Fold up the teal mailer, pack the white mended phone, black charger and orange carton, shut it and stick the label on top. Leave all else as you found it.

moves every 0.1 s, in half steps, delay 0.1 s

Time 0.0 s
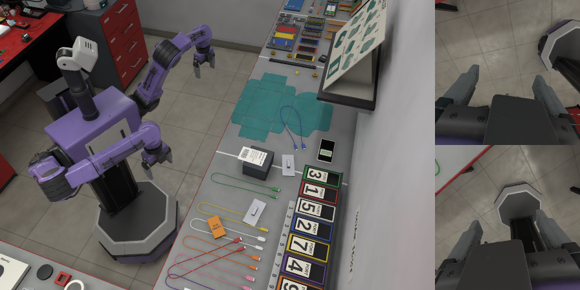C551 R431775449500600500434500425094e369715393 L470772598500600500434500425094e443691523

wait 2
R504500499499502496500
R513502498500504492500
R525502495500508485500
R535502494502512480500
R546502493502518473500
R557500492504520466500e498518485
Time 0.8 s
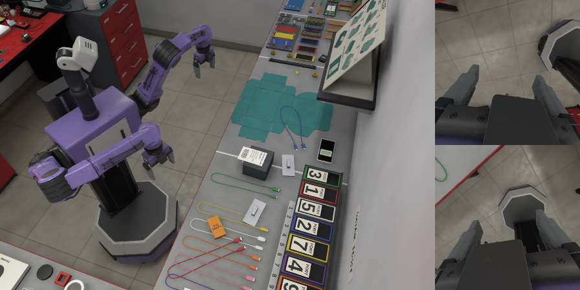C551 R434776449506600500432504427094e368716392 L470772598500600500434500425094e443691523

R567494493506524460500e499522481
R577488494510526453500
R585480496516528446500
R590470500522530442500
R592458507529530438500
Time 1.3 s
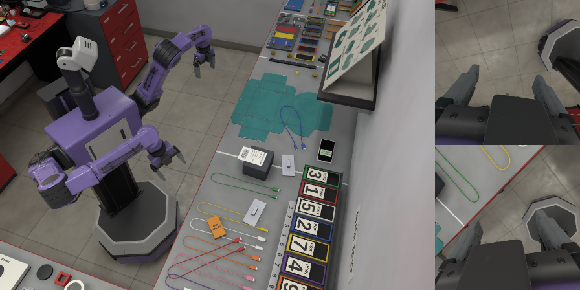C551 R447774447533594501425527440094e368720389 L470772598500600500434500425094e443690523

R593444511537528434500
R589428516546524430500e486538469
R579412522553518428500e483540468
R567396527559510428500e479540466
R549382531566500428500e475540465
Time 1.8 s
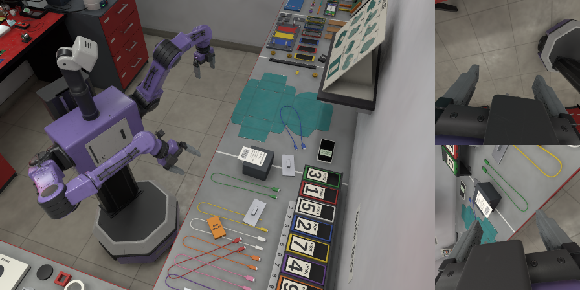C551 R465763450571569512437570466094e366726384 L470772598500600500434500425094e443690523

R529370534567488430500e469540464
R502362534564474432500e461534463
R474366532556460438500e452526465
R445380529545448447500e444520464
R421404526530440457500e437514466
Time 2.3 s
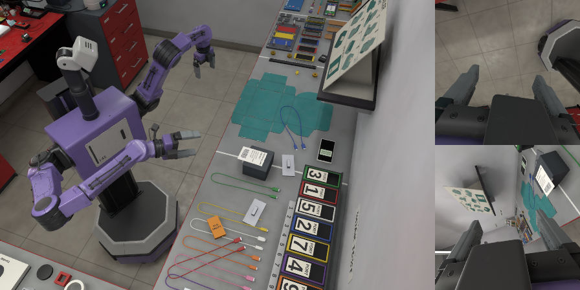C551 R471739456590519539479598501094e360733377 L470772598500600500434500425094e443690523

R402432519512436466500e434510470
R390466513497434476500e429504472
R380498503483434487500e426500476
R373530493471436498500e425504477
R370562480462442509500e424504481
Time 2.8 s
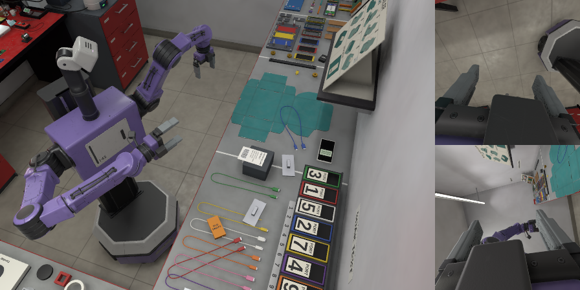C551 R453725459568495573499600507094e347734371 L470772598500600500434500425094e443691523

R373590464452448521500e426506484
R379610445443456529500e426502488
R385624424437466535500e429502493
R391632404432476540500e430502496
R397632385428486543500e430504498
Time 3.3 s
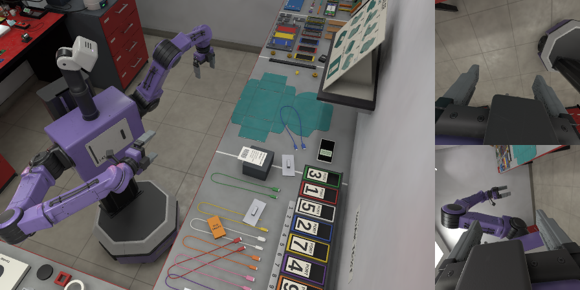C551 R428741452538527588490596475094e332735368 L470772598500600500434500425094e443690523

R404626369426494545500e437504500
R410618356426502545500e441508501
R414606349427508543500e445510502
R420592344430514539500e449512503
R423576345431520536500e452506506
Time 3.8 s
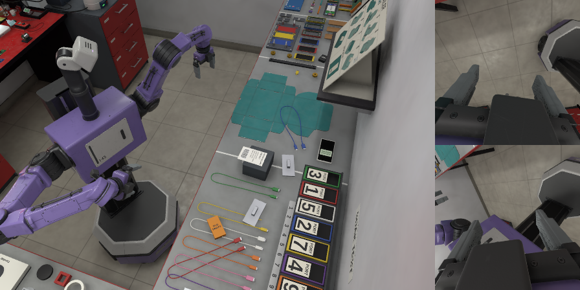C551 R410766428520573565467568434094e319737368 L470772598500600500434500425094e443691523

R429560349436522533500e457508506
R434546359439524528500e460508507
R441534371445522523500e467508507
R447524386450522520500e469508505
R451516400457520516500e477508506
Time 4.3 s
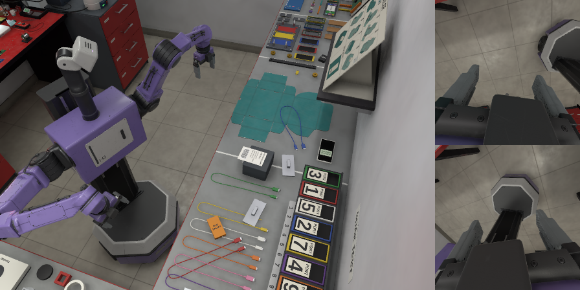C551 R396778399509596527446527421094e310739369 L470772598500600500434500425094e443691523

R458508416464516514500
R466504433472514510500
R477502453479510508500
R486500471
R492500485
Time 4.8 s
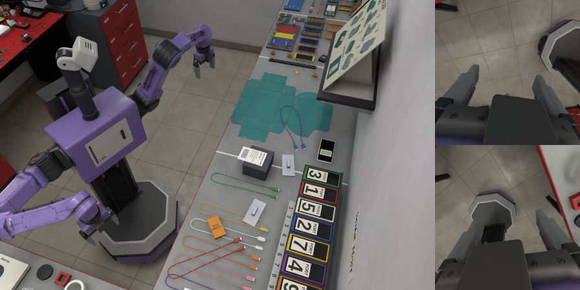C551 R388780383501600503435503424094e305740370 L470772598500600500434500425094e443691523

hold
hold
R500500500
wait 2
L501500498
L500504494497502503500
L501508484494506507500
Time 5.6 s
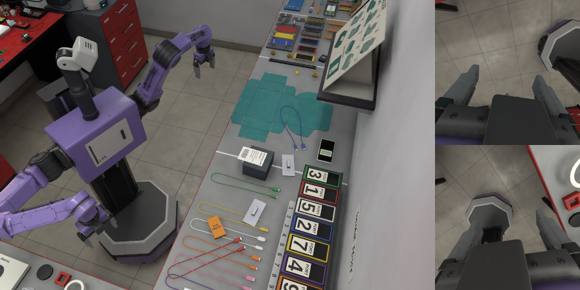C551 R387780381500600500434500425094e305740370 L470772598500600500434500425094e443691523

L503516470490510512500
L505524456487514517500e503500503
L503530440482520524500e505502506
L501532427478524531500e503502509
L498534418476530537500e508504509
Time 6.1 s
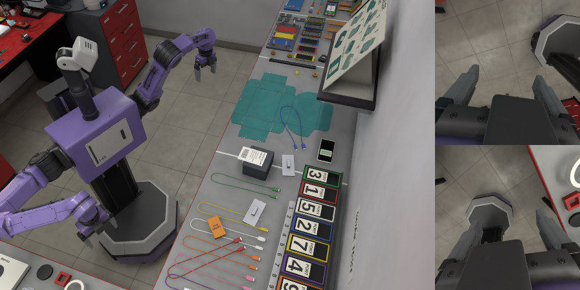C551 R387780381500600500434500425094e305740370 L471776592491599494429489430094e444691523

L494532408475534542500e508504509
L490530403475538547500e510504509
L486524400476544551500e511504512
L482516401479550556500e513506512
L481506404484556560500e513506512
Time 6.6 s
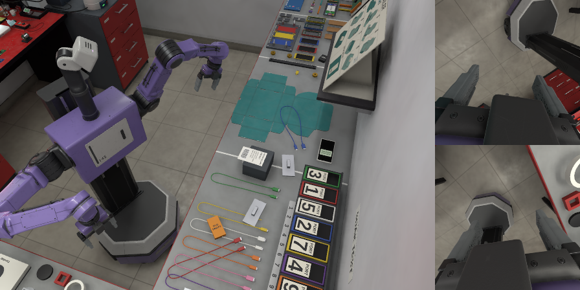C551 R387780381500600500434500425094e305740370 L469782574461590484423458452094e445692525

L481496411488562561500e513508512
L487486419495568559500e512508514
L495478425500574556500e513508512
L506472433508578550500e513508512
L518472434512582543500e515510513
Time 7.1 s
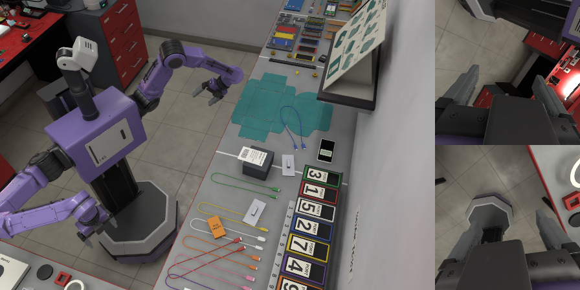C551 R387780381500600500434500425094e305740370 L466781556425565504435425487094e448693527

L529476431515584532500e516512515
L536484423517584520500e520514517
L539492412515580507500e524516518
L536500400512576495500e525520520
L530506388505568485500e529522523
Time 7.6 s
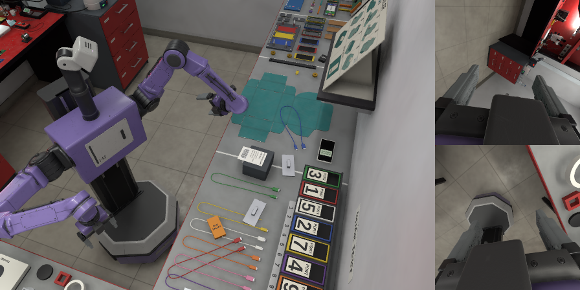C551 R387780381500600500434500425094e305740370 L471777542428545553453413511094e451695530

L518510378497560474500e530526526
L502510369489550467500e533528529
L484510366480540463500e534532533
L467506367472528460500e535536536
L453500371463516462500e534540540
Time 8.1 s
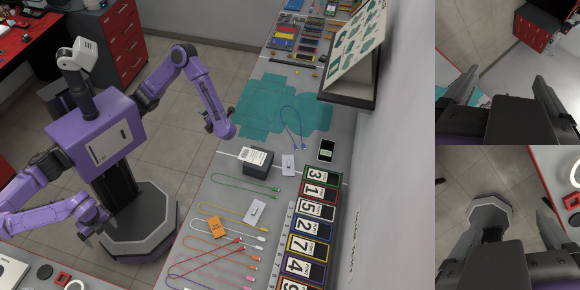C551 R387780381500600500434500425094e305740370 L475778518464555576448421532094e457700534

L443490378457504462500e533542543
L438480387452494465500e530544545
L438468400449488468500e528542546
L441458413448482472500e524542545
L445450427449478474500e520540544
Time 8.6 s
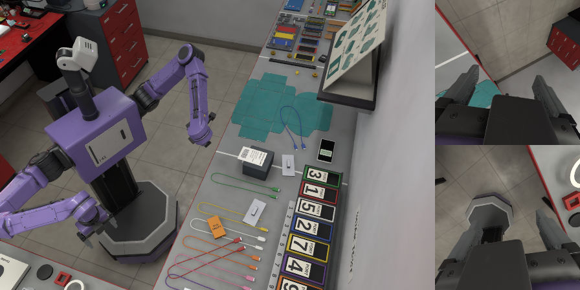C551 R387780381500600500434500425094e305740370 L465776494487580559432449553094e463708542

L450444439453476477500e516538543
L454442451453474482500e515540540
L460440459457474485500e512536537
L467442469460474488500e509532534
L473446477464476489500e505528531
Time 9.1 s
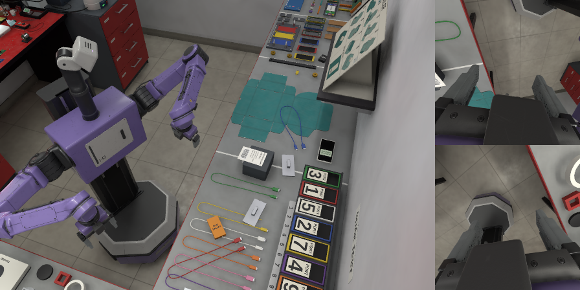C551 R387780381500600500434500425094e305740370 L455764481495597525417482552094e467716551

L478452483467478490500e504524528
L481458488473482492500e505522525
L486466492476484495500e502516520
L489472495482488497500e502514515
L492482498488490498500
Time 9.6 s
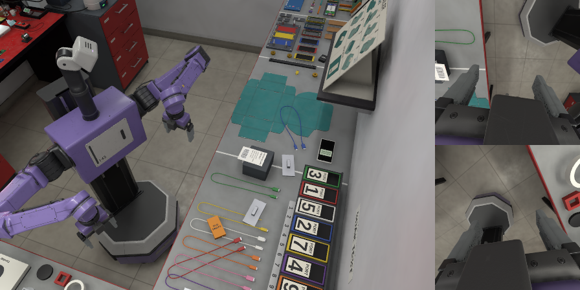C551 R387780381500600500434500425094e305740370 L451756478499600506410497543094e467720555

L496490499
hold
hold
hold
B500500501
B500500505
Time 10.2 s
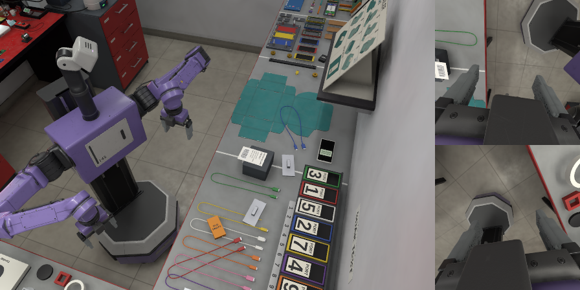C551 R387780381500600500434500425094e305740370 L450753478500600500408500539094e467721557

B500500512
B500500520
B500500527
B500500533
R502500501 B500500539
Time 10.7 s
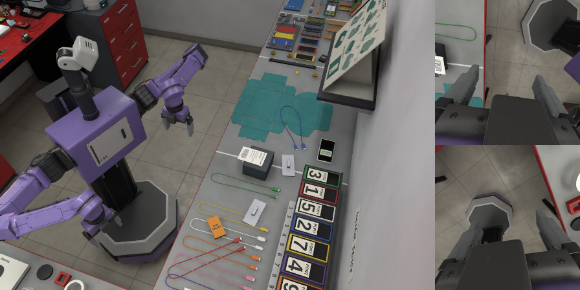C551 R392780382500600500438500422094e311740368 L451753482500600500406500535094e464721562

L499498502 B500500544
B500500550
B500500556
L501500502 B500500562
B500500566
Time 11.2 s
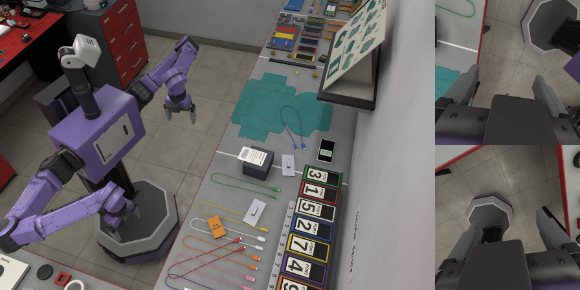C551 R410780390500600500451500413094e332740362 L452753498500600500402500519094e452721579

B500500570
R501500502 B500500575
B500500579
B500500582
B500500584
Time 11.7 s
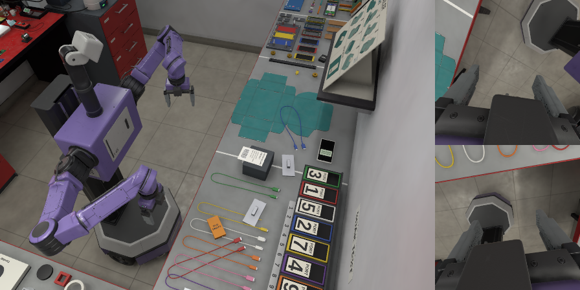C551 R435780408500600500475500403094e366740361 L448753522500600500400500494094e428721601

B500500587
B500500590
B500500591
L498500501 B500500592
B500500592
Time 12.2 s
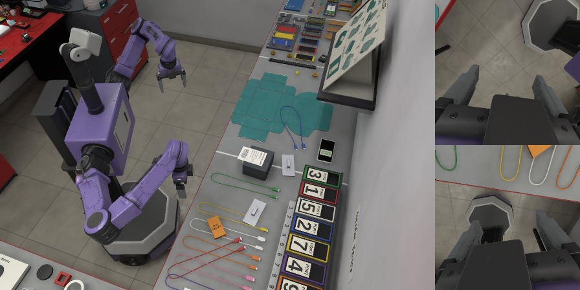C551 R460780440500600500508500400094e414740375 L434753552500600500408500461094e385721620

B500500593
B500500592
B500500592
B500500590
B500500588
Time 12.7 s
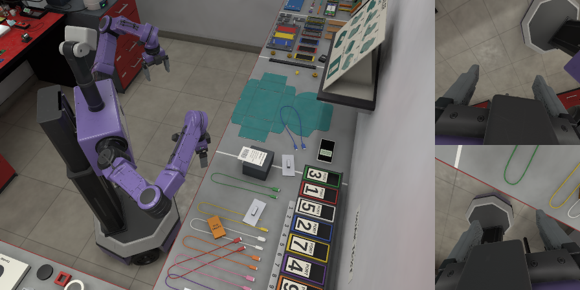C551 R471780472500600500536500407094e443740394 L414753573500600500423500436094e352721624

B500500585
B500500582
B500500578
B500500575
B500500571
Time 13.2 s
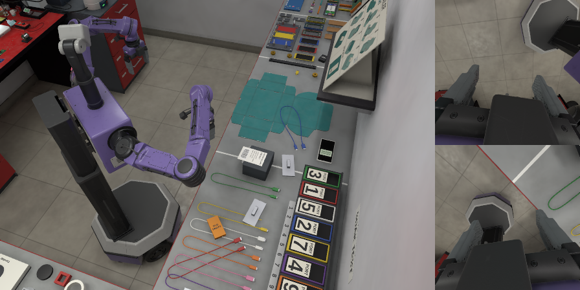C551 R473780507500600500562500422094e469740425 L389753587500600500445500417094e315721618

B500500566
L502500501 B500500560
R501500498 B500500555
L502500499 B500500550
B500500545
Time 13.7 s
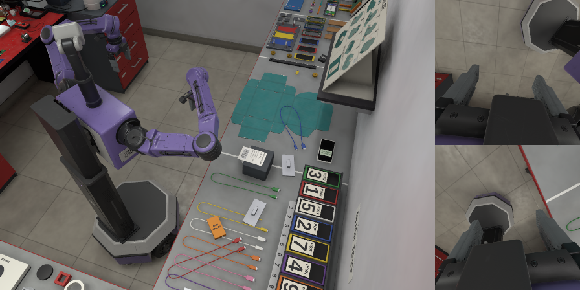C551 R467780534500600500578500438094e482740452 L368753592500600500465500406094e288721606

B500500539
R501498498 B500500532
B500500525
B500500519
R501500498 B500500512
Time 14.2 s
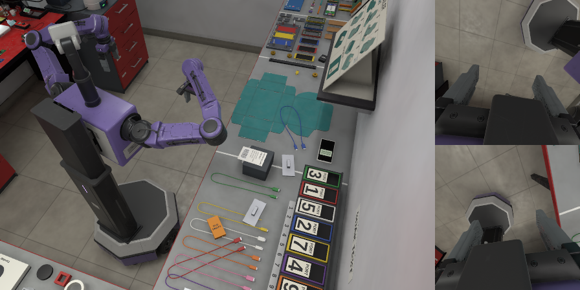C551 R462780548500600500586500448094e487740469 L355753593500600500477500403094e275721597

L502500501 B500500506
B504500501
B511500500
B520500499
B529500499
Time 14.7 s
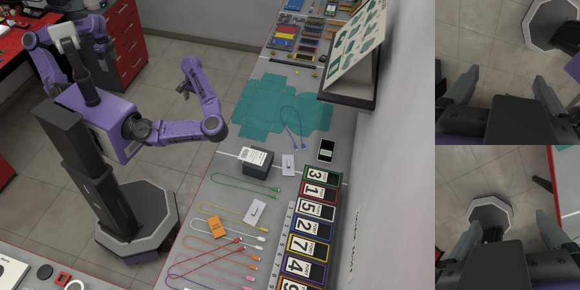C551 R461780552500600500587500450094e489740475 L354753595500600500480500402094e274721598

B538500499
L501500502 B546500499
B552500499
B558500499
B564500499
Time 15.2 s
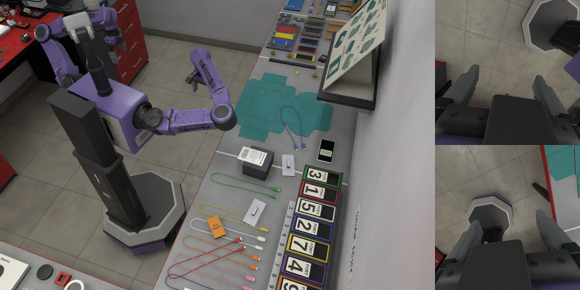C551 R471780568500600500587500450094e498740490 L364753611500600500479500402094e283721613

B569500499
B573500499
B575500499
B576500499
B576500499
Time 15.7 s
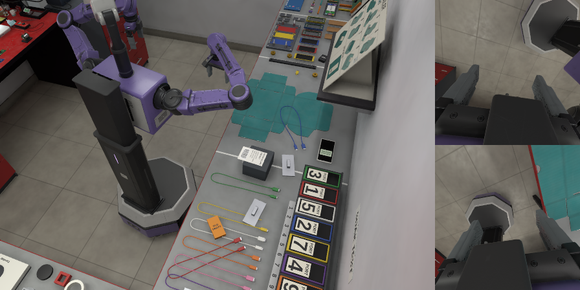C551 R489780598500600500586500450094e515740520 L382753642500600500479500402094e301721644

B576500499
B574500499
B570500500
R501500498 B566500500
B561500499
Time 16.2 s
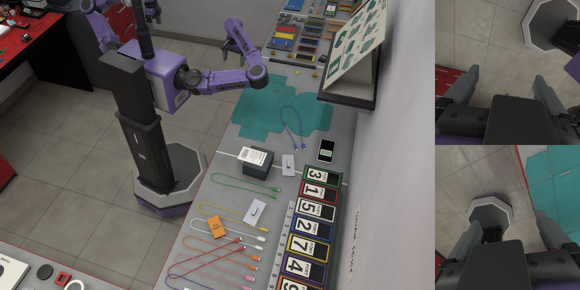C551 R508780631500600500586500450094e534740552 L401753674500600500479500402094e320721676

B555500499
B548500499
B541500500
B532500500
B523500500
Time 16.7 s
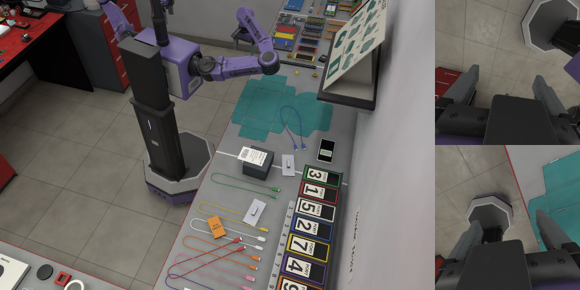C551 R522781653499600500586500449094e548740574 L415753697500600500479499402094e334721699

B514500500
B507500499
B503500496
B502500490
B504500481
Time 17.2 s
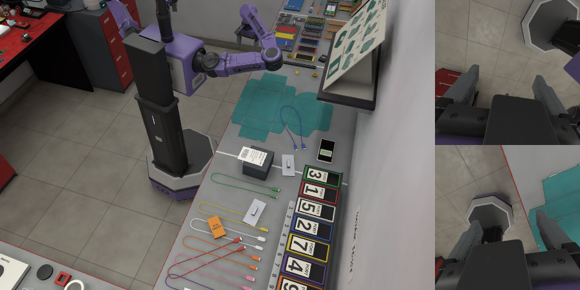C551 R526780659500600500586500449094e551740580 L419753703500600500478500402094e338721706

B507500473
L504500501 B510500465
B511500459
R501500498 B513499452
B514499445
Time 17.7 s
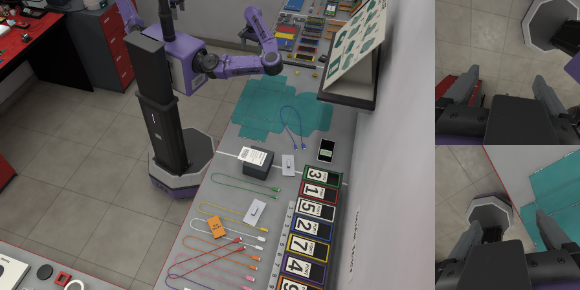C551 R532780651500600500581500441094e550740570 L430753706500600500469500405094e351721716

B516499439
L502500499 B518499434
B520499429
L502500499500502500500 B521499424
R502500499 B521498420
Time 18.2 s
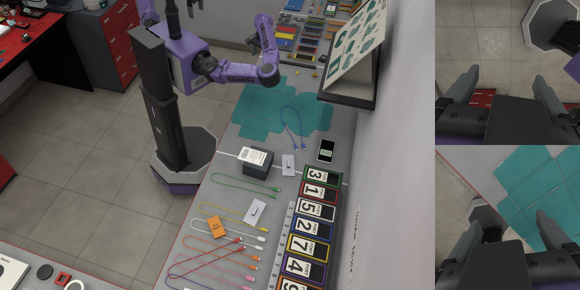C551 R544780632500600500566500425094e545740549 L457753707500600500449500414094e381721735

B522498416
B523498413
B524498412
B524498410
B524498410
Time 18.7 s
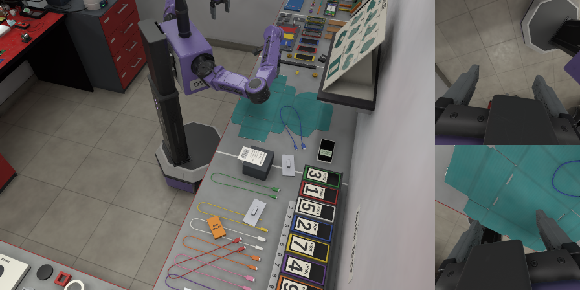C551 R554780603500600500541500409094e530740524 L492753700500600500426500433094e428721749

B524498410
B524498410
R498500499 B524498410
L500500500 B524498412
B523498415
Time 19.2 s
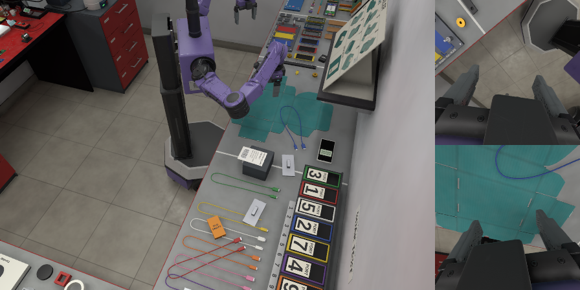C551 R554780570500600500511500401094e506740502 L526753682500600500408500460094e480721748

B522498419
B521498422
B520498427
B519498431
R500500500 B517498437
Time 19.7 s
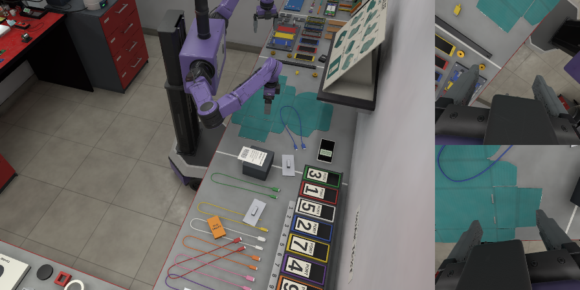C551 R545780541500600500482500402094e480740490 L550753657500600500401500487094e525721734

B515499443
B513499450
R499498502 B512499455
L499500502 B510499461
R502500501 L499500502 B508499469
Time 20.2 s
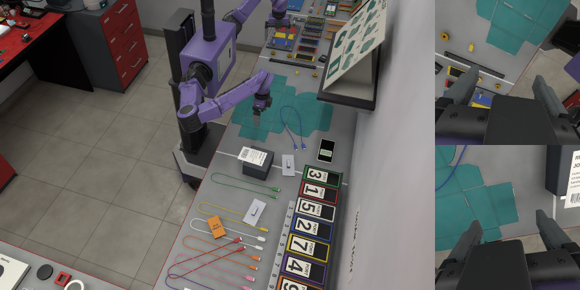C551 R535780524500600500463500407094e461740487 L562753636500600500400500507094e552721716

B506499477
B504499484
R501500502 L499500504498498499500 B502499492
hold
hold
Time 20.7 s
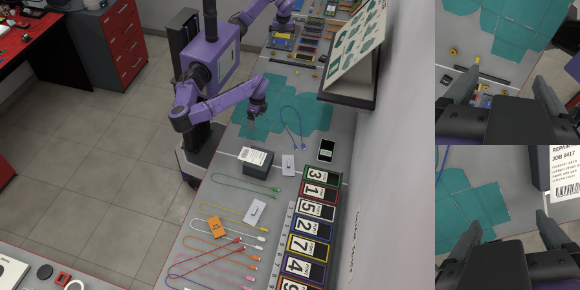C551 R530780518500600500456500410094e454740486 L566753628500600500401500514094e562721709

L500500500500500500500
hold
hold
L500500500
hold
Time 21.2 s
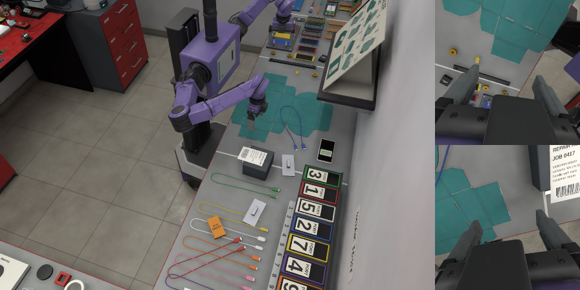C551 R531780518500600500456500410094e454740486 L566753628500600500401500514094e562721709

hold
L506520460498502499497 B500500500
L512540418496502501494
L517558382
L520566366493504502500e556496396
L520568364492504500500e554504391
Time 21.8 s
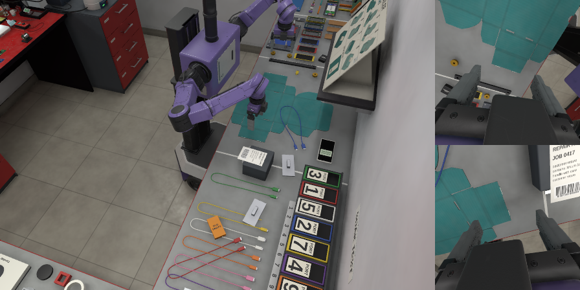C551 R530780518500600500456500410094e454740486 L568759617499600499401500515088e566719702

L520568366491504502495e551514388
L520566366492504500500e545520386
L518566365491504502497
L518566363490504499500
L518568363489504501497
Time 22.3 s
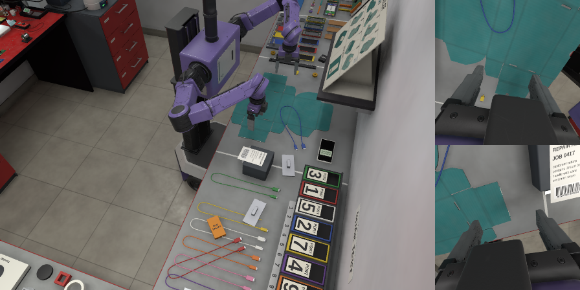C551 R530780518500600500456500410094e454740486 L572772590498600495402499517080e575721679

L520566366e516540384
L520568366491502502500e511546382
L520566366492504500500e502552382
L520568364492504500500e493556383
L520566366490504499500
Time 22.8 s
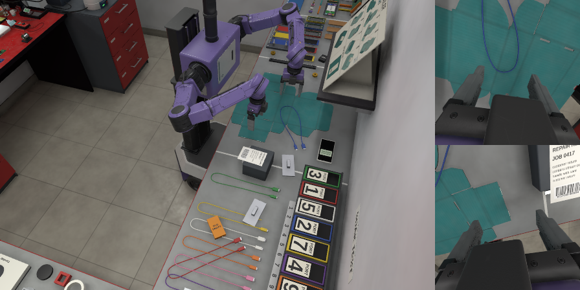C551 R531780518500600500456500410094e454740486 L575785564497599490402499519077e578728656

L518566365489502501497
L520566366491502502497
L520566366492504500500
L520564370492504500500
L518560378
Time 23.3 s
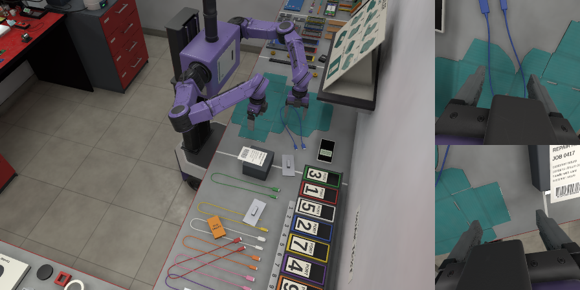C551 R530780518500600500456500410094e454740486 L579798538496599486402499522074e572739631

L514546406492502500500
L507528443
hold
L502502492
hold
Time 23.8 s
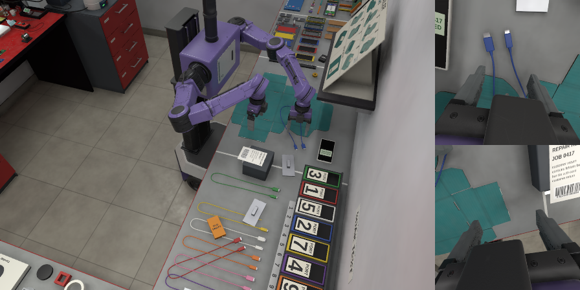C551 R530780518500600500456500410094e454740486 L581805523495598482403499523074e559749613

L501500498
hold
L500506500
L501532502
L505556504
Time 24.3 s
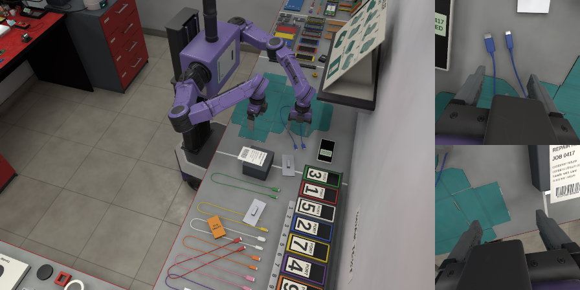C551 R530780518500600500456500410094e454740486 L581806523496598482403500523074e559749613

Re500500500 L505564504e501536498
L504552501e499532498
L500530500
hold
hold
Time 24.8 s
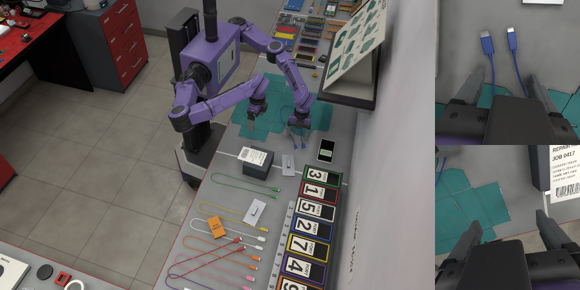C551 R531780518500600500456500410094e454740486 L582816523495598482403500523074e559754613

hold
L500500500500500500460
L500500500500500500460
L500500500500500500460
L500500500500500500490
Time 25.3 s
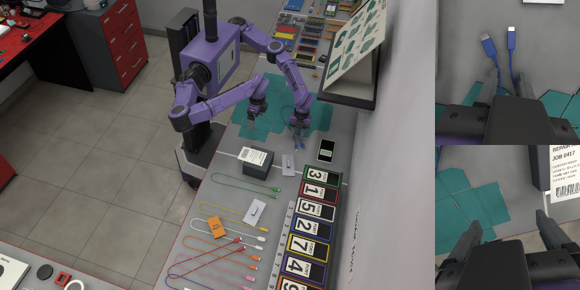C551 R530780518500600500456500410094e454740486 L582816523496598482403500523020e559755613

L500500500500500500492
L500500500500500500492
L500500500500500500492
hold
L500500500500500500495
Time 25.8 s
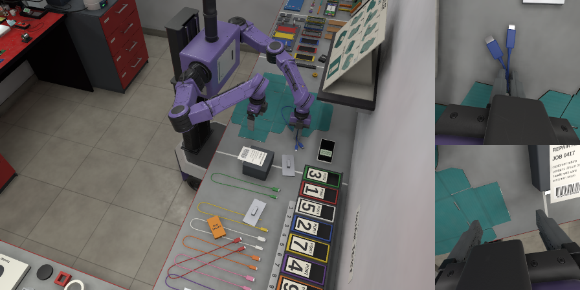C551 R530780518500600500456500410094e454740486 L582816523496598482403500523008e559755613

hold
hold
L499500502
hold
hold
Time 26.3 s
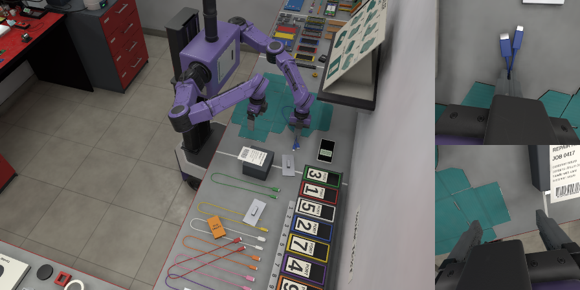C551 R530780518500600500456500410094e454740486 L582816523496598482403500523003e559755613

hold
hold
hold
hold
hold
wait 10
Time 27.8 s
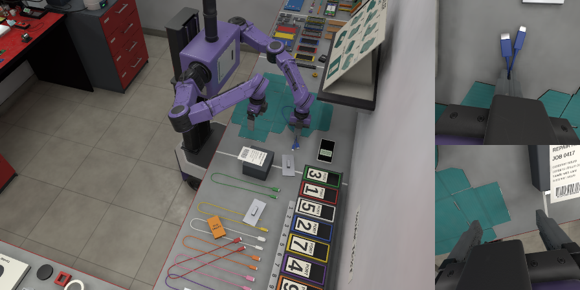C551 R530780518500600500456500410094e454740486 L582816523496598482403500523003e559755613

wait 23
L498472508502500499500
L493444517
L485414535507500498500
L477398554509500498500
L472392573513500498500e544424561
L472390587516500496500e542424569
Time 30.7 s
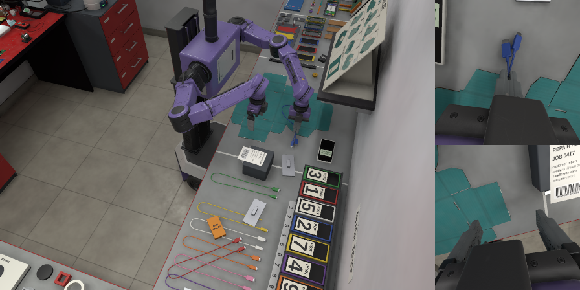C551 R530780518500600500456500410094e454740486 L580805527497599485403500523003e564747618

L479400604518500497500
L494414617518502497500
L508432632518502497500
L517446630517504499500e533450600
L516466599513502500500e523470576
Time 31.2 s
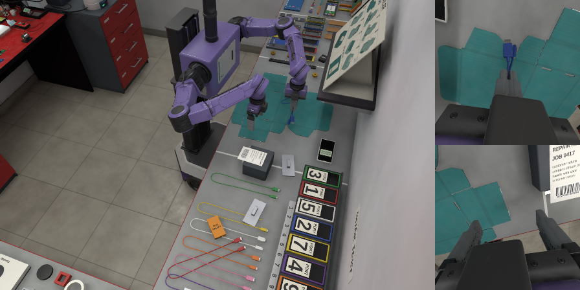C551 R530780518500600501456501410094e454740486 L577787547500600494403501524003e572732634

L510482557
hold
hold
hold
hold
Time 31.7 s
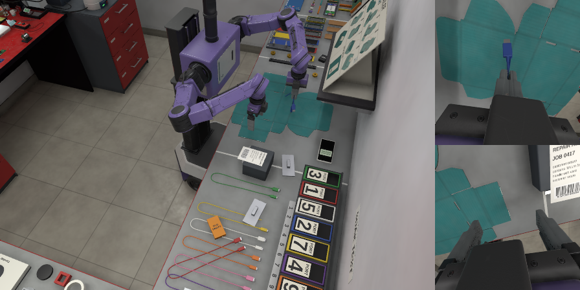C551 R530780518500600500456500410094e454740486 L579782560500600500403500525003e575729644

hold
hold
hold
L510476536500502500500
L519452575500504500500
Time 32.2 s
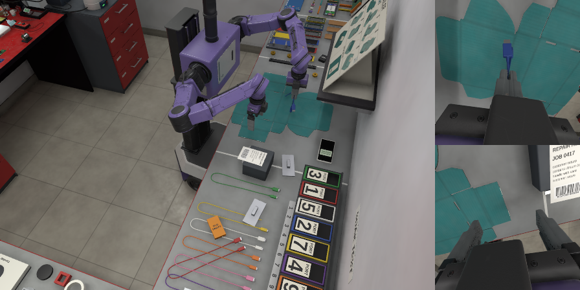C551 R530780518500600500456500410094e454740486 L579782560500600500403500525003e575729644

L530434609500506500500e516470607
L533432625500506500500e513474617
L538444631e509486622
L541456634502504501500e502492624
L544474637502504501500e498504625
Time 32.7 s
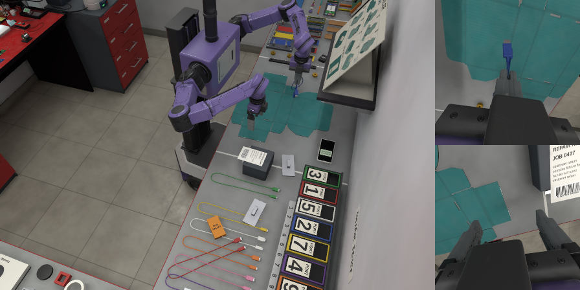C551 R530780518500600500456500410094e454740486 L584772578500600499404500527003e577724662

L546486639502504501500e493514625
L547494642502504501500e490526624
L547498642502504501500
L548500640502504501500
L548500640502504501500
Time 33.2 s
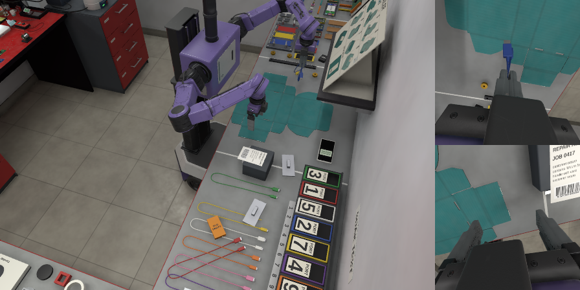C551 R530780518500600500456500410094e454740486 L593768605500600499405500530003e576727687

L548500640502504501500
L549500642502504501500e460538597
L550502640502504501500e461544587
L555502636502504501500
L571504624502506501500
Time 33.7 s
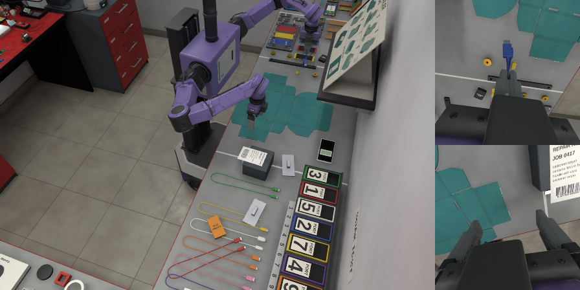C551 R530780518500600501456500410094e454740486 L603768632500600499405500533003e569734707

L592504605
L613508568502506499500
L631510531502506499500
L640514494501508498500e553496422
L640516471501508498500e562498400
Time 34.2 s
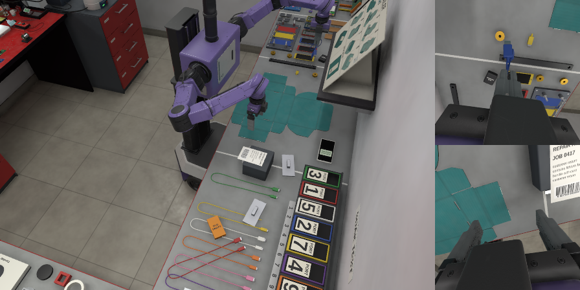C551 R530780518500600500456500410094e454740486 L621769651499600500407500536003e568738711

L634526459501508498500e561506387
L620540455501506498500
L590566456
L556588460501504498500
L525606466
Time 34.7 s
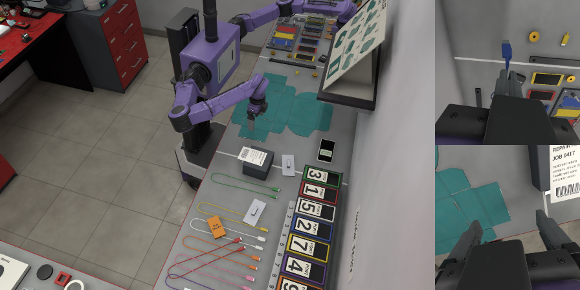C551 R531780518500600500456500410094e454740486 L646775644499600500408499540003e579738690

L504614472
L494618473e504550507
L489616474e505548506
L489606474e504544501
L489596474e502540499
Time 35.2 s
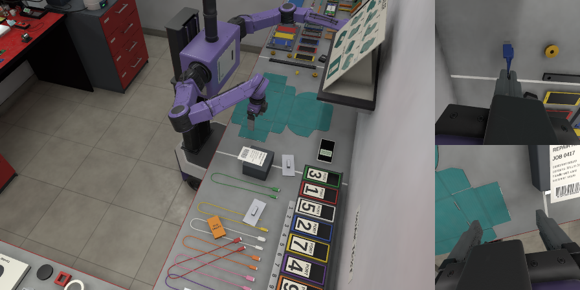C551 R530780518500600500456500410094e454740486 L648797638499600500409499541003e581747688

L488582471
L486568471
L485552466
L483536466
L487520473
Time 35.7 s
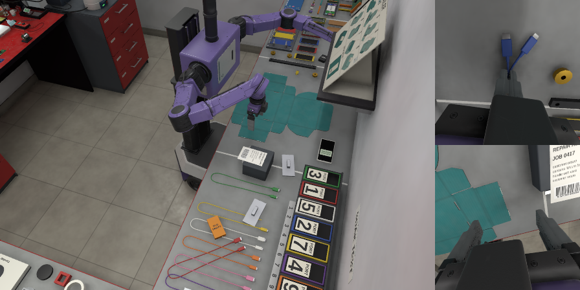C551 R531780518500600500456500410094e454740486 L646813633500600500409500542003e582753686

hold
hold
L501502498498500499540
L500500500500500500540
L500500500500500500540
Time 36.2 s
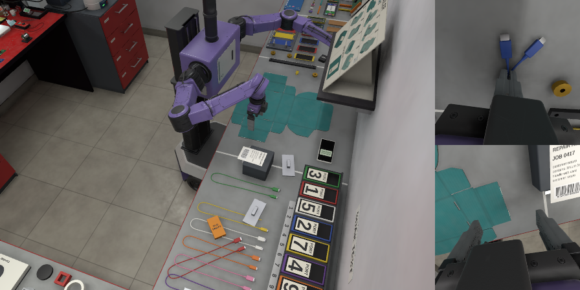C551 R530780518500600500456500410094e454740486 L644816629500600500409500541003e582754685

L500500500500500500517
hold
hold
L499492502500498500500
L497458518500496500500
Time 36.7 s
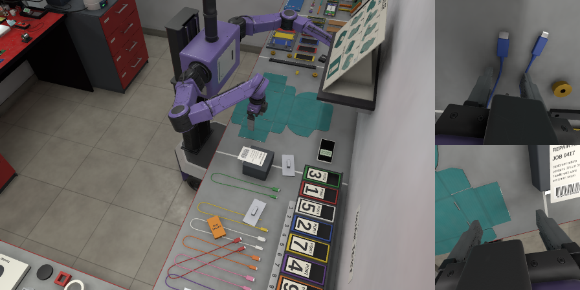C551 R530780518500600500456500410094e454740486 L644816629500600500409500541050e582754685

L492420533500490500500
L467406546500478500500e480462561
L439416550500464500500e469468581
L418438544500454500500
L410452534500448500500
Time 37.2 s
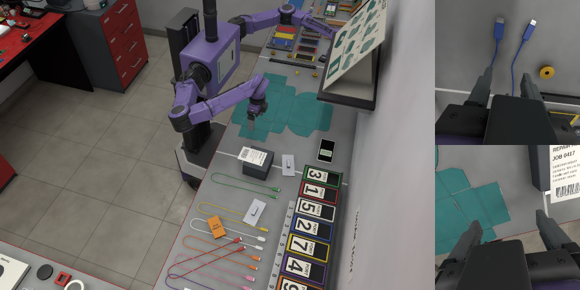C551 R530780518500600500456500410094e454740486 L640804635500600500405500533050e580748693

L411466517499448502500
L414478501501448502500
L416486489501448502500
L417490483501446502500
L418492480499446502500
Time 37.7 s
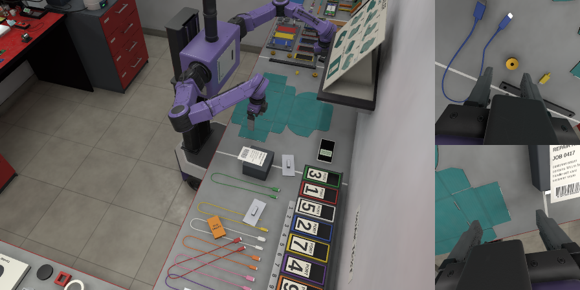C551 R530780518500600500456500410094e454740486 L624796638501600500400501498050e573744706

L417494477499446502505e486494519
L419496469499448502500e493496508
L418500461499448502512
L420506447499448504500
L418510438499448504507
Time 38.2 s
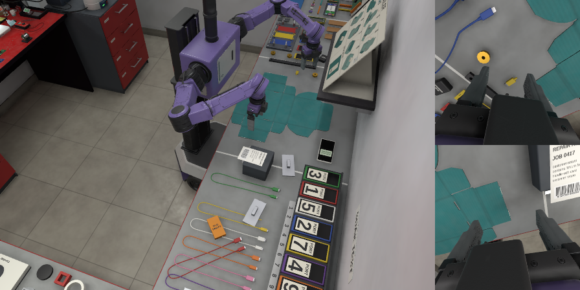C551 R530780518500600500456500410094e454740486 L608795633501600500407500463062e571743709

L418512431497448503500
R503504503 L419512430497448503507
R520526525502498499500 L419512430497448503500e518482460
R537550549502494499497 L419512430497448503507e520482454
R553572568505492497500 L419512430497448503500
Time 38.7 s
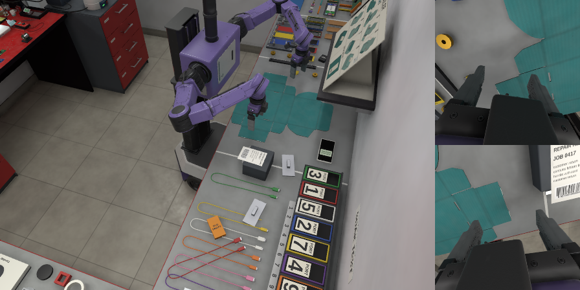C551 R531781519500600501457501410094e455740486 L592797620499600498426498432076e573738703

R560582577505492497497 L419514430497448503507
R562584579505492497500 L419514430497448503500
R558580576505492497500e584520511 L422512433497450503500e517474438
R543558557505494497500 L444508452497464503500
R526534533
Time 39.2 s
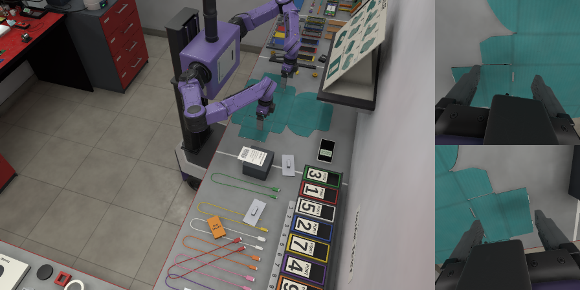C551 R542796533501600503461503408090e470741487 L576800606498600497455496411090e577733691

L488500490
hold
L498500499
hold
B496500501
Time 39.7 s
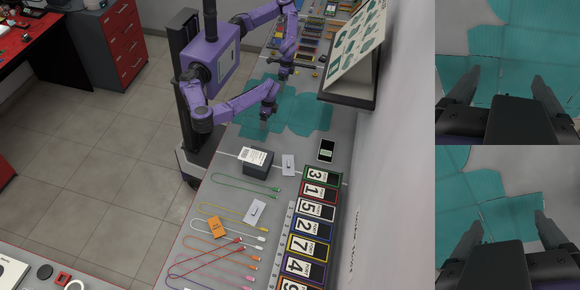C551 R545800537502600505463505407090e475743488 L572800603498600495463495407090e578732688

B486500503
B471500506
B456500510
B444499512
B438499514
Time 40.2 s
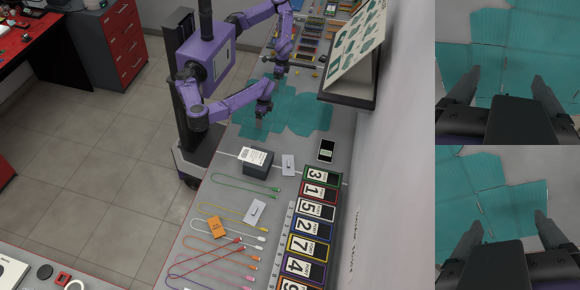C551 R538801542501600505464505407090e467743492 L563801608497600495464495407090e568732694

B438499513
B443499511
B452500509
B465500506
R502502499 B481500504
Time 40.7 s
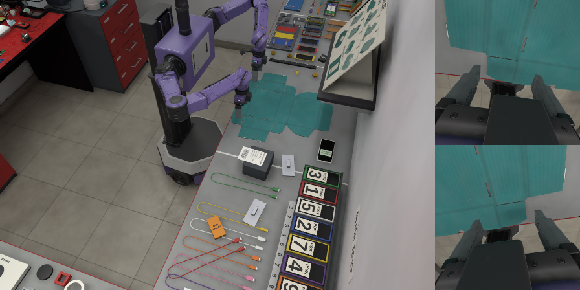C551 R514800558502600505468505405090e447743504 L536800625498600495468495405090e538732711

hold
hold
R504502499500500500500
hold
hold
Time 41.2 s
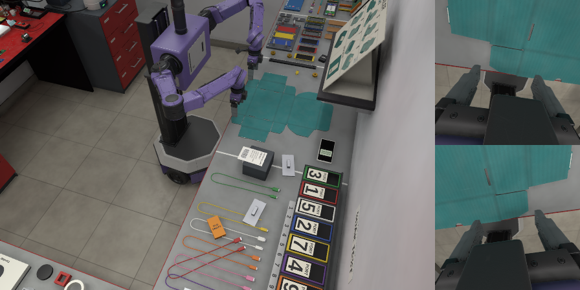C551 R511801560501600505469505405090e443743506 L533801628498600495469495405090e533732713

hold
hold
R502536494 L504534495
R501566490 L505566489
R501584490 L505584489e518538480
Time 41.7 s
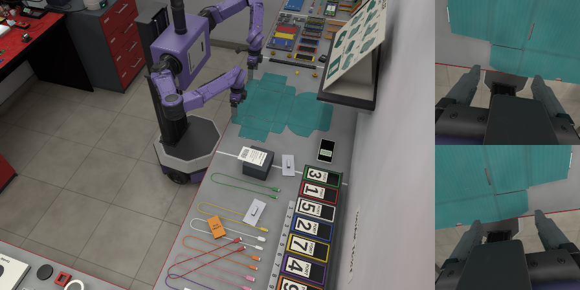C551 R511801560502600505469505405090e443743506 L533801627498600495469495405090e533733713

R502578492 L505576491
R501558496 L501558496
R498540499e501524498 L500540500
R498524499 L498524501
R500512500
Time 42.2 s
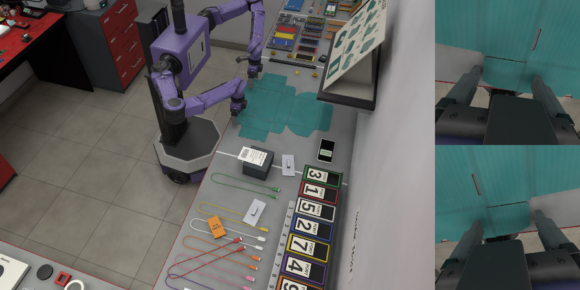C551 R511815559501600505469505405090e444749506 L533815626498600495469495405090e536739710

L500504500
hold
hold
R500504500 L500504500
R500506500 L500506500
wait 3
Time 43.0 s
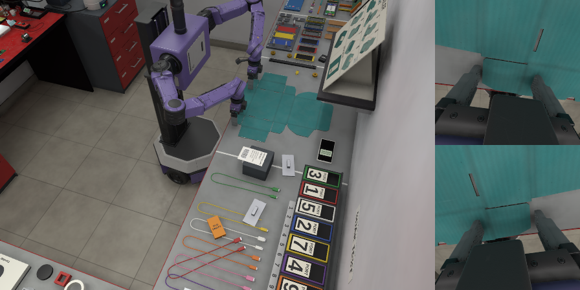C551 R511816559502600504469504405090e444750506 L533816626499600496469495405089e536739709

R503504509 L499504498
R507502517 L499502496
R508502521 L498502491
R510502522 L497502489
R506500516 L497500489
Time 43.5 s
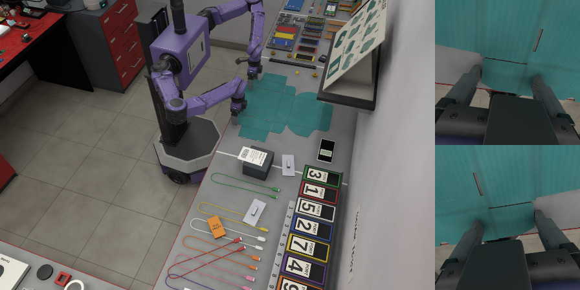C551 R511816561501600504469504405091e446750506 L533816626499600496469496405090e536739709

R501500511504502499500 L496500493498502501500
R494496513504502499500 L493496494
R489494515504504499500 L490494497496504501500
R482488520504506499500 L488488498493506502500
R479482521507506498500 L487482500491508502500
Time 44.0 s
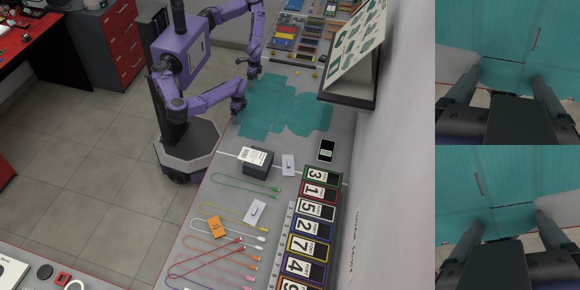C551 R511816562501600503467504406092e446749507 L533816626499600497468497405092e537738708

R477476522512506495500 L487474500488508505500
R476470524518506495500 L485470500484506506500e488510538
R475466526523508492500 L484464497479506508500
R477462529526508491500 L482462497474506509500
R481458530528506490500 L483458493471506512500
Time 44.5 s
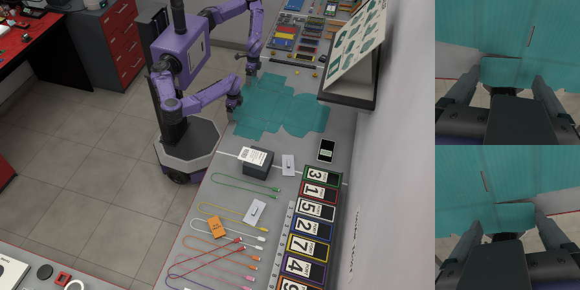C551 R506811564504599511463512408092e441748505 L531811627496599489463489408092e535739714

R487454529531504488500 L485454489469506514500
R495454530534502485500 L485452481466504515500
R503452530538502484500 L484452476464502516500
R509454534540502485500 L484454470463500518500
R513458539540500485500 L481456465461500518500
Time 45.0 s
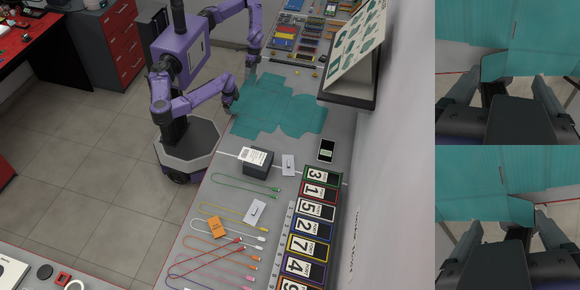C551 R504802569513595529463532413091e431748503 L529802625488595470462468413091e531741724

R516464544538500486500e480516498 L479464458463500518500
R518472549535500488500e489520497 L478472456466500517500
R520484552530500490500 L477484451473500515500e504524499
R522496553525500493500 L476496449478500512500
R520512550518500495500 L476512449
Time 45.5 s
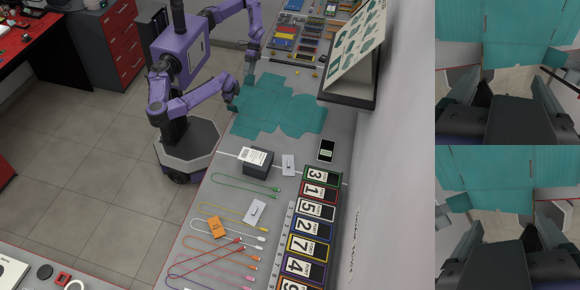C551 R508794577521585547467552421089e427750502 L525794618480585452466448422089e529744728

R518530545513500498496 L478528454491500508496
R514548536508500500500 L484548464
R510546522504500499474 L490546476495500503478
R502552513 L493554489
R502556509500500500478 L495558494498500499478
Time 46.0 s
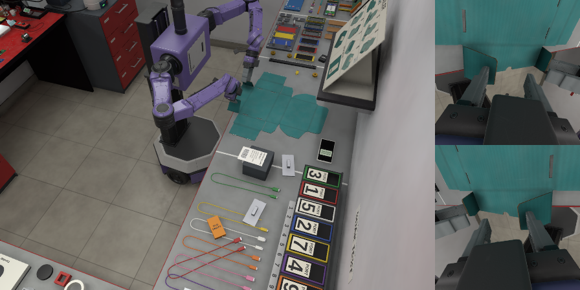C551 R511800584522582553468557425063e432753503 L522800610477582448467443425062e532746723

R503556505 L497556495
R503550505500500500490 L500548494500500500490e506524493
R503540505 L497540495
R500532506 L497532495
R503522505 L497524495
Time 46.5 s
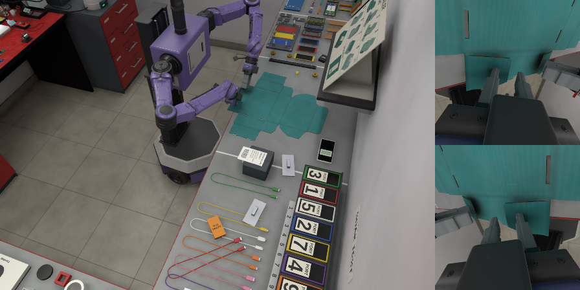C551 R511810585522582553468557425030e434756503 L521810609477582447467443425030e533750721

R501512502 L499512498
R499492498498500501500 L501492502502500499500
R496472493493500504500 L504472507509500497500
R493452483481500509500 L507452517519500491500
R489436476471500512500e523458507 L510436524529500488500
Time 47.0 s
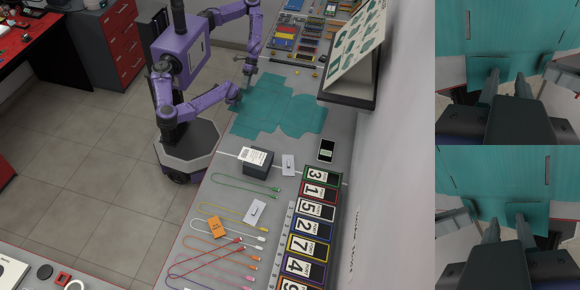C551 R511809585522583551467555423030e435756503 L522809610478583449467445424030e534750720

R486430471464500516500e531446509 L512430531536500484500
R491428462461500518526e534444512 L521428534541500483526
R517440438459500517500e541446517 L555440531541500483500e501436461
R547458414459500517525e549454519 L593458524538500484522e505454456
R576482400464500514500e558468524 L626482513534500485500e512474447
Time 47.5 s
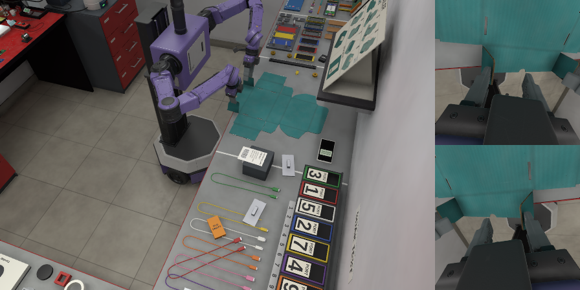C551 R510797577513595529462532413070e440746505 L527796615488595471462469413070e534737716

R594504397471500514507e563480525 L639504502531500488507e517488438
R604524404476500510500e567496527 L641524490524500490500e519500430
R608538411481500507505e570508530 L637538481517500491505e522516427
R612548419486500504500e574520533 L635550476512500493500e521528423
R613554423488500505506e576524538 L634554471511500493506e520538418
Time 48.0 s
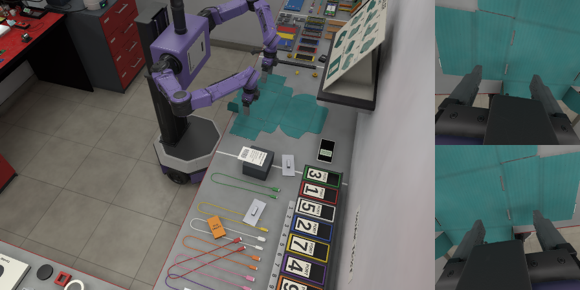C551 R529799558504599512461512409084e452742510 L553798615494599489460487409084e537734704

R612556425489500503500e578528545 L633556469510500495500
R607554428489500503500e573532547 L626554471508500494500
R579540446e554526537 L590540479506500495500
Re529516521 L552524488
hold
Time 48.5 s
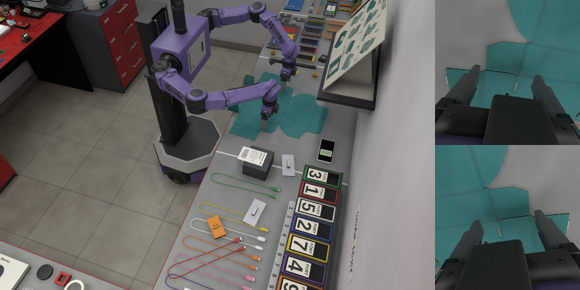C551 R549808545501600505461505408090e467747518 L577808609496600495460494408090e540742687

hold
hold
hold
hold
R504522499 L504520499
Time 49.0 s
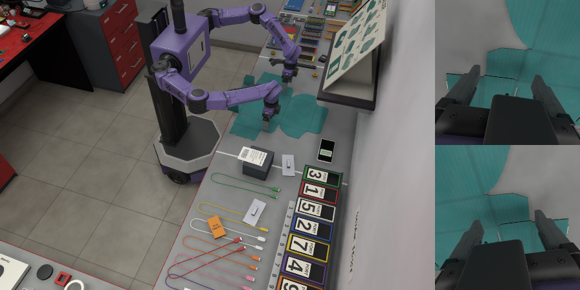C551 R550809544502600505461505408090e468748519 L578809609497600495460494408090e540743685

R504540499500502500500 L509538498
R506548500 L509548498
R504542501 L507542498
R505524506 L499526496
R503512511 L494512492
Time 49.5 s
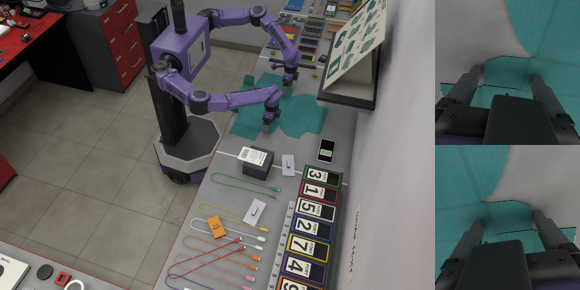C551 R551816544502600505460505409090e469750520 L579816609497600495460495408090e540745684

R506502514 L493504488
R506502514 L494502486
L496502486
R504500507 L495500488
R504498507 L495498490
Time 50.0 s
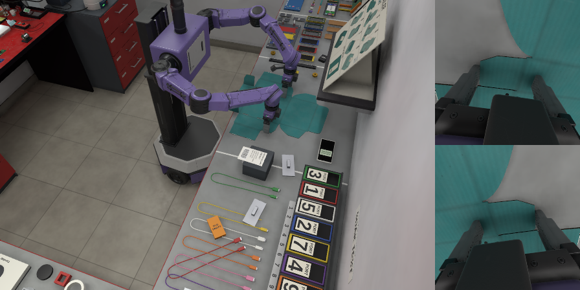C551 R551816545502600504460504409092e470751521 L579816608498600496460496408092e540746682

R504494507 L494494492
R502488507505500497500 L494488492
R502482509507500496500 L496482493493502502500
R502476509512500495500 L494476492488500505500e501502517
R502470509517500493500 L494470492483500507500e500502527
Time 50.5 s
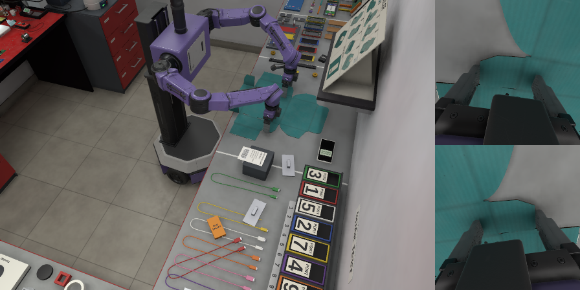C551 R551815545502600505460505409092e470750521 L579815607498600496460495409092e540745682

R503464511519500491500 L495466490478500510500e501502530
R505460512524500490500 L493460488476500511500e501502532
R506456516526500489500 L492456485473500513500
R507454519531500486500 L491454483471500514500
R510452524534500485500 L488454478466502515500
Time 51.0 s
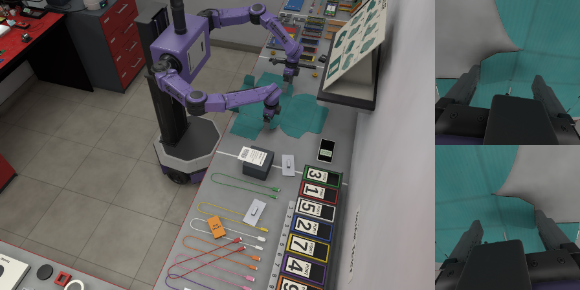C551 R552808546507598517460519410092e467750518 L578808606492598483461481410092e540745687

R511452526536500484500 L487452473464500516500
R514454531536500484500e482518484 L485454468462500516500
R516456536538500484500 L484458464464500516500e501520523
R519464541538500484500 L481464459464500516500
R520474546536500486500 L478472454466500517500
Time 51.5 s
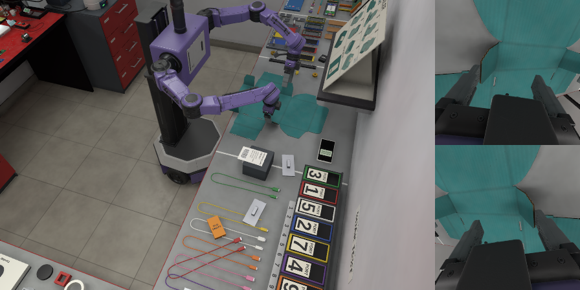C551 R554797551517591538463542417091e462751515 L576797602484591462463458417091e540745693

R522484551529500488500 L478484449473500515500
R524498553521500492500 L476496447479500513500
R522514551 L478514449487500509500
R520530544509500498496 L480530456492500506496
R515550532506500500500 L485550466
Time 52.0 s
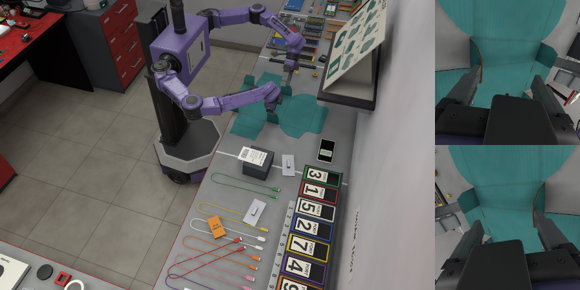C551 R557794560522583550467555424090e463754515 L572794593478583449466444424090e541748693

R513550521505500497475 L490550476496500501475
R504554514 L493554488e502530494
R502556509501500498479 L493556494498500499479e501530496
R502556507 L497556495e499532496
R503550503500500500490 L499550496500500500490
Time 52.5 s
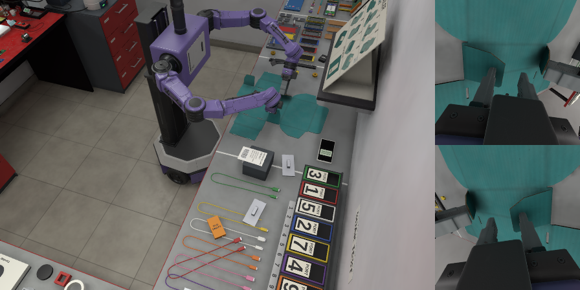C551 R559804564523582552467557425040e465758517 L570805589477582448467443425040e541753690

R503540505 L497540495
R501532504 L497532495
R501524504 L497522495
R501512502
R499492498497500503500 L501492502504500499500
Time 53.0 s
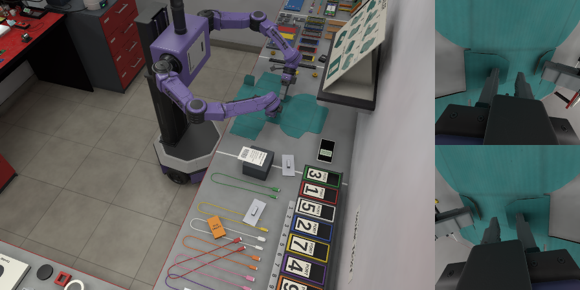C551 R560811565523582552467557425030e465761517 L570811588477582447467443425030e541757689

R496472493492500506500 L504472507509500498500
R492452485483500509500 L508452515519500493500
R490436478471500512500 L510436524529500488500
R486428471464500514500e519438512 L512428531536500484500e494430477
R480428463459500517521 L513428541539500482521e494432479
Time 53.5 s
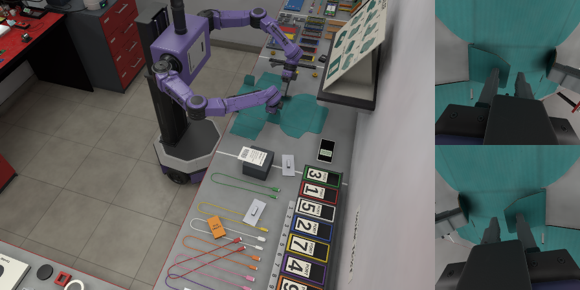C551 R559804562519588544465548420030e466756518 L571804591480588456465452420030e541751688

R454442446461500518500 L508442571539500482500e492440514
R420462432464500516532 L497462606536500484529e490448553
R392486421469500514500 L487486634534500485500e489460586
R380502420471500512511 L478504644529500488511e484468602
R376526425476500511500 L470526639526500491500e481484603
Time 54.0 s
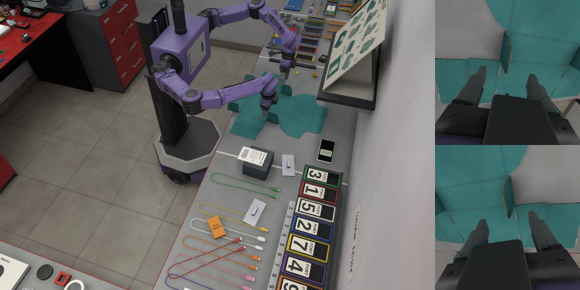C551 R546795551510597521461523411081e463746516 L571795608491597479461477411081e539740693

R378548434478500512509 L464546633523500492509e481502599
R379564443480500511500 L460564626521500494500
R387568451483500509500 L459568615517500493500
R418552467 L468552584512500495500
R451530483
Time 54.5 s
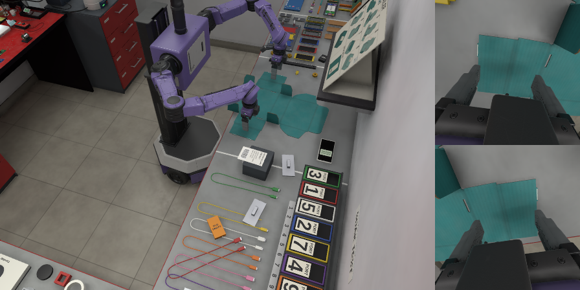C551 R523805538503600506460507409090e444746506 L565805633498600493460493409090e535739712

R481514494 L492512519
hold
hold
hold
R499524502 L500524500
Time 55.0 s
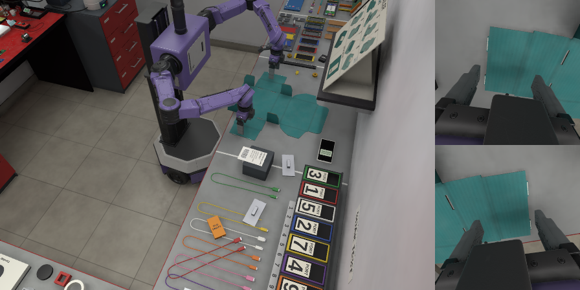C551 R519808537502600505460505409090e439747505 L563807637498600495460495408090e534740717

R501546502 L501548502
R501558502 L503558503
R501548502 L504550501
R502530507 L499530496
R503512509e510508503 L495512490
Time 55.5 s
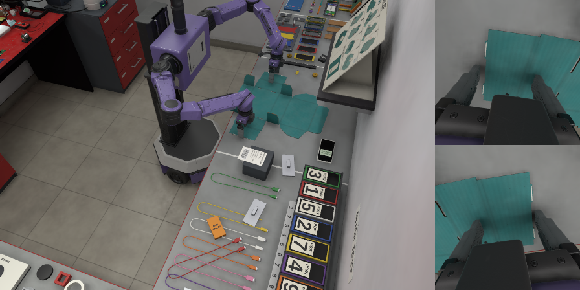C551 R519816537502600505460505409090e440749505 L564816637498600495460495408090e535743716

R506504514e511506503 L493502488
R508502515e513506504 L494502486
Re510502503 L495502488
R505500510 L498500491
R503496509 L496498493
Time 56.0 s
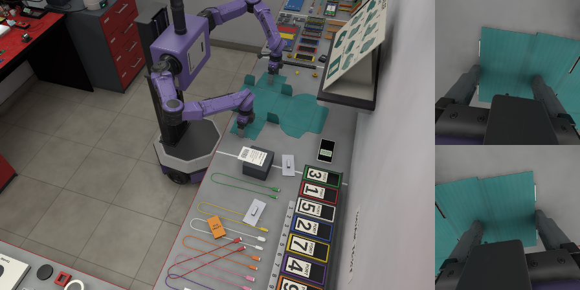C551 R520816539501600503459504409092e442750505 L563816636499600496460496408092e535743715

R502494509 L496494493
R502488507505500497500 L495488494495502503500
R502482507507500498500 L495482494493502504500
R502476509512500495500 L495476494488500505500
R503472509517500493500 L496472493483500507500
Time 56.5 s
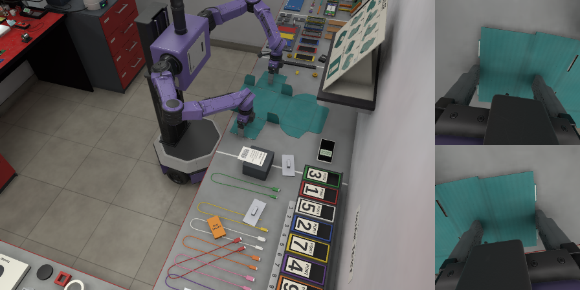C551 R520815539502600505460505409092e442749505 L563815636498600495460495409092e535742715

R503466511521500492500 L495466490481500509500e489508528
R505462512524500490500 L495462488476500511500
R506458516527500487500 L492458485473500513500
R507456519529500486500 L491456483471500514500
R508454521534500485500 L490454478466500515500
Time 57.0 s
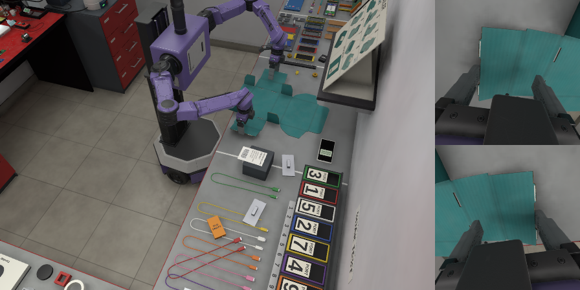C551 R520808540508598517460519410092e437749504 L562808635492598483461481410092e533743720

R511452526536500484500 L487452473464500516500
R514454531538500484500e475514494 L486454469461500518500
R516456536538500484500 L484458464461500518500
R518464543538500484500 L481466459463500518500
R520474546536500486500 L478474454466500517500e497522510
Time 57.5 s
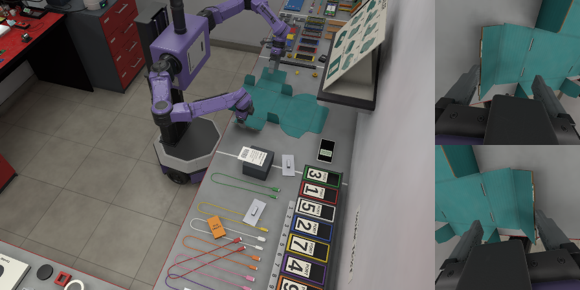C551 R522798544517591537463541417091e432750503 L561798631484591462463458417091e530744725

R520484550531500488500 L477484451471500514500e501522502
R520498550524500490500 L478498449478500512500
R520512546516500494500 L480512456485500508500
R515528534509500498493 L485528466493500504492
R505544512494500505500 L493544488507500498500
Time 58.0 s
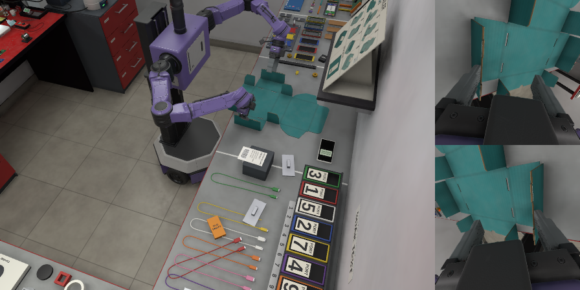C551 R526793552523583550467555424088e432751503 L557793623478583449466444424089e531746725

R497554491480500511478 L503554509521500494479
R488538469469500514500 L514538529531500486500
R477532458462500516478 L518532545536500484478
R475530444459500517500e510490503 L524532558541500483500e503482490
R473532438461500518500 L529532563539500482500e502490492
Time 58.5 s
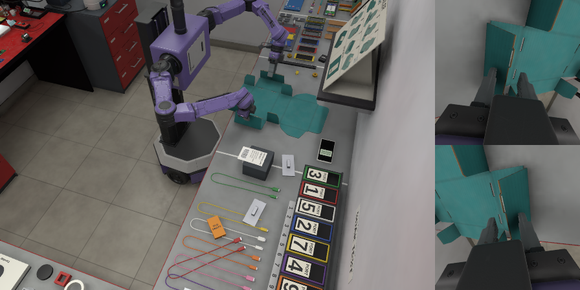C551 R524802549516592537463540416038e435750504 L558802626484591463463460416038e532745722

R480522448471500512500 L523522549529500488500e502494494
R486512469 L514512529517500493500
hold
R497500495498500501480 L501500504502500499480
hold
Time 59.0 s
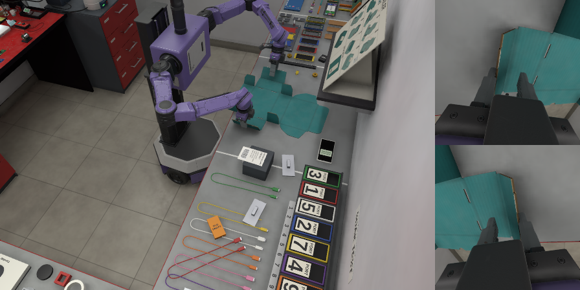C551 R521806541510597522461525411038e435750504 L562806633490597478461475411038e532744721

hold
L500500500
hold
hold
R502500501500500500482 L500500500500500500482
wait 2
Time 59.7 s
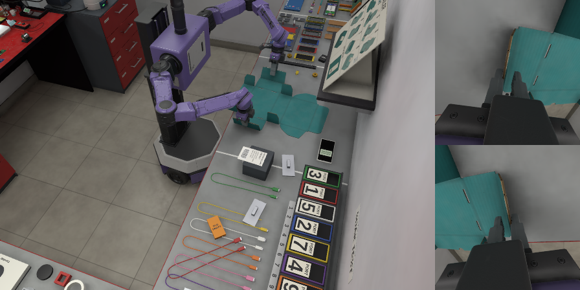C551 R521806541510597522461524411003e436749504 L562806634490597478461476411018e532744722

hold
hold
hold
R502484507488500505500 L499484496512500495500
R506466514478500510500 L499466489522500490500
R512450522469500514500 L493450481531500486500
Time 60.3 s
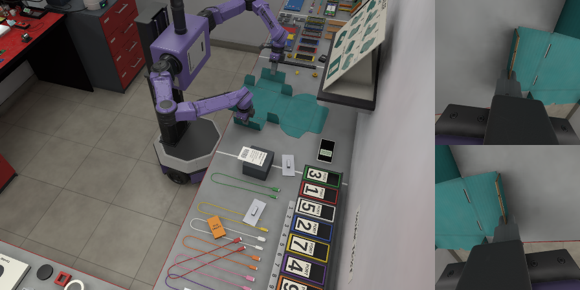C551 R521805541509598520461522411002e436749504 L562805633491598480461478411002e532743721

R514444529468500515500 L489444474534500485500
R516442538469500514500 L484442464531500486500
R520444546473500513500e573446541 L480444454529502488500
R522448553476500510500e568450544 L478448447522502490500
R523454555481500509500e564458544 L474454446519500491500
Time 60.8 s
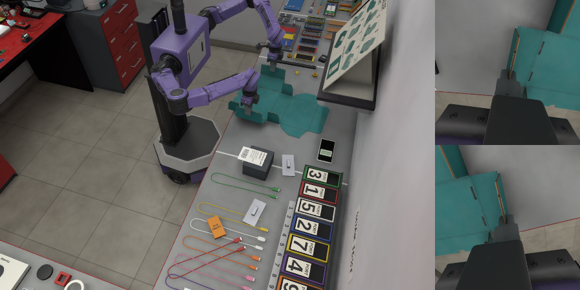C551 R524794547499600497459497409002e449739509 L560794628501600503460503408002e535731708

R523462555486500506500 L474462446514500494500
R523470555 L474470446509500497500e498476437
R522480551 L476480449
R520486546500500500500 L480486454
R515492534 L485494468
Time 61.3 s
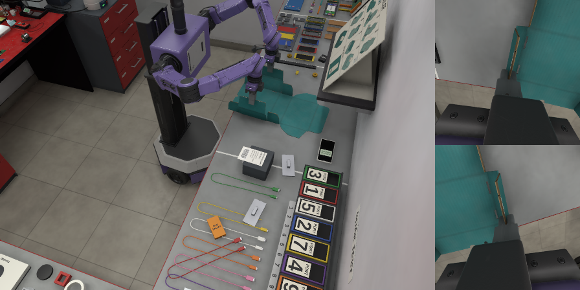C551 R529788558495599489460488409002e460731518 L555788617505599512460513409002e534724693

R506498516 L492498485
R495504488502500499500 L505504512496500501500
R484510464505500497500e467520469 L516510538493500502500
R477520445512500495500e449534453 L523520555488500505500
R474526442517500493513e438544448 L526526558485500508513
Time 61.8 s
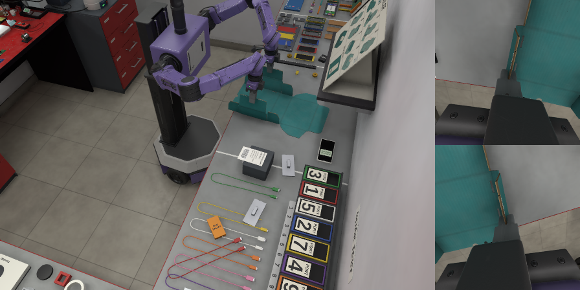C551 R528788557496599490460489409002e461731519 L555788618504599510460511409002e534724692

R479524452519500493500 L522526546483500507500
R485518466517502493515 L515518532483500507515
R490510478514500494500 L508510521484500506500
R492504485514500494500 L507500519486500506500
R494480486 L507460519e492502533
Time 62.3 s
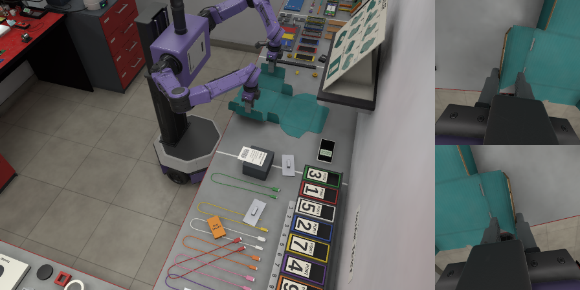C551 R525792550500600501460501408030e451738510 L558792625499600499460499409030e535730705

R494452486507500498500 L508420521495504503505e486482525
R497430495505500497500 L495418515498518499500e487478515
R504426507505500497494 L483446509501532496506e491486510
R517446532509500497500 L470484501502544494500
R531472555514500494490 L465504498504550493505
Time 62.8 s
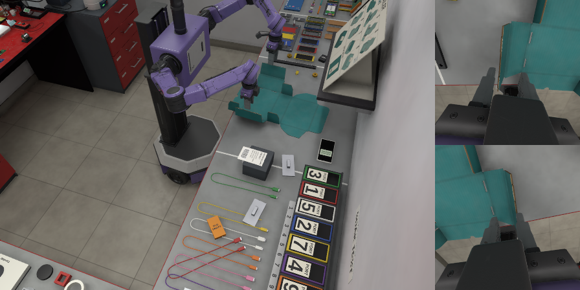C551 R524782548503600506460507409030e447736509 L558781629499600496451496413041e533728711

R541494573517500493500e537504515 L464512495504552495500
R542502582519500491488e541510517 L464514495504552495505
R542504584519500491500e543512517 L464514495502552494500
R544504584519502491496e542512519 L462516495502554492506
R544504584519500491500e544512522 L461516497502554492500
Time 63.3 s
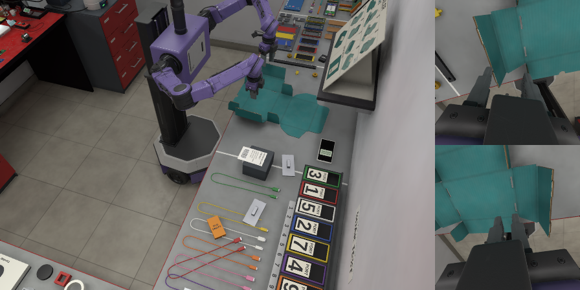C551 R532780563507598518461519410013e454735513 L551783628502600497423500436058e533730711

R544506584519500491497e540514520 L462514495502552492505
R544504584519500491500e541514523 L464514495502552494500
R544504584519500491500e542516525 L464514495504552495505
R542506584519500491500e541518525 L464516495504552495500
R542508582520500489491e537520524 L462514495504552495506
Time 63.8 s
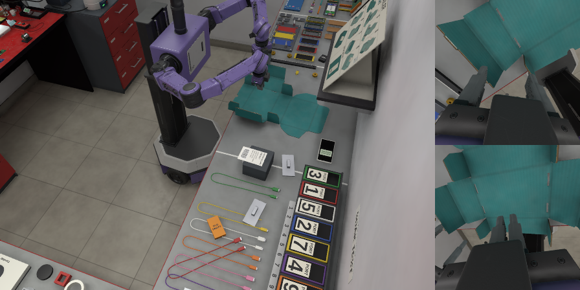C551 R541781579513595530462533414010e463738517 L544786627506600498406505467067e534732712

R541518579519500491500e535524523 L462514495502552494500
R539530572517500491500e535530523 L462514495502552492505
R530548559514500494500e526534516 L462514495502552492500
R524564545510500495500e518540510 L464514495502552492505
R513578527507500496500e511544503 L464514495502552494500
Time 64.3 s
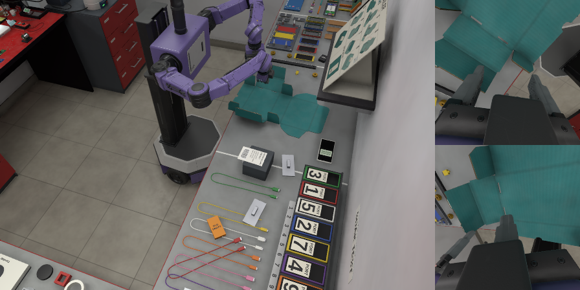C551 R548786594517590541464544418000e470742522 L536789626510599497401510503084e535735711

R507586512e506544500 L464518495502552494505
R503588505e501546496 L464534495504550495500
R500584500e502540499 L468550496504544495500
R500562500e501532498 L478546497501530496500
hold
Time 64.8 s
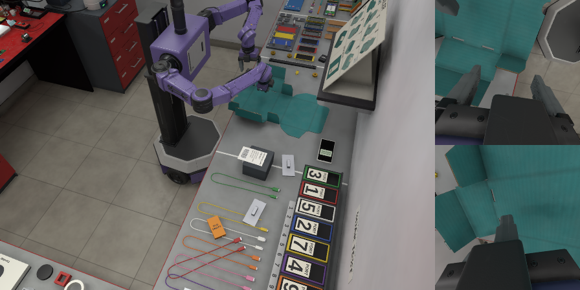C551 R550803596518588543465547419000e472751523 L529795625513599495408513536088e536739710

R500512500
L498502501500502500500
hold
hold
R501530502 L502520501
R503558505500502500500 L504538501e504526501
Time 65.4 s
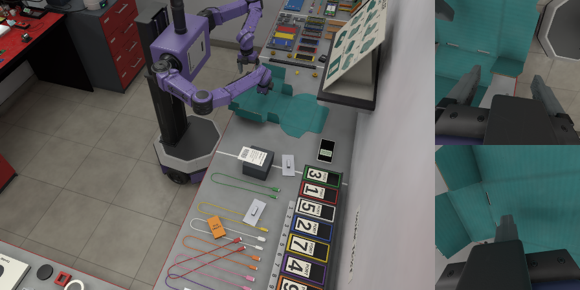C551 R550806596519588543465547419000e472753523 L528797625513599494410514540088e536741711

R503572505 L506556502e504534499
R503562503 L508558500e504536499
R502538501 L513544498e504530501
L521522494
L526498489499500498500
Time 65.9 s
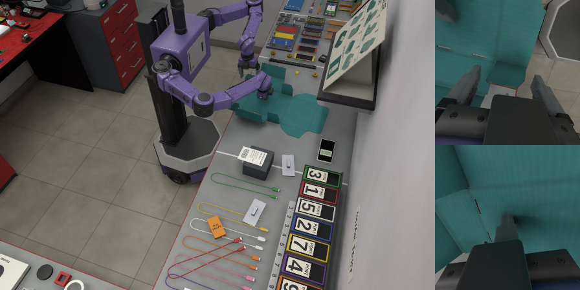C551 R550815597520588543464548420000e473758523 L530807625513599495409514540088e537748710

L531478486497500495500
L532464483497500491500
L535456481495500488500
L542454479494500486500
L551458478492500485500
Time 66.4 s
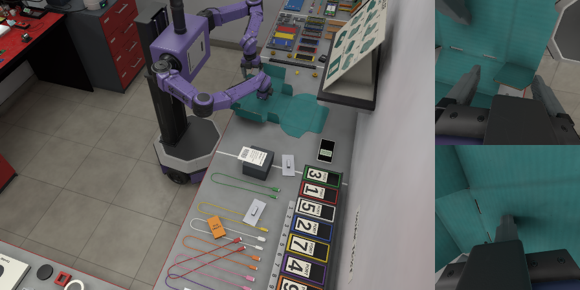C551 R550815597520588543464548420000e473758523 L534802623516598493410518540090e537745709

L556464475493500483500e501494490
L561472472493500483500e503500490
L566482470493500481500e505504485
L566492468493500483500e505508483
L566504470494500486500e506514481
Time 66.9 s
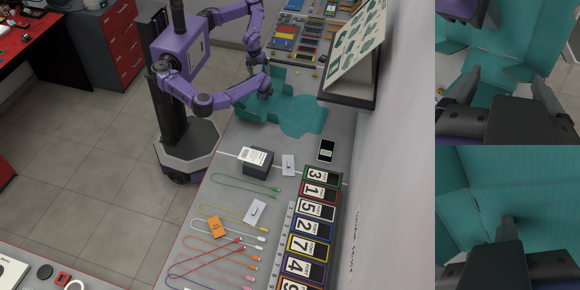C551 R550815597520588543464548420000e472758523 L543795618525596489412527539089e538743708

L563514471e507518485
L556522475e507520485
R498508501 L546528478e506518487
R499472498497498503500 L531526486e504518493
R502432488494498505510
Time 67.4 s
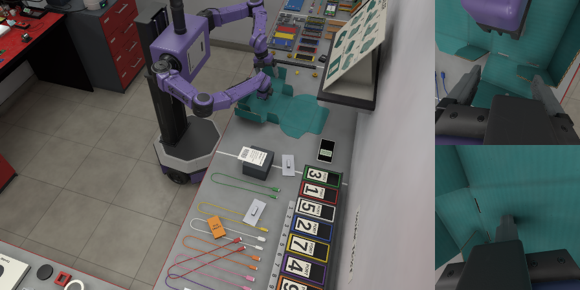C551 R550815597520588543464548420000e473758523 L554795613530594487414533539088e539745704

R508412454487498509509
R515414417479500515507e503442505 L500512500499500498500
R519440382471498520500e505450510
R525458363466498523509e513456519
R526470353461498524500e516460524
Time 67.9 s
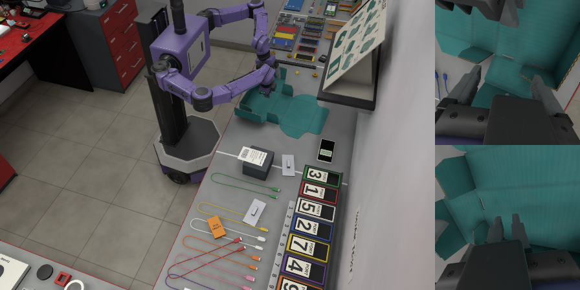C551 R552802586514593535462537415017e473749524 L556796612531594486414534539087e539746703

R524474351461498524508e524468530
R525476349459498525500e528472540
R525476355461498524500e532480545
R517484394471500519500e524486537
R510490440
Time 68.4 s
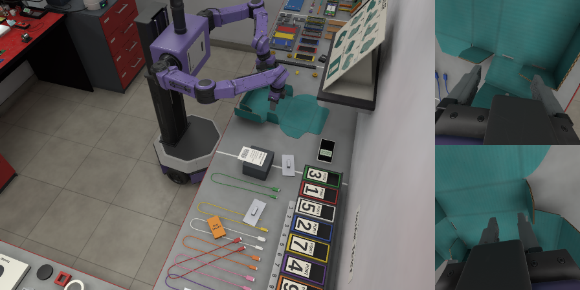C551 R557797558498599510460508409035e477743530 L557796612531594486414534539087e539746703

R503498476493500504500
hold
hold
hold
hold
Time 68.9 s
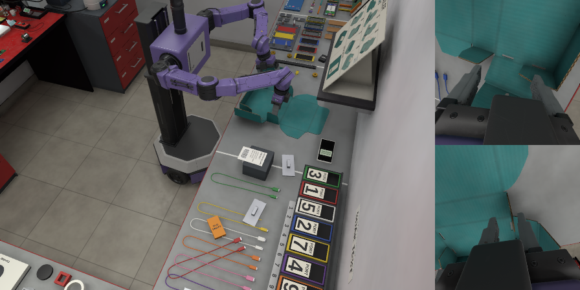C551 R558796550493600503459500409035e479742532 L557796612531594486414534539087e539746703

hold
R502502501
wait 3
R500518500503502509497
R498534499509502519500
R496550499512502529497
R496552499514502529500
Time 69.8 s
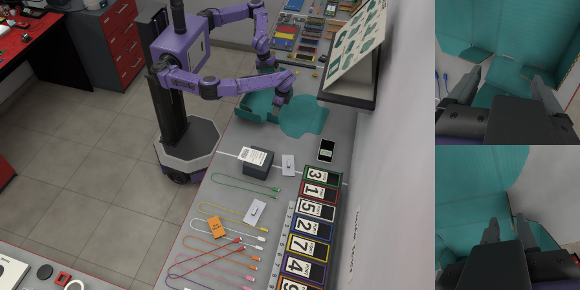C551 R558799550488599505459500409028e481743534 L556796612531594486414534539087e539746703

R496540501510502522500
hold
hold
hold
hold
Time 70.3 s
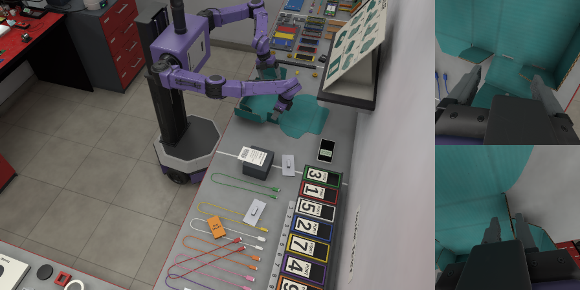C551 R557805550477597511458500409029e486748542 L557796612531594486414534539087e539746703

R502500499500500500472
hold
hold
hold
hold
hold
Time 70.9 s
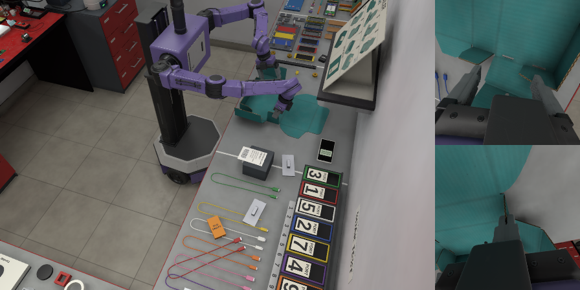C551 R557805550476597511458500409002e486748543 L556796612531594486414534539087e539746703

hold
hold
hold
R499500502
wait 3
R497494503493500488500
R489490507487500473500
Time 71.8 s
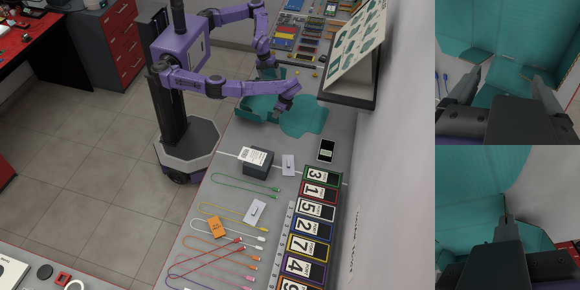C551 R557805550477597511458500409002e486748542 L556796612531594486414534539087e539746703

R483486509482500461500e431462402
R478486510482500457500e424468406
R478488510482500457500e426480419
R478488512482500457500
R478490512482500455500
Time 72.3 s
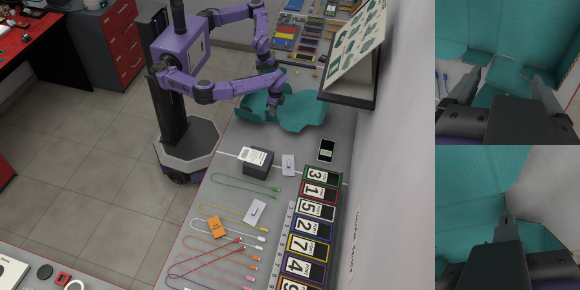C551 R554802551502600498457499410002e475742527 L556796612531594486414534539087e539746703

R478492512482498455500
R477494514480498454500
R477494514480498456500
R477498514480498456500e454500467
R475500513480498456500
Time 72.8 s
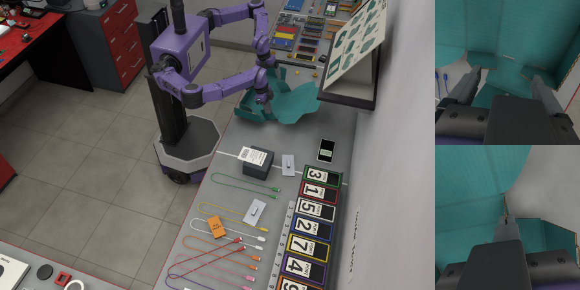C551 R549800554532594484457499410002e463739517 L556796612531594486414534539087e539746703

R475502513480498456500
R476504511480498456500
R478506512482498457500
R478508512480500456500
R478510512479500458500e491526489
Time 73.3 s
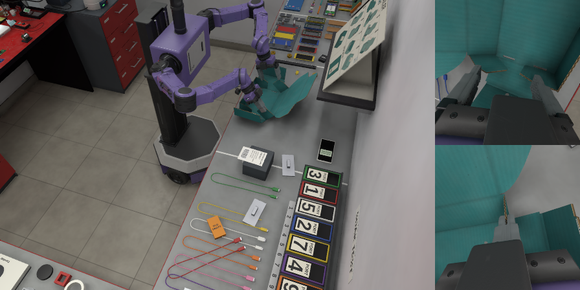C551 R544801556558577473457500410002e456740512 L556796612531594486414534538087e539746703

R480512511481500459500
R485510508486498471500
hold
hold
hold
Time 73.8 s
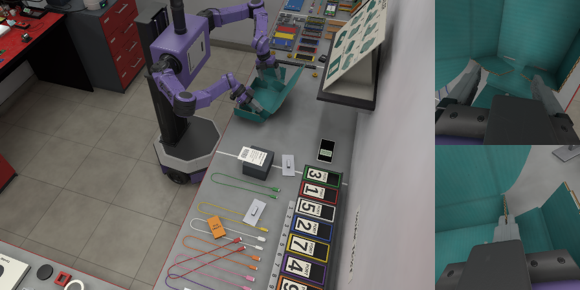C551 R541802558574558466458500409002e455744511 L556796612531594486414534539087e539746703

hold
L500518500505500512500
L500524500511502524500
L501532498516502536500
L501534498518502537500
L500528500512502529500
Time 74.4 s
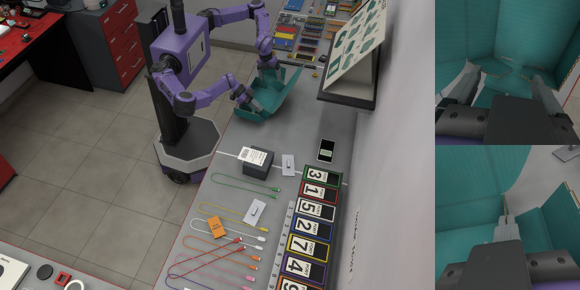C551 R541802558574558466458500409002e455744511 L557798611521597490411523540087e540746700

R502504499501500502523
hold
hold
hold
R498496499
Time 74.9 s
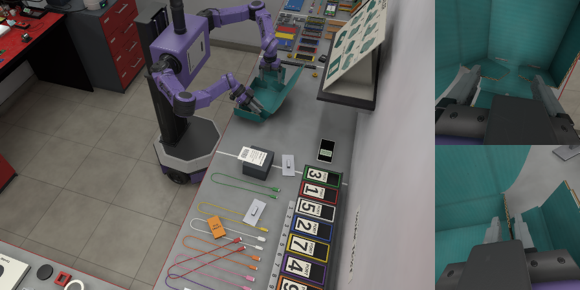C551 R540802558573559466458500409025e455744511 L557799611510599495410512542089e540746697

R475476505503498503500
R449454510509496505500
R442444497519492512500 L498520501
R448448478528488519503 L497520503503500505496
R461454463535484523500 L495520503
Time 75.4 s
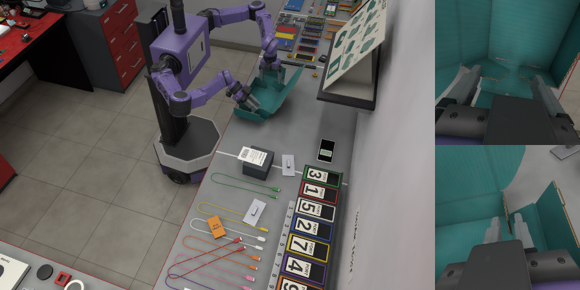C551 R534797559573562470460503409025e448742508 L557799611511599495410512542089e540746697

R467456457539482524500 L494522505503500505495
R470456455541482525500 L493522504
R472456456541482525500 L493522504504500507496
R472456454541482525500 L493522504
R472458456541480525503 L494522505504500507497
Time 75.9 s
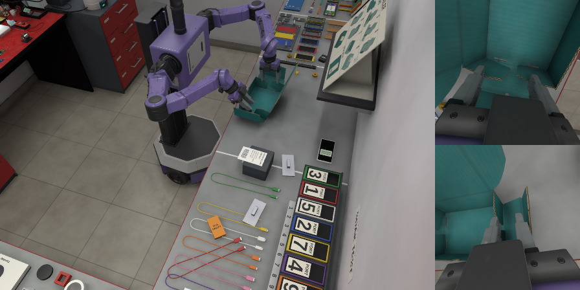C551 R527788551563577495468520407028e425742503 L556799612510599495410511542077e540746697

R472458456541480523500 L494522505504500507500
R472464456542480521511 L494522505503500509496e502518501
R473482456542480515500 L494524505503500509500e502514494
R475506457543478504513 L494522505503500509497e502512494
R481536461542478494500 L494524505505500510500e502512494
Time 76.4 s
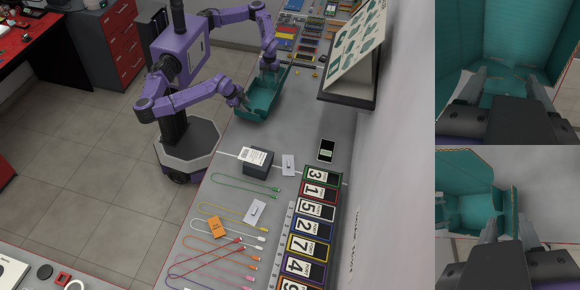C551 R520780542550583525476541412039e414745503 L555800612507600497410508542069e540746697

R486558464541480483514 L494522505505500510497e502508494
R487574467538482478500 Le502508494
R490580470537484476508
R501582482534486477500
R512580495529488480500
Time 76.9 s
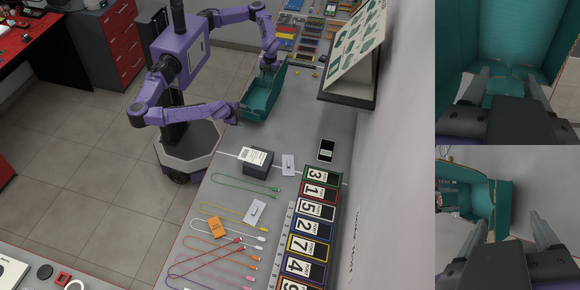C551 R517790535551567553492565425074e405753504 L554800613503600499409503542062e540746696

R516560503
R511536505509496492500
hold
R504504501
hold
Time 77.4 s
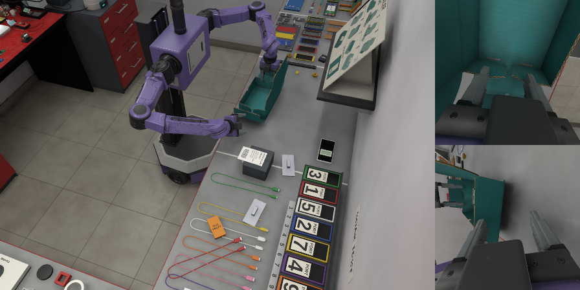C551 R518800535554555564503575434074e407754504 L554800613503600499409503542062e540746696

hold
R513510512
R521516527
R527512542
R530502547
R529496550
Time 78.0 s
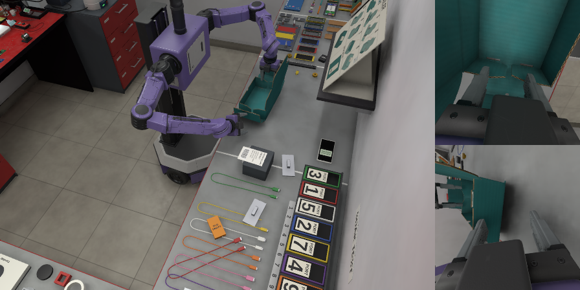C551 R520802538554555564503575434074e409754503 L554800613503600499409503542062e540746696

R528498552
R526504554
R526510554
R526514552
R529514550499500502494e537500496
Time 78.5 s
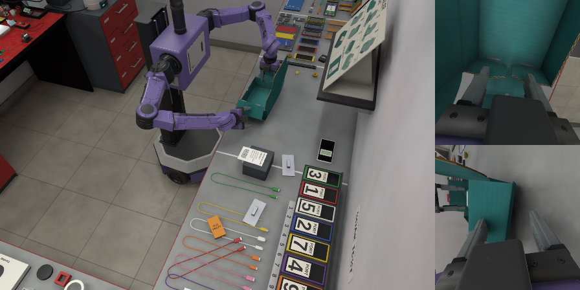C551 R525802548554554564503575434074e415753502 L554800613503600499409503542062e540746696

R529504549495502503500e536496498
R530494545490504505478
R530490545481508509500
R528490544471512514481
R527496544463516518500
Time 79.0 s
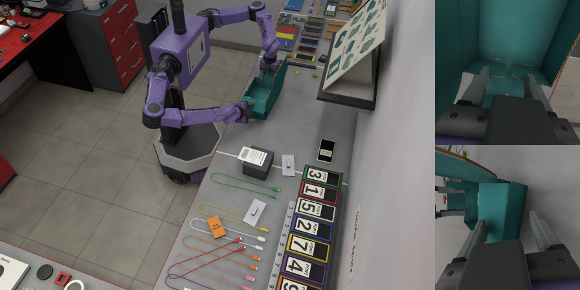C551 R530802557554558561500572431074e422751502 L554800613503600499409503542062e540746696

R525500541459518519503
R523504534457520518500
R521508527457520518500e579418534
R516512515456520520497
R513512506456520520495
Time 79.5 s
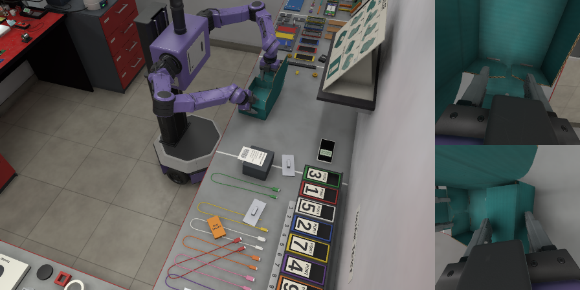C551 R535801565551578537484551415059e436736506 L554800613503600499409503542062e540746696

R509514498458520521500
R508514500459520519494
R507514496459520513500e567440562
R507516498458518508494e564446565
R504518495459518498500e556456563
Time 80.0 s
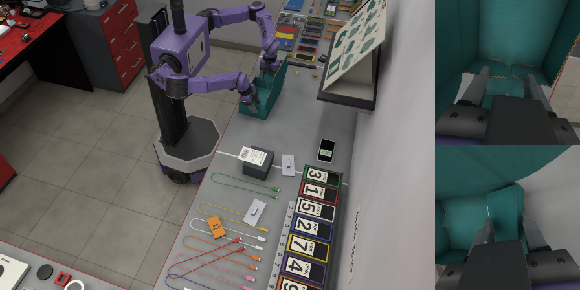C551 R536804565543590505466521408049e451722517 L554800613503600499409503542062e540746696

R502522492460516488491
R500528487466512475500
R498532487474506469487
R494534484480504475500
R492538485487506488488
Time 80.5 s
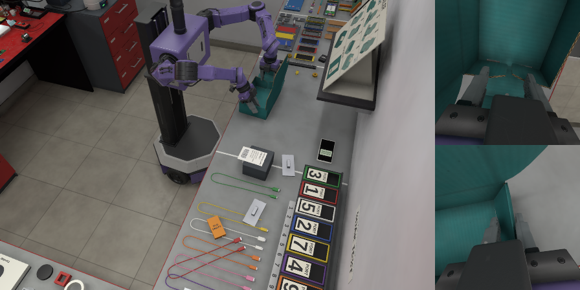C551 R536806563550583476458500409028e459714527 L554800613503600499409503542062e540746696

R494534486
hold
hold
R500514494497502503491
R500512494497502503491
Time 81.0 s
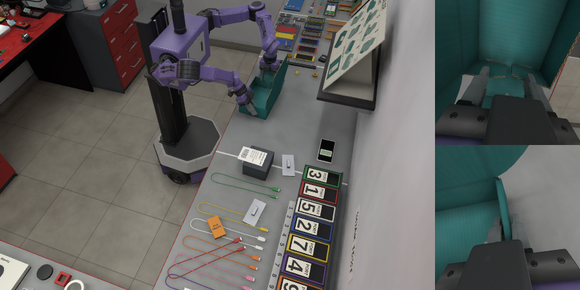C551 R535810562555578471456498410018e461715528 L554800613503600499409503542062e540746696

R501512496497504503493
R501510496497504503493
R501510496497504503493
hold
hold
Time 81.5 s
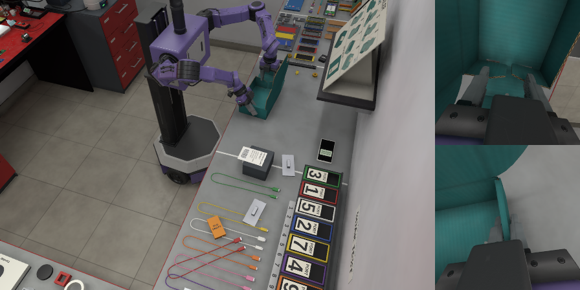C551 R535810561555578472457498410014e461715528 L554800613503600499409503542062e540746696

hold
hold
hold
R501510496
R501512496498504501507
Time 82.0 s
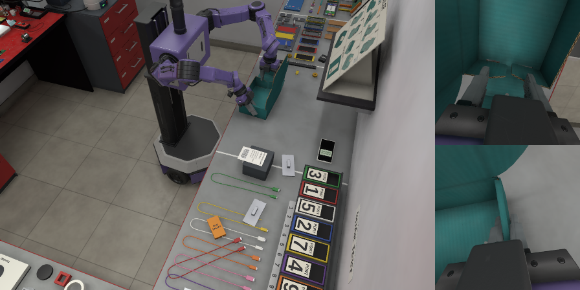C551 R535810561555578472457498410013e461715528 L554800613503600499409503542062e540746696

R499520496
R499530496
R499538496499504504500
R499540496499504504507
R500538494
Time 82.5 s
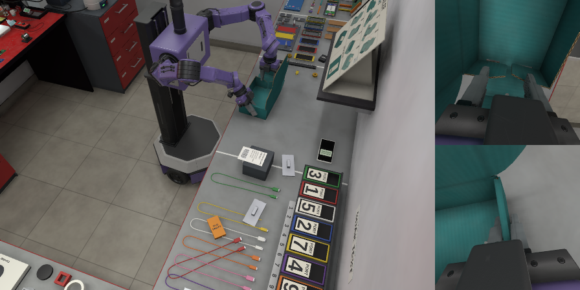C551 R535811561555579472457498410015e462715529 L554800613503600499409503542062e540746696

hold
hold
hold
R502518494497502497504 L503478505500496506500
R502510494 L503442511500490508494e494468513
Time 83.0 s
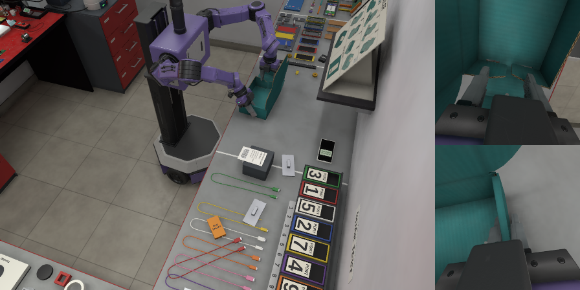C551 R534812561553580472456497410015e462716529 L554800613503600499409503542062e540746696

R502508494 L508426523493480515500e491466529
L509432532490470518495e490472541
L511452541487462523500e488486553
R504508495 L511464545486458525494e487492557
L513468546486458525500e486500559
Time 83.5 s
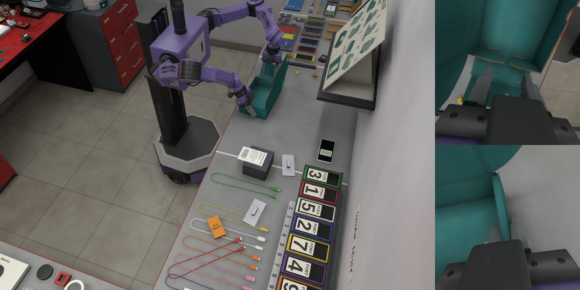C551 R534812561553580471456497410014e462715529 L555790617494600494404496529051e539742702

L511468545488458526495
L511470545488458526500
L513470546488458526495
L513470546486458525500
L513470546486458525500
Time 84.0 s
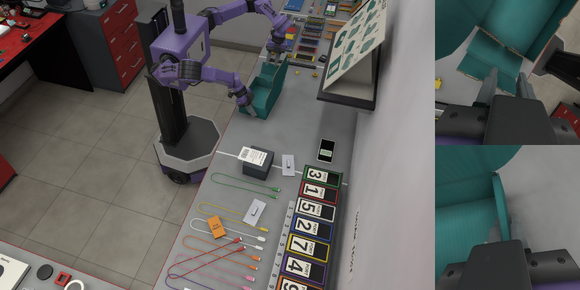C551 R534812561553580472456497410014e462715529 L557783627481596482402480502035e535741713

L512476543486458525500
L513484541484458524504
L516500536481460521500
L518516530477462520507e469538560
L520532525475462520500
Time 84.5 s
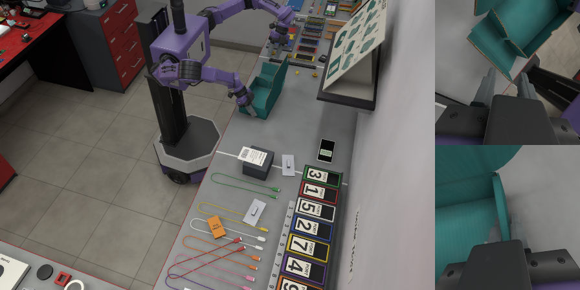C551 R534812561553580472456497410014e462715529 L559778635473589465410464477039e530743725

L521540521473462521508
L521542521471462520500
L521542519470464518507
L521544521470464518500
L521544519471464519508
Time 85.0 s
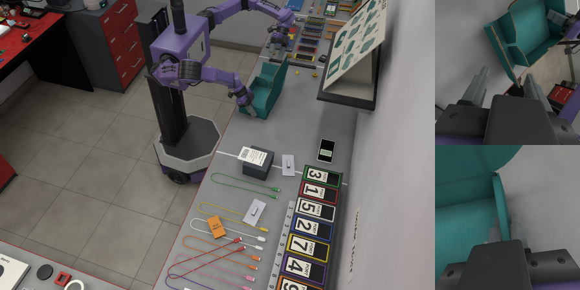C551 R534812561553580472456497410014e462715529 L563785640473577442424446464061e524750736

L521544521471464520500
L520544517471464519505
L518550503474466517500
L512554487479470515500
L507542483486480511500
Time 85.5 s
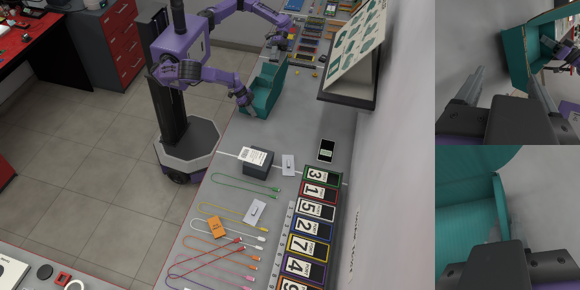C551 R534812561553580472456497410014e462715529 L567794644481560422441430460074e516755743

L504526487
L502510494498496501500
hold
hold
hold
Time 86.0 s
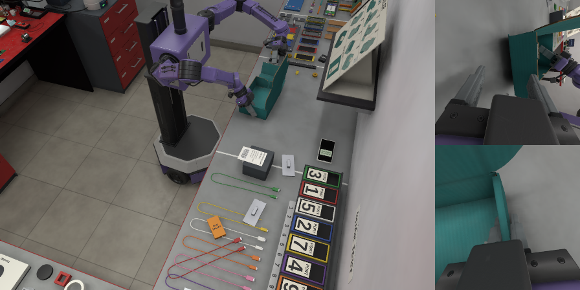C551 R534812561553580472456497410014e462715529 L567799641486555417448425459074e515757744

hold
hold
L503502497
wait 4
L500514485
L500524473
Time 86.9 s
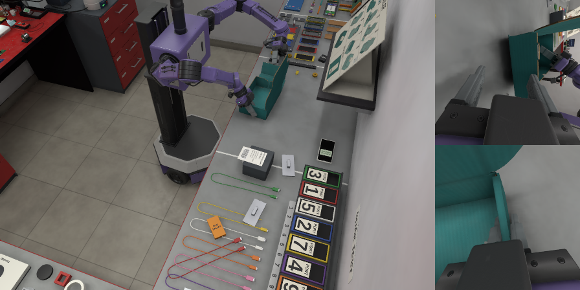C551 R534812561553580472456497410014e462715529 L568799641486555418448425459074e516757744

L494520458
L489506453
L480496448
L478498447
L476506447
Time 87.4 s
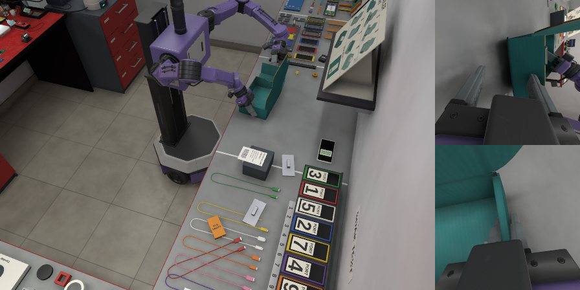C551 R535812561553580472456497410014e462715529 L566801634486555418448425459074e519757741

L476512447
L478514447
L478512447501500498493e520510477
L480504448505500497500
L484494449509496497486
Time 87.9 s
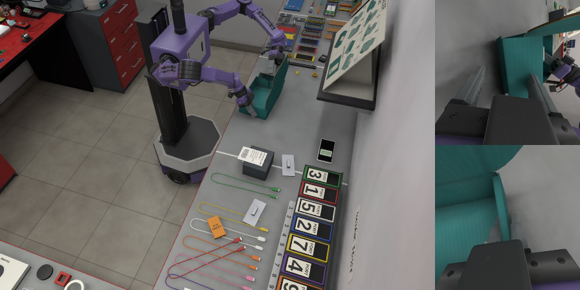C551 R535812561553580472456497410014e462715529 L561803624486555417448425459067e522757737

L484488449519492491500
R503508497496500499504 L483490451529488486500
L483494453537484482500
L484498456541482481505
L487504461541480481500
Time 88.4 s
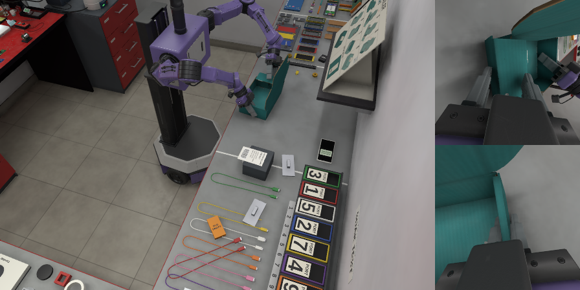C551 R534812561553580471456497410014e462715529 L558801614494566425446435447053e527753731

L493508469544480480500e533442433
L498512479542480479500
L503514489544480480495
L506514495542480479500
L507512498542480479490
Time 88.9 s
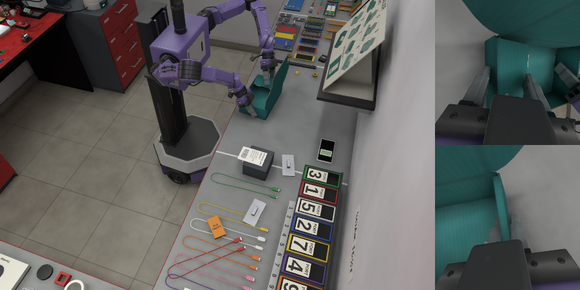C551 R535812561553580471456497410014e462715529 L556802608513584447447461425057e533742718

L508514500539480476496
L508514502535480473497
L509518505527482466500e505464437
L510520507518484462490e503476449
L511526512504488457500
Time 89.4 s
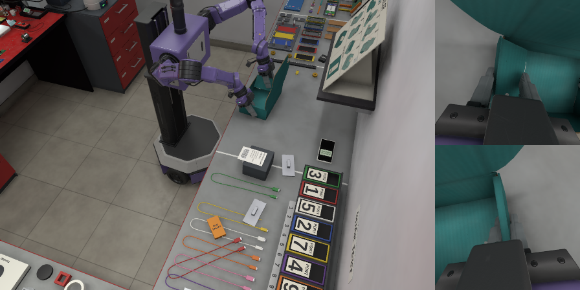C551 R535812561553580471456497410014e462715529 L557805609533590473454490412045e536731704

L509530513494494458488
L509532517493496469500
R502508499 L507536519499494481489
L508532515
hold
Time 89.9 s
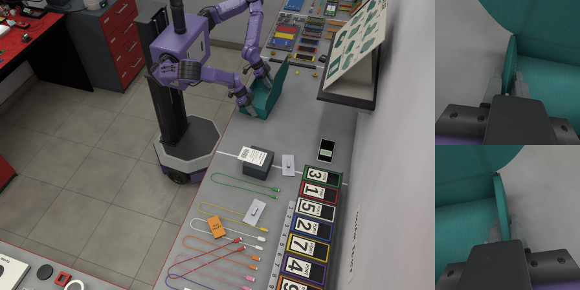C551 R535812561553580472456498410014e462715528 L559808611556579475458501409019e536730701

L505518506
L503512505502498501497
L503510505502498501491
L503510505502498501491
L503510503504498499493
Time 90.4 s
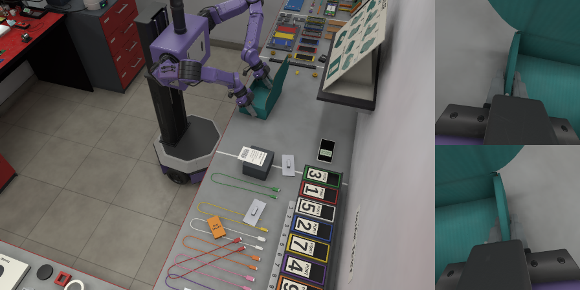C551 R535812561553580472456498410014e462715528 L559810612557578476459502409015e536731701

L503510503504498499493
L503510503504496499493
hold
hold
hold
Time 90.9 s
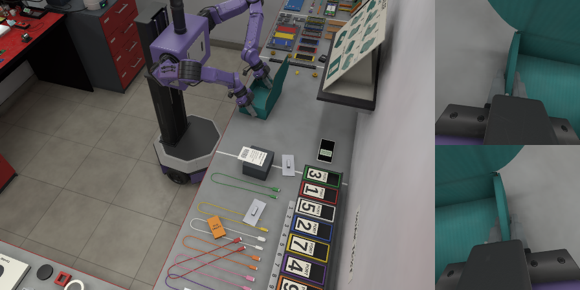C551 R535812561553580472457498410014e462715528 L559810612557578475459502409014e536731701

hold
hold
hold
hold
L503516503504496499507
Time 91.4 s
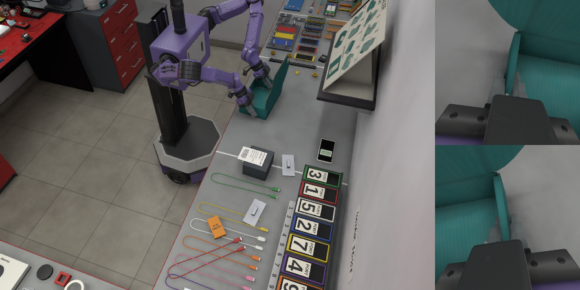C551 R535812561554580472457498410014e462715528 L559810612557578476459502409013e536731701

L503526503
L503534503
L503540503502498501507
L503538503
hold
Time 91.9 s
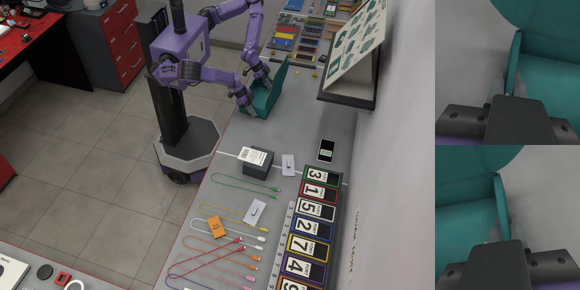C551 R535812561554580472457498410014e462715528 L559812613556579477459503409015e536731699

hold
hold
hold
R504504499496502499490 L506514502499498496490
R506500502496504499510e507504504 L506502502499498496510
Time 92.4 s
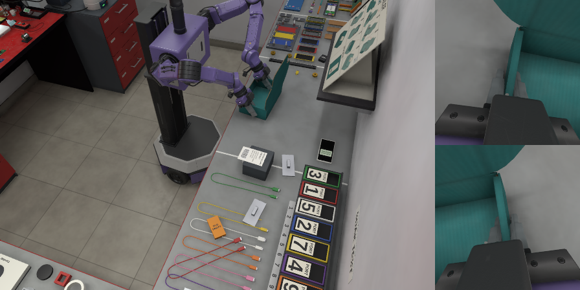C551 R535812561554580472456498410014e462715528 L559812613556580478460503409015e537731699

R506498502496504499504e507502504 L506498502499498496503
Re507502504
L504500499
R504504501498500499518 L502502499499500498518
R502502501
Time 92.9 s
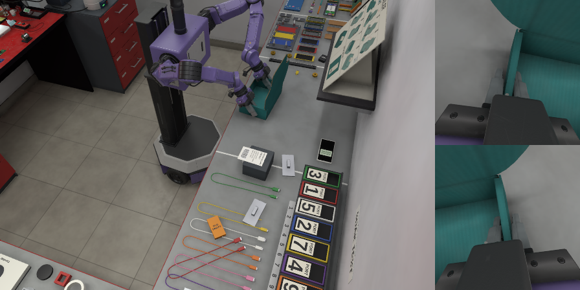C551 R535812561554579470455497411018e462716529 L559812613557579478460503408018e536731699

hold
hold
R500496500500502500500 L500498500
R495464503 L493466502e494488513
R488426507 L488426507e482468524
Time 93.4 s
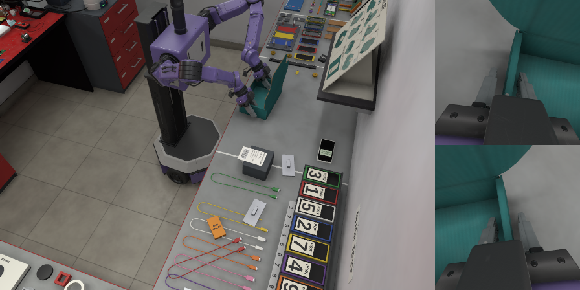C551 R535811561554579470456497410036e462715529 L559811613557579478460503408036e536731699

R481392509 L481392509e473452534
R478384510 L478382510e469448534
R483412507 L483412507e476462524
Le487482515
hold
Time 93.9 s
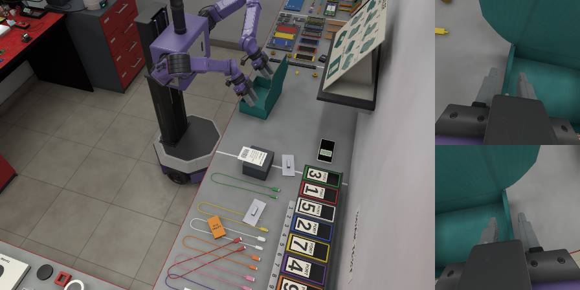C551 R532793563554579470455497411036e452707529 L556793614558579478460503408036e532723705

L500498500
hold
hold
hold
hold
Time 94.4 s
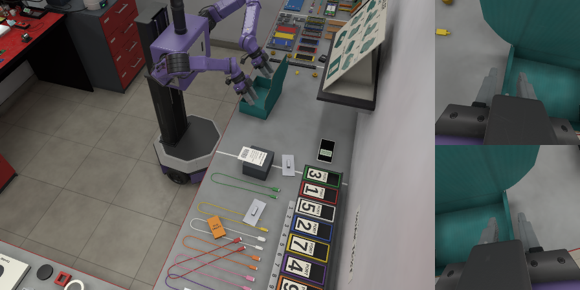C551 R532792563554579470455497411036e451706529 L556792614557579478460503408036e531722706

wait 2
R497472510504486507500 L520498529503512505500
R496446520507474517500 L543496557503522509500
R493422529511462524500 L563494582507532512500
R492416535510458528500e461510469 L570492592506536514500
R492414535510458528500e473512477 L572492593507538512500
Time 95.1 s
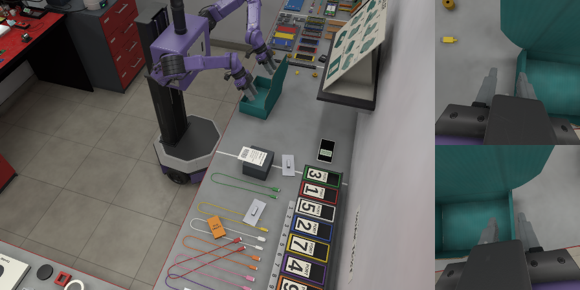C551 R531784566550584480468497405036e446706526 L562791623551582473450503414036e529726716

R493414531508458530500e489510486 L573492591509538513500
R493414531507458531500 L573492591509538513500
R494412534505456531500 L568492587509536513500
R494414534503456530500 L549494565506526508500
R492414533501456530500
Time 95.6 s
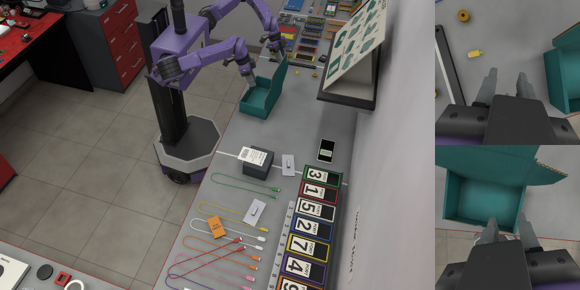C551 R530765573533594498500498400036e444707524 L577790642534588466428501430036e521737735

R492414533499458531500e534484533 L511498514502506501500
R490414533497458530500e540482541
R492414533495458530500
R492414533493458529500
R494414534491458529500
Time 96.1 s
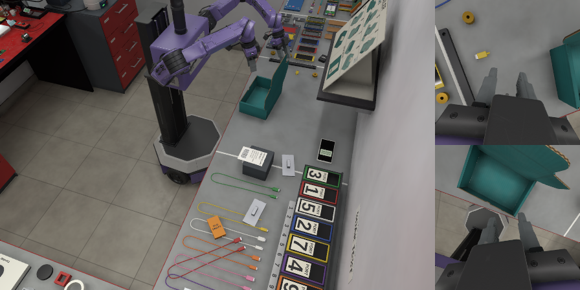C551 R528750579515599503526499403036e449704530 L579789643533588466426501432036e521737736

R492418533492460527500
R495440524494470519500
R496466513497482511500
R499488504
L499500498
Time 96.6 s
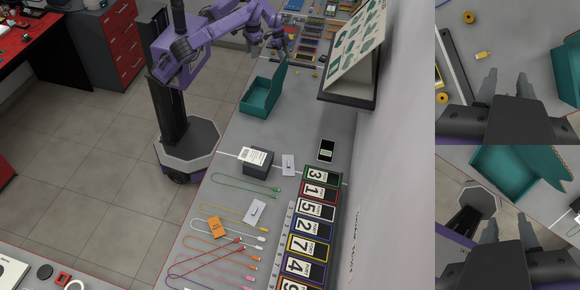C551 R527737584500600500546500411036e456699542 L579789644533588466427501432036e521737736

hold
hold
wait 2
R499500498
L500500500
hold
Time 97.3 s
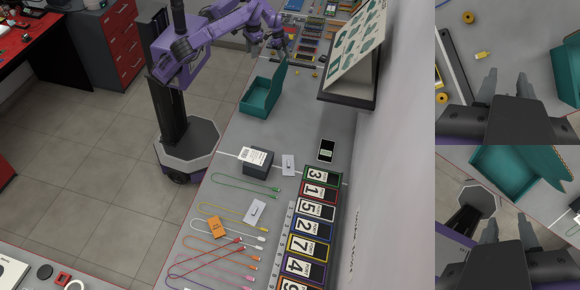C551 R527737584500600500547500412036e456699543 L579789643533588466427501432036e521737736

hold
hold
B503500503
B513500510
B528501522
R506504500 B543501533
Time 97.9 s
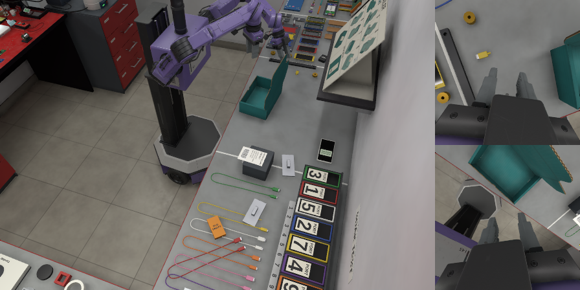C551 R528736584500600500548500412036e458699542 L579789644534588466427502432036e522737736

L508506500 B554502541
B562502546
L501500502 B565503550
B563503548
B557502545
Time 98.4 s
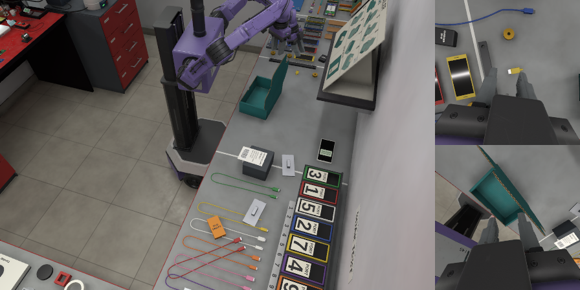C551 R561737590500600500560500420036e497699539 L603789657538588472438502422036e532737740

L498500501 B548502536
B536501527
B522501516
L495496496 B508500509
R492496498 B500500516
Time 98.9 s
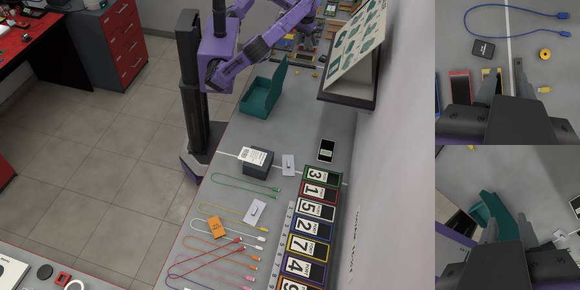C551 R588737599499600500569501427036e529699541 L621790671540588476447501415036e540738745

L496496499 B498500533
R498498501 B500500551
R505502506 L502502507 B500500564
R505502506 B500500569
B500500569
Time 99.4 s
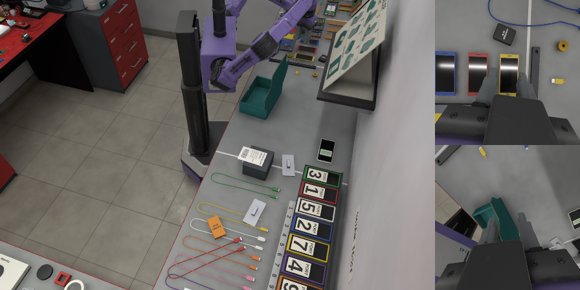C551 R590737613500600500577500436036e540699548 L614790688543588482458501409036e525737751

B500500562
B500500549
R501500498 B500500532
hold
R500500494 L502500494
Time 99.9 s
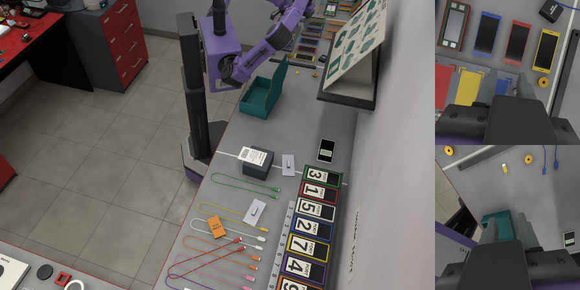C551 R590737636500600500588500453036e554699561 L599789714546588490477501403036e500738758

hold
hold
hold
R499500502
hold
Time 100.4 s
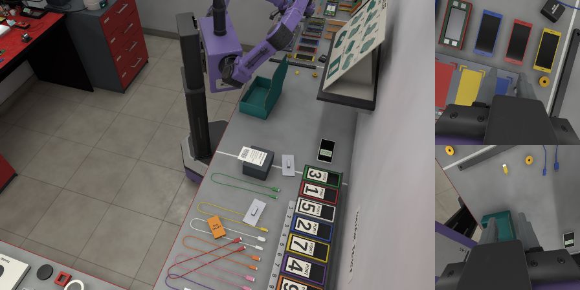C551 R590737635500600500588500453036e554699561 L599789714546588490477501403036e500737758

hold
L532512470501508504515
L565522444502516507529
L596534418503524511500
L607536409503526511515e637484426
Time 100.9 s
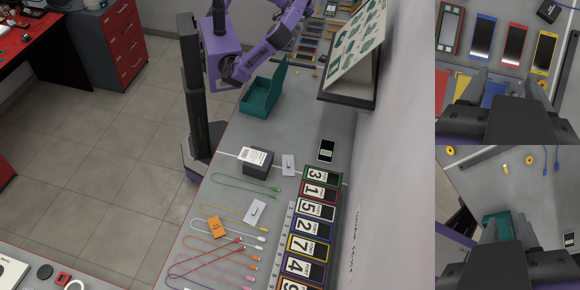C551 R589737635500600500588500453036e554699561 L604791709544589489473501404065e505735756

L608538405503526511500e638502416
L606536405503526511504
L606536407503526509500
L608536405505528510500
L608538405505528510500
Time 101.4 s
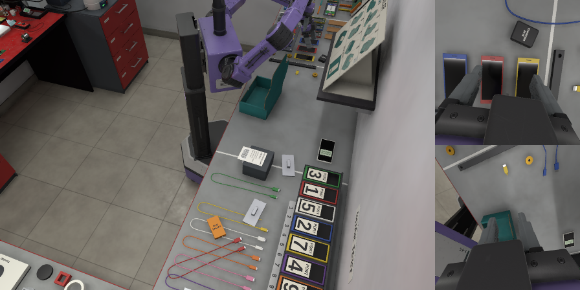C551 R590737635500600500588500453036e554699561 L625799691533593484456500410084e531735740

L602536410505526510500
L575526433
L541514460501510502500
hold
hold
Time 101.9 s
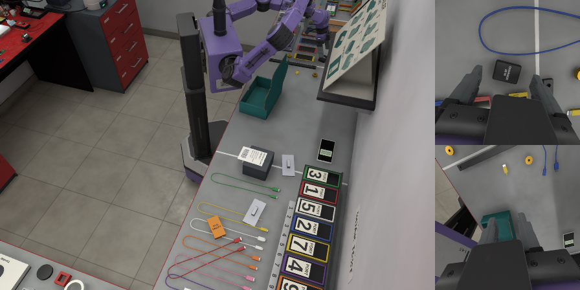C551 R590737635500600500588500453036e554699561 L641804677525595483444500417084e549742716

hold
hold
L500526500500508500495e498522506
L498550501500514500500
L497564503500514500500
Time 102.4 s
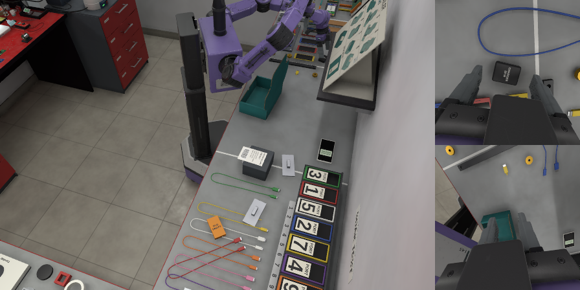C551 R590737635500600500588500453036e554699561 L641806677525595482442500418079e549743716

L499558504500508500495
L500538500
L499520498500502500495
hold
hold
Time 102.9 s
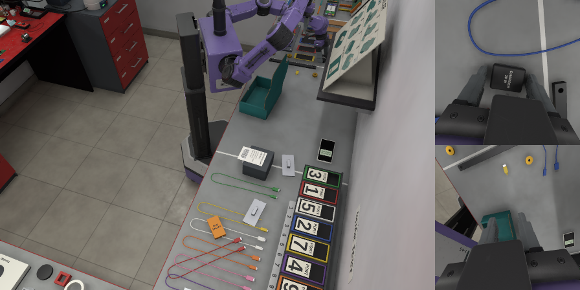C551 R590737635500600500588500453036e554699561 L641815678524595481438500421069e550749716

hold
L499500502500500500495
hold
L500498500500500500495
hold
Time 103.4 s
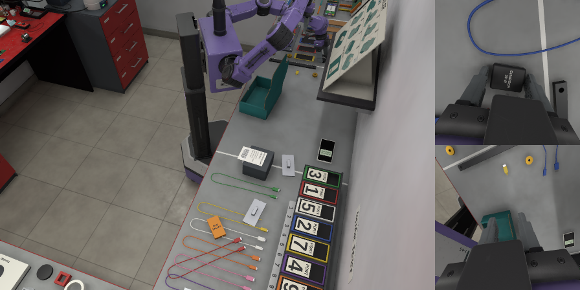C551 R590737635500600500588500453036e554699561 L641815678524595481438500422059e550749716

L500500500500500500495
L500500500
L500500500500500500495
hold
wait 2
R525534487502498499507 L500476500
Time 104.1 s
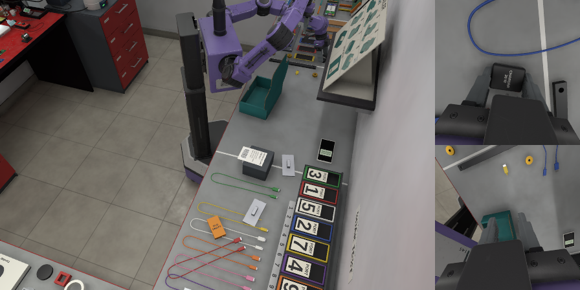C551 R590737635500600500588500453036e554699561 L641815678524595481438500422053e550749716

R550570473505498497513 L500452500
R565606459507496496500 L500430500
R561624451507496496506e545564434 L501426498
R545630447507494496500e539568426 L498444499
R531632445507496496506e531570424
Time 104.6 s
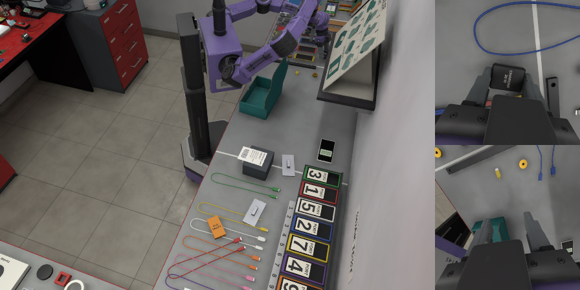C551 R598750630501600503589500454055e559705555 L641806678524595481438500422053e549744716

R520630439507496496500e520568420
R514628433507496496506e510570417
R506624425507496496500e499570412
R500620416507496496505e490572409
R494614408507496498500e476570405
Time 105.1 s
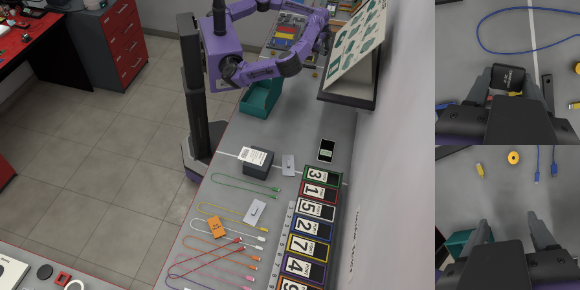C551 R603776618504600508590500457067e563719538 L641802678524595481438500422053e549743716

R488606400505496497506e465574402
R487596392505496497500
R485586383505496497506
R483576376507496498500
R483564370507496498506
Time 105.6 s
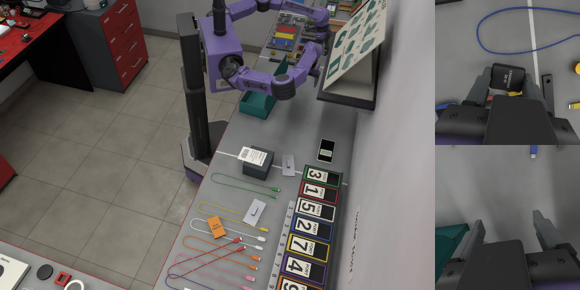C551 R601797598506599513591500460084e556734519 L641802678524595481438500422053e549743716

R484552366507496498500 L500498500
R485542362505496497504
R488530359505496497500
R491520355505496497500
R496510353505496497500
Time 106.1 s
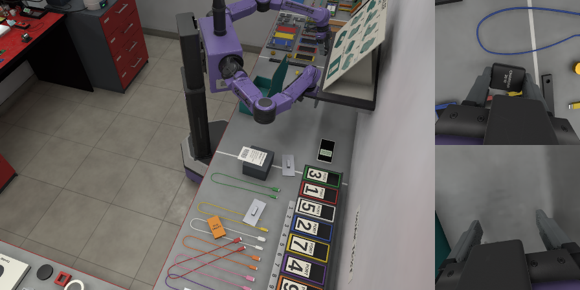C551 R598807572507598518593500462094e535750502 L641802678524595481438500422053e549743716

R503504352505496497500 L500500500
R509498352505496497500
R515492352505496497500
R524488353505496497500
R531484355505496497500
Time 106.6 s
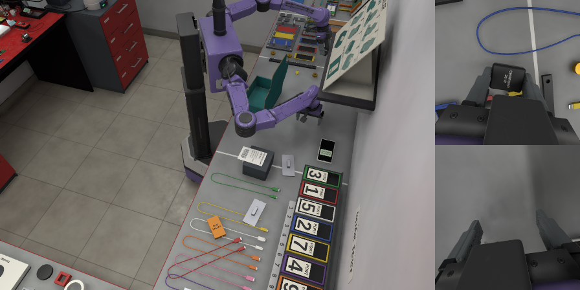C551 R599809540509597523594500465094e516764497 L641802678524595481438500422053e549743716

R543486358505496497500
R554486362505496497500
R568492370507496498500
R575496383
R563498417503498497500
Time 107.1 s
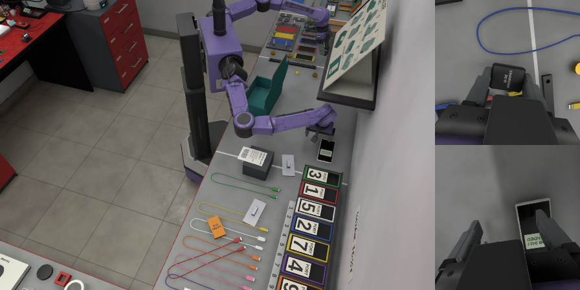C551 R607807515509596528595500468094e518762498 L641802678524595481438500422053e549743716

R539496453
hold
hold
hold
hold
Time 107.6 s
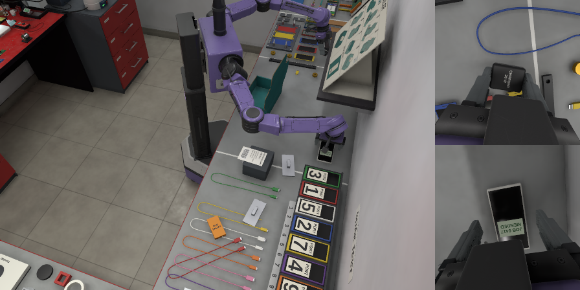C551 R614807505510595529595500469094e526757499 L641802678524595481438500422053e549743716

hold
hold
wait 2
R499520496502502501494
R498538491
R497550489499502502493
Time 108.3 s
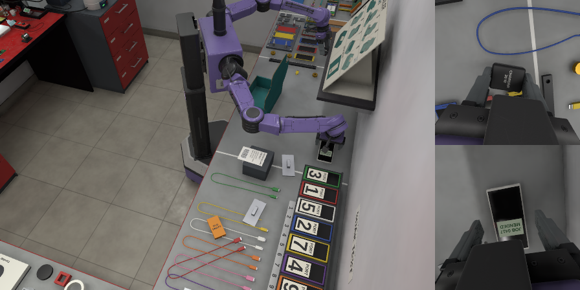C551 R615807505510595529595499468088e526757499 L641802678524595481438500422053e549743716

R498546491500502500500
R499532498
hold
hold
hold
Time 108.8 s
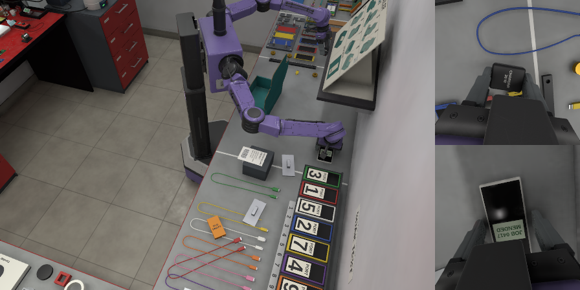C551 R614815503510595529595500467081e526757499 L641802678524595481438500422053e549743716

hold
R500500500500500500494
hold
hold
R500498500500500500494
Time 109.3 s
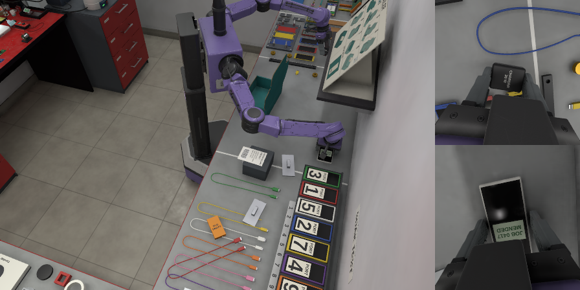C551 R614815503510595529595500467075e526757499 L641802678524595481438500422053e549743716

hold
R500498500500500500494
hold
hold
hold
R500500500500500500494
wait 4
R498500499
hold
hold
R492474512 L461486524500512500500e474492553
R483450530 L425474548500524500500
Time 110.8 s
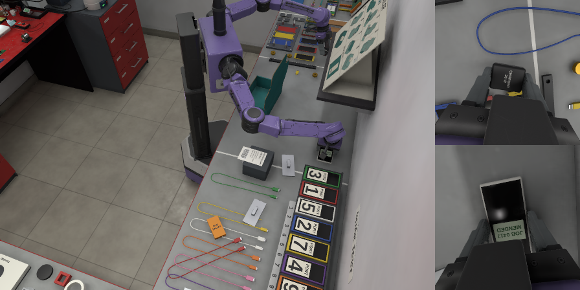C551 R614815503510595529595500467068e526757499 L641802678524595481438500422053e549743716

R465446567498500499500 L393460572500534500500
R447458601 L377456582498538499500
R435478625498502501500 L373456583500540500500
R435488633498502501500 L374458579499540502500e398492603
R436488637497502503500 L376458579499540502500e395502592
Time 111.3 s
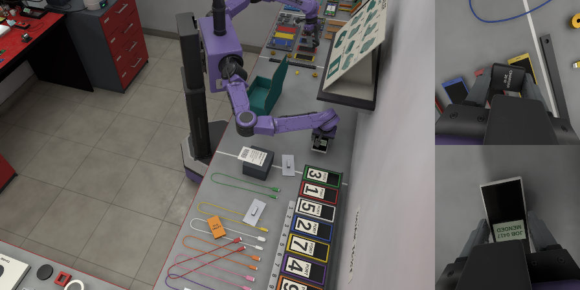C551 R608808516511595528594499467068e518762498 L623796690521595476424501435053e535738737

R439484640 L381460577499538502500e399508578
R444478644497500503500 L411470559499530502500
R450472644497502503500
R459466642
R468460641497502503500 L496498501
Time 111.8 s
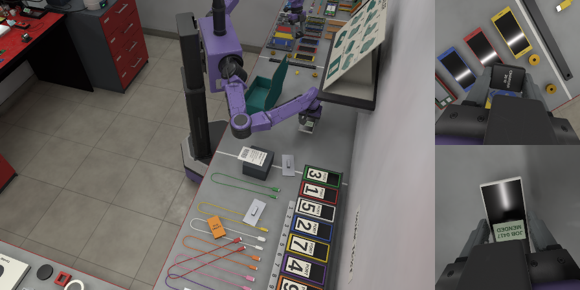C551 R596805544510596525594499466068e514764497 L603789703515595472411500454053e518739751

R478448642497502503500
R487438640495502503500
R498428637495502503500
R509422630495504503500
R517414624495504503500
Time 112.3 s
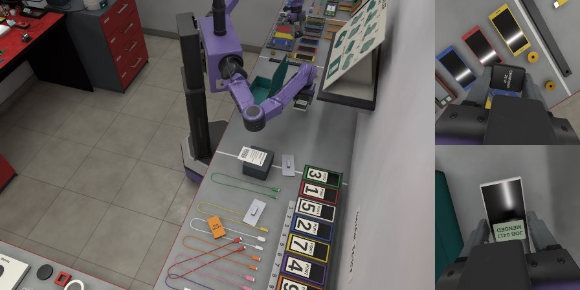C551 R592795571509597522593500464068e529753500 L602789703514595472411500455053e517739751

R524408622495504503500e603398573
R527404619495504503500e595400585
R529402617495504503500e586404595
R525402616495504503500e572406601
R523402618495504503500e563410611
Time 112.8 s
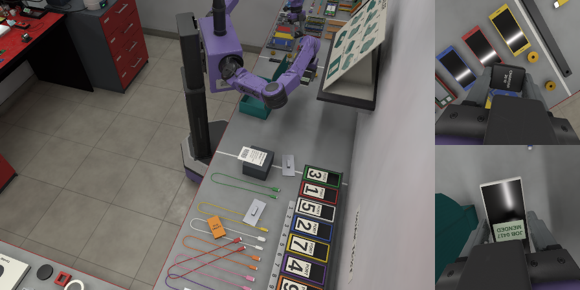C551 R596777594507598517592500461068e549733514 L602789703514595472411500455053e517739751

R514404621493504502500e551414616
R504408625
R491414627493504502500
R478420627493504502500
R460430626493504502500e505436623
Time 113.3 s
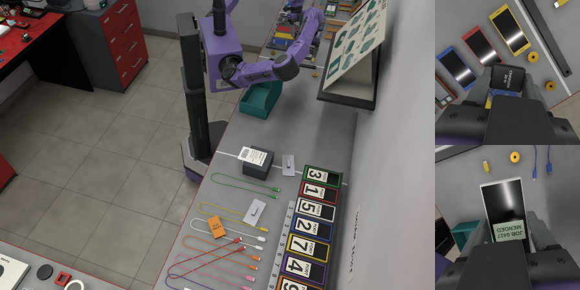C551 R599759618505599512591500459068e560716537 L602789703514595472411500455053e517739751

R440440622493504502500e494444615
R415456610493504502500e485452598
R395474592493504504500e476454579
R376496559493504504500e470460543
R364516522492504506500e468466509
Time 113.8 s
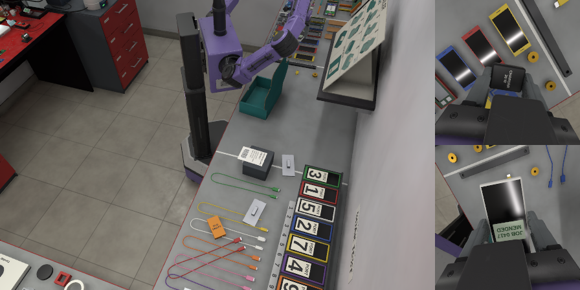C551 R587748641504600506590499456068e559704559 L602789703514595472411500455053e517739751

R367534479493506504500e469476472
R373546445494504505500e469486443
R388552416494504505500e470498418
R404554402e473508408
R436540422
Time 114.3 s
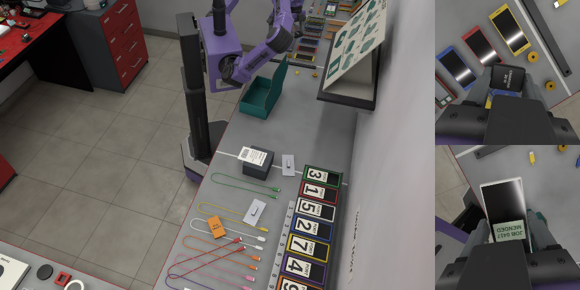C551 R562754639502600502589499454068e552699554 L602789703514595472411500455053e517739751

R464524452
hold
R497502495498500501500
hold
hold
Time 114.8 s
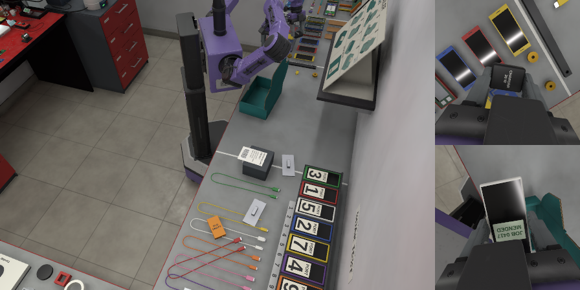C551 R554759629500600500588500453068e550700545 L602789703514595472411500455053e517739751

hold
hold
B499500499
B493500494
B481500484
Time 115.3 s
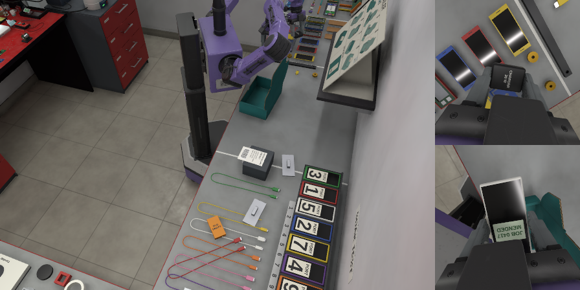C551 R554759629500600500588500453068e550700545 L602789703514595472411500455053e517739751

B466501472
L493494496 B453502461
R491496495 B443502453
L497496497 B437503448
R498498499 B433503445
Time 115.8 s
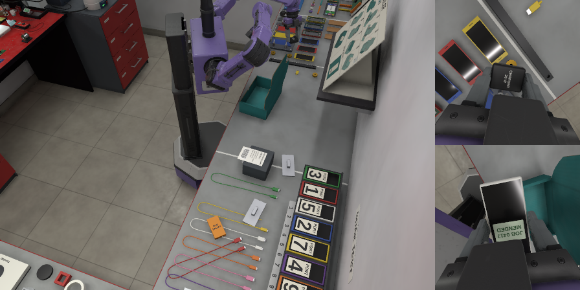C551 R536759618500600500583500444068e524700536 L592789687511595471407500464053e512739744

B433504445
B437503450
B445503455
B455502464
B467501474
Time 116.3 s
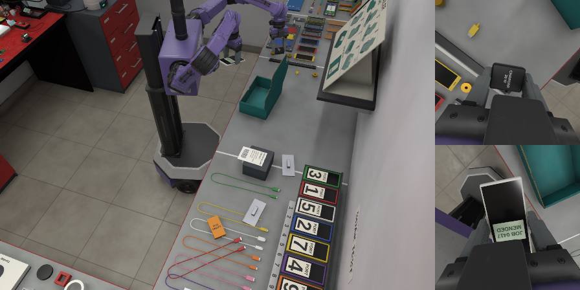C551 R501759604500600500571500430068e474700525 L569789661506595470402500482053e502739732

B482501487
R506500502 L503502503 B494500491
B500500480
L504504499 B501500462
B501500449
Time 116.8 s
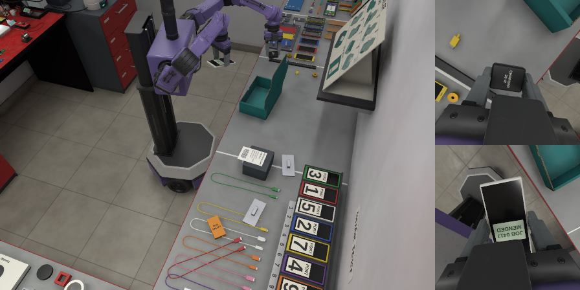C551 R492759601500600500567500426068e459700523 L563789654504595469401500488053e500739728

B500500449
B500500462
hold
L500500506
hold
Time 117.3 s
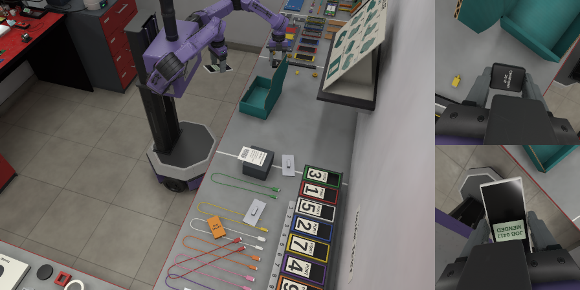C551 R488759590500600500556500417068e445700518 L565789632499595469400500503053e514739715

hold
hold
hold
hold
R506502500501498498500
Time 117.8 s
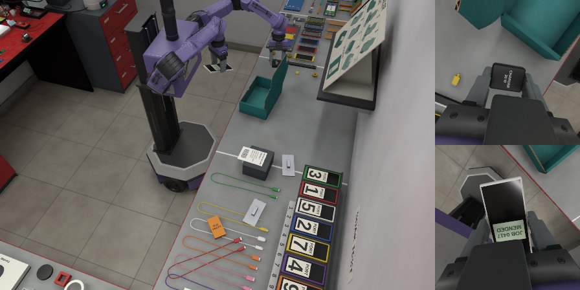C551 R488759591500600500556500417068e445700519 L565789633499595469400500502053e513739716

R539524495504488495500
R579550488509476490500
R613570484513468485500e565566472
R628580484515464484500e570580469
R630582483516462482500e567588470
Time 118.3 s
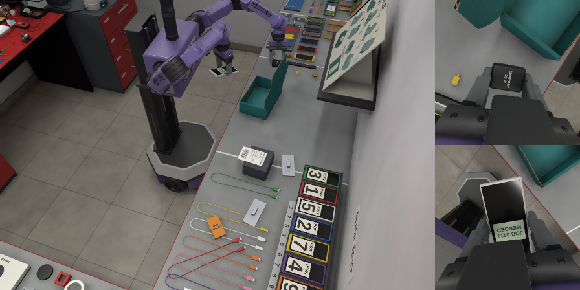C551 R497765590503600503564500423068e451705517 L565789634499595469400500502053e513739716

R628582484518462482500e562592473
R629582482518462482500e559594478
R630582483520462483500e555596483
R630582483519462485500e552596493
R622578483519464487500e548592500
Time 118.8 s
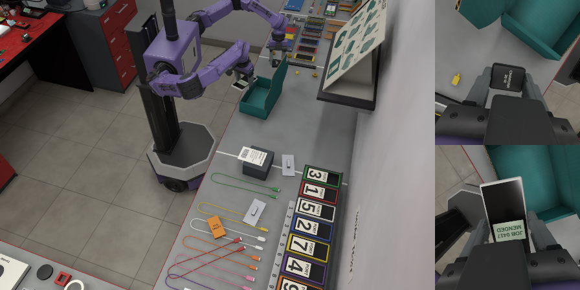C551 R523781586511598517581501442068e464723512 L565789634499595469400500502053e513739716

R589556487514474489500
R550532492
hold
R504500501501498498500
hold
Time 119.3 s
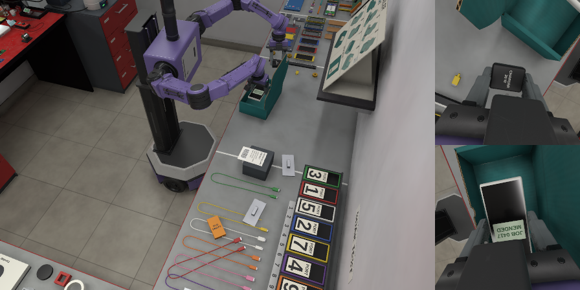C551 R539792584513595528590500456068e470735512 L566789633499595469400500502053e513739716

hold
hold
R500530500
R498562499
R498590499e508542494
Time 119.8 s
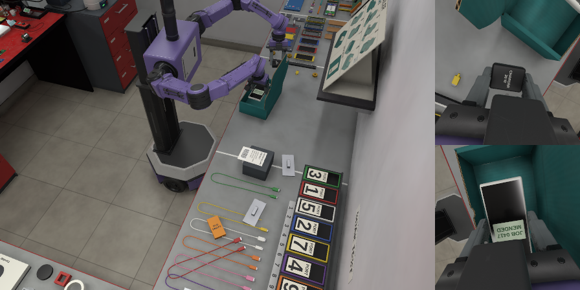C551 R540792584513595528590500457068e470735512 L565789634499595469400500502053e513739716

R498594499e508546494
R500584500
R498570499
R498554499
R498540499
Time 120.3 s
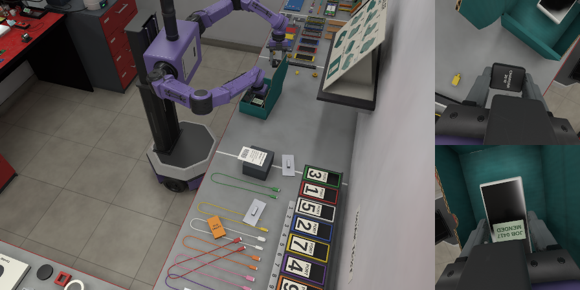C551 R539809584513595528590500457068e472743512 L565789633499595469400500502053e513739716

R500524500
hold
hold
R498502499500500500511
hold
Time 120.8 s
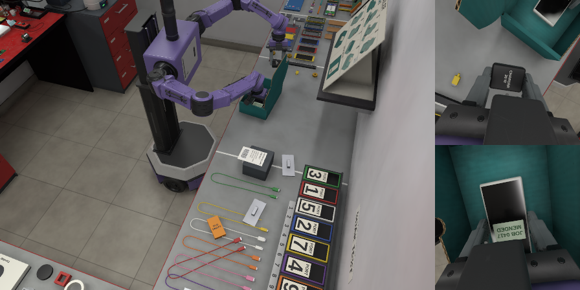C551 R539814584514595528590500457068e473745512 L565789634499595469400500502053e513739716

hold
R500500500
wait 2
R500464500 L474496475500516500500
R500428500e492472498 L447494448500532500500
R500386500e488452498 L425494415500546500500
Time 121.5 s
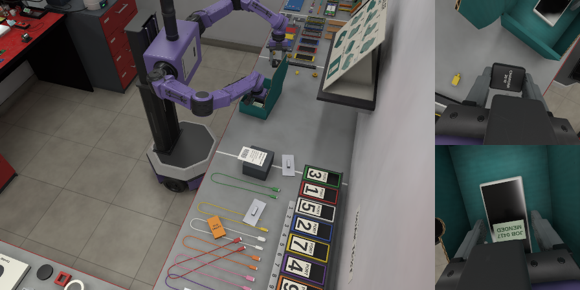C551 R539814584513595528590500457079e473745512 L565789633499595469400500503053e513739716

R492370493e481448494 L424496393500550500500
R467384471 L436508378500552500500
R438414444 L453518377500548500500
R409450420 L470518407498536499500
R393472405e387502418 Le517510457
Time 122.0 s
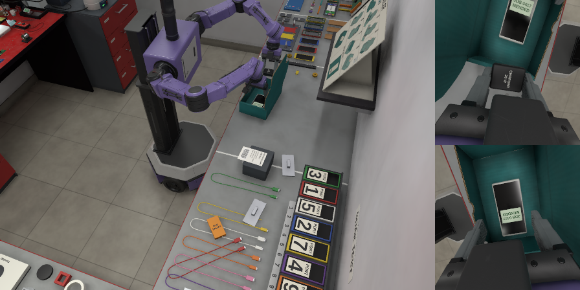C551 R536792581514595528590500456079e467735508 L552790613489595471406500535053e519737703

R386486401e374516418
R383490402e368528427 L499500498
R384492400 L500500500500500500500
R383492398 L500500500
R381494397
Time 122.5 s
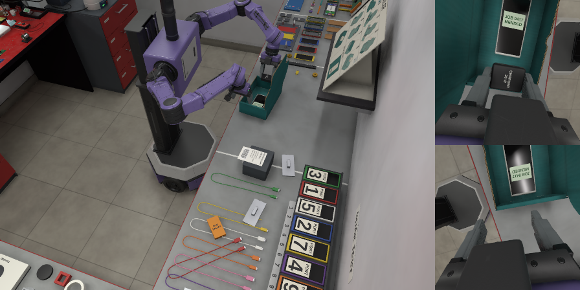C551 R514788562514595528590499457079e442738493 L550791607487595472410500543053e521738698

R387494405
R418496433
R453498463
hold
hold
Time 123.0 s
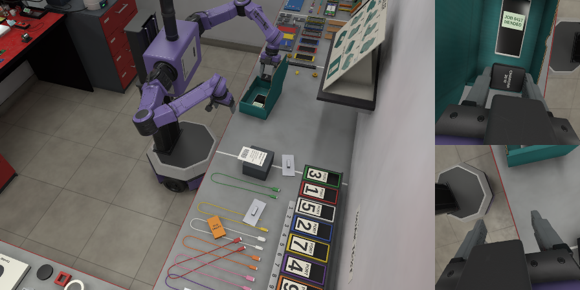C551 R495786546514595528590499456079e416746487 L550791607487595472410500543053e521738698

hold
hold
L500532500
L499564502
L499592502
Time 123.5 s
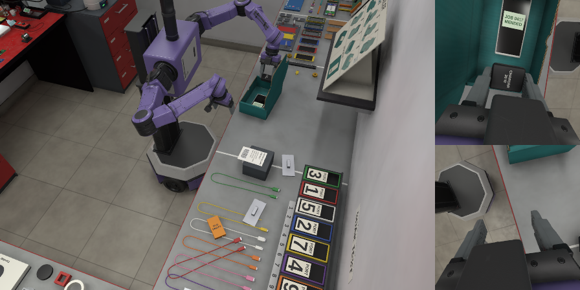C551 R495787545513595528590500457079e416746487 L550792607487595472410500543053e521738698

L501594502e508546500
L499584502
L500570500
L500554500
L500542500
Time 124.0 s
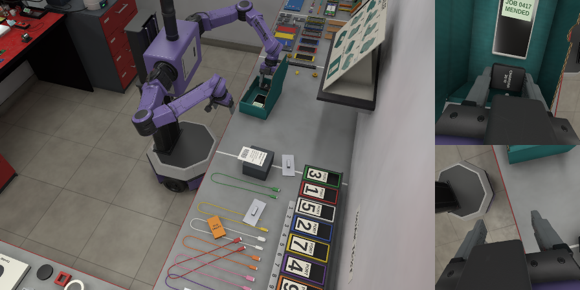C551 R495787545513595528590500457079e416746487 L550809607486595472410500543053e523746698

L499526502
R500500500
hold
L500502500500500500512
hold
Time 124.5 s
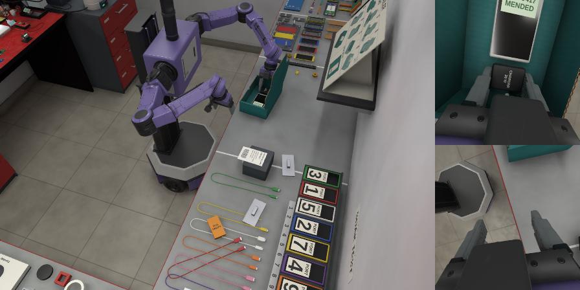C551 R495787545513595528590500457079e416746487 L550814607487595472410500543053e523748698

hold
L500500500
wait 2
R495506453493490502500 L500466500
R492512403488482505500 L500430500
R488518361483476507500 L500390500e492454506
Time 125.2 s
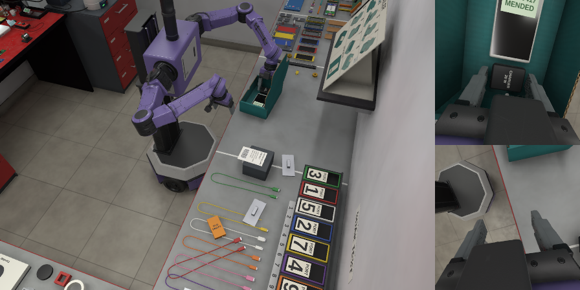C551 R495787544513595527590500457079e416746487 L550814607487595472410500543065e523748698

R484520345481474507500 L502374507e489450509
R483520340479472506500 L512386537e483460528
R485520341479472506500 L526412575e477472549
R487520342479472506500 L536444609e470490570
R487520342477472506500 L543468628e466502579
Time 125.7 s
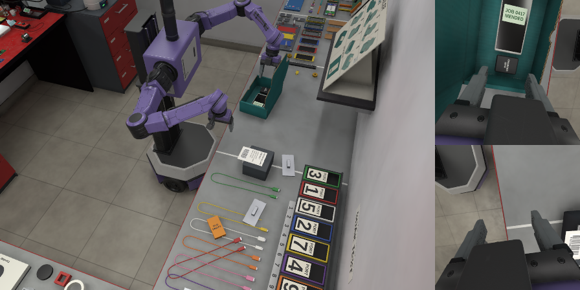C551 R492790515505598518597499474079e409751488 L552793611487595472410501543065e520739701

R488520340478472504500 L544482637e464510579
R488520340476470503500 L546488639e461510574
R488520338476472503500 L547490642e461512568
R490520338477472501500 L545490635e464514558
R490520338477472501500 L533492600e473510540
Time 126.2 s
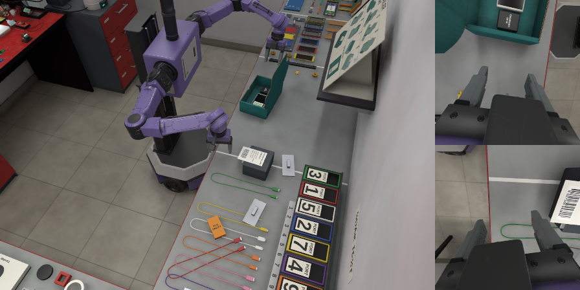C551 R490794484501600504600500493079e407752488 L560788637487595472410501543065e513740717

R492522339477472499500
R492522339477470499500 L506500521
R492524339478472497500
R492522339478472497500
R492520341476472495500
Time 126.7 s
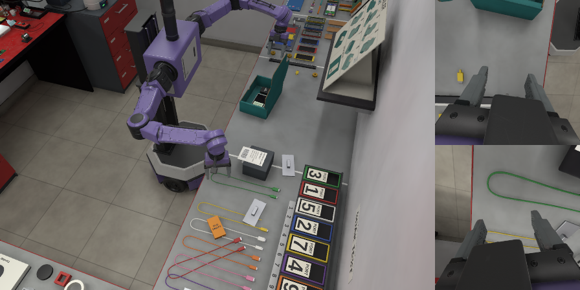C551 R489799453501600491599500512079e410752487 L564787650487595472410500543065e510742722

R494520339476470495500
R494520339477470493500
R494520339477470493500
R494518348477472493500
R496512388481480494500
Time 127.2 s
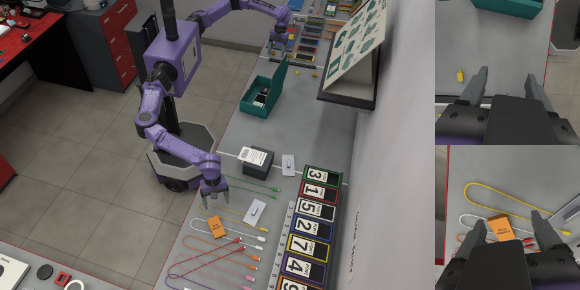C551 R487803422508597479595500531079e418750487 L564787650487595472410500543065e510742722

R499506435
hold
hold
hold
hold
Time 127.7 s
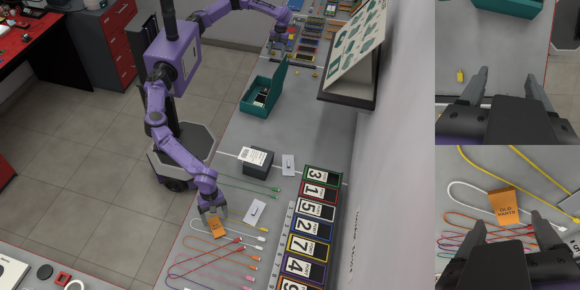C551 R487804408512595472592500539079e426749487 L564787650487595472410500543065e510742722

hold
R503526490500500500497e514514502
R503550484500498500496
R503564484
R503558490500498500497
R501538496
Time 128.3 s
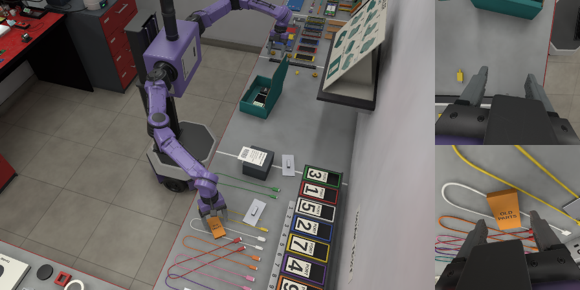C551 R487810406512595472592500540075e429752488 L564787650487595472410500543065e510742722

R500518500500500500497
hold
R502500501500500500497
R500500500
R500500500500500500497
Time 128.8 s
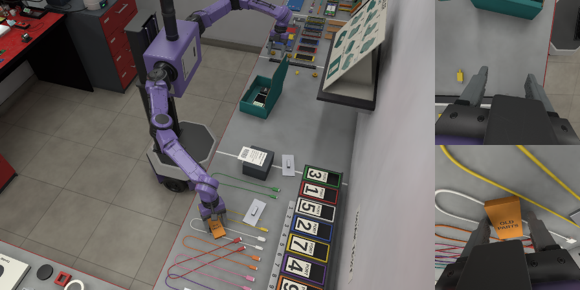C551 R487815405512595472592500540066e431753488 L564787650487595472410500543065e510742722

hold
R500498500500500500497
hold
R500500500500500500497
hold
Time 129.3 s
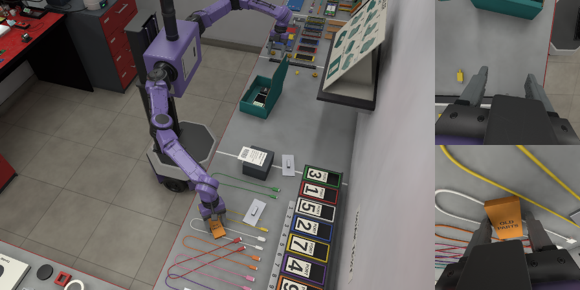C551 R487815405512595472592500540060e431753488 L564787650487595472410500543065e510742721

R500500500500500500497
hold
R500500500500500500497
hold
R500500500500500500497
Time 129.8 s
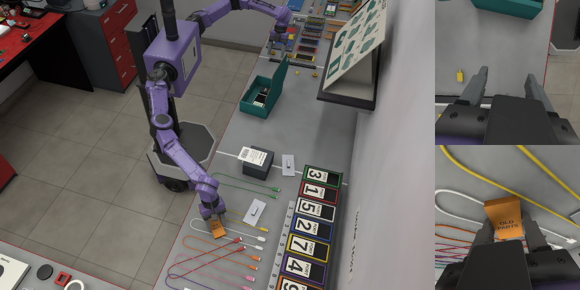C551 R487815405512595472591500540051e431753488 L564787650487595472410500543065e510742721

hold
R500498500500500500497
hold
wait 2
R500472500
R499446504
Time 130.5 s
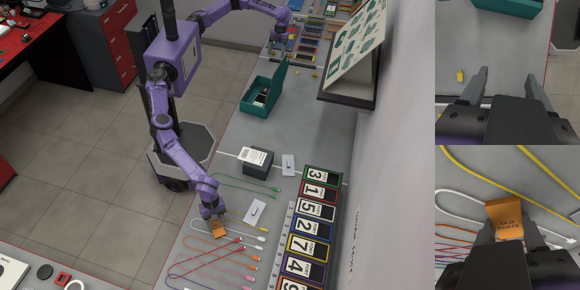C551 R487815405512595472591500540047e431753488 L564787650487595472410500543065e510742721

R502422520500502500500
R506418543500504500500
R512430579500508500500
R517446610500512500500
R519460631500514500500
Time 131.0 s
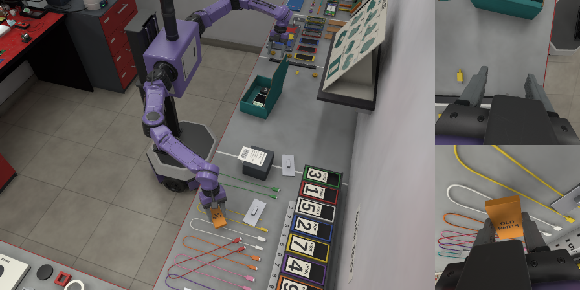C551 R489801413512595471592500538047e424749487 L564787650487595472410500543065e510742721

R522468640500516500500
R524472643500516500500
R526474644500516500500
R526476644502514501500
R525478645502514501500
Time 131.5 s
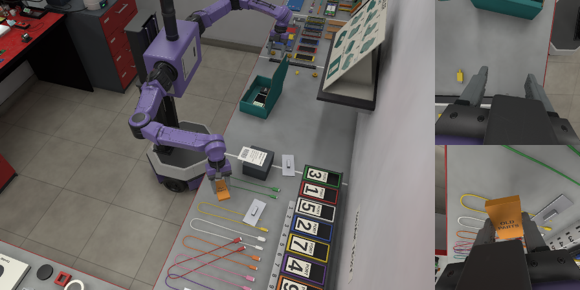C551 R493795440509595469596500528047e411751487 L564787650487595472410500543065e510742721

R525480645502516501500
R527480646502516501500
R528482644502518501500
R529484645502518501500e539484497
R529486645502518501500
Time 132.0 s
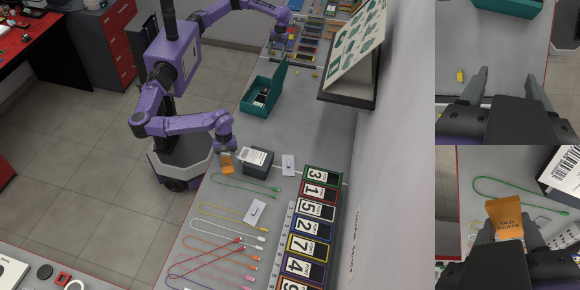C551 R499790468506595469598499518047e411750487 L564787650487595472410500543065e510742721

R529488647502518501500
R531490645502518501500
R531490645502518501500
R531492645501518502500
R531492645501518502500
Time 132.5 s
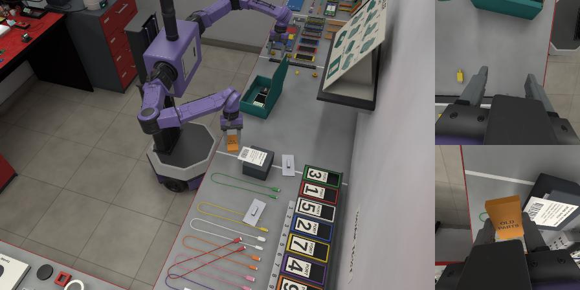C551 R505788496502595469600499505047e422744488 L564787650487595472410500543065e510742721

R533492646502520501500e598448529
R534496644502522501500
R536496645502522501500
R538500643502522501500
R543500642502522501500e608450570
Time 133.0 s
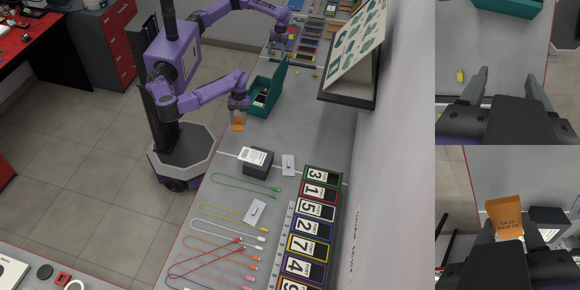C551 R511787524497595469600500491047e441733493 L564787650487595472410500543065e510742721

R545502641502522499500e605456580
R548504640502522501500e606466591
R552506639501522498500e602470600
R556508638500522500500e597480607
R561510636501524498500e593488614
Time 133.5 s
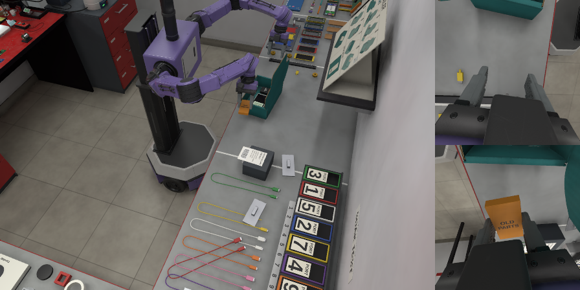C551 R521787551492595469597500476047e462724509 L564787650487595472410500543065e510742721

R566514633502522499500e587498620
R571516630502522499500e579508626
R576518628502522499500e573520633
R577518619502520499500e565530632
R557514588502514499500e545528599
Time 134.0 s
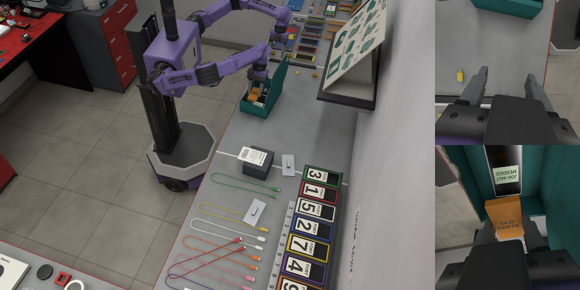C551 R534790577488595471592500461047e479723533 L564787650487595472410500543065e510742721

hold
hold
hold
R502500501
hold
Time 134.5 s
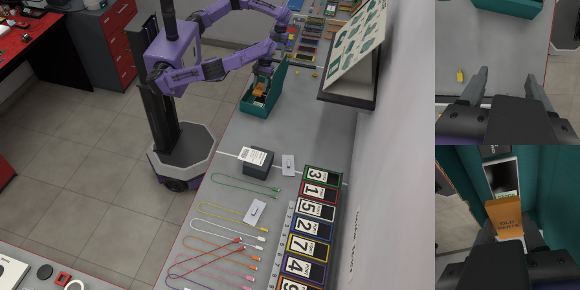C551 R540791585487595472590500457047e485727546 L564787650487595472410500543065e510742721

R503514503
R504540507
R504568507
R502584507
R501584502e515546498
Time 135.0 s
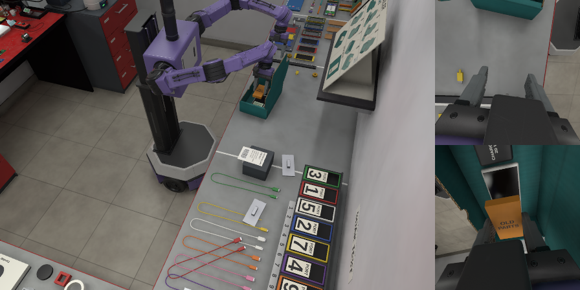C551 R540798586487595472590500457047e486729547 L564787650487595472410500543065e510742721

R499572502
R500558500
R500544500
R500530500
hold
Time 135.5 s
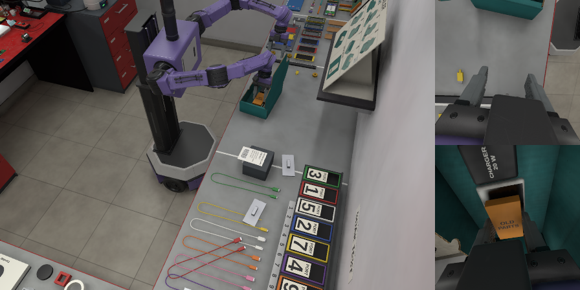C551 R540810586487595472590500457047e488736547 L564787650487595472410500543065e510742722

R498508499
hold
R498500499500500500512
R500500500
hold
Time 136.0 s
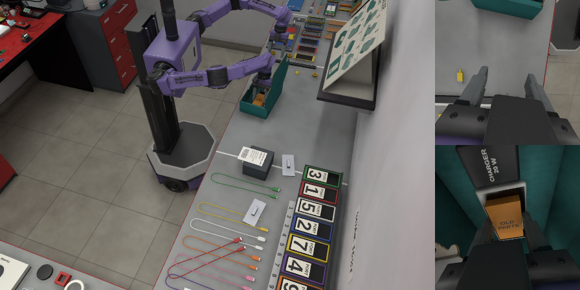C551 R540812587487595472590500457059e488737547 L564787650487595472410500543065e510742722

hold
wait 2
R500464500 L520480468504500499479
R499428498e490464497 L542460437509500498460
R497386495e481444492 L561440408512500495473
R490372484502502499494e474434482 L567434397514502494500
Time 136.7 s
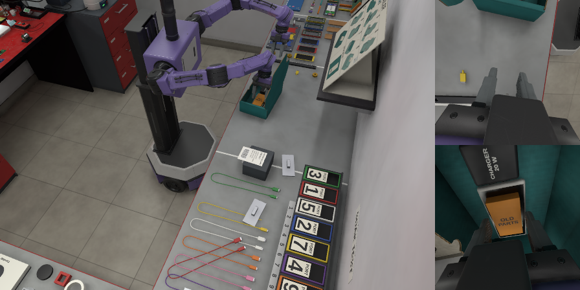C551 R540808587487595472590500457059e488735547 L567785647487596474410500543025e512740717

R471382458505502497500e459432444 L567432395512502493500
R448402430510502495491 L563436402512502493500
R424420414517502493500 L545454428
R410428410524502490488 L524472455506500495500
R408432410531502488500e387480347
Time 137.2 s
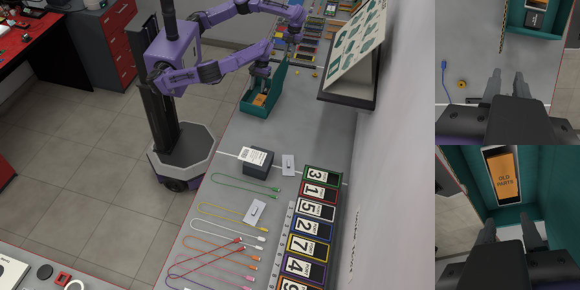C551 R534787578489597477590499456044e479722534 L579773628489598482410498544024e521732690

R420434407533502487492e380504351
R451446391534504485500e385528367
R488460375531504486500e399544390
R525474368529504488500
R557484373526502489500
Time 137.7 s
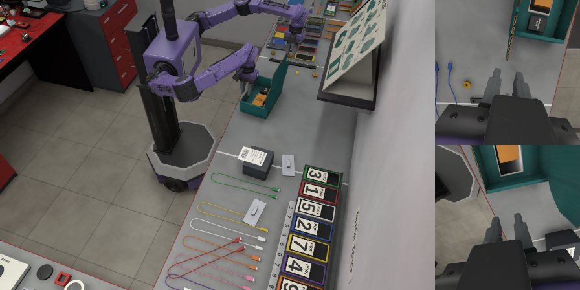C551 R521774558499600498589500455024e457722506 L580771626491598483410499544024e522731687

R590488404526502489500
R609490437524502489500
R589494468517502491500
R554496487
R521498498
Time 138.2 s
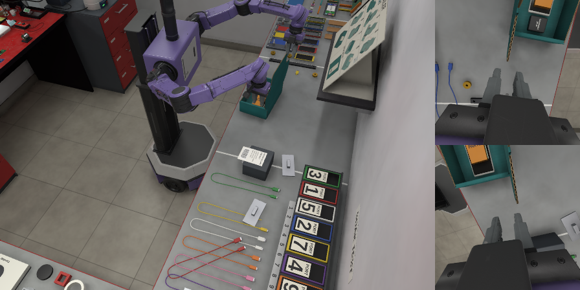C551 R537771540506599516589502454024e455729502 L580771625491598483410499544024e521731687

hold
hold
hold
hold
R509504519500498500497e511508505 L494504479500502500496
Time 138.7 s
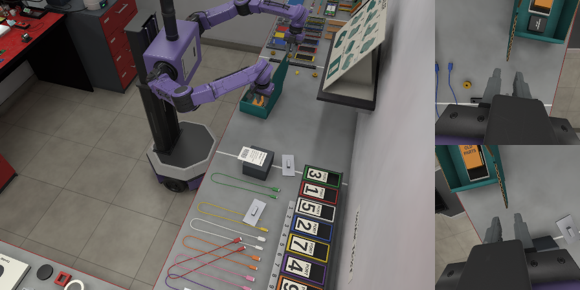C551 R539771540508598517588501453024e457729502 L580771625491598483410499544024e522731687

R518506539 L484508457500506500500
R527510556500496500497 L476512441500508500496
R529512557500496500500 L475512438500510500500
R522510544 L482508455
L489504474
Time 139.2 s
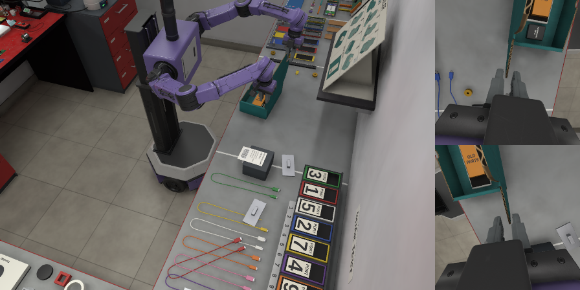C551 R543772546507598517589501455018e461730506 L578773618490598484412499547016e522731683

hold
hold
R500498500501500498497
L500500500500500500497
R500498500500500500497
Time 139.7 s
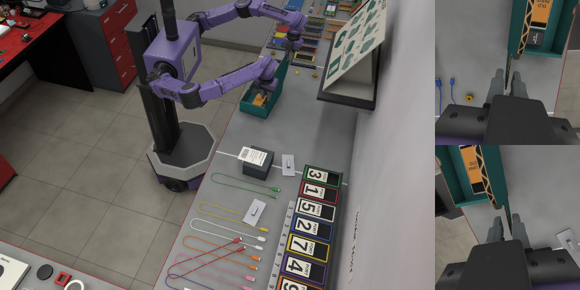C551 R544773550507598517590501456015e463730508 L576773615490598484413499549016e522731681

R500500500500500500500 L500500500500500500497
R500500500500500500497
L500500500500500500497
R498500499500500500497
L498498499500500500497
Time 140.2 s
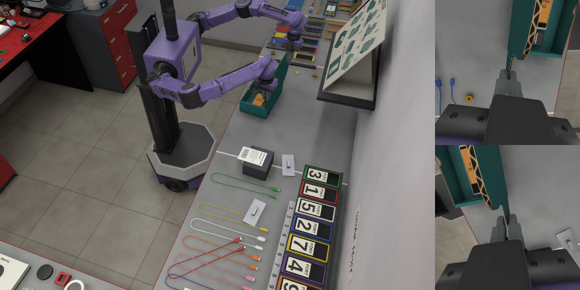C551 R544773550508598517590501456009e463730507 L576773615490598484413499549004e522731681

R500500500500500500497
hold
hold
R500500500500500500506
L500500500500500500506
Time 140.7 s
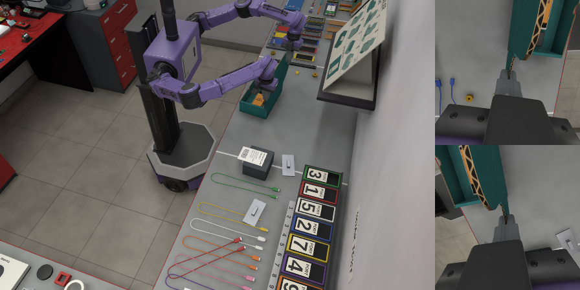C551 R544773550508598517590501456002e463730507 L576773615490598484413499549002e522731681

hold
hold
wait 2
R495500503500514500500 L495498503500486500500
R490500505500530500500 L490498505500470500500e496496526
R487500509500542500500 L486498506500456500500
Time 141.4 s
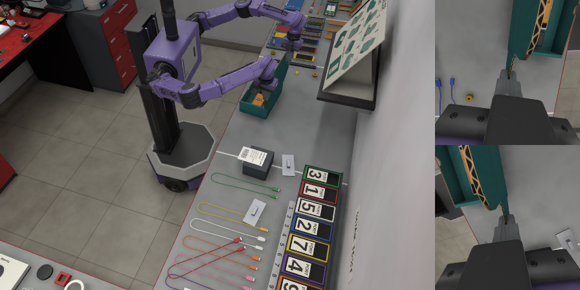C551 R544773550508598517589501455002e463730507 L576773615490598483412499548002e522731682

R484500510500548500500 L481498507500452500500
R486500511500548500500e485484495 L482500505500450500500
R486500512500550500500e487486496 L482500503500450500500
R488498513499550502500 L480500502500448500500
R488498513499550502500 L481498501502448501500
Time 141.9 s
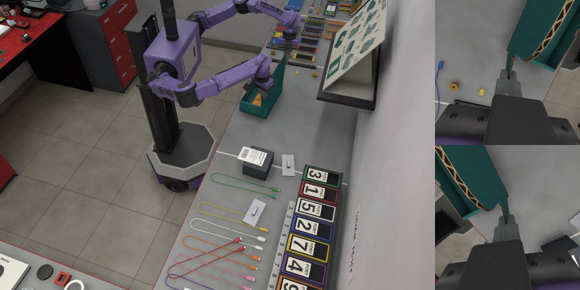C551 R542773551513598514571500430002e460727506 L573773616496598481402500518002e520729689

R490498514499548502500 L481498501502448501500
R491498516499548502500 L482498499502450501500e489482515
R491500516500548500500 L482500499500450500500
R493500517500550500500 L482500497500450500500
R493500517500550500500e500478515 L483500495500450500500
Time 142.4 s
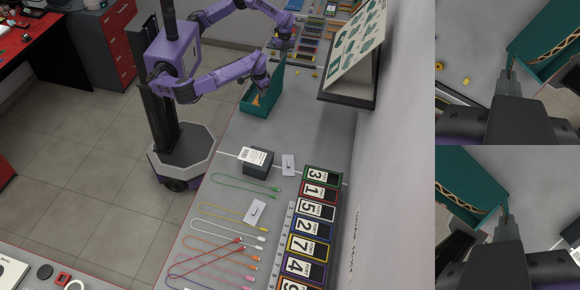C551 R540773554517598509544501410002e458722507 L570773616503598481401500483002e518725693

R495498517499550502500e503478518 L483498495502450501500
R495498517499548502500 L483498493502450501500
R497500518500548500500 L483498493502450501500
R497500518500548500500 L484500491500450500500
R499500518500548500500 L484500491500450500500
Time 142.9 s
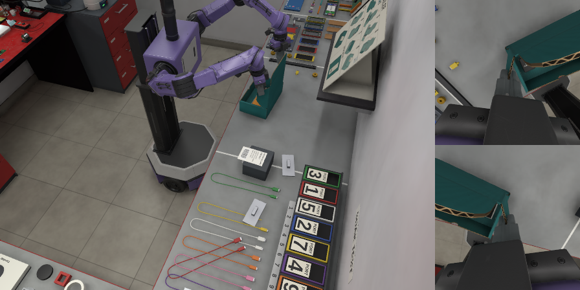C551 R539773557518598502512500401002e458717511 L566773615509598484413500451002e515720694

R501500519500548500500 L485498489500450500500e489478486
R503498518500550500500 L487498488500450500500
R503498518500550500500e511478533 L488498486500450500500
R503500518500548500500 L489498486500450500500
R506500516500548500500 L490500484500450500500
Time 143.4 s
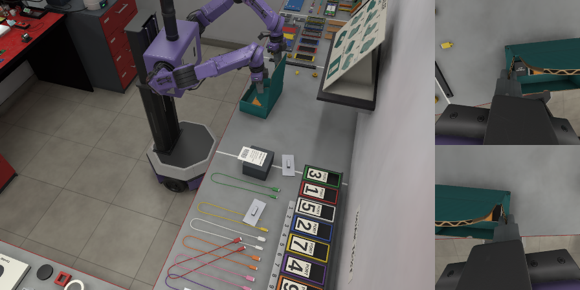C551 R539773561518598496478500402002e459711517 L564773613514598488435500424002e513715691

R504500516499546498500 L489500486498452499500
R495504515495532488500 L485504493495464490500
R483510516489516476500 L479508502489478480500
R470516516483504466500e464474495 L471514512485492468500e474484559
R464520516481500459500 L466520517482498463500e470488570
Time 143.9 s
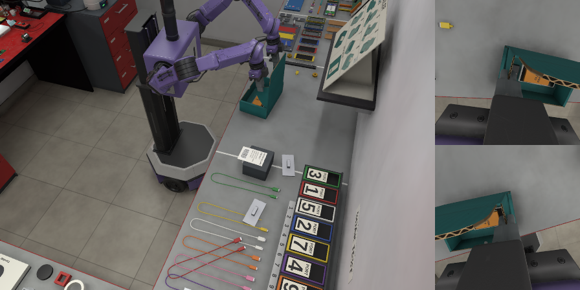C551 R539774564520597489453500412002e459707522 L561774610522597490459500409002e509709689

R464526516479498458500 L463524520481500459500e468492572
R466528517478500456500 L465528519479500458500
R466532515478500456500 L466530517480500456506
R466534515480500456506 L466532515480500456500
R469538514479500458500 L468536515480500456500
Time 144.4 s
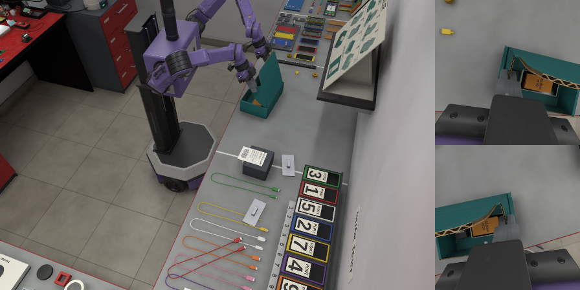C551 R532779568550583475454501411003e452699526 L554779614551583477460499409003e502707704

R471538512481500461500e508470565 L471536512481500461500
R481528509488500471500e510480551 L479526508486500471500
Re508492528 L489514503492500485500
hold
R498504499 L499502498500500500518
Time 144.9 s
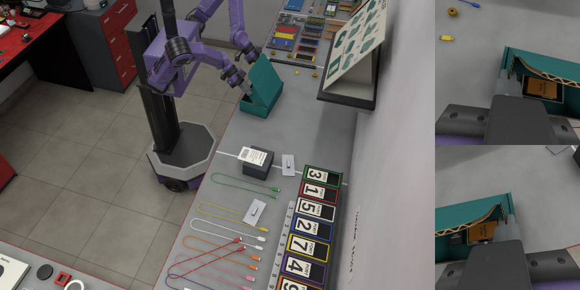C551 R527784570567567467454502411002e452695535 L550784616567567469459498409003e501707706

hold
hold
hold
hold
hold
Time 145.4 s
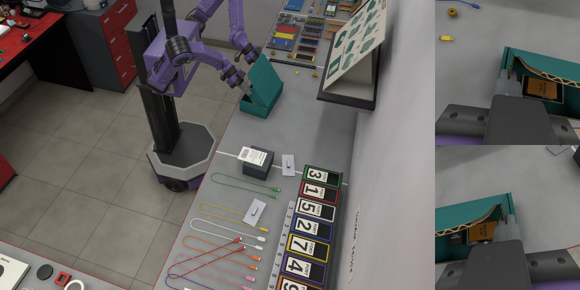C551 R527784570567566467454502411002e452694535 L550784616568567468459498409002e501708706

hold
L500498500500500500500
L495492503
L474466517499500502500
L452434534503500505497e444490560
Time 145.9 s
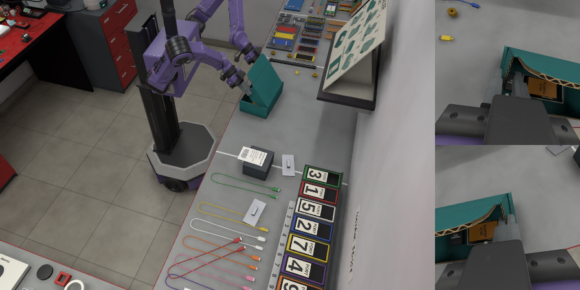C551 R527784570567566467454502411002e452694535 L549784616567567469459498409021e501707706

L457402554508502515500e439514592
L474386565514502523497e455542599
L494382567519504535500e478554581
L503386559521506540497e489532543
L501406525524506545500e502490488
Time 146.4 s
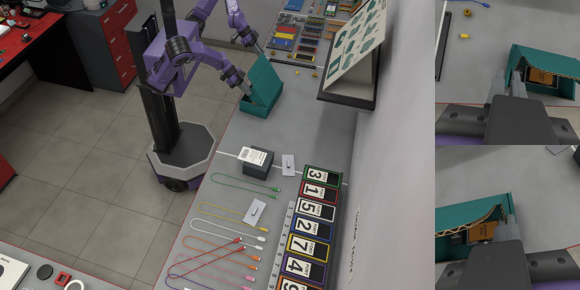C551 R527784570567567467454502411002e452694535 L544765627558577473459499409011e492711721

L494426486523504547497e513452437
L486450443523502549500e527432391
L480466413523502549497e535434364
L479478397523502549500e537444348
L475484390522502546500e535460341
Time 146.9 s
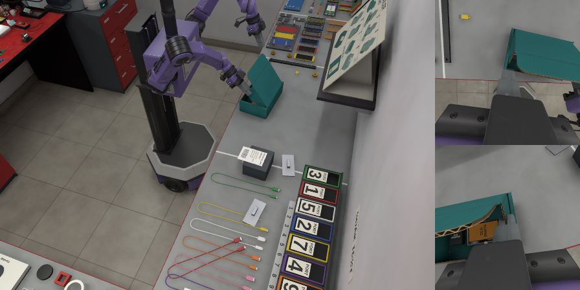C551 R527784570567567467454502411002e452694535 L542752622530594486457500410000e495704711

L463494380516500536500e527474347
L455504378511500524500e516484363
L462508405e508492404
L477506445
L491502481499500502500
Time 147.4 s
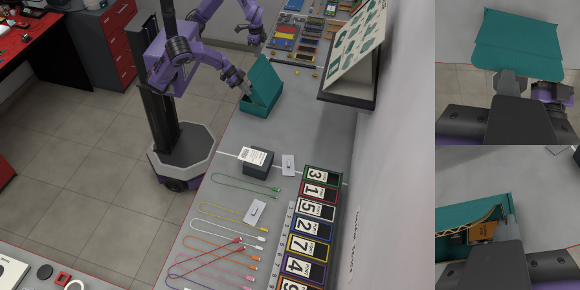C551 R527784570567567467454502411002e452694535 L535752600510599496456501410000e500698682

hold
hold
hold
R501502498500500500490 L499512502
L496522505
L496532507500502500500
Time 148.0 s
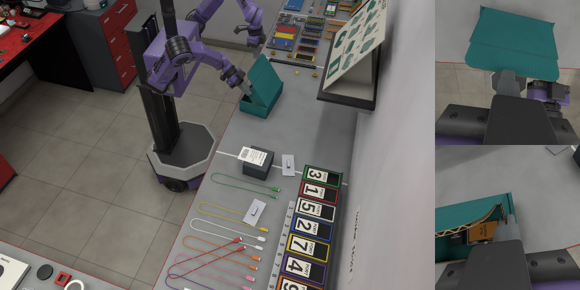C551 R527784570567567467454502411002e452694535 L534753599509599496456500410000e500699680

R502502499502500501518 L494534507
L494526505
hold
hold
R498494501
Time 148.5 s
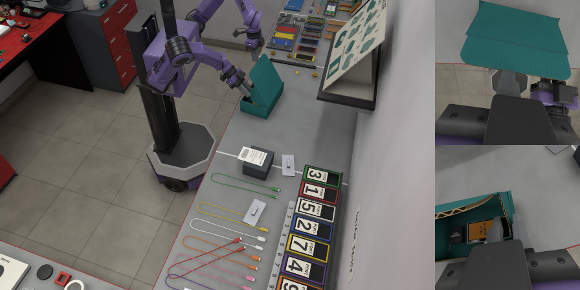C551 R527785569567567467454502411020e453694535 L533757600509599495456500410000e501699682

R472470508501500502500 L504506499
R445446510505498506504e439488461
R431440486512494514500e419516400
R435452453522490523503e414564340 L498506499
R444468423528488531500e406598321 L479524508499500498500
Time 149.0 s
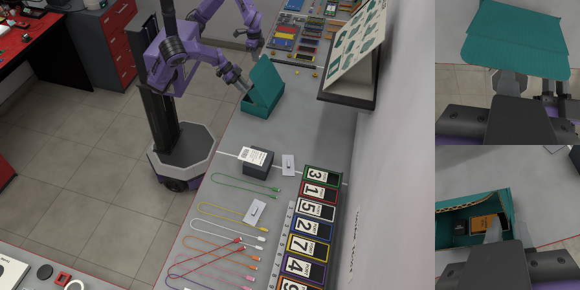C551 R521778571566569470455503411024e445693530 L533757600509599495455500410000e501699682

R452478408531488535503e400622332 L457548518499500496500
R453482406533486537500e401638357 L441570528497500495500
R463484416531484536512e418630392 L438582533498500493500
R504498457523476534500 L443588531495500494500
R557512507514468529513 L448594526497500495500e503508526
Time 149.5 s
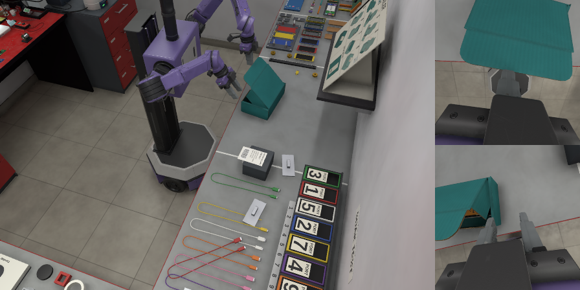C551 R511772555550586491461513409042e427716498 L526766603512599494456500410000e500699687

R600524551506462527500 L456598522497500495500e508510515
R620530572505458525512 L464602523497500495500e513512504
R625530577503456524500 L472606517497500495500e517512493
R625532577506456523513 L478602512497500495500e517512484
R623530577504456522500 L484574506
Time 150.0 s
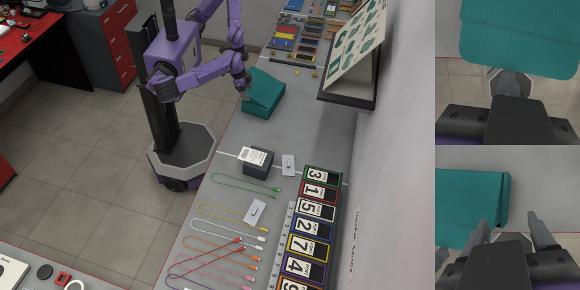C551 R527776561533594507482513403067e444716503 L517785608517598492456500410000e501701690

R622532579504458520510 L491542503
R621532583504460520500e634550601
R615536589505464518500e625560613
R605542596504472514500e610564621
R590552602504480507500e592562624
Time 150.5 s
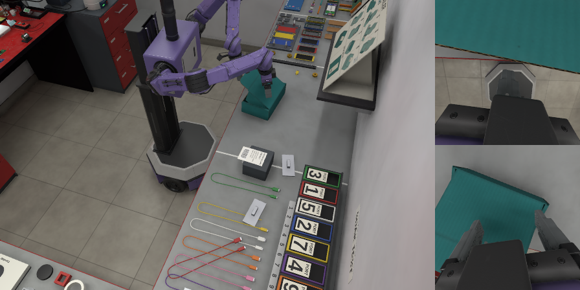C551 R553783578513598517510516402090e477725527 L515795609518598491456500410000e502702688

R572568599e571564609
R554580585
R533566556
hold
hold
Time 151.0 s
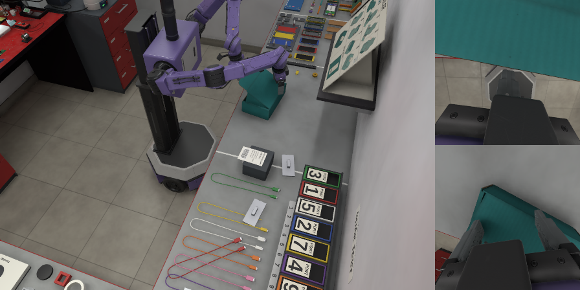C551 R564794594508598519516518403090e487734543 L515795609518598491456500410000e502702688

R503508503
hold
L502500501
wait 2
L504500501
hold
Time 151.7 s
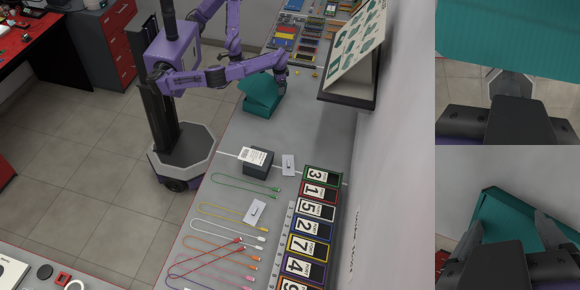C551 R565796595509598520516518403090e487735544 L515795609518598491456500410000e503702688

hold
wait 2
R509514497498502501500 L512512502500502500500
R516522496498506501500 L523524501500504500500
R516530496 L531534501500506500500
R511536497 L530540499
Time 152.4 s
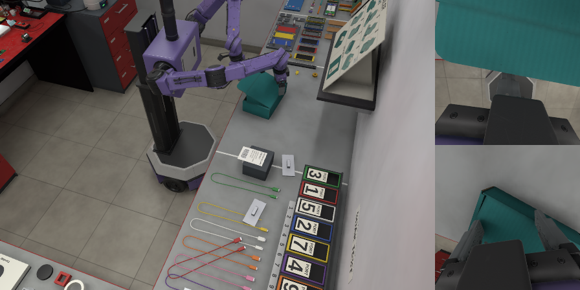C551 R566796595509598519515518403090e488736545 L517796609518598491455500411000e503702688

R507536498 L524544497e522522488
R506536500 L515550498
R506534500502500501503 L509554498
R506534500 L507554498
L506552500
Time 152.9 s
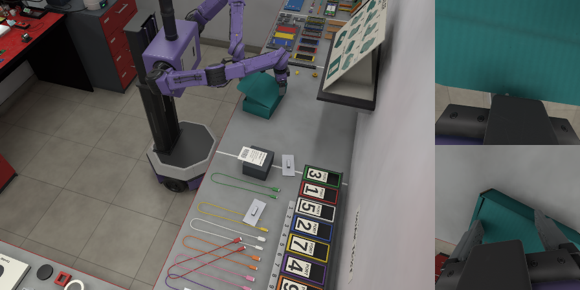C551 R567797595510598517513515402089e488736547 L520804609518598491453500412000e508706685

R507532498507500498500 L507546498
R506528495519500493500 L507520498e507508496
R506522495534500485500 L507492498e500500508
R502516492546500480500 L510468495e492494519
R500514492551498478500 L512458493503500505500
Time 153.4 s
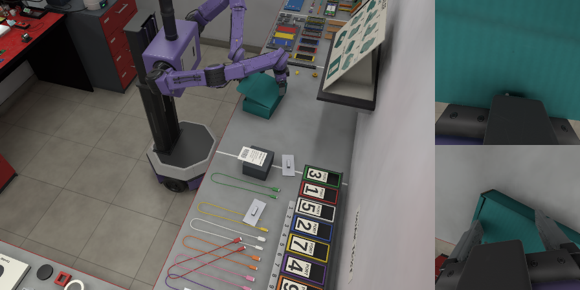C551 R567796595513597521514519403091e487735543 L520810609519598490453500412000e510708682

R501514490553498478500 L514456494
R499516489553498478500 L517456493504500507500
R497514489554500479500e461564402 L522458490504500507500
R495496490551500478500e458564412 L524462489505500510500
R492490491538500484500 L529468486505500510500
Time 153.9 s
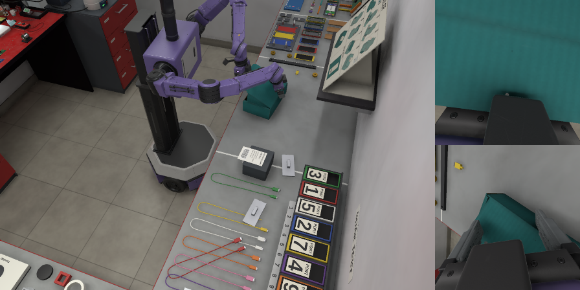C551 R567796593528582550520546413093e480741523 L522802608516598491453500412000e507707686

L535480481
L544494480504498507500
L549504477e522524475
R492504506503502505500 L548510479
L546516480
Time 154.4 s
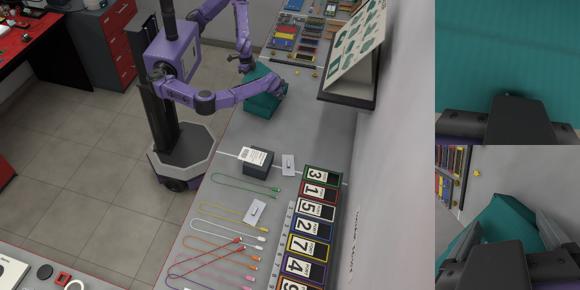C551 R567794591535571562526556421094e476747515 L527796605514599492452500412000e508707684

L536520486
hold
hold
hold
L503506503
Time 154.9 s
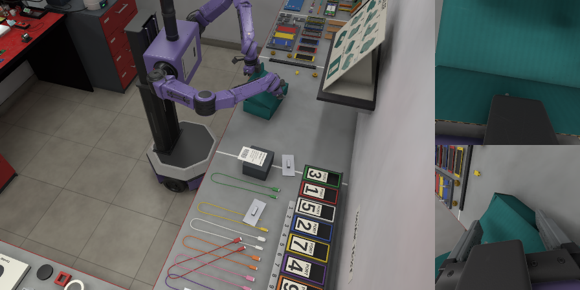C551 R567794591535570562525557422093e476747515 L533797602513599492452500412000e511710682

hold
hold
hold
hold
R497510510488500511500 L503508503
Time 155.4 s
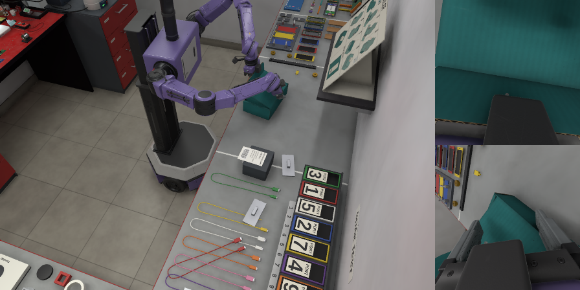C551 R567794592534570562524557422093e476747515 L533797602512599493452500412000e511710681

R498514512476500518500 L501508502
R499518516463500524500 L501510504
R500520515458500527500 L501510504
R500522515458502527500
R501520511459502525500
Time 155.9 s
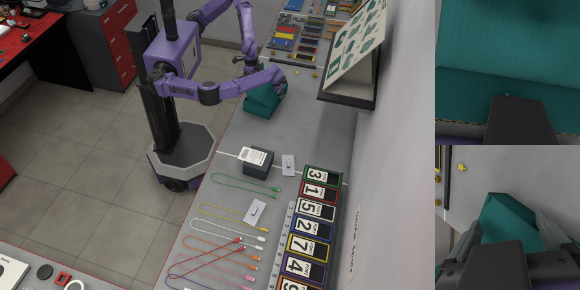C551 R567797593526584547519544412093e480741523 L532797602512599493452500412000e511710682

R500516508471502519500
hold
hold
hold
hold
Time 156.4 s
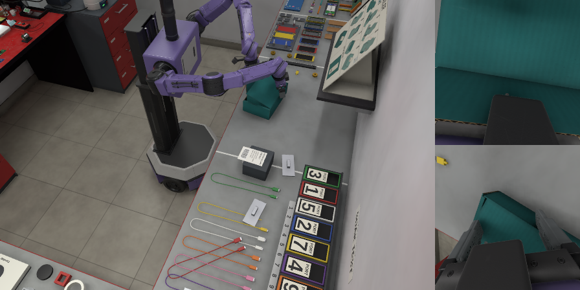C551 R567798594518592535516532407093e485737534 L532798602512599493452500412000e511710682

L487488509500498500500
R497512503495502503500 L471470519499500498500
R499514502490502505500 L456444527497500495500
R502518501483504507500 L454424528496502493500e458460550
R505528497476504510500 L465400521495500490500e453460551
R504530499474502509500 L480390511495500488500e454464542
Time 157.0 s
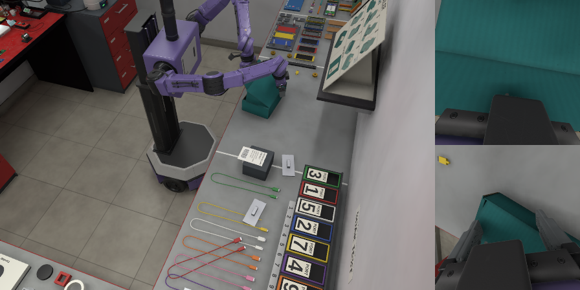C551 R567796594516592535515532407093e485737536 L527792606513599492452500412000e507706687

R506524500472502508500 L494416505
R506522500474502509500 L502452501
R506522500479502506500
hold
hold
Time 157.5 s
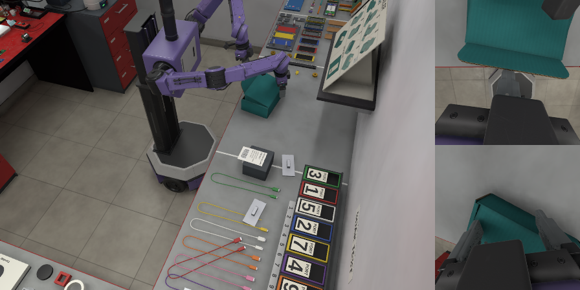C551 R567799595510597522513521403093e488737545 L524777607518598490452500412000e501701692

hold
hold
hold
hold
L498536506
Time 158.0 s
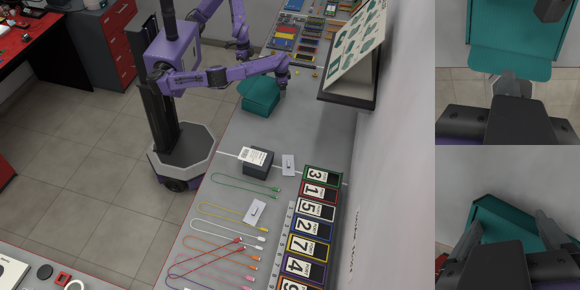C551 R568800595510598520512518402093e488738546 L525777607518598490452500412000e501701692

L494568513
L487584517
L480576519e516516503
L478562516
L479556515
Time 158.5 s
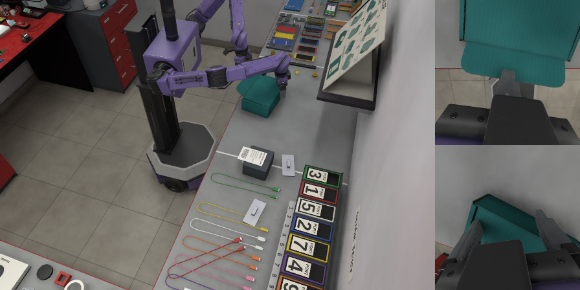C551 R568800595510598520512518402093e488738546 L523789609518598490452500412000e503703692

L484558510
L489560507500502500500
L495560503
L499560502e523518480
L500562500e523520478
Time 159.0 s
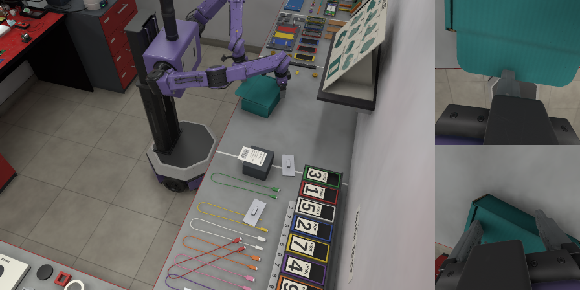C551 R568800595510598519512518402093e488738546 L520800611519598490452500412000e505705690

L500562500e524522476
L499558502
L500552500
L500538500
hold
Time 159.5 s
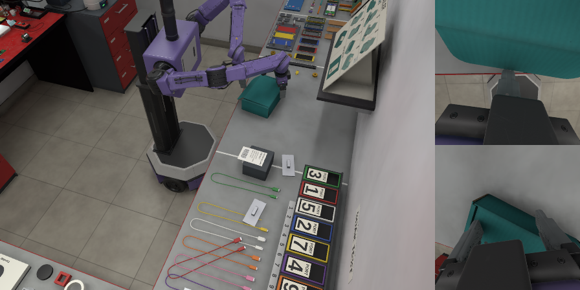C551 R568800595510598519512518402093e488737546 L520811611519598490451500413000e509708686

hold
hold
hold
hold
R496504507 L507502498500498500500
R492504514 L509504497
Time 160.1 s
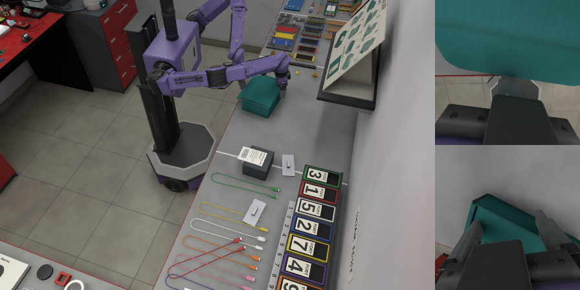C551 R568800595510598519512518402093e488737546 L520813611518598490451500413000e510709684

R489502515502500499500e497498489 L512498495
R493502510507498496500e495502475 L514490494
R495498503515498492500 L514476494499500502500
R496496501517500491500 L516464490501500502500
R496498501515500492500 L513468491
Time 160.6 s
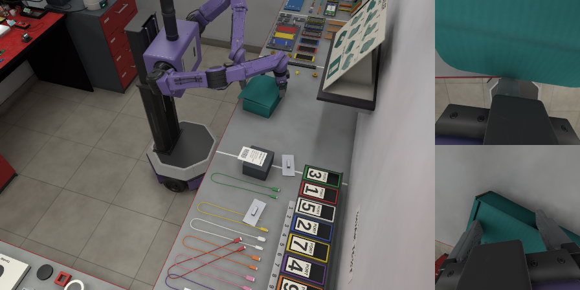C551 R567800596512597522513521403093e488737544 L521812611518598490452500412000e510709684

R496500501
L509488497
hold
hold
hold
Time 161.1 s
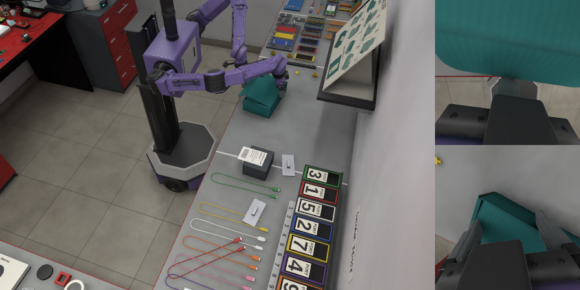C551 R567799596517594529514527405093e486737538 L522809610516598491452500412000e509708685

hold
R498500501509498497500 L509488497
R498496501519498491500 L514480496500496500500
R498494501524498489500 L516472494
R496494499524498489500 L517466493501498502500e500500508
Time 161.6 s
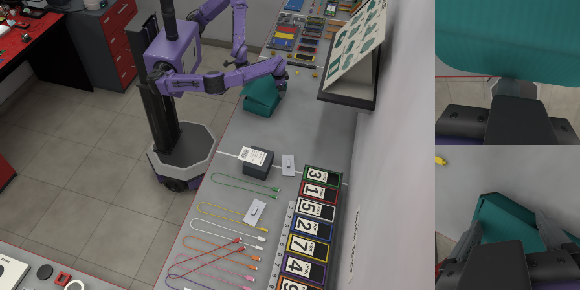C551 R567798596519592534516532406093e486737536 L523807610516598491453500412000e509708685

R497492497526500489500 L517462491503500505500e502504509
R495492496529500488500 L522458488504500507500
R493490494534500485500 L527460485504500507500
R492490493534500483500 L532462485504500507500
R490492493532500485500 L535474481
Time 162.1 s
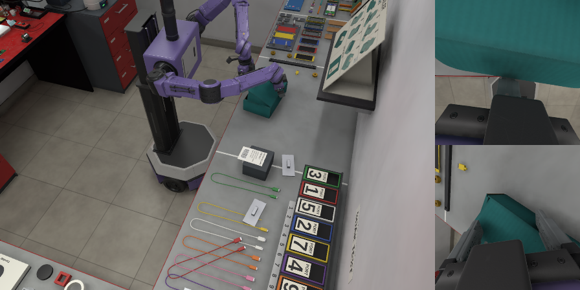C551 R567796596528581551520547414093e482740525 L526800608512599494453500412000e509708686

R492494493527498487500e477540453 L539486481
R493498496517498493500 L539494481
L534498483
L524498489
hold
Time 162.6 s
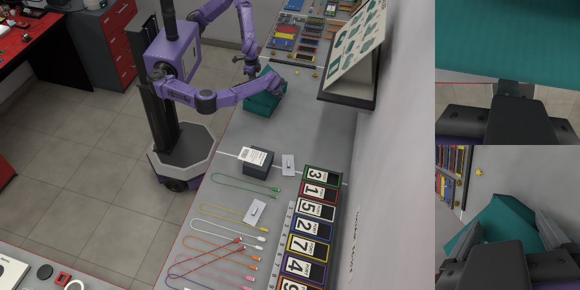C551 R567795594534570563524558422093e477746516 L532798605510599495453500412000e511710683

hold
hold
hold
R498510506485498508500 L502496499
R500514508473498515500 L500496500
R501520511460498521500 L499498502
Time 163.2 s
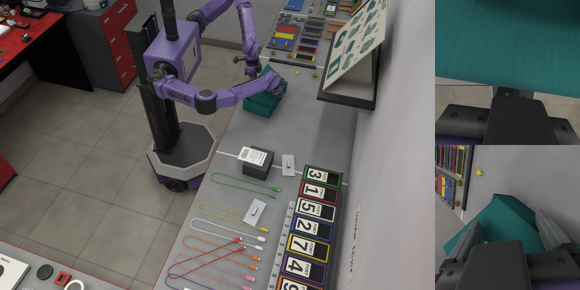C551 R567794594533571562523558422093e477746517 L533798604510599495453500412000e511710682

R503524511454498522500 L499498502
R502526509451498523500
R502524509454498522500
R501522504464500516500
hold
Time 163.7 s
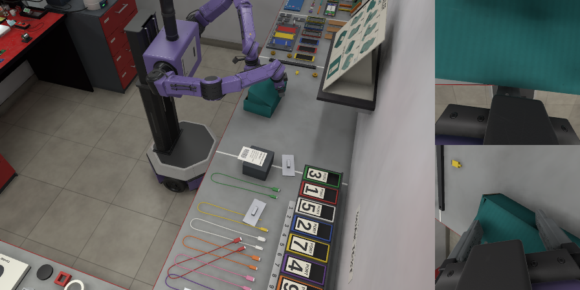C551 R567797596521588542517539409093e484739531 L533798604511599495453500412000e511710683

hold
hold
hold
L484484506499498498500
R498500499496500501500 L469466514497498497500e479478527
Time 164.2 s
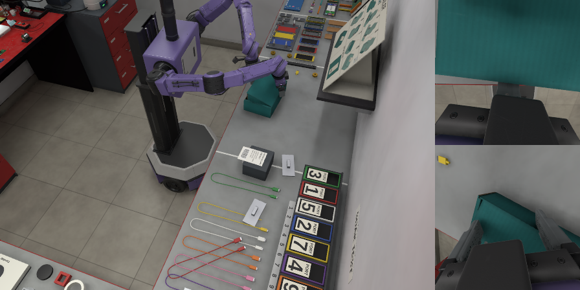C551 R567798597518592535516532407093e485737536 L533799605510599495453500412000e511710683

R498464491e496486499 L473430513496494493500e469466534
R492424477494500500490e486466490 L494408505495492490500
R473408444490500499500e468450459 L538418484
R447422411485500500487e451440435 L569452466
R430450387481500501500e436446414 L569504466
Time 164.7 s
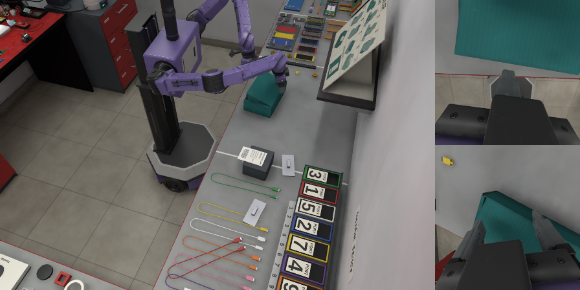C551 R566790594518593532516530406083e484733534 L531787606515599493456500410000e506705687

R421468376479500502492e427454409 L547546475
R415474372477500501500e420460411 L522568490
R411474373477500501491e417466416 L505570497
R411474373477500501500e412470423 L500558500
R413478372476500503492e411478429 L500548500
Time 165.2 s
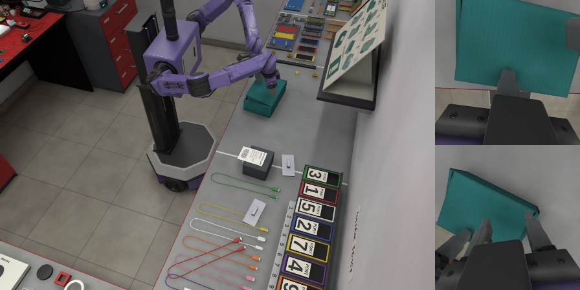C551 R551781571518596519516516403058e469724517 L540792601515599493457500410000e511710681

R413478372476498503500e408484432 L500530500
R417478379478498504500e410492439
R439484411483498501500 L500506500
R463492449
R485500479495500503500
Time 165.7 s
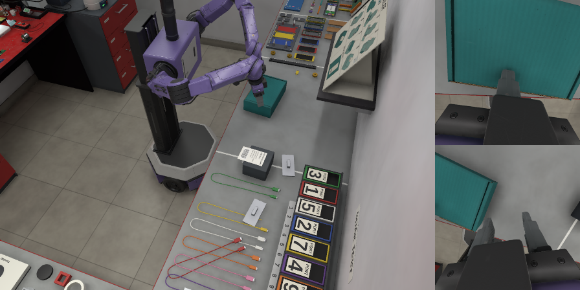C551 R535777547518598505517502401050e452721504 L540798601516598493457500410000e512712680

hold
R501500498
hold
hold
R493506483486496498497 L498464508
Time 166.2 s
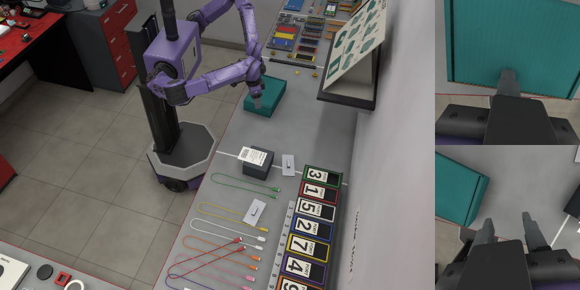C551 R533777544517599503517500401050e450721503 L540799601516598493457500410000e512712680

R483514466471492498495 L496428520
R475520453457488496500 L487414548
R470520447454486494497 L476426580e462472591
R471522445452486492500 L468446605e460486613
R473522444452486492497 L467458617
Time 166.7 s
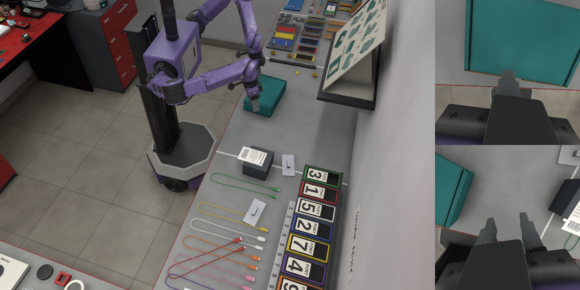C551 R530779538519597486522482404042e448719503 L538788607516598492457500410000e508707688

R473524444453486490500e479504487 L466464621
R473522446453486490497e479506487 L466466621
R471522445453486488500e479510485 L464466621
R473522446453488488500e479510485 L464466621e441552626
R473520446454488486500 L463466623e449584629
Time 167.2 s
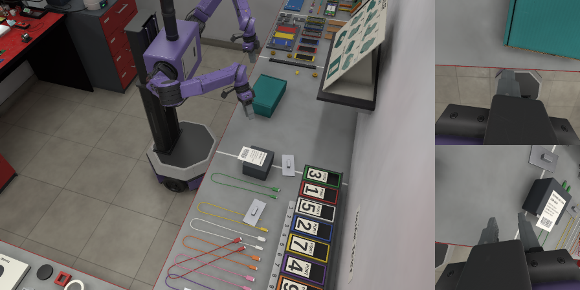C551 R525784527528587459528451417036e444720501 L532780630516598492457500410000e497708713

R473522446457486485495 L467468615e458608619
R473522446457486485500 L476478587e471590583
R473522444457486483500
R471522443455486482500
R471524443456486480500
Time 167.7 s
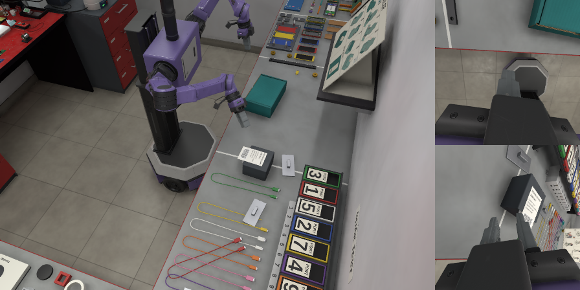C551 R519788516541567438529426439031e439724497 L526774650516598491457499410000e489724733

R473524446456486478500
R472522448458486479500
R473520446459488477500
R473520446459488477500
R473522446459486475500
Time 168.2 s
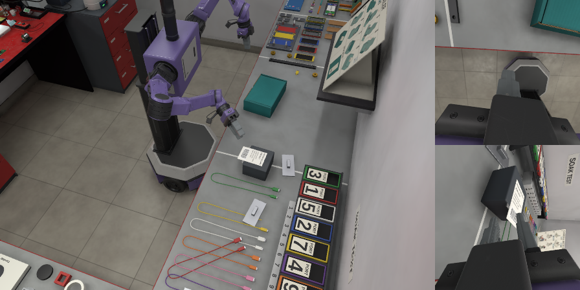C551 R514793505555540427521409466031e433731492 L526774651516598492457500410000e489725734

R473522450461486476500
R479516465472490481500e475532486
hold
R496502493
hold
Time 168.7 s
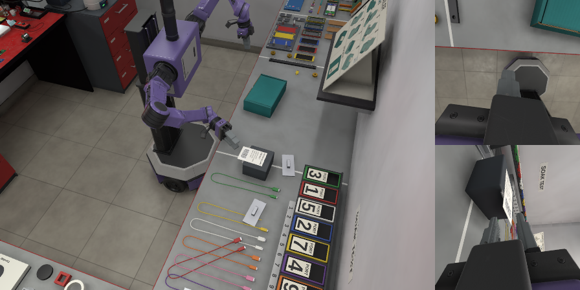C551 R509796496564515425509401488031e428738489 L526774651516598493457500410000e489725734

hold
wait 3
L498498501
hold
hold
hold
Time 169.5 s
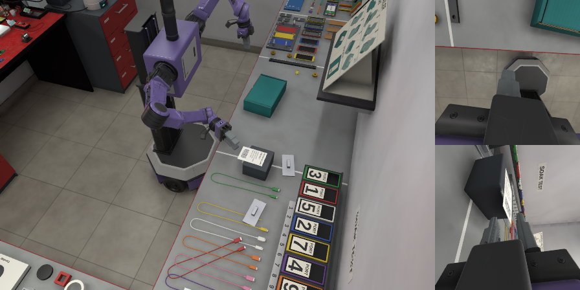C551 R509796496565514425509401489031e427738489 L526774651516598493457500410000e489725734

hold
R513502483500500500494
R527506466500500500487
R539508453
R544510453
R532508464
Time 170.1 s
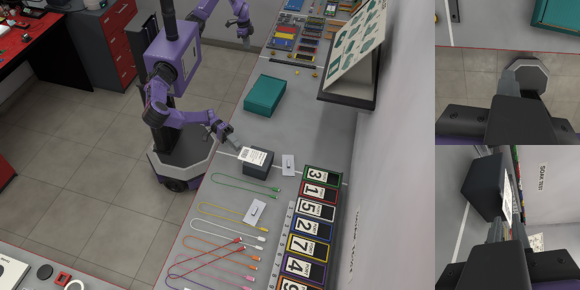C551 R513797491564514425509401489018e430736490 L526774651516598493457500410000e489725734

R518504480
hold
hold
hold
R500500500500500500482
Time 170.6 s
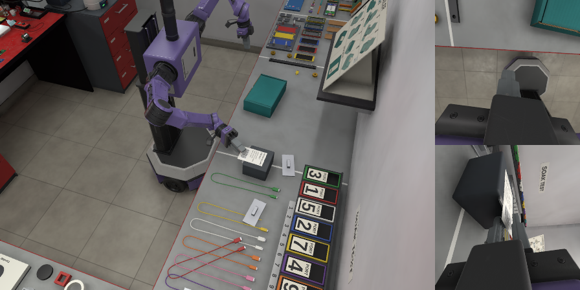C551 R517798488565514425509401489018e431735490 L526774651516598493457500410000e489725734

hold
hold
hold
R498498499
R496482501504500501500
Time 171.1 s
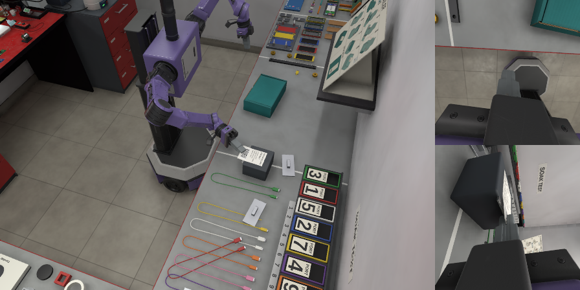C551 R517797488565512425509401491000e431735490 L526774651516598493457500410000e489725734

R489464503
R479448508
R469438512
R462432516
R466442515
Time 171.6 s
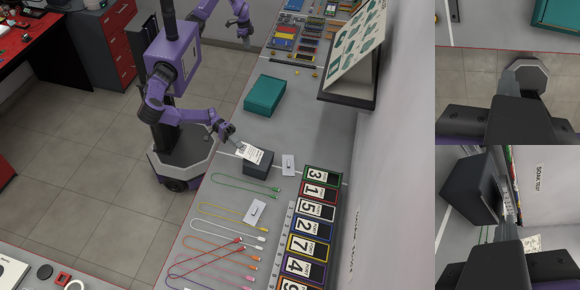C551 R513789489565514425509401490000e424733490 L526774651516598493457500410000e489725734

R476460511
hold
hold
hold
hold
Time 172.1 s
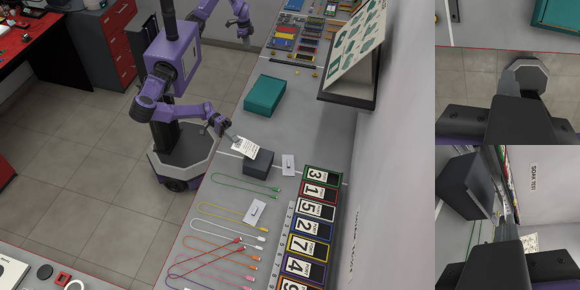C551 R510783491565514425509401489000e416731491 L526774651516598493457500410000e489725734

R519494527499504502500e546494501
R541488556501506502500e593482509
R561484587501508504500
R573482605502508507500 L502502501
R576482615502508509500
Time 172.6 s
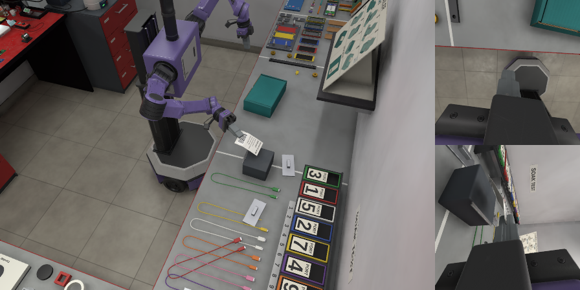C551 R515781498562515423510401489000e427729492 L526774651516598493457500410000e489724734

R577480617502508507500
R575480617502508507500
R574482616502508507500e625470598
R558486593502508507500e591482580
R535492557e552492549
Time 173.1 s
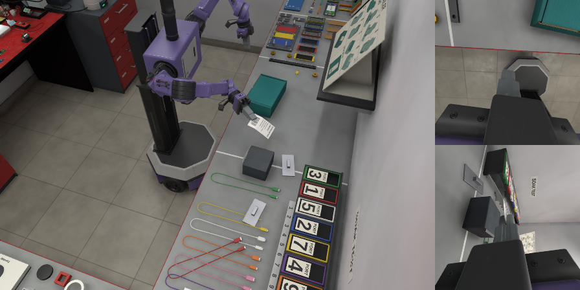C551 R531777521556519419515402488000e457721507 L526774651516598493457500410000e489724734

hold
R503498505
R498500499500498500500
hold
R500500500
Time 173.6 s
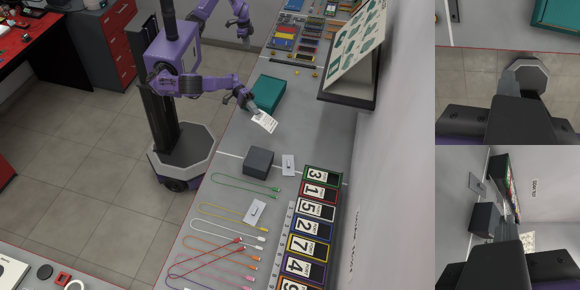C551 R534777526554520418516402487000e463720513 L526774651516598493457500410000e489725734

hold
B500500503
B500500514
B500500533
R501500502 B500500550
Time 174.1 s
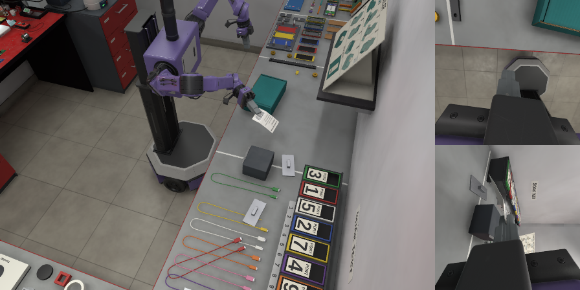C551 R536777528556520420516402487000e464720514 L525774653516598493459500409000e488725734

R503498505 L499500504 B500500556
L499500504 B500500549
B500500533
R499502498
R497502495 L501500496
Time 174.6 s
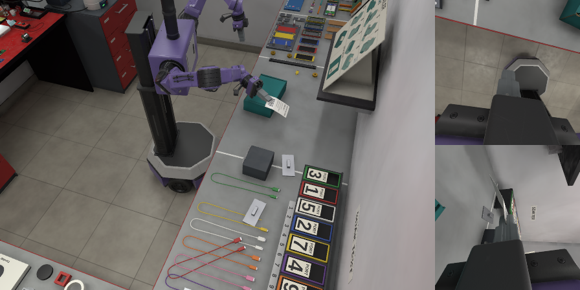C551 R549776548568520430518402490000e482720523 L519774670517598495474500404000e469725744

hold
hold
hold
hold
hold
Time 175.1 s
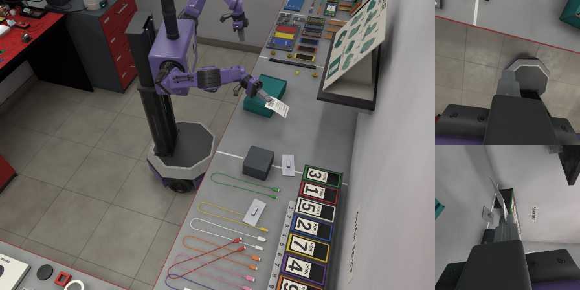C551 R549777547568520429518402490000e482720523 L519774669517598495473500404000e469725744

R492504541499504502500 L523504478501514502500
R483508585501506504500 L544510457501530504500
R475512624500508506500e550468638 L565516438503544505500
R474514636500510508500e543472655 L573520432502548507500
R472514640500510508500e532480658 L573520430503550505500
R471514637500512508500e519488658 L574518428503550505500
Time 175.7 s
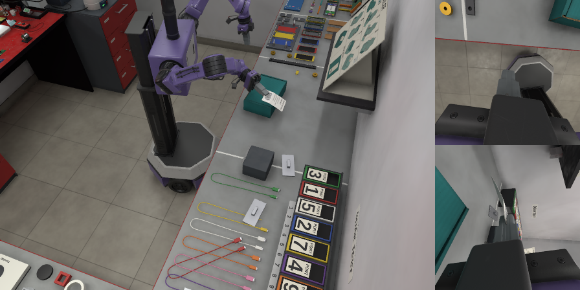C551 R546778563565522427520403489000e488715540 L527776661513599494456501410000e477719737

R471512637500510508500e508496653 L572518428503550505500
R471512631500510508500e501504642 L574518426503550505500
R479510596e497506601 L574518428503550505500
R488506555e498506556 L574516426503552503500
L574516426503550503500
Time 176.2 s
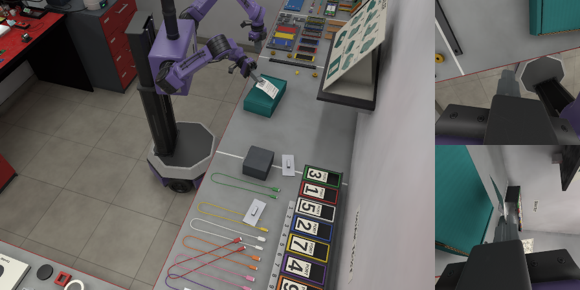C551 R540781589558524422524404488000e490714569 L542780648506600494429500430000e493718721

L573518426503550503500
R501500498500500500500 L574518426506550502500
R500500500 L574518428506550502500e555538402
L574518428506550500500
L574518428506550502500
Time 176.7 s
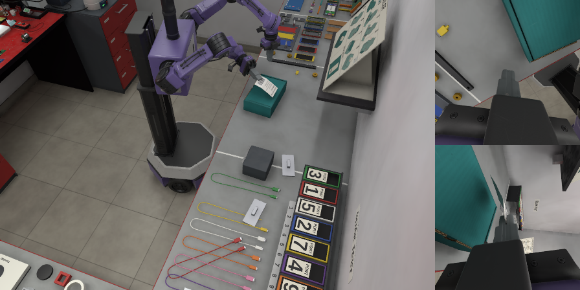C551 R540781591558525422525404488000e490715572 L556783634502600496409500458000e505722703

L574518428506550500500
L571516432506548500500
L550512450504536499500
hold
L512502489
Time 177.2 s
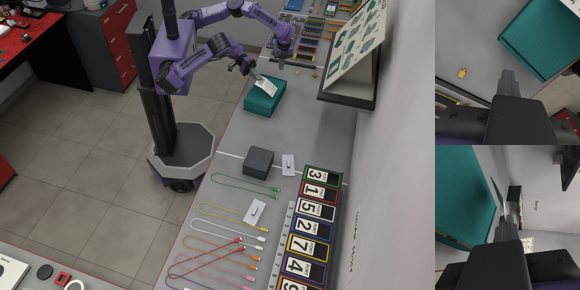C551 R540781591558525422525404488000e490715572 L570786620499600500401499489000e512731681

hold
hold
hold
hold
hold
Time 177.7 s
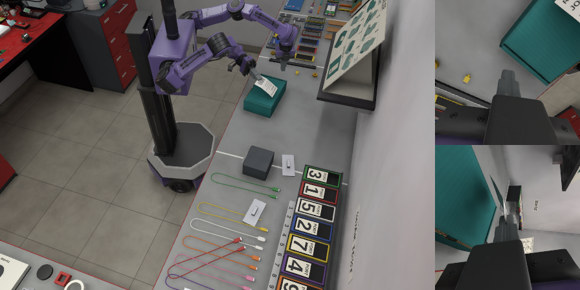C551 R540781591558525422525404488000e490715572 L572787619500600500400500493000e512732678

R501520502 L479504460
R501538504 L459510421e496506457
R498552506 L442514382
R494550505 L439516371
R491544508 L435516368
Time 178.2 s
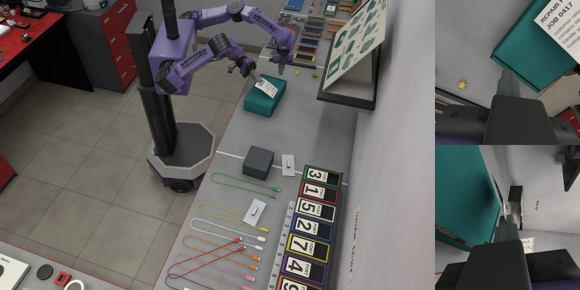C551 R540786592557524422525404488000e491717574 L567788610500600500400500493000e512733673

R489540507e510526516 L438520375
R489536507 L448534395
R491532503 L463552422
R493522502 L478558456
L489550480498500499500
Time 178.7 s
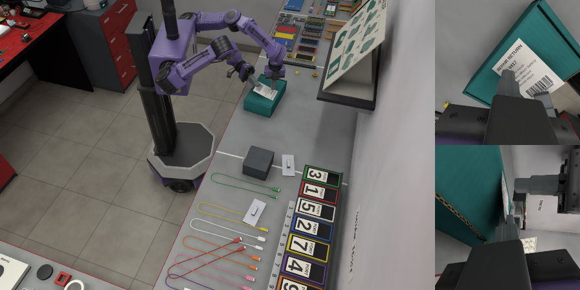C551 R538794593558524422525404488000e493722577 L556793587500600501400500493000e508736655

L497532495
R499500502500500500512
R500496500
R497494503
R488488517
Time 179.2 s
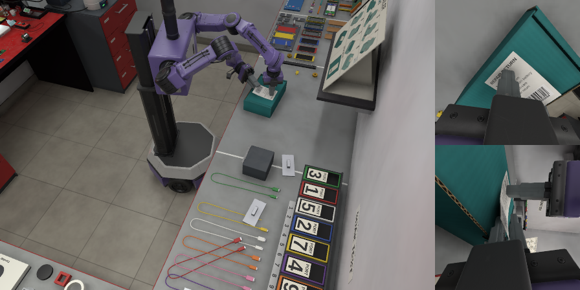C551 R538795593558524422525404488012e493723578 L555799584500600500400500492000e508738653

R479486529
R481488530e492498519
R488494519e506512500
R495496511500502500506e514518488
R485492521e503506505 Le503508503
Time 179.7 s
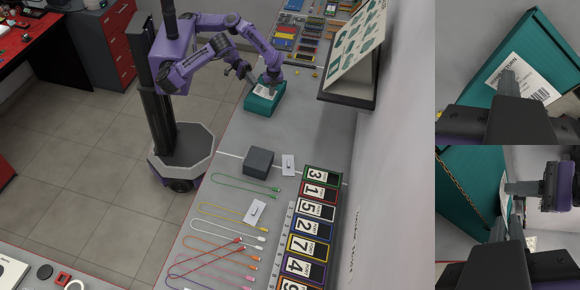C551 R535793598558524422525404488012e492721581 L555799584500600500400500492000e508738653

R471482539500500500500e491498522
R471484539e494502519
Re506514500
Re515522484
R496496505500500500512e514520488
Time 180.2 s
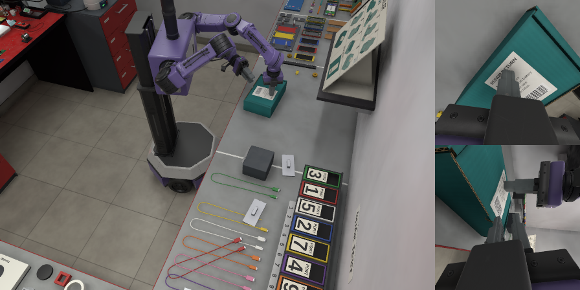C551 R530790603557524422525404488018e492723582 L555799584500600500400500492000e508739654

R482486526e493498515
R475480534
hold
R492492514
hold
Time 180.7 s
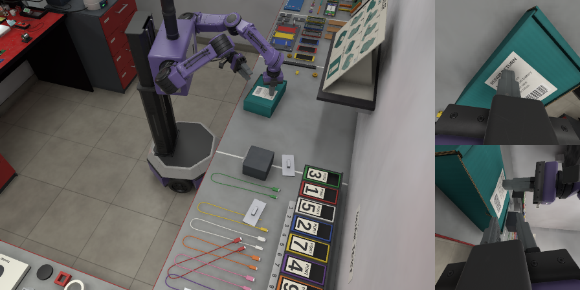C551 R527788607558524422525404488030e491723584 L555799584500600500400500492000e508739654

hold
hold
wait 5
L501492498
L496478501
L468478515
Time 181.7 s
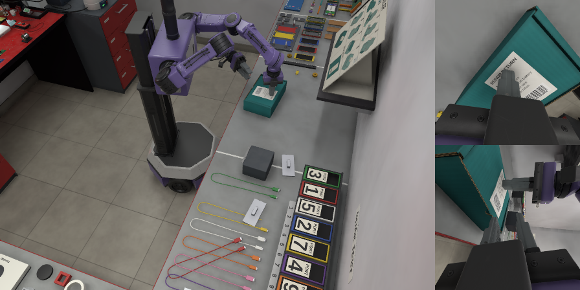C551 R527788608557524422525404488030e491723584 L555799584500600500400500493000e508739654

R501500498 L438484532
L436494533
hold
hold
R501500498 L496502501501498502500
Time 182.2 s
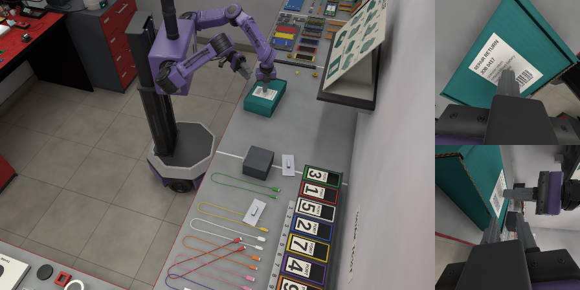C551 R527788608557524422525404488030e491723584 L546796588501600500400501493000e509732663

hold
L499500502
hold
R491500487 L502508501
R478500462e490472484 L504522501e506516502
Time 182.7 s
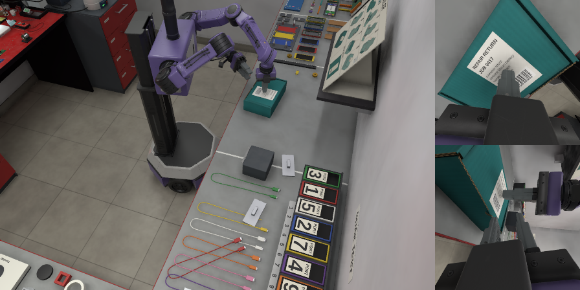C551 R527788608557524422525404488030e491723584 L546796588500600500400500492000e509732663

R465500437e484454476 L504530499e506522502
R459500423e481448467
R454500417e485454460 L500500500
R455500415e489462453 L500476500
R455500415 L481466509
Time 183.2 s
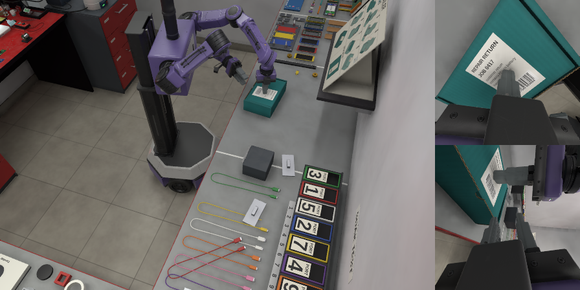C551 R520788595558524422524404488030e489716579 L546799588500600500400500492000e510734663

R452500417 L449470524
R451500419e480462463 L434496532
R451500419e480466463 L448528526
R461500430 L475540513
L493534502
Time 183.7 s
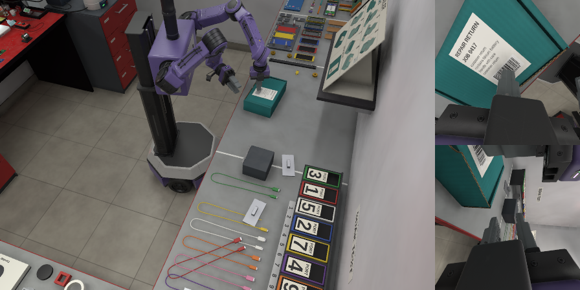C551 R511787579558524422524404488030e486709571 L538797592500600500400500492000e510728670

R489500476
hold
hold
hold
R499498489513504506500 L501466511500500500506
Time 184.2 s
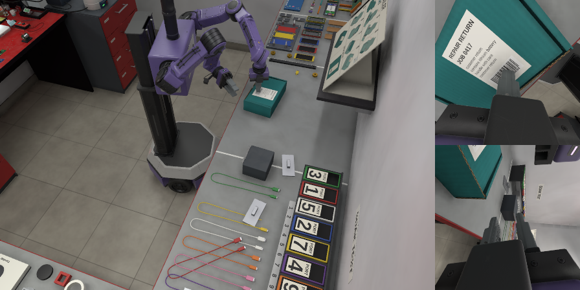C551 R509787575558524422525404488030e485707568 L538799592500600500400500492000e510729670

R498494479526510510503 L506430529500502500510e493468529
R497490468537514515500 L518422566e493462565
R496488465539514516504 L525442604502502501508e497474593
R496486465541514517500 L532472631502502501500e497488614
R497488468539514516500 L538488645501504502509e494500624
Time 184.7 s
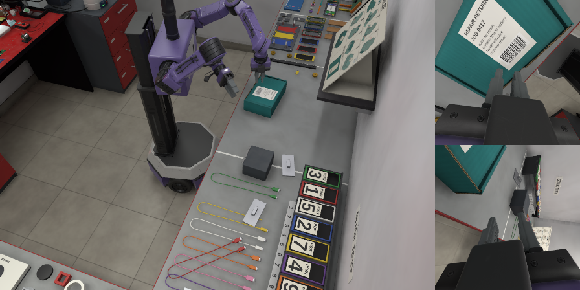C551 R508786570550543425530410469036e484707551 L540789603500600500400500492018e509725678

R496488465541516517500 L538496649e488506624
R494488465542516515504 L538496649500504500508e481508620
R495486463542516515500 L537498649e474512615
R496488465540514514500 L537498649502504501507e470516608
R496488465539514516500 L537500649e467522601
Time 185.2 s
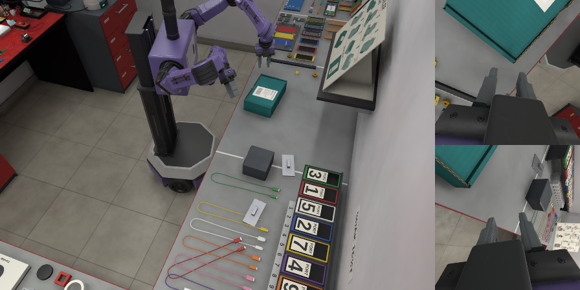C551 R508783563537568436535427442040e478713524 L548788632501600499400501495042e507725702

R496488465539514516503 L538500649502504501507
R496488465541516517500 L538504649
R494488465541516517500 L538508649502504501506
R496488465541514517500 L537512649e461532574
R496486465541514517504 L537514647502504501505e461536568
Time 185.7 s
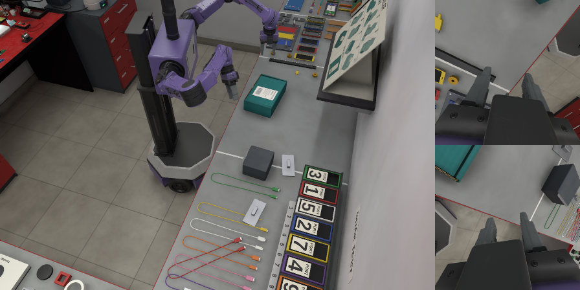C551 R507781557522587455535450421043e466724505 L555789661500600500400500497055e500729721

R496488465541514517500 L537520649e463538562
R496488465539516516500 L537522647500502500505e465536552
R496488465539516516500 L537526647500502500500e468532545
R496488465539516516504 L538526645500502500505e472532537
R496486465542514515500 L538528645502504501500
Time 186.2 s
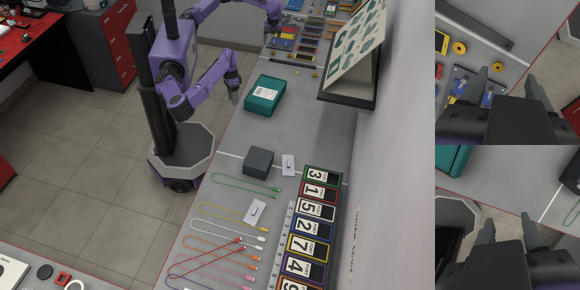C551 R506779550509598480530478407051e453734494 L563793690500600499400500499070e492736733

R496488465540514514500 L534526638
R497492474528510511500 L524520601
hold
R499498496 L506504521
hold
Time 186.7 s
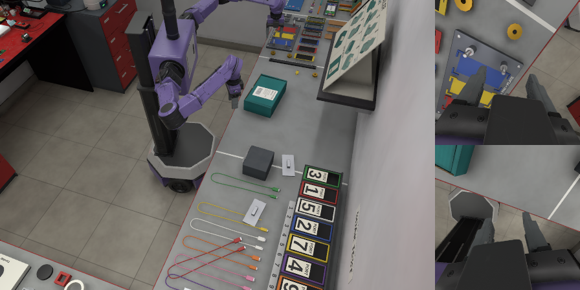C551 R505777545500600500524500403051e444740490 L568797711499600500400499501070e489741738

hold
R500500500500500500500
hold
hold
L501500498
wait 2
B503500497
B513500486
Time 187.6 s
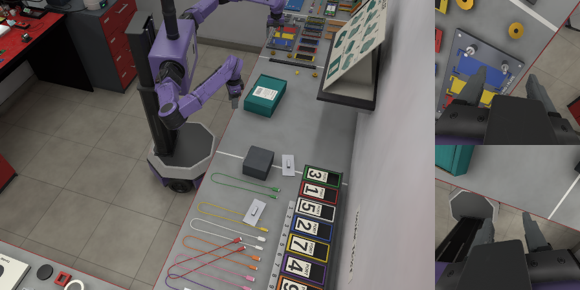C551 R505777545500600500524500403051e444740490 L569797711500600500400500501070e489741738

B527499471
R505502497 L506502495 B542498456
L509504492 B553497445
R504504495 B562497438
L501500496500502500500 B565496433
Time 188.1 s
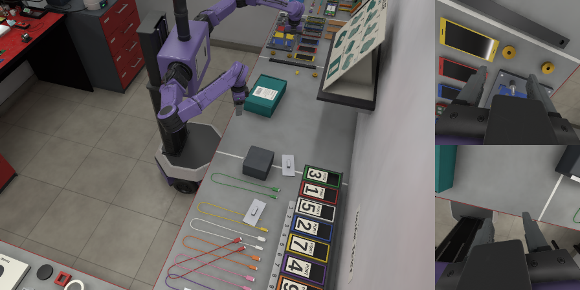C551 R512777531500600500511500401051e444740486 L597797687500600500401500514070e516741727

L501500498 B565496433
R498500499 B561496435
B554497445
B543498456
B529499471
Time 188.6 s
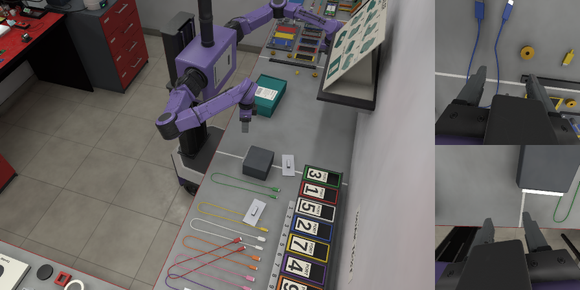C551 R519777506500600500489500401051e442740477 L637797639499600500407499536070e568741695

L494496507 B515499486
R498496506 L493496508
hold
hold
L502500501500498500500
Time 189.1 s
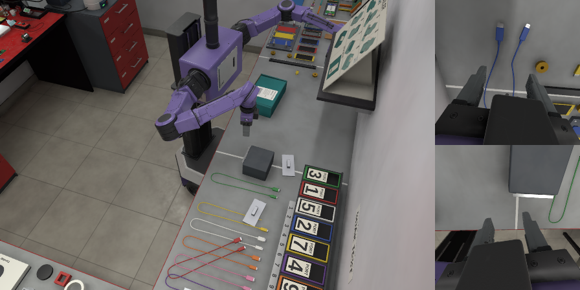C551 R520776502500600500485500401051e443740475 L642797632500600500408500539070e579741686

R501502496
hold
hold
hold
hold
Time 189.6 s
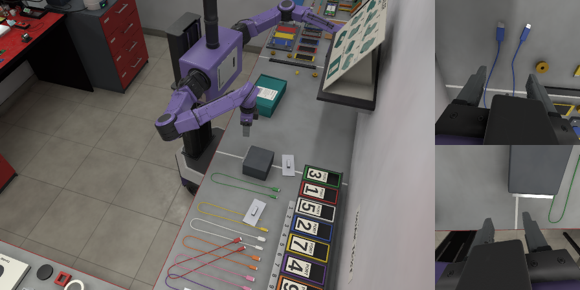C551 R520777502500600500485500401051e443740475 L642797631500600500408500539070e579741686

L503536497 B500500500
L504572495
L506600495500498500500
L506602493
L504582495
L501558498
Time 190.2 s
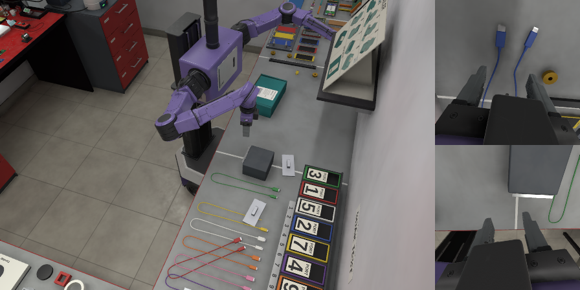C551 R520777502500600500485500401051e443740475 L643809631500600500408499538070e580744685

L500530500
hold
L500504500
hold
L500500500500500500460
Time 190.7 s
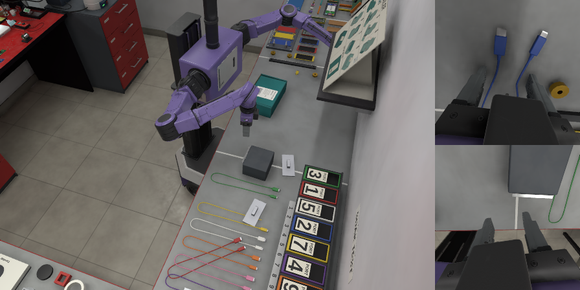C551 R520777502500600500485500401051e443740475 L643817630500600500407500538070e581746684

L500500500500500500460
L500500500500500500460
L500500500500500500463
hold
hold
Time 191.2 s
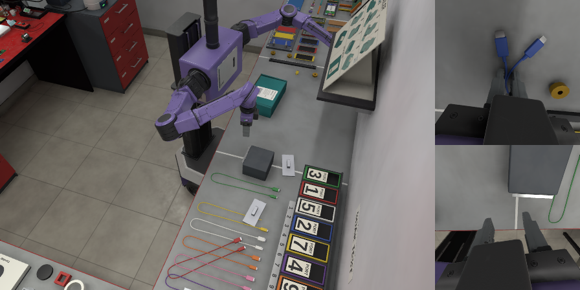C551 R520777502500600500485500401051e443740475 L643817630500600500407500538005e581746684

L500496500
L501478504
L502454509e495494509
L499426518
L494404525
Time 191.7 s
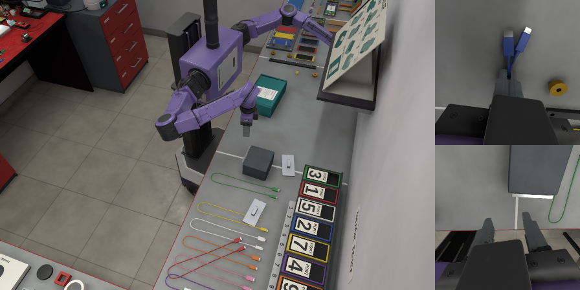C551 R520777501500600500485500401051e443740475 L643814631500600500407500538004e580745685

L483390535
L473382540
L456382541
L442386539
L430390537
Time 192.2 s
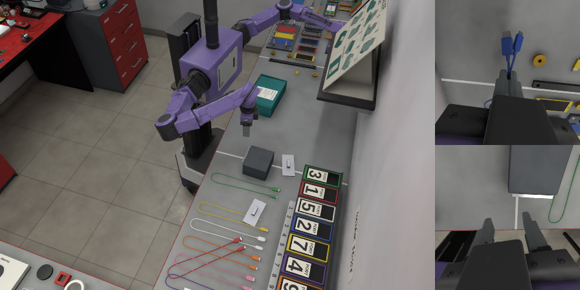C551 R520777501500600500485500401051e443740475 L640794637500600500407500538004e576740691

L427400534
L444428525
L466460515
hold
hold
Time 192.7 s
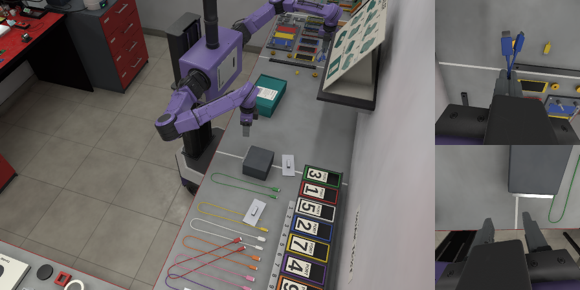C551 R520777502500600500485500401051e443740475 L628776643501600500407501538004e569738700

hold
hold
hold
hold
hold
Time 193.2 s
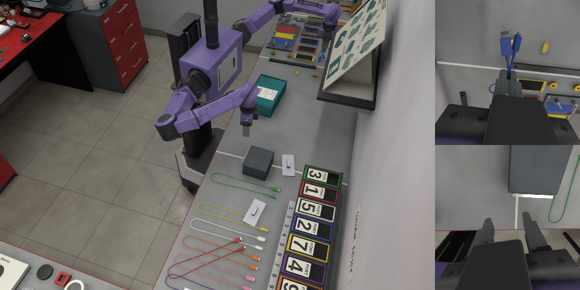C551 R520777502500600500485500401051e443740475 L628776643500600500407500538004e569738700

hold
hold
hold
hold
hold
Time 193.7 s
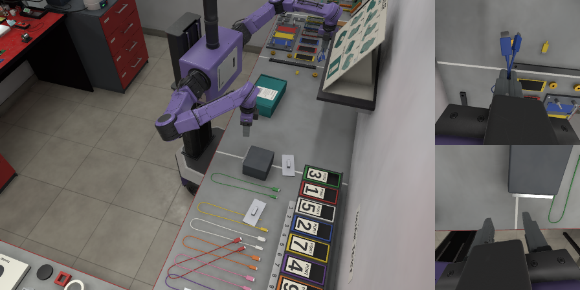C551 R520777502500600500485500401051e443740475 L628776643500600500407500538004e568738700

hold
hold
hold
hold
hold
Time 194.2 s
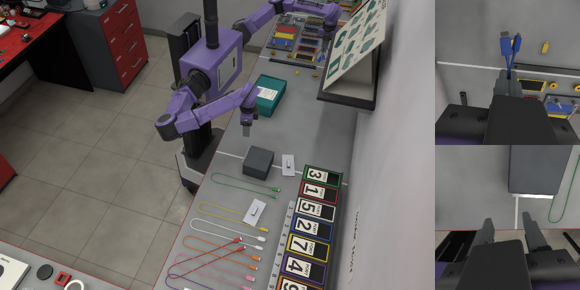C551 R520777502500600500485500401051e443740475 L628776643500600500407500538004e568738700

hold
hold
hold
hold
hold
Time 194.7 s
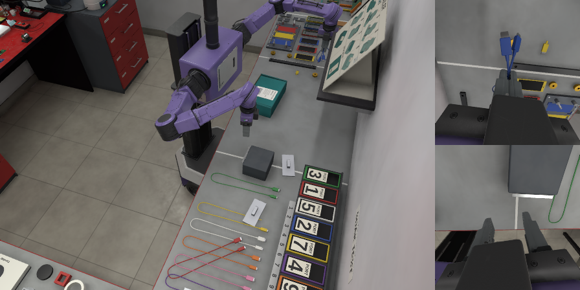C551 R520777502500600500485500401051e443740475 L628776643500600500407500538004e569738700

hold
hold
hold
hold
L458482494500498500500e489510515
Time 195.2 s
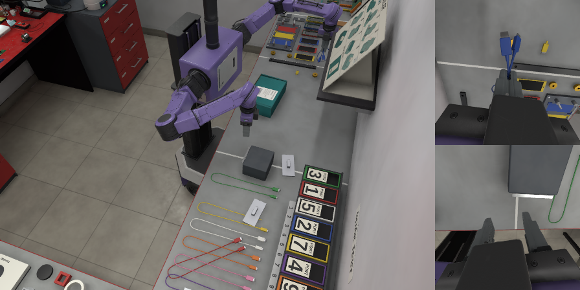C551 R520777502500600500485500401051e443740475 L628776643500600500407500538004e569738700

L419468484500496500500
L388458464500494500500
L381460443500492500500
L396474414499490502500
L416488391499490502500
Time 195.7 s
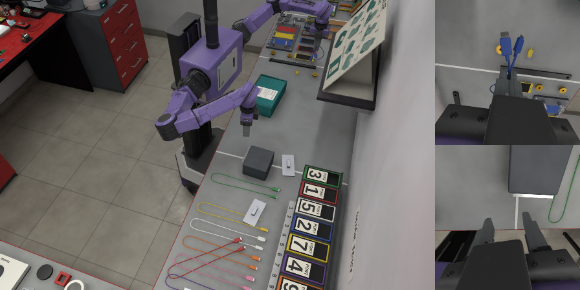C551 R520777502500600500485500401051e443740475 L614770639501600500406501535004e565739704

L434498373499490502500
L442504366500492500500e540446424
L446506360500492500500e544448411
L449506359498492499500
L450506360498490501500
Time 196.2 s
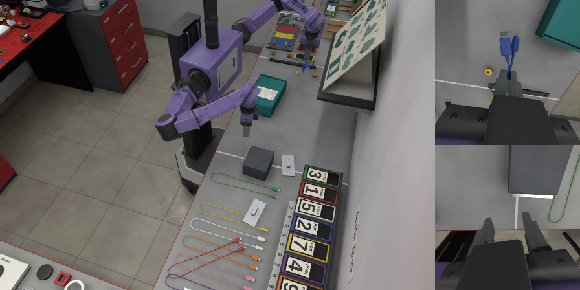C551 R520777502500600500485500401051e443740475 L600769616500600501404500529004e571729693

L450508360498490501500
L450506360498490501500e525458384
L449508359498492499500e520464379
L450510360498492499500e515472375
L452514360498490499500e508478371
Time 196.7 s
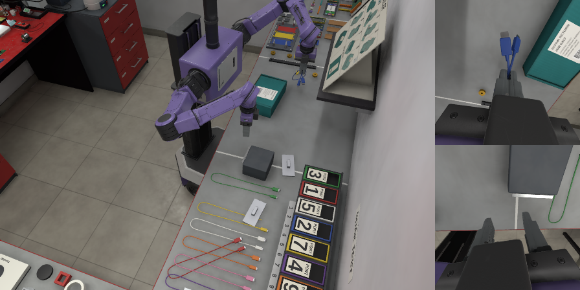C551 R520777502500600500485500401051e443740475 L590770589500600501403500523004e577719671

L455524359498488499500e502488369
L459534360498484499500e496498367
L465552366498482499500
L474566371498478499500
L483580382498476499500
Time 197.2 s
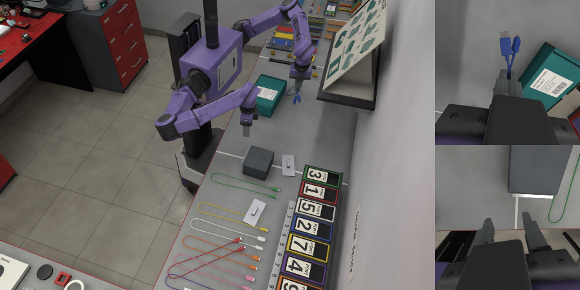C551 R520777501500600500485500401051e443740475 L582775562500600501401500515004e577717645

L489588390498476499500
L498594401498478499500e488554400
L505596414498482499500e489562411
L512594426498484499500e492566424
L515592436497488497500
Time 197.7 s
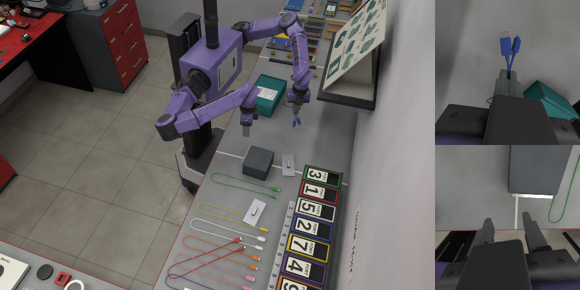C551 R520777501500600500485500401051e443740475 L580792540499600501400499500004e575725623

L517586443497490497500
L516582446
L512570453498496499500
L510558459
L507548464
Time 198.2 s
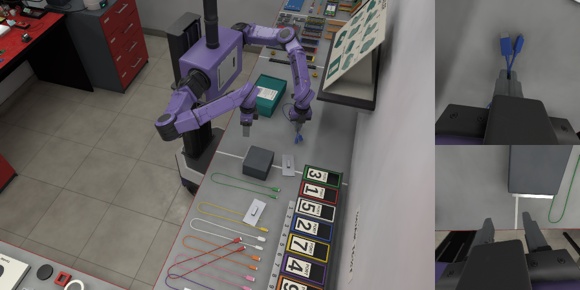C551 R520777501500600500485500401051e443740475 L582809529499600500400499494004e572736610

L505540470
L500528479
hold
hold
hold
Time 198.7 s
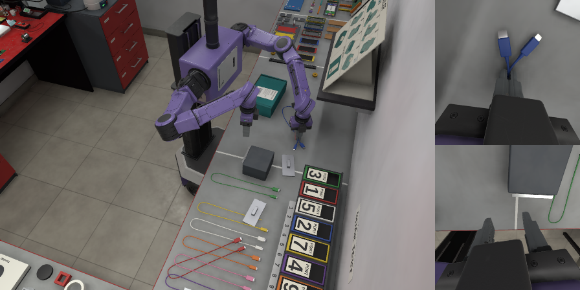C551 R520777501500600500485500401051e443740475 L583816523500600500400500493004e568743604

L500500500
hold
hold
L500500500500498500517
hold
hold
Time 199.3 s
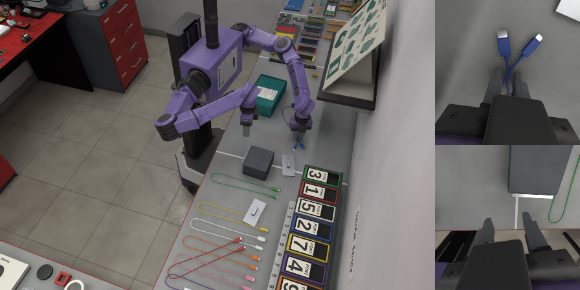C551 R520777501500600500485500401051e443740475 L583816523500600500400500493021e568743604

hold
L500500500500500500521
hold
hold
hold
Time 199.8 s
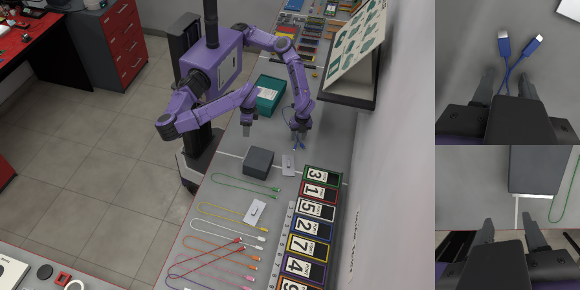C551 R520777501500600500485500401051e443740475 L583816523500600500400500492042e568743604

L500500500500500500520
hold
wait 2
L499484504
L495454511e509474513
L488424528e518448537
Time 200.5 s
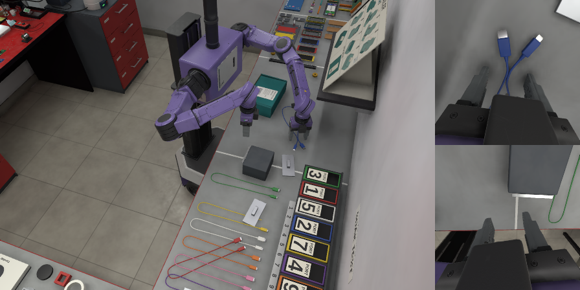C551 R520777501500600500485500401051e443740475 L583816523500600500400500492062e568743604

L478404552e529426563
L471400577e533412585
L467400595e531408599
L468406605e524414608
L472414615502498501500e520424615
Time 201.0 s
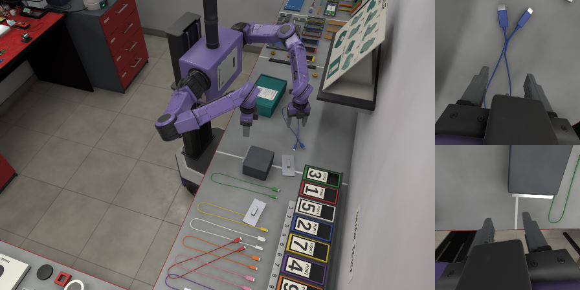C551 R520777501500600500485500401051e443740475 L579800533500600499400500492062e573729616

L481428626502496501500e517436622
L491442635502494501500e515450630
L500458640501492502500e511462637
L507468644501490502500e506476640
L510476645501488502500e499486642
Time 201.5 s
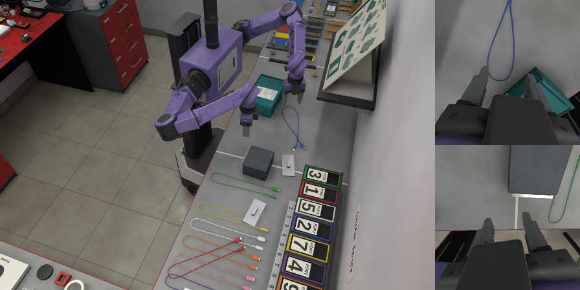C551 R520777501500600500485500401051e443740475 L576785557501600499401500490062e577717641

L512478646502488501500e492496644
L514478646502490501500e484506643
L514478646502490501500e476516643
L514478646502490501500e467526643
L512480646504488501500e462538639
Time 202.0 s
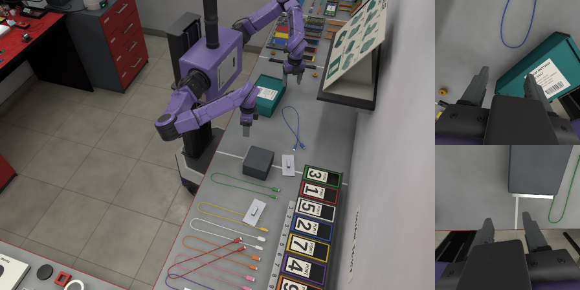C551 R520777501500600500485500401051e443740475 L578781586500600499402500483062e575716670

L512480646504488501503
L512480646504490501500
L513480644502490501500
L513480644502490501500
L510484620502492501500e455598587
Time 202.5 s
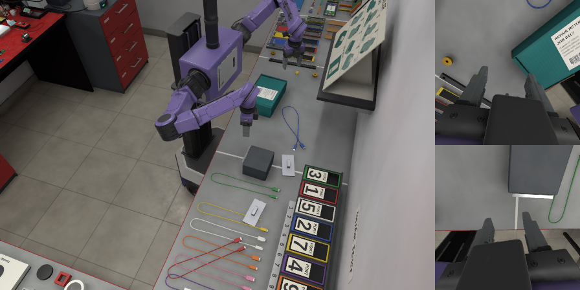C551 R520777501500600500485500401051e443740475 L581776617500600499403500475065e564730702

L506490577502494501500
L504496537
hold
L501500502
hold
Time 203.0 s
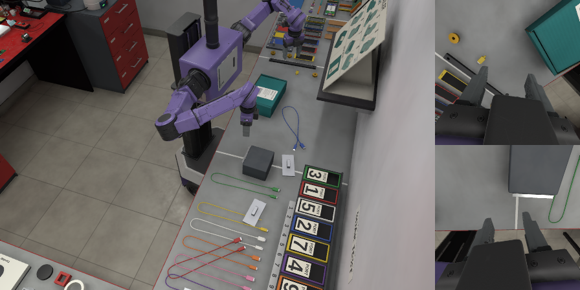C551 R520777501500600500485500401051e443740475 L583774629500600499404500471065e560739708

R504500501500498500500
R525506506500484500500
R550514509500468500500
R569520513500454500500
R579522515500450500500
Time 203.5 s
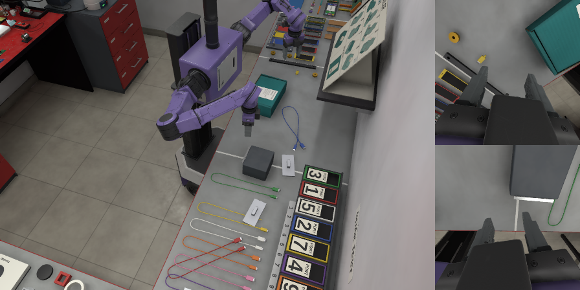C551 R523777502500600500491500400051e445739475 L582774630500600500404500471065e560739708

R581522516500448500500
R583522517501448498500
R581522516501446498500
R583524515501446498500e582508506
R583522517499446498500e581514508
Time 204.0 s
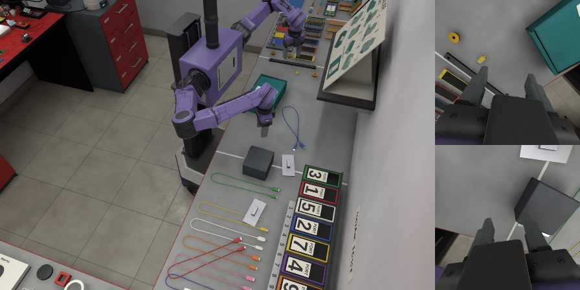C551 R539782505499600500526501403051e461736475 L583774630500600500404500471065e560739708

R583524517499446498500
R581526514499448498500
R581530514501448498494
R581540510500448500500
R581550508500446500493
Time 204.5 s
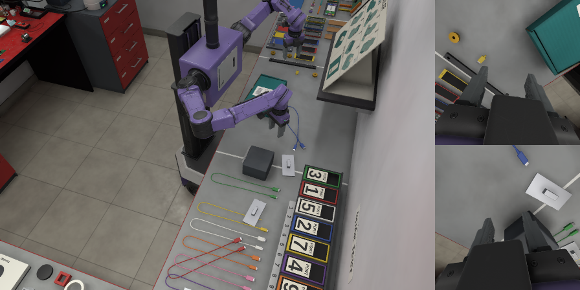C551 R555787508500600500559500419044e477739477 L583774630500600500404500471065e560739708

R578564505500446500500e567550520
R577576502501446498493
R577584500501448498500
R572584497501450498500
R553562497499464498500
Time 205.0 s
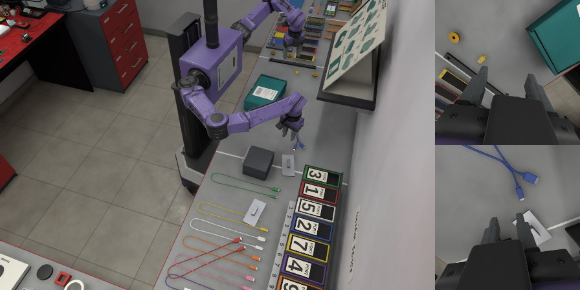C551 R570799509499600500584501445030e491747482 L583774630500600500404500471065e560739708

R530536499499478498500
hold
hold
hold
hold
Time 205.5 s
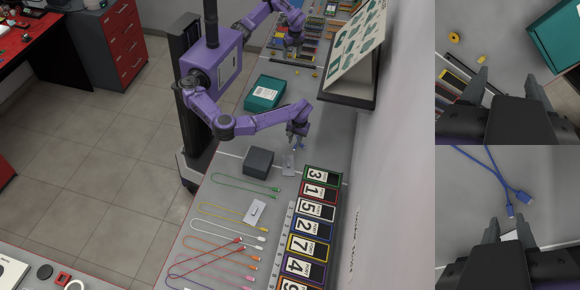C551 R577807509500600500592500460030e497752484 L583774630500600500404500471065e560739708

R507528498500500500497
R510554495500498500500e505532504
R509562497e508538507
R507550496
R504526499
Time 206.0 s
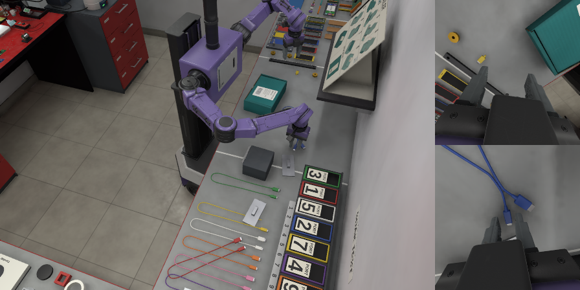C551 R578814508500600500592500461027e497756485 L583774630500600500404500471065e560739708

R500514500
hold
hold
hold
R500500500500500500482
hold
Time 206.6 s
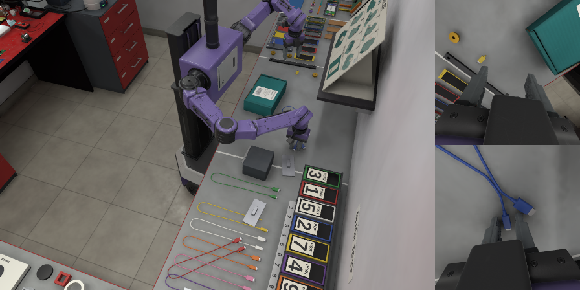C551 R579817508500600500592500461027e498758485 L583774630500600500404500471065e560739708

hold
hold
R498500499500492500500
R498500501500478500500
R498500501500464500500
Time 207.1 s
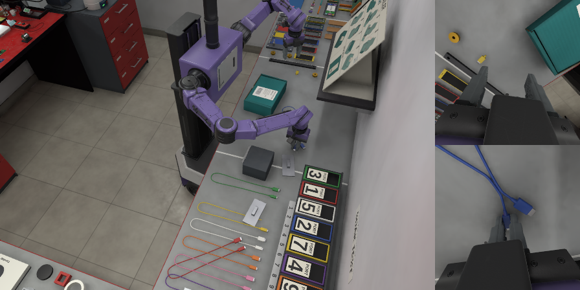C551 R578817508500600500593500462012e498758485 L583774630500600500404500471065e560739708

R498500501500456500500
R498500499500452500500e498512499
R498500499500450500500
R498500499500450500500
R498500501500450500500
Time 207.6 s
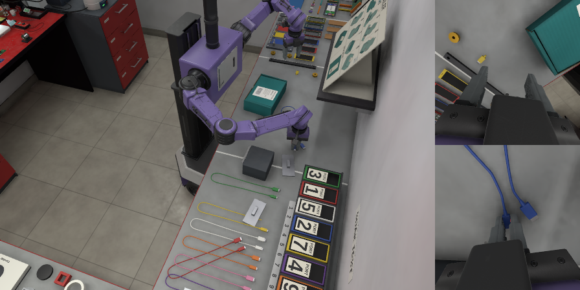C551 R578817508500600500600500492012e497759485 L583774630500600500404500471065e560739708

R498500501500460500512
R498500501500474500500
hold
R500500500
R498486499
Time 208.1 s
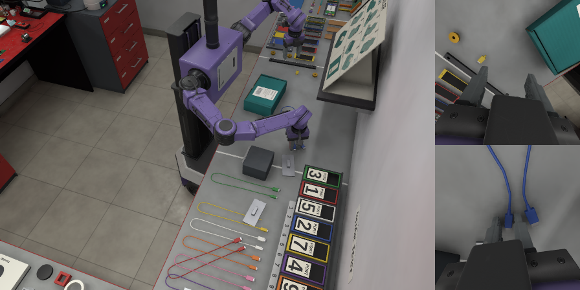C551 R578817508500600500599500513024e497760485 L583774630500600500404500471065e560739708

R494460500500504500500e497488497
R476428503500512500500
R450406506500526500500
R422394508500538500504
R405392509500546500500e427432463
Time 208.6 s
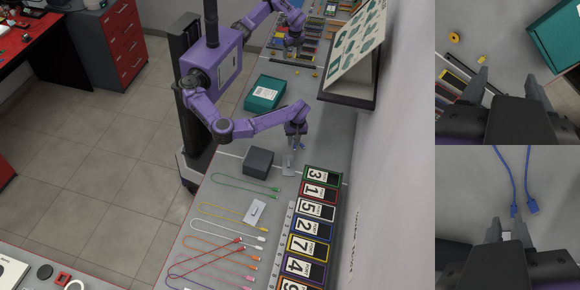C551 R574806509500600500600500506024e495756483 L583774630500600500404500471065e560738708

R395398510502550501510e415438464
R388408510501550502500e409446468
R384416509501552502511
R383424508501552502500
R381430508501554502512
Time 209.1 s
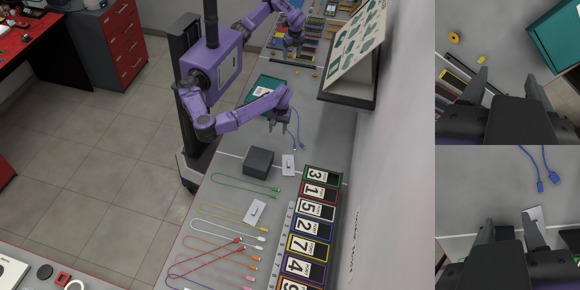C551 R553787511501600500596499473048e479744476 L583774630500600500404500471065e560739708

R381432508501552502500
R400444507501544502500
R434464503
R468484503501514502500
hold
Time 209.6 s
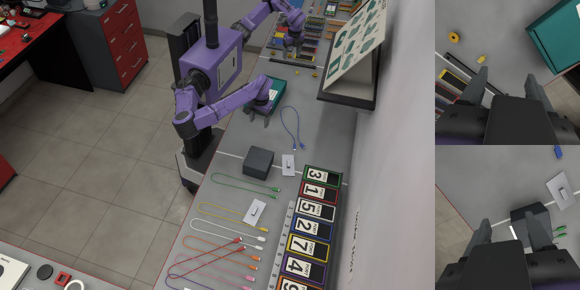C551 R533776512501600500584499446060e460737474 L582774630500600500404500471065e560739708

hold
hold
hold
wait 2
R499498502
hold
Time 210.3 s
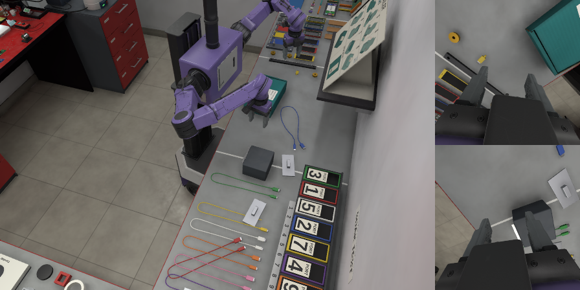C551 R533776512500600500584500445060e459736474 L583774630500600500404500471065e560739708

hold
hold
hold
hold
hold
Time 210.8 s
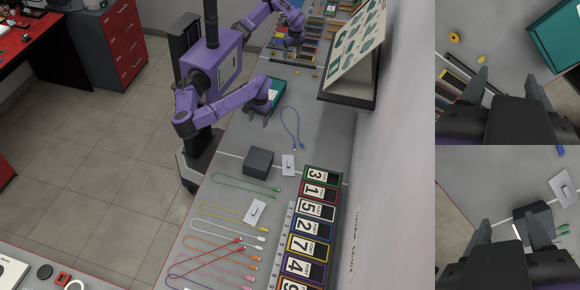C551 R533775512500600500584500445060e459736475 L583774630500600500404500471065e560739708

hold
hold
hold
hold
hold
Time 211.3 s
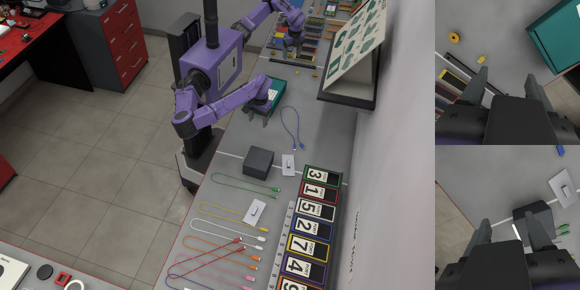C551 R533775512500600500584500445060e459736475 L583774630500600500404500471065e560739708

done
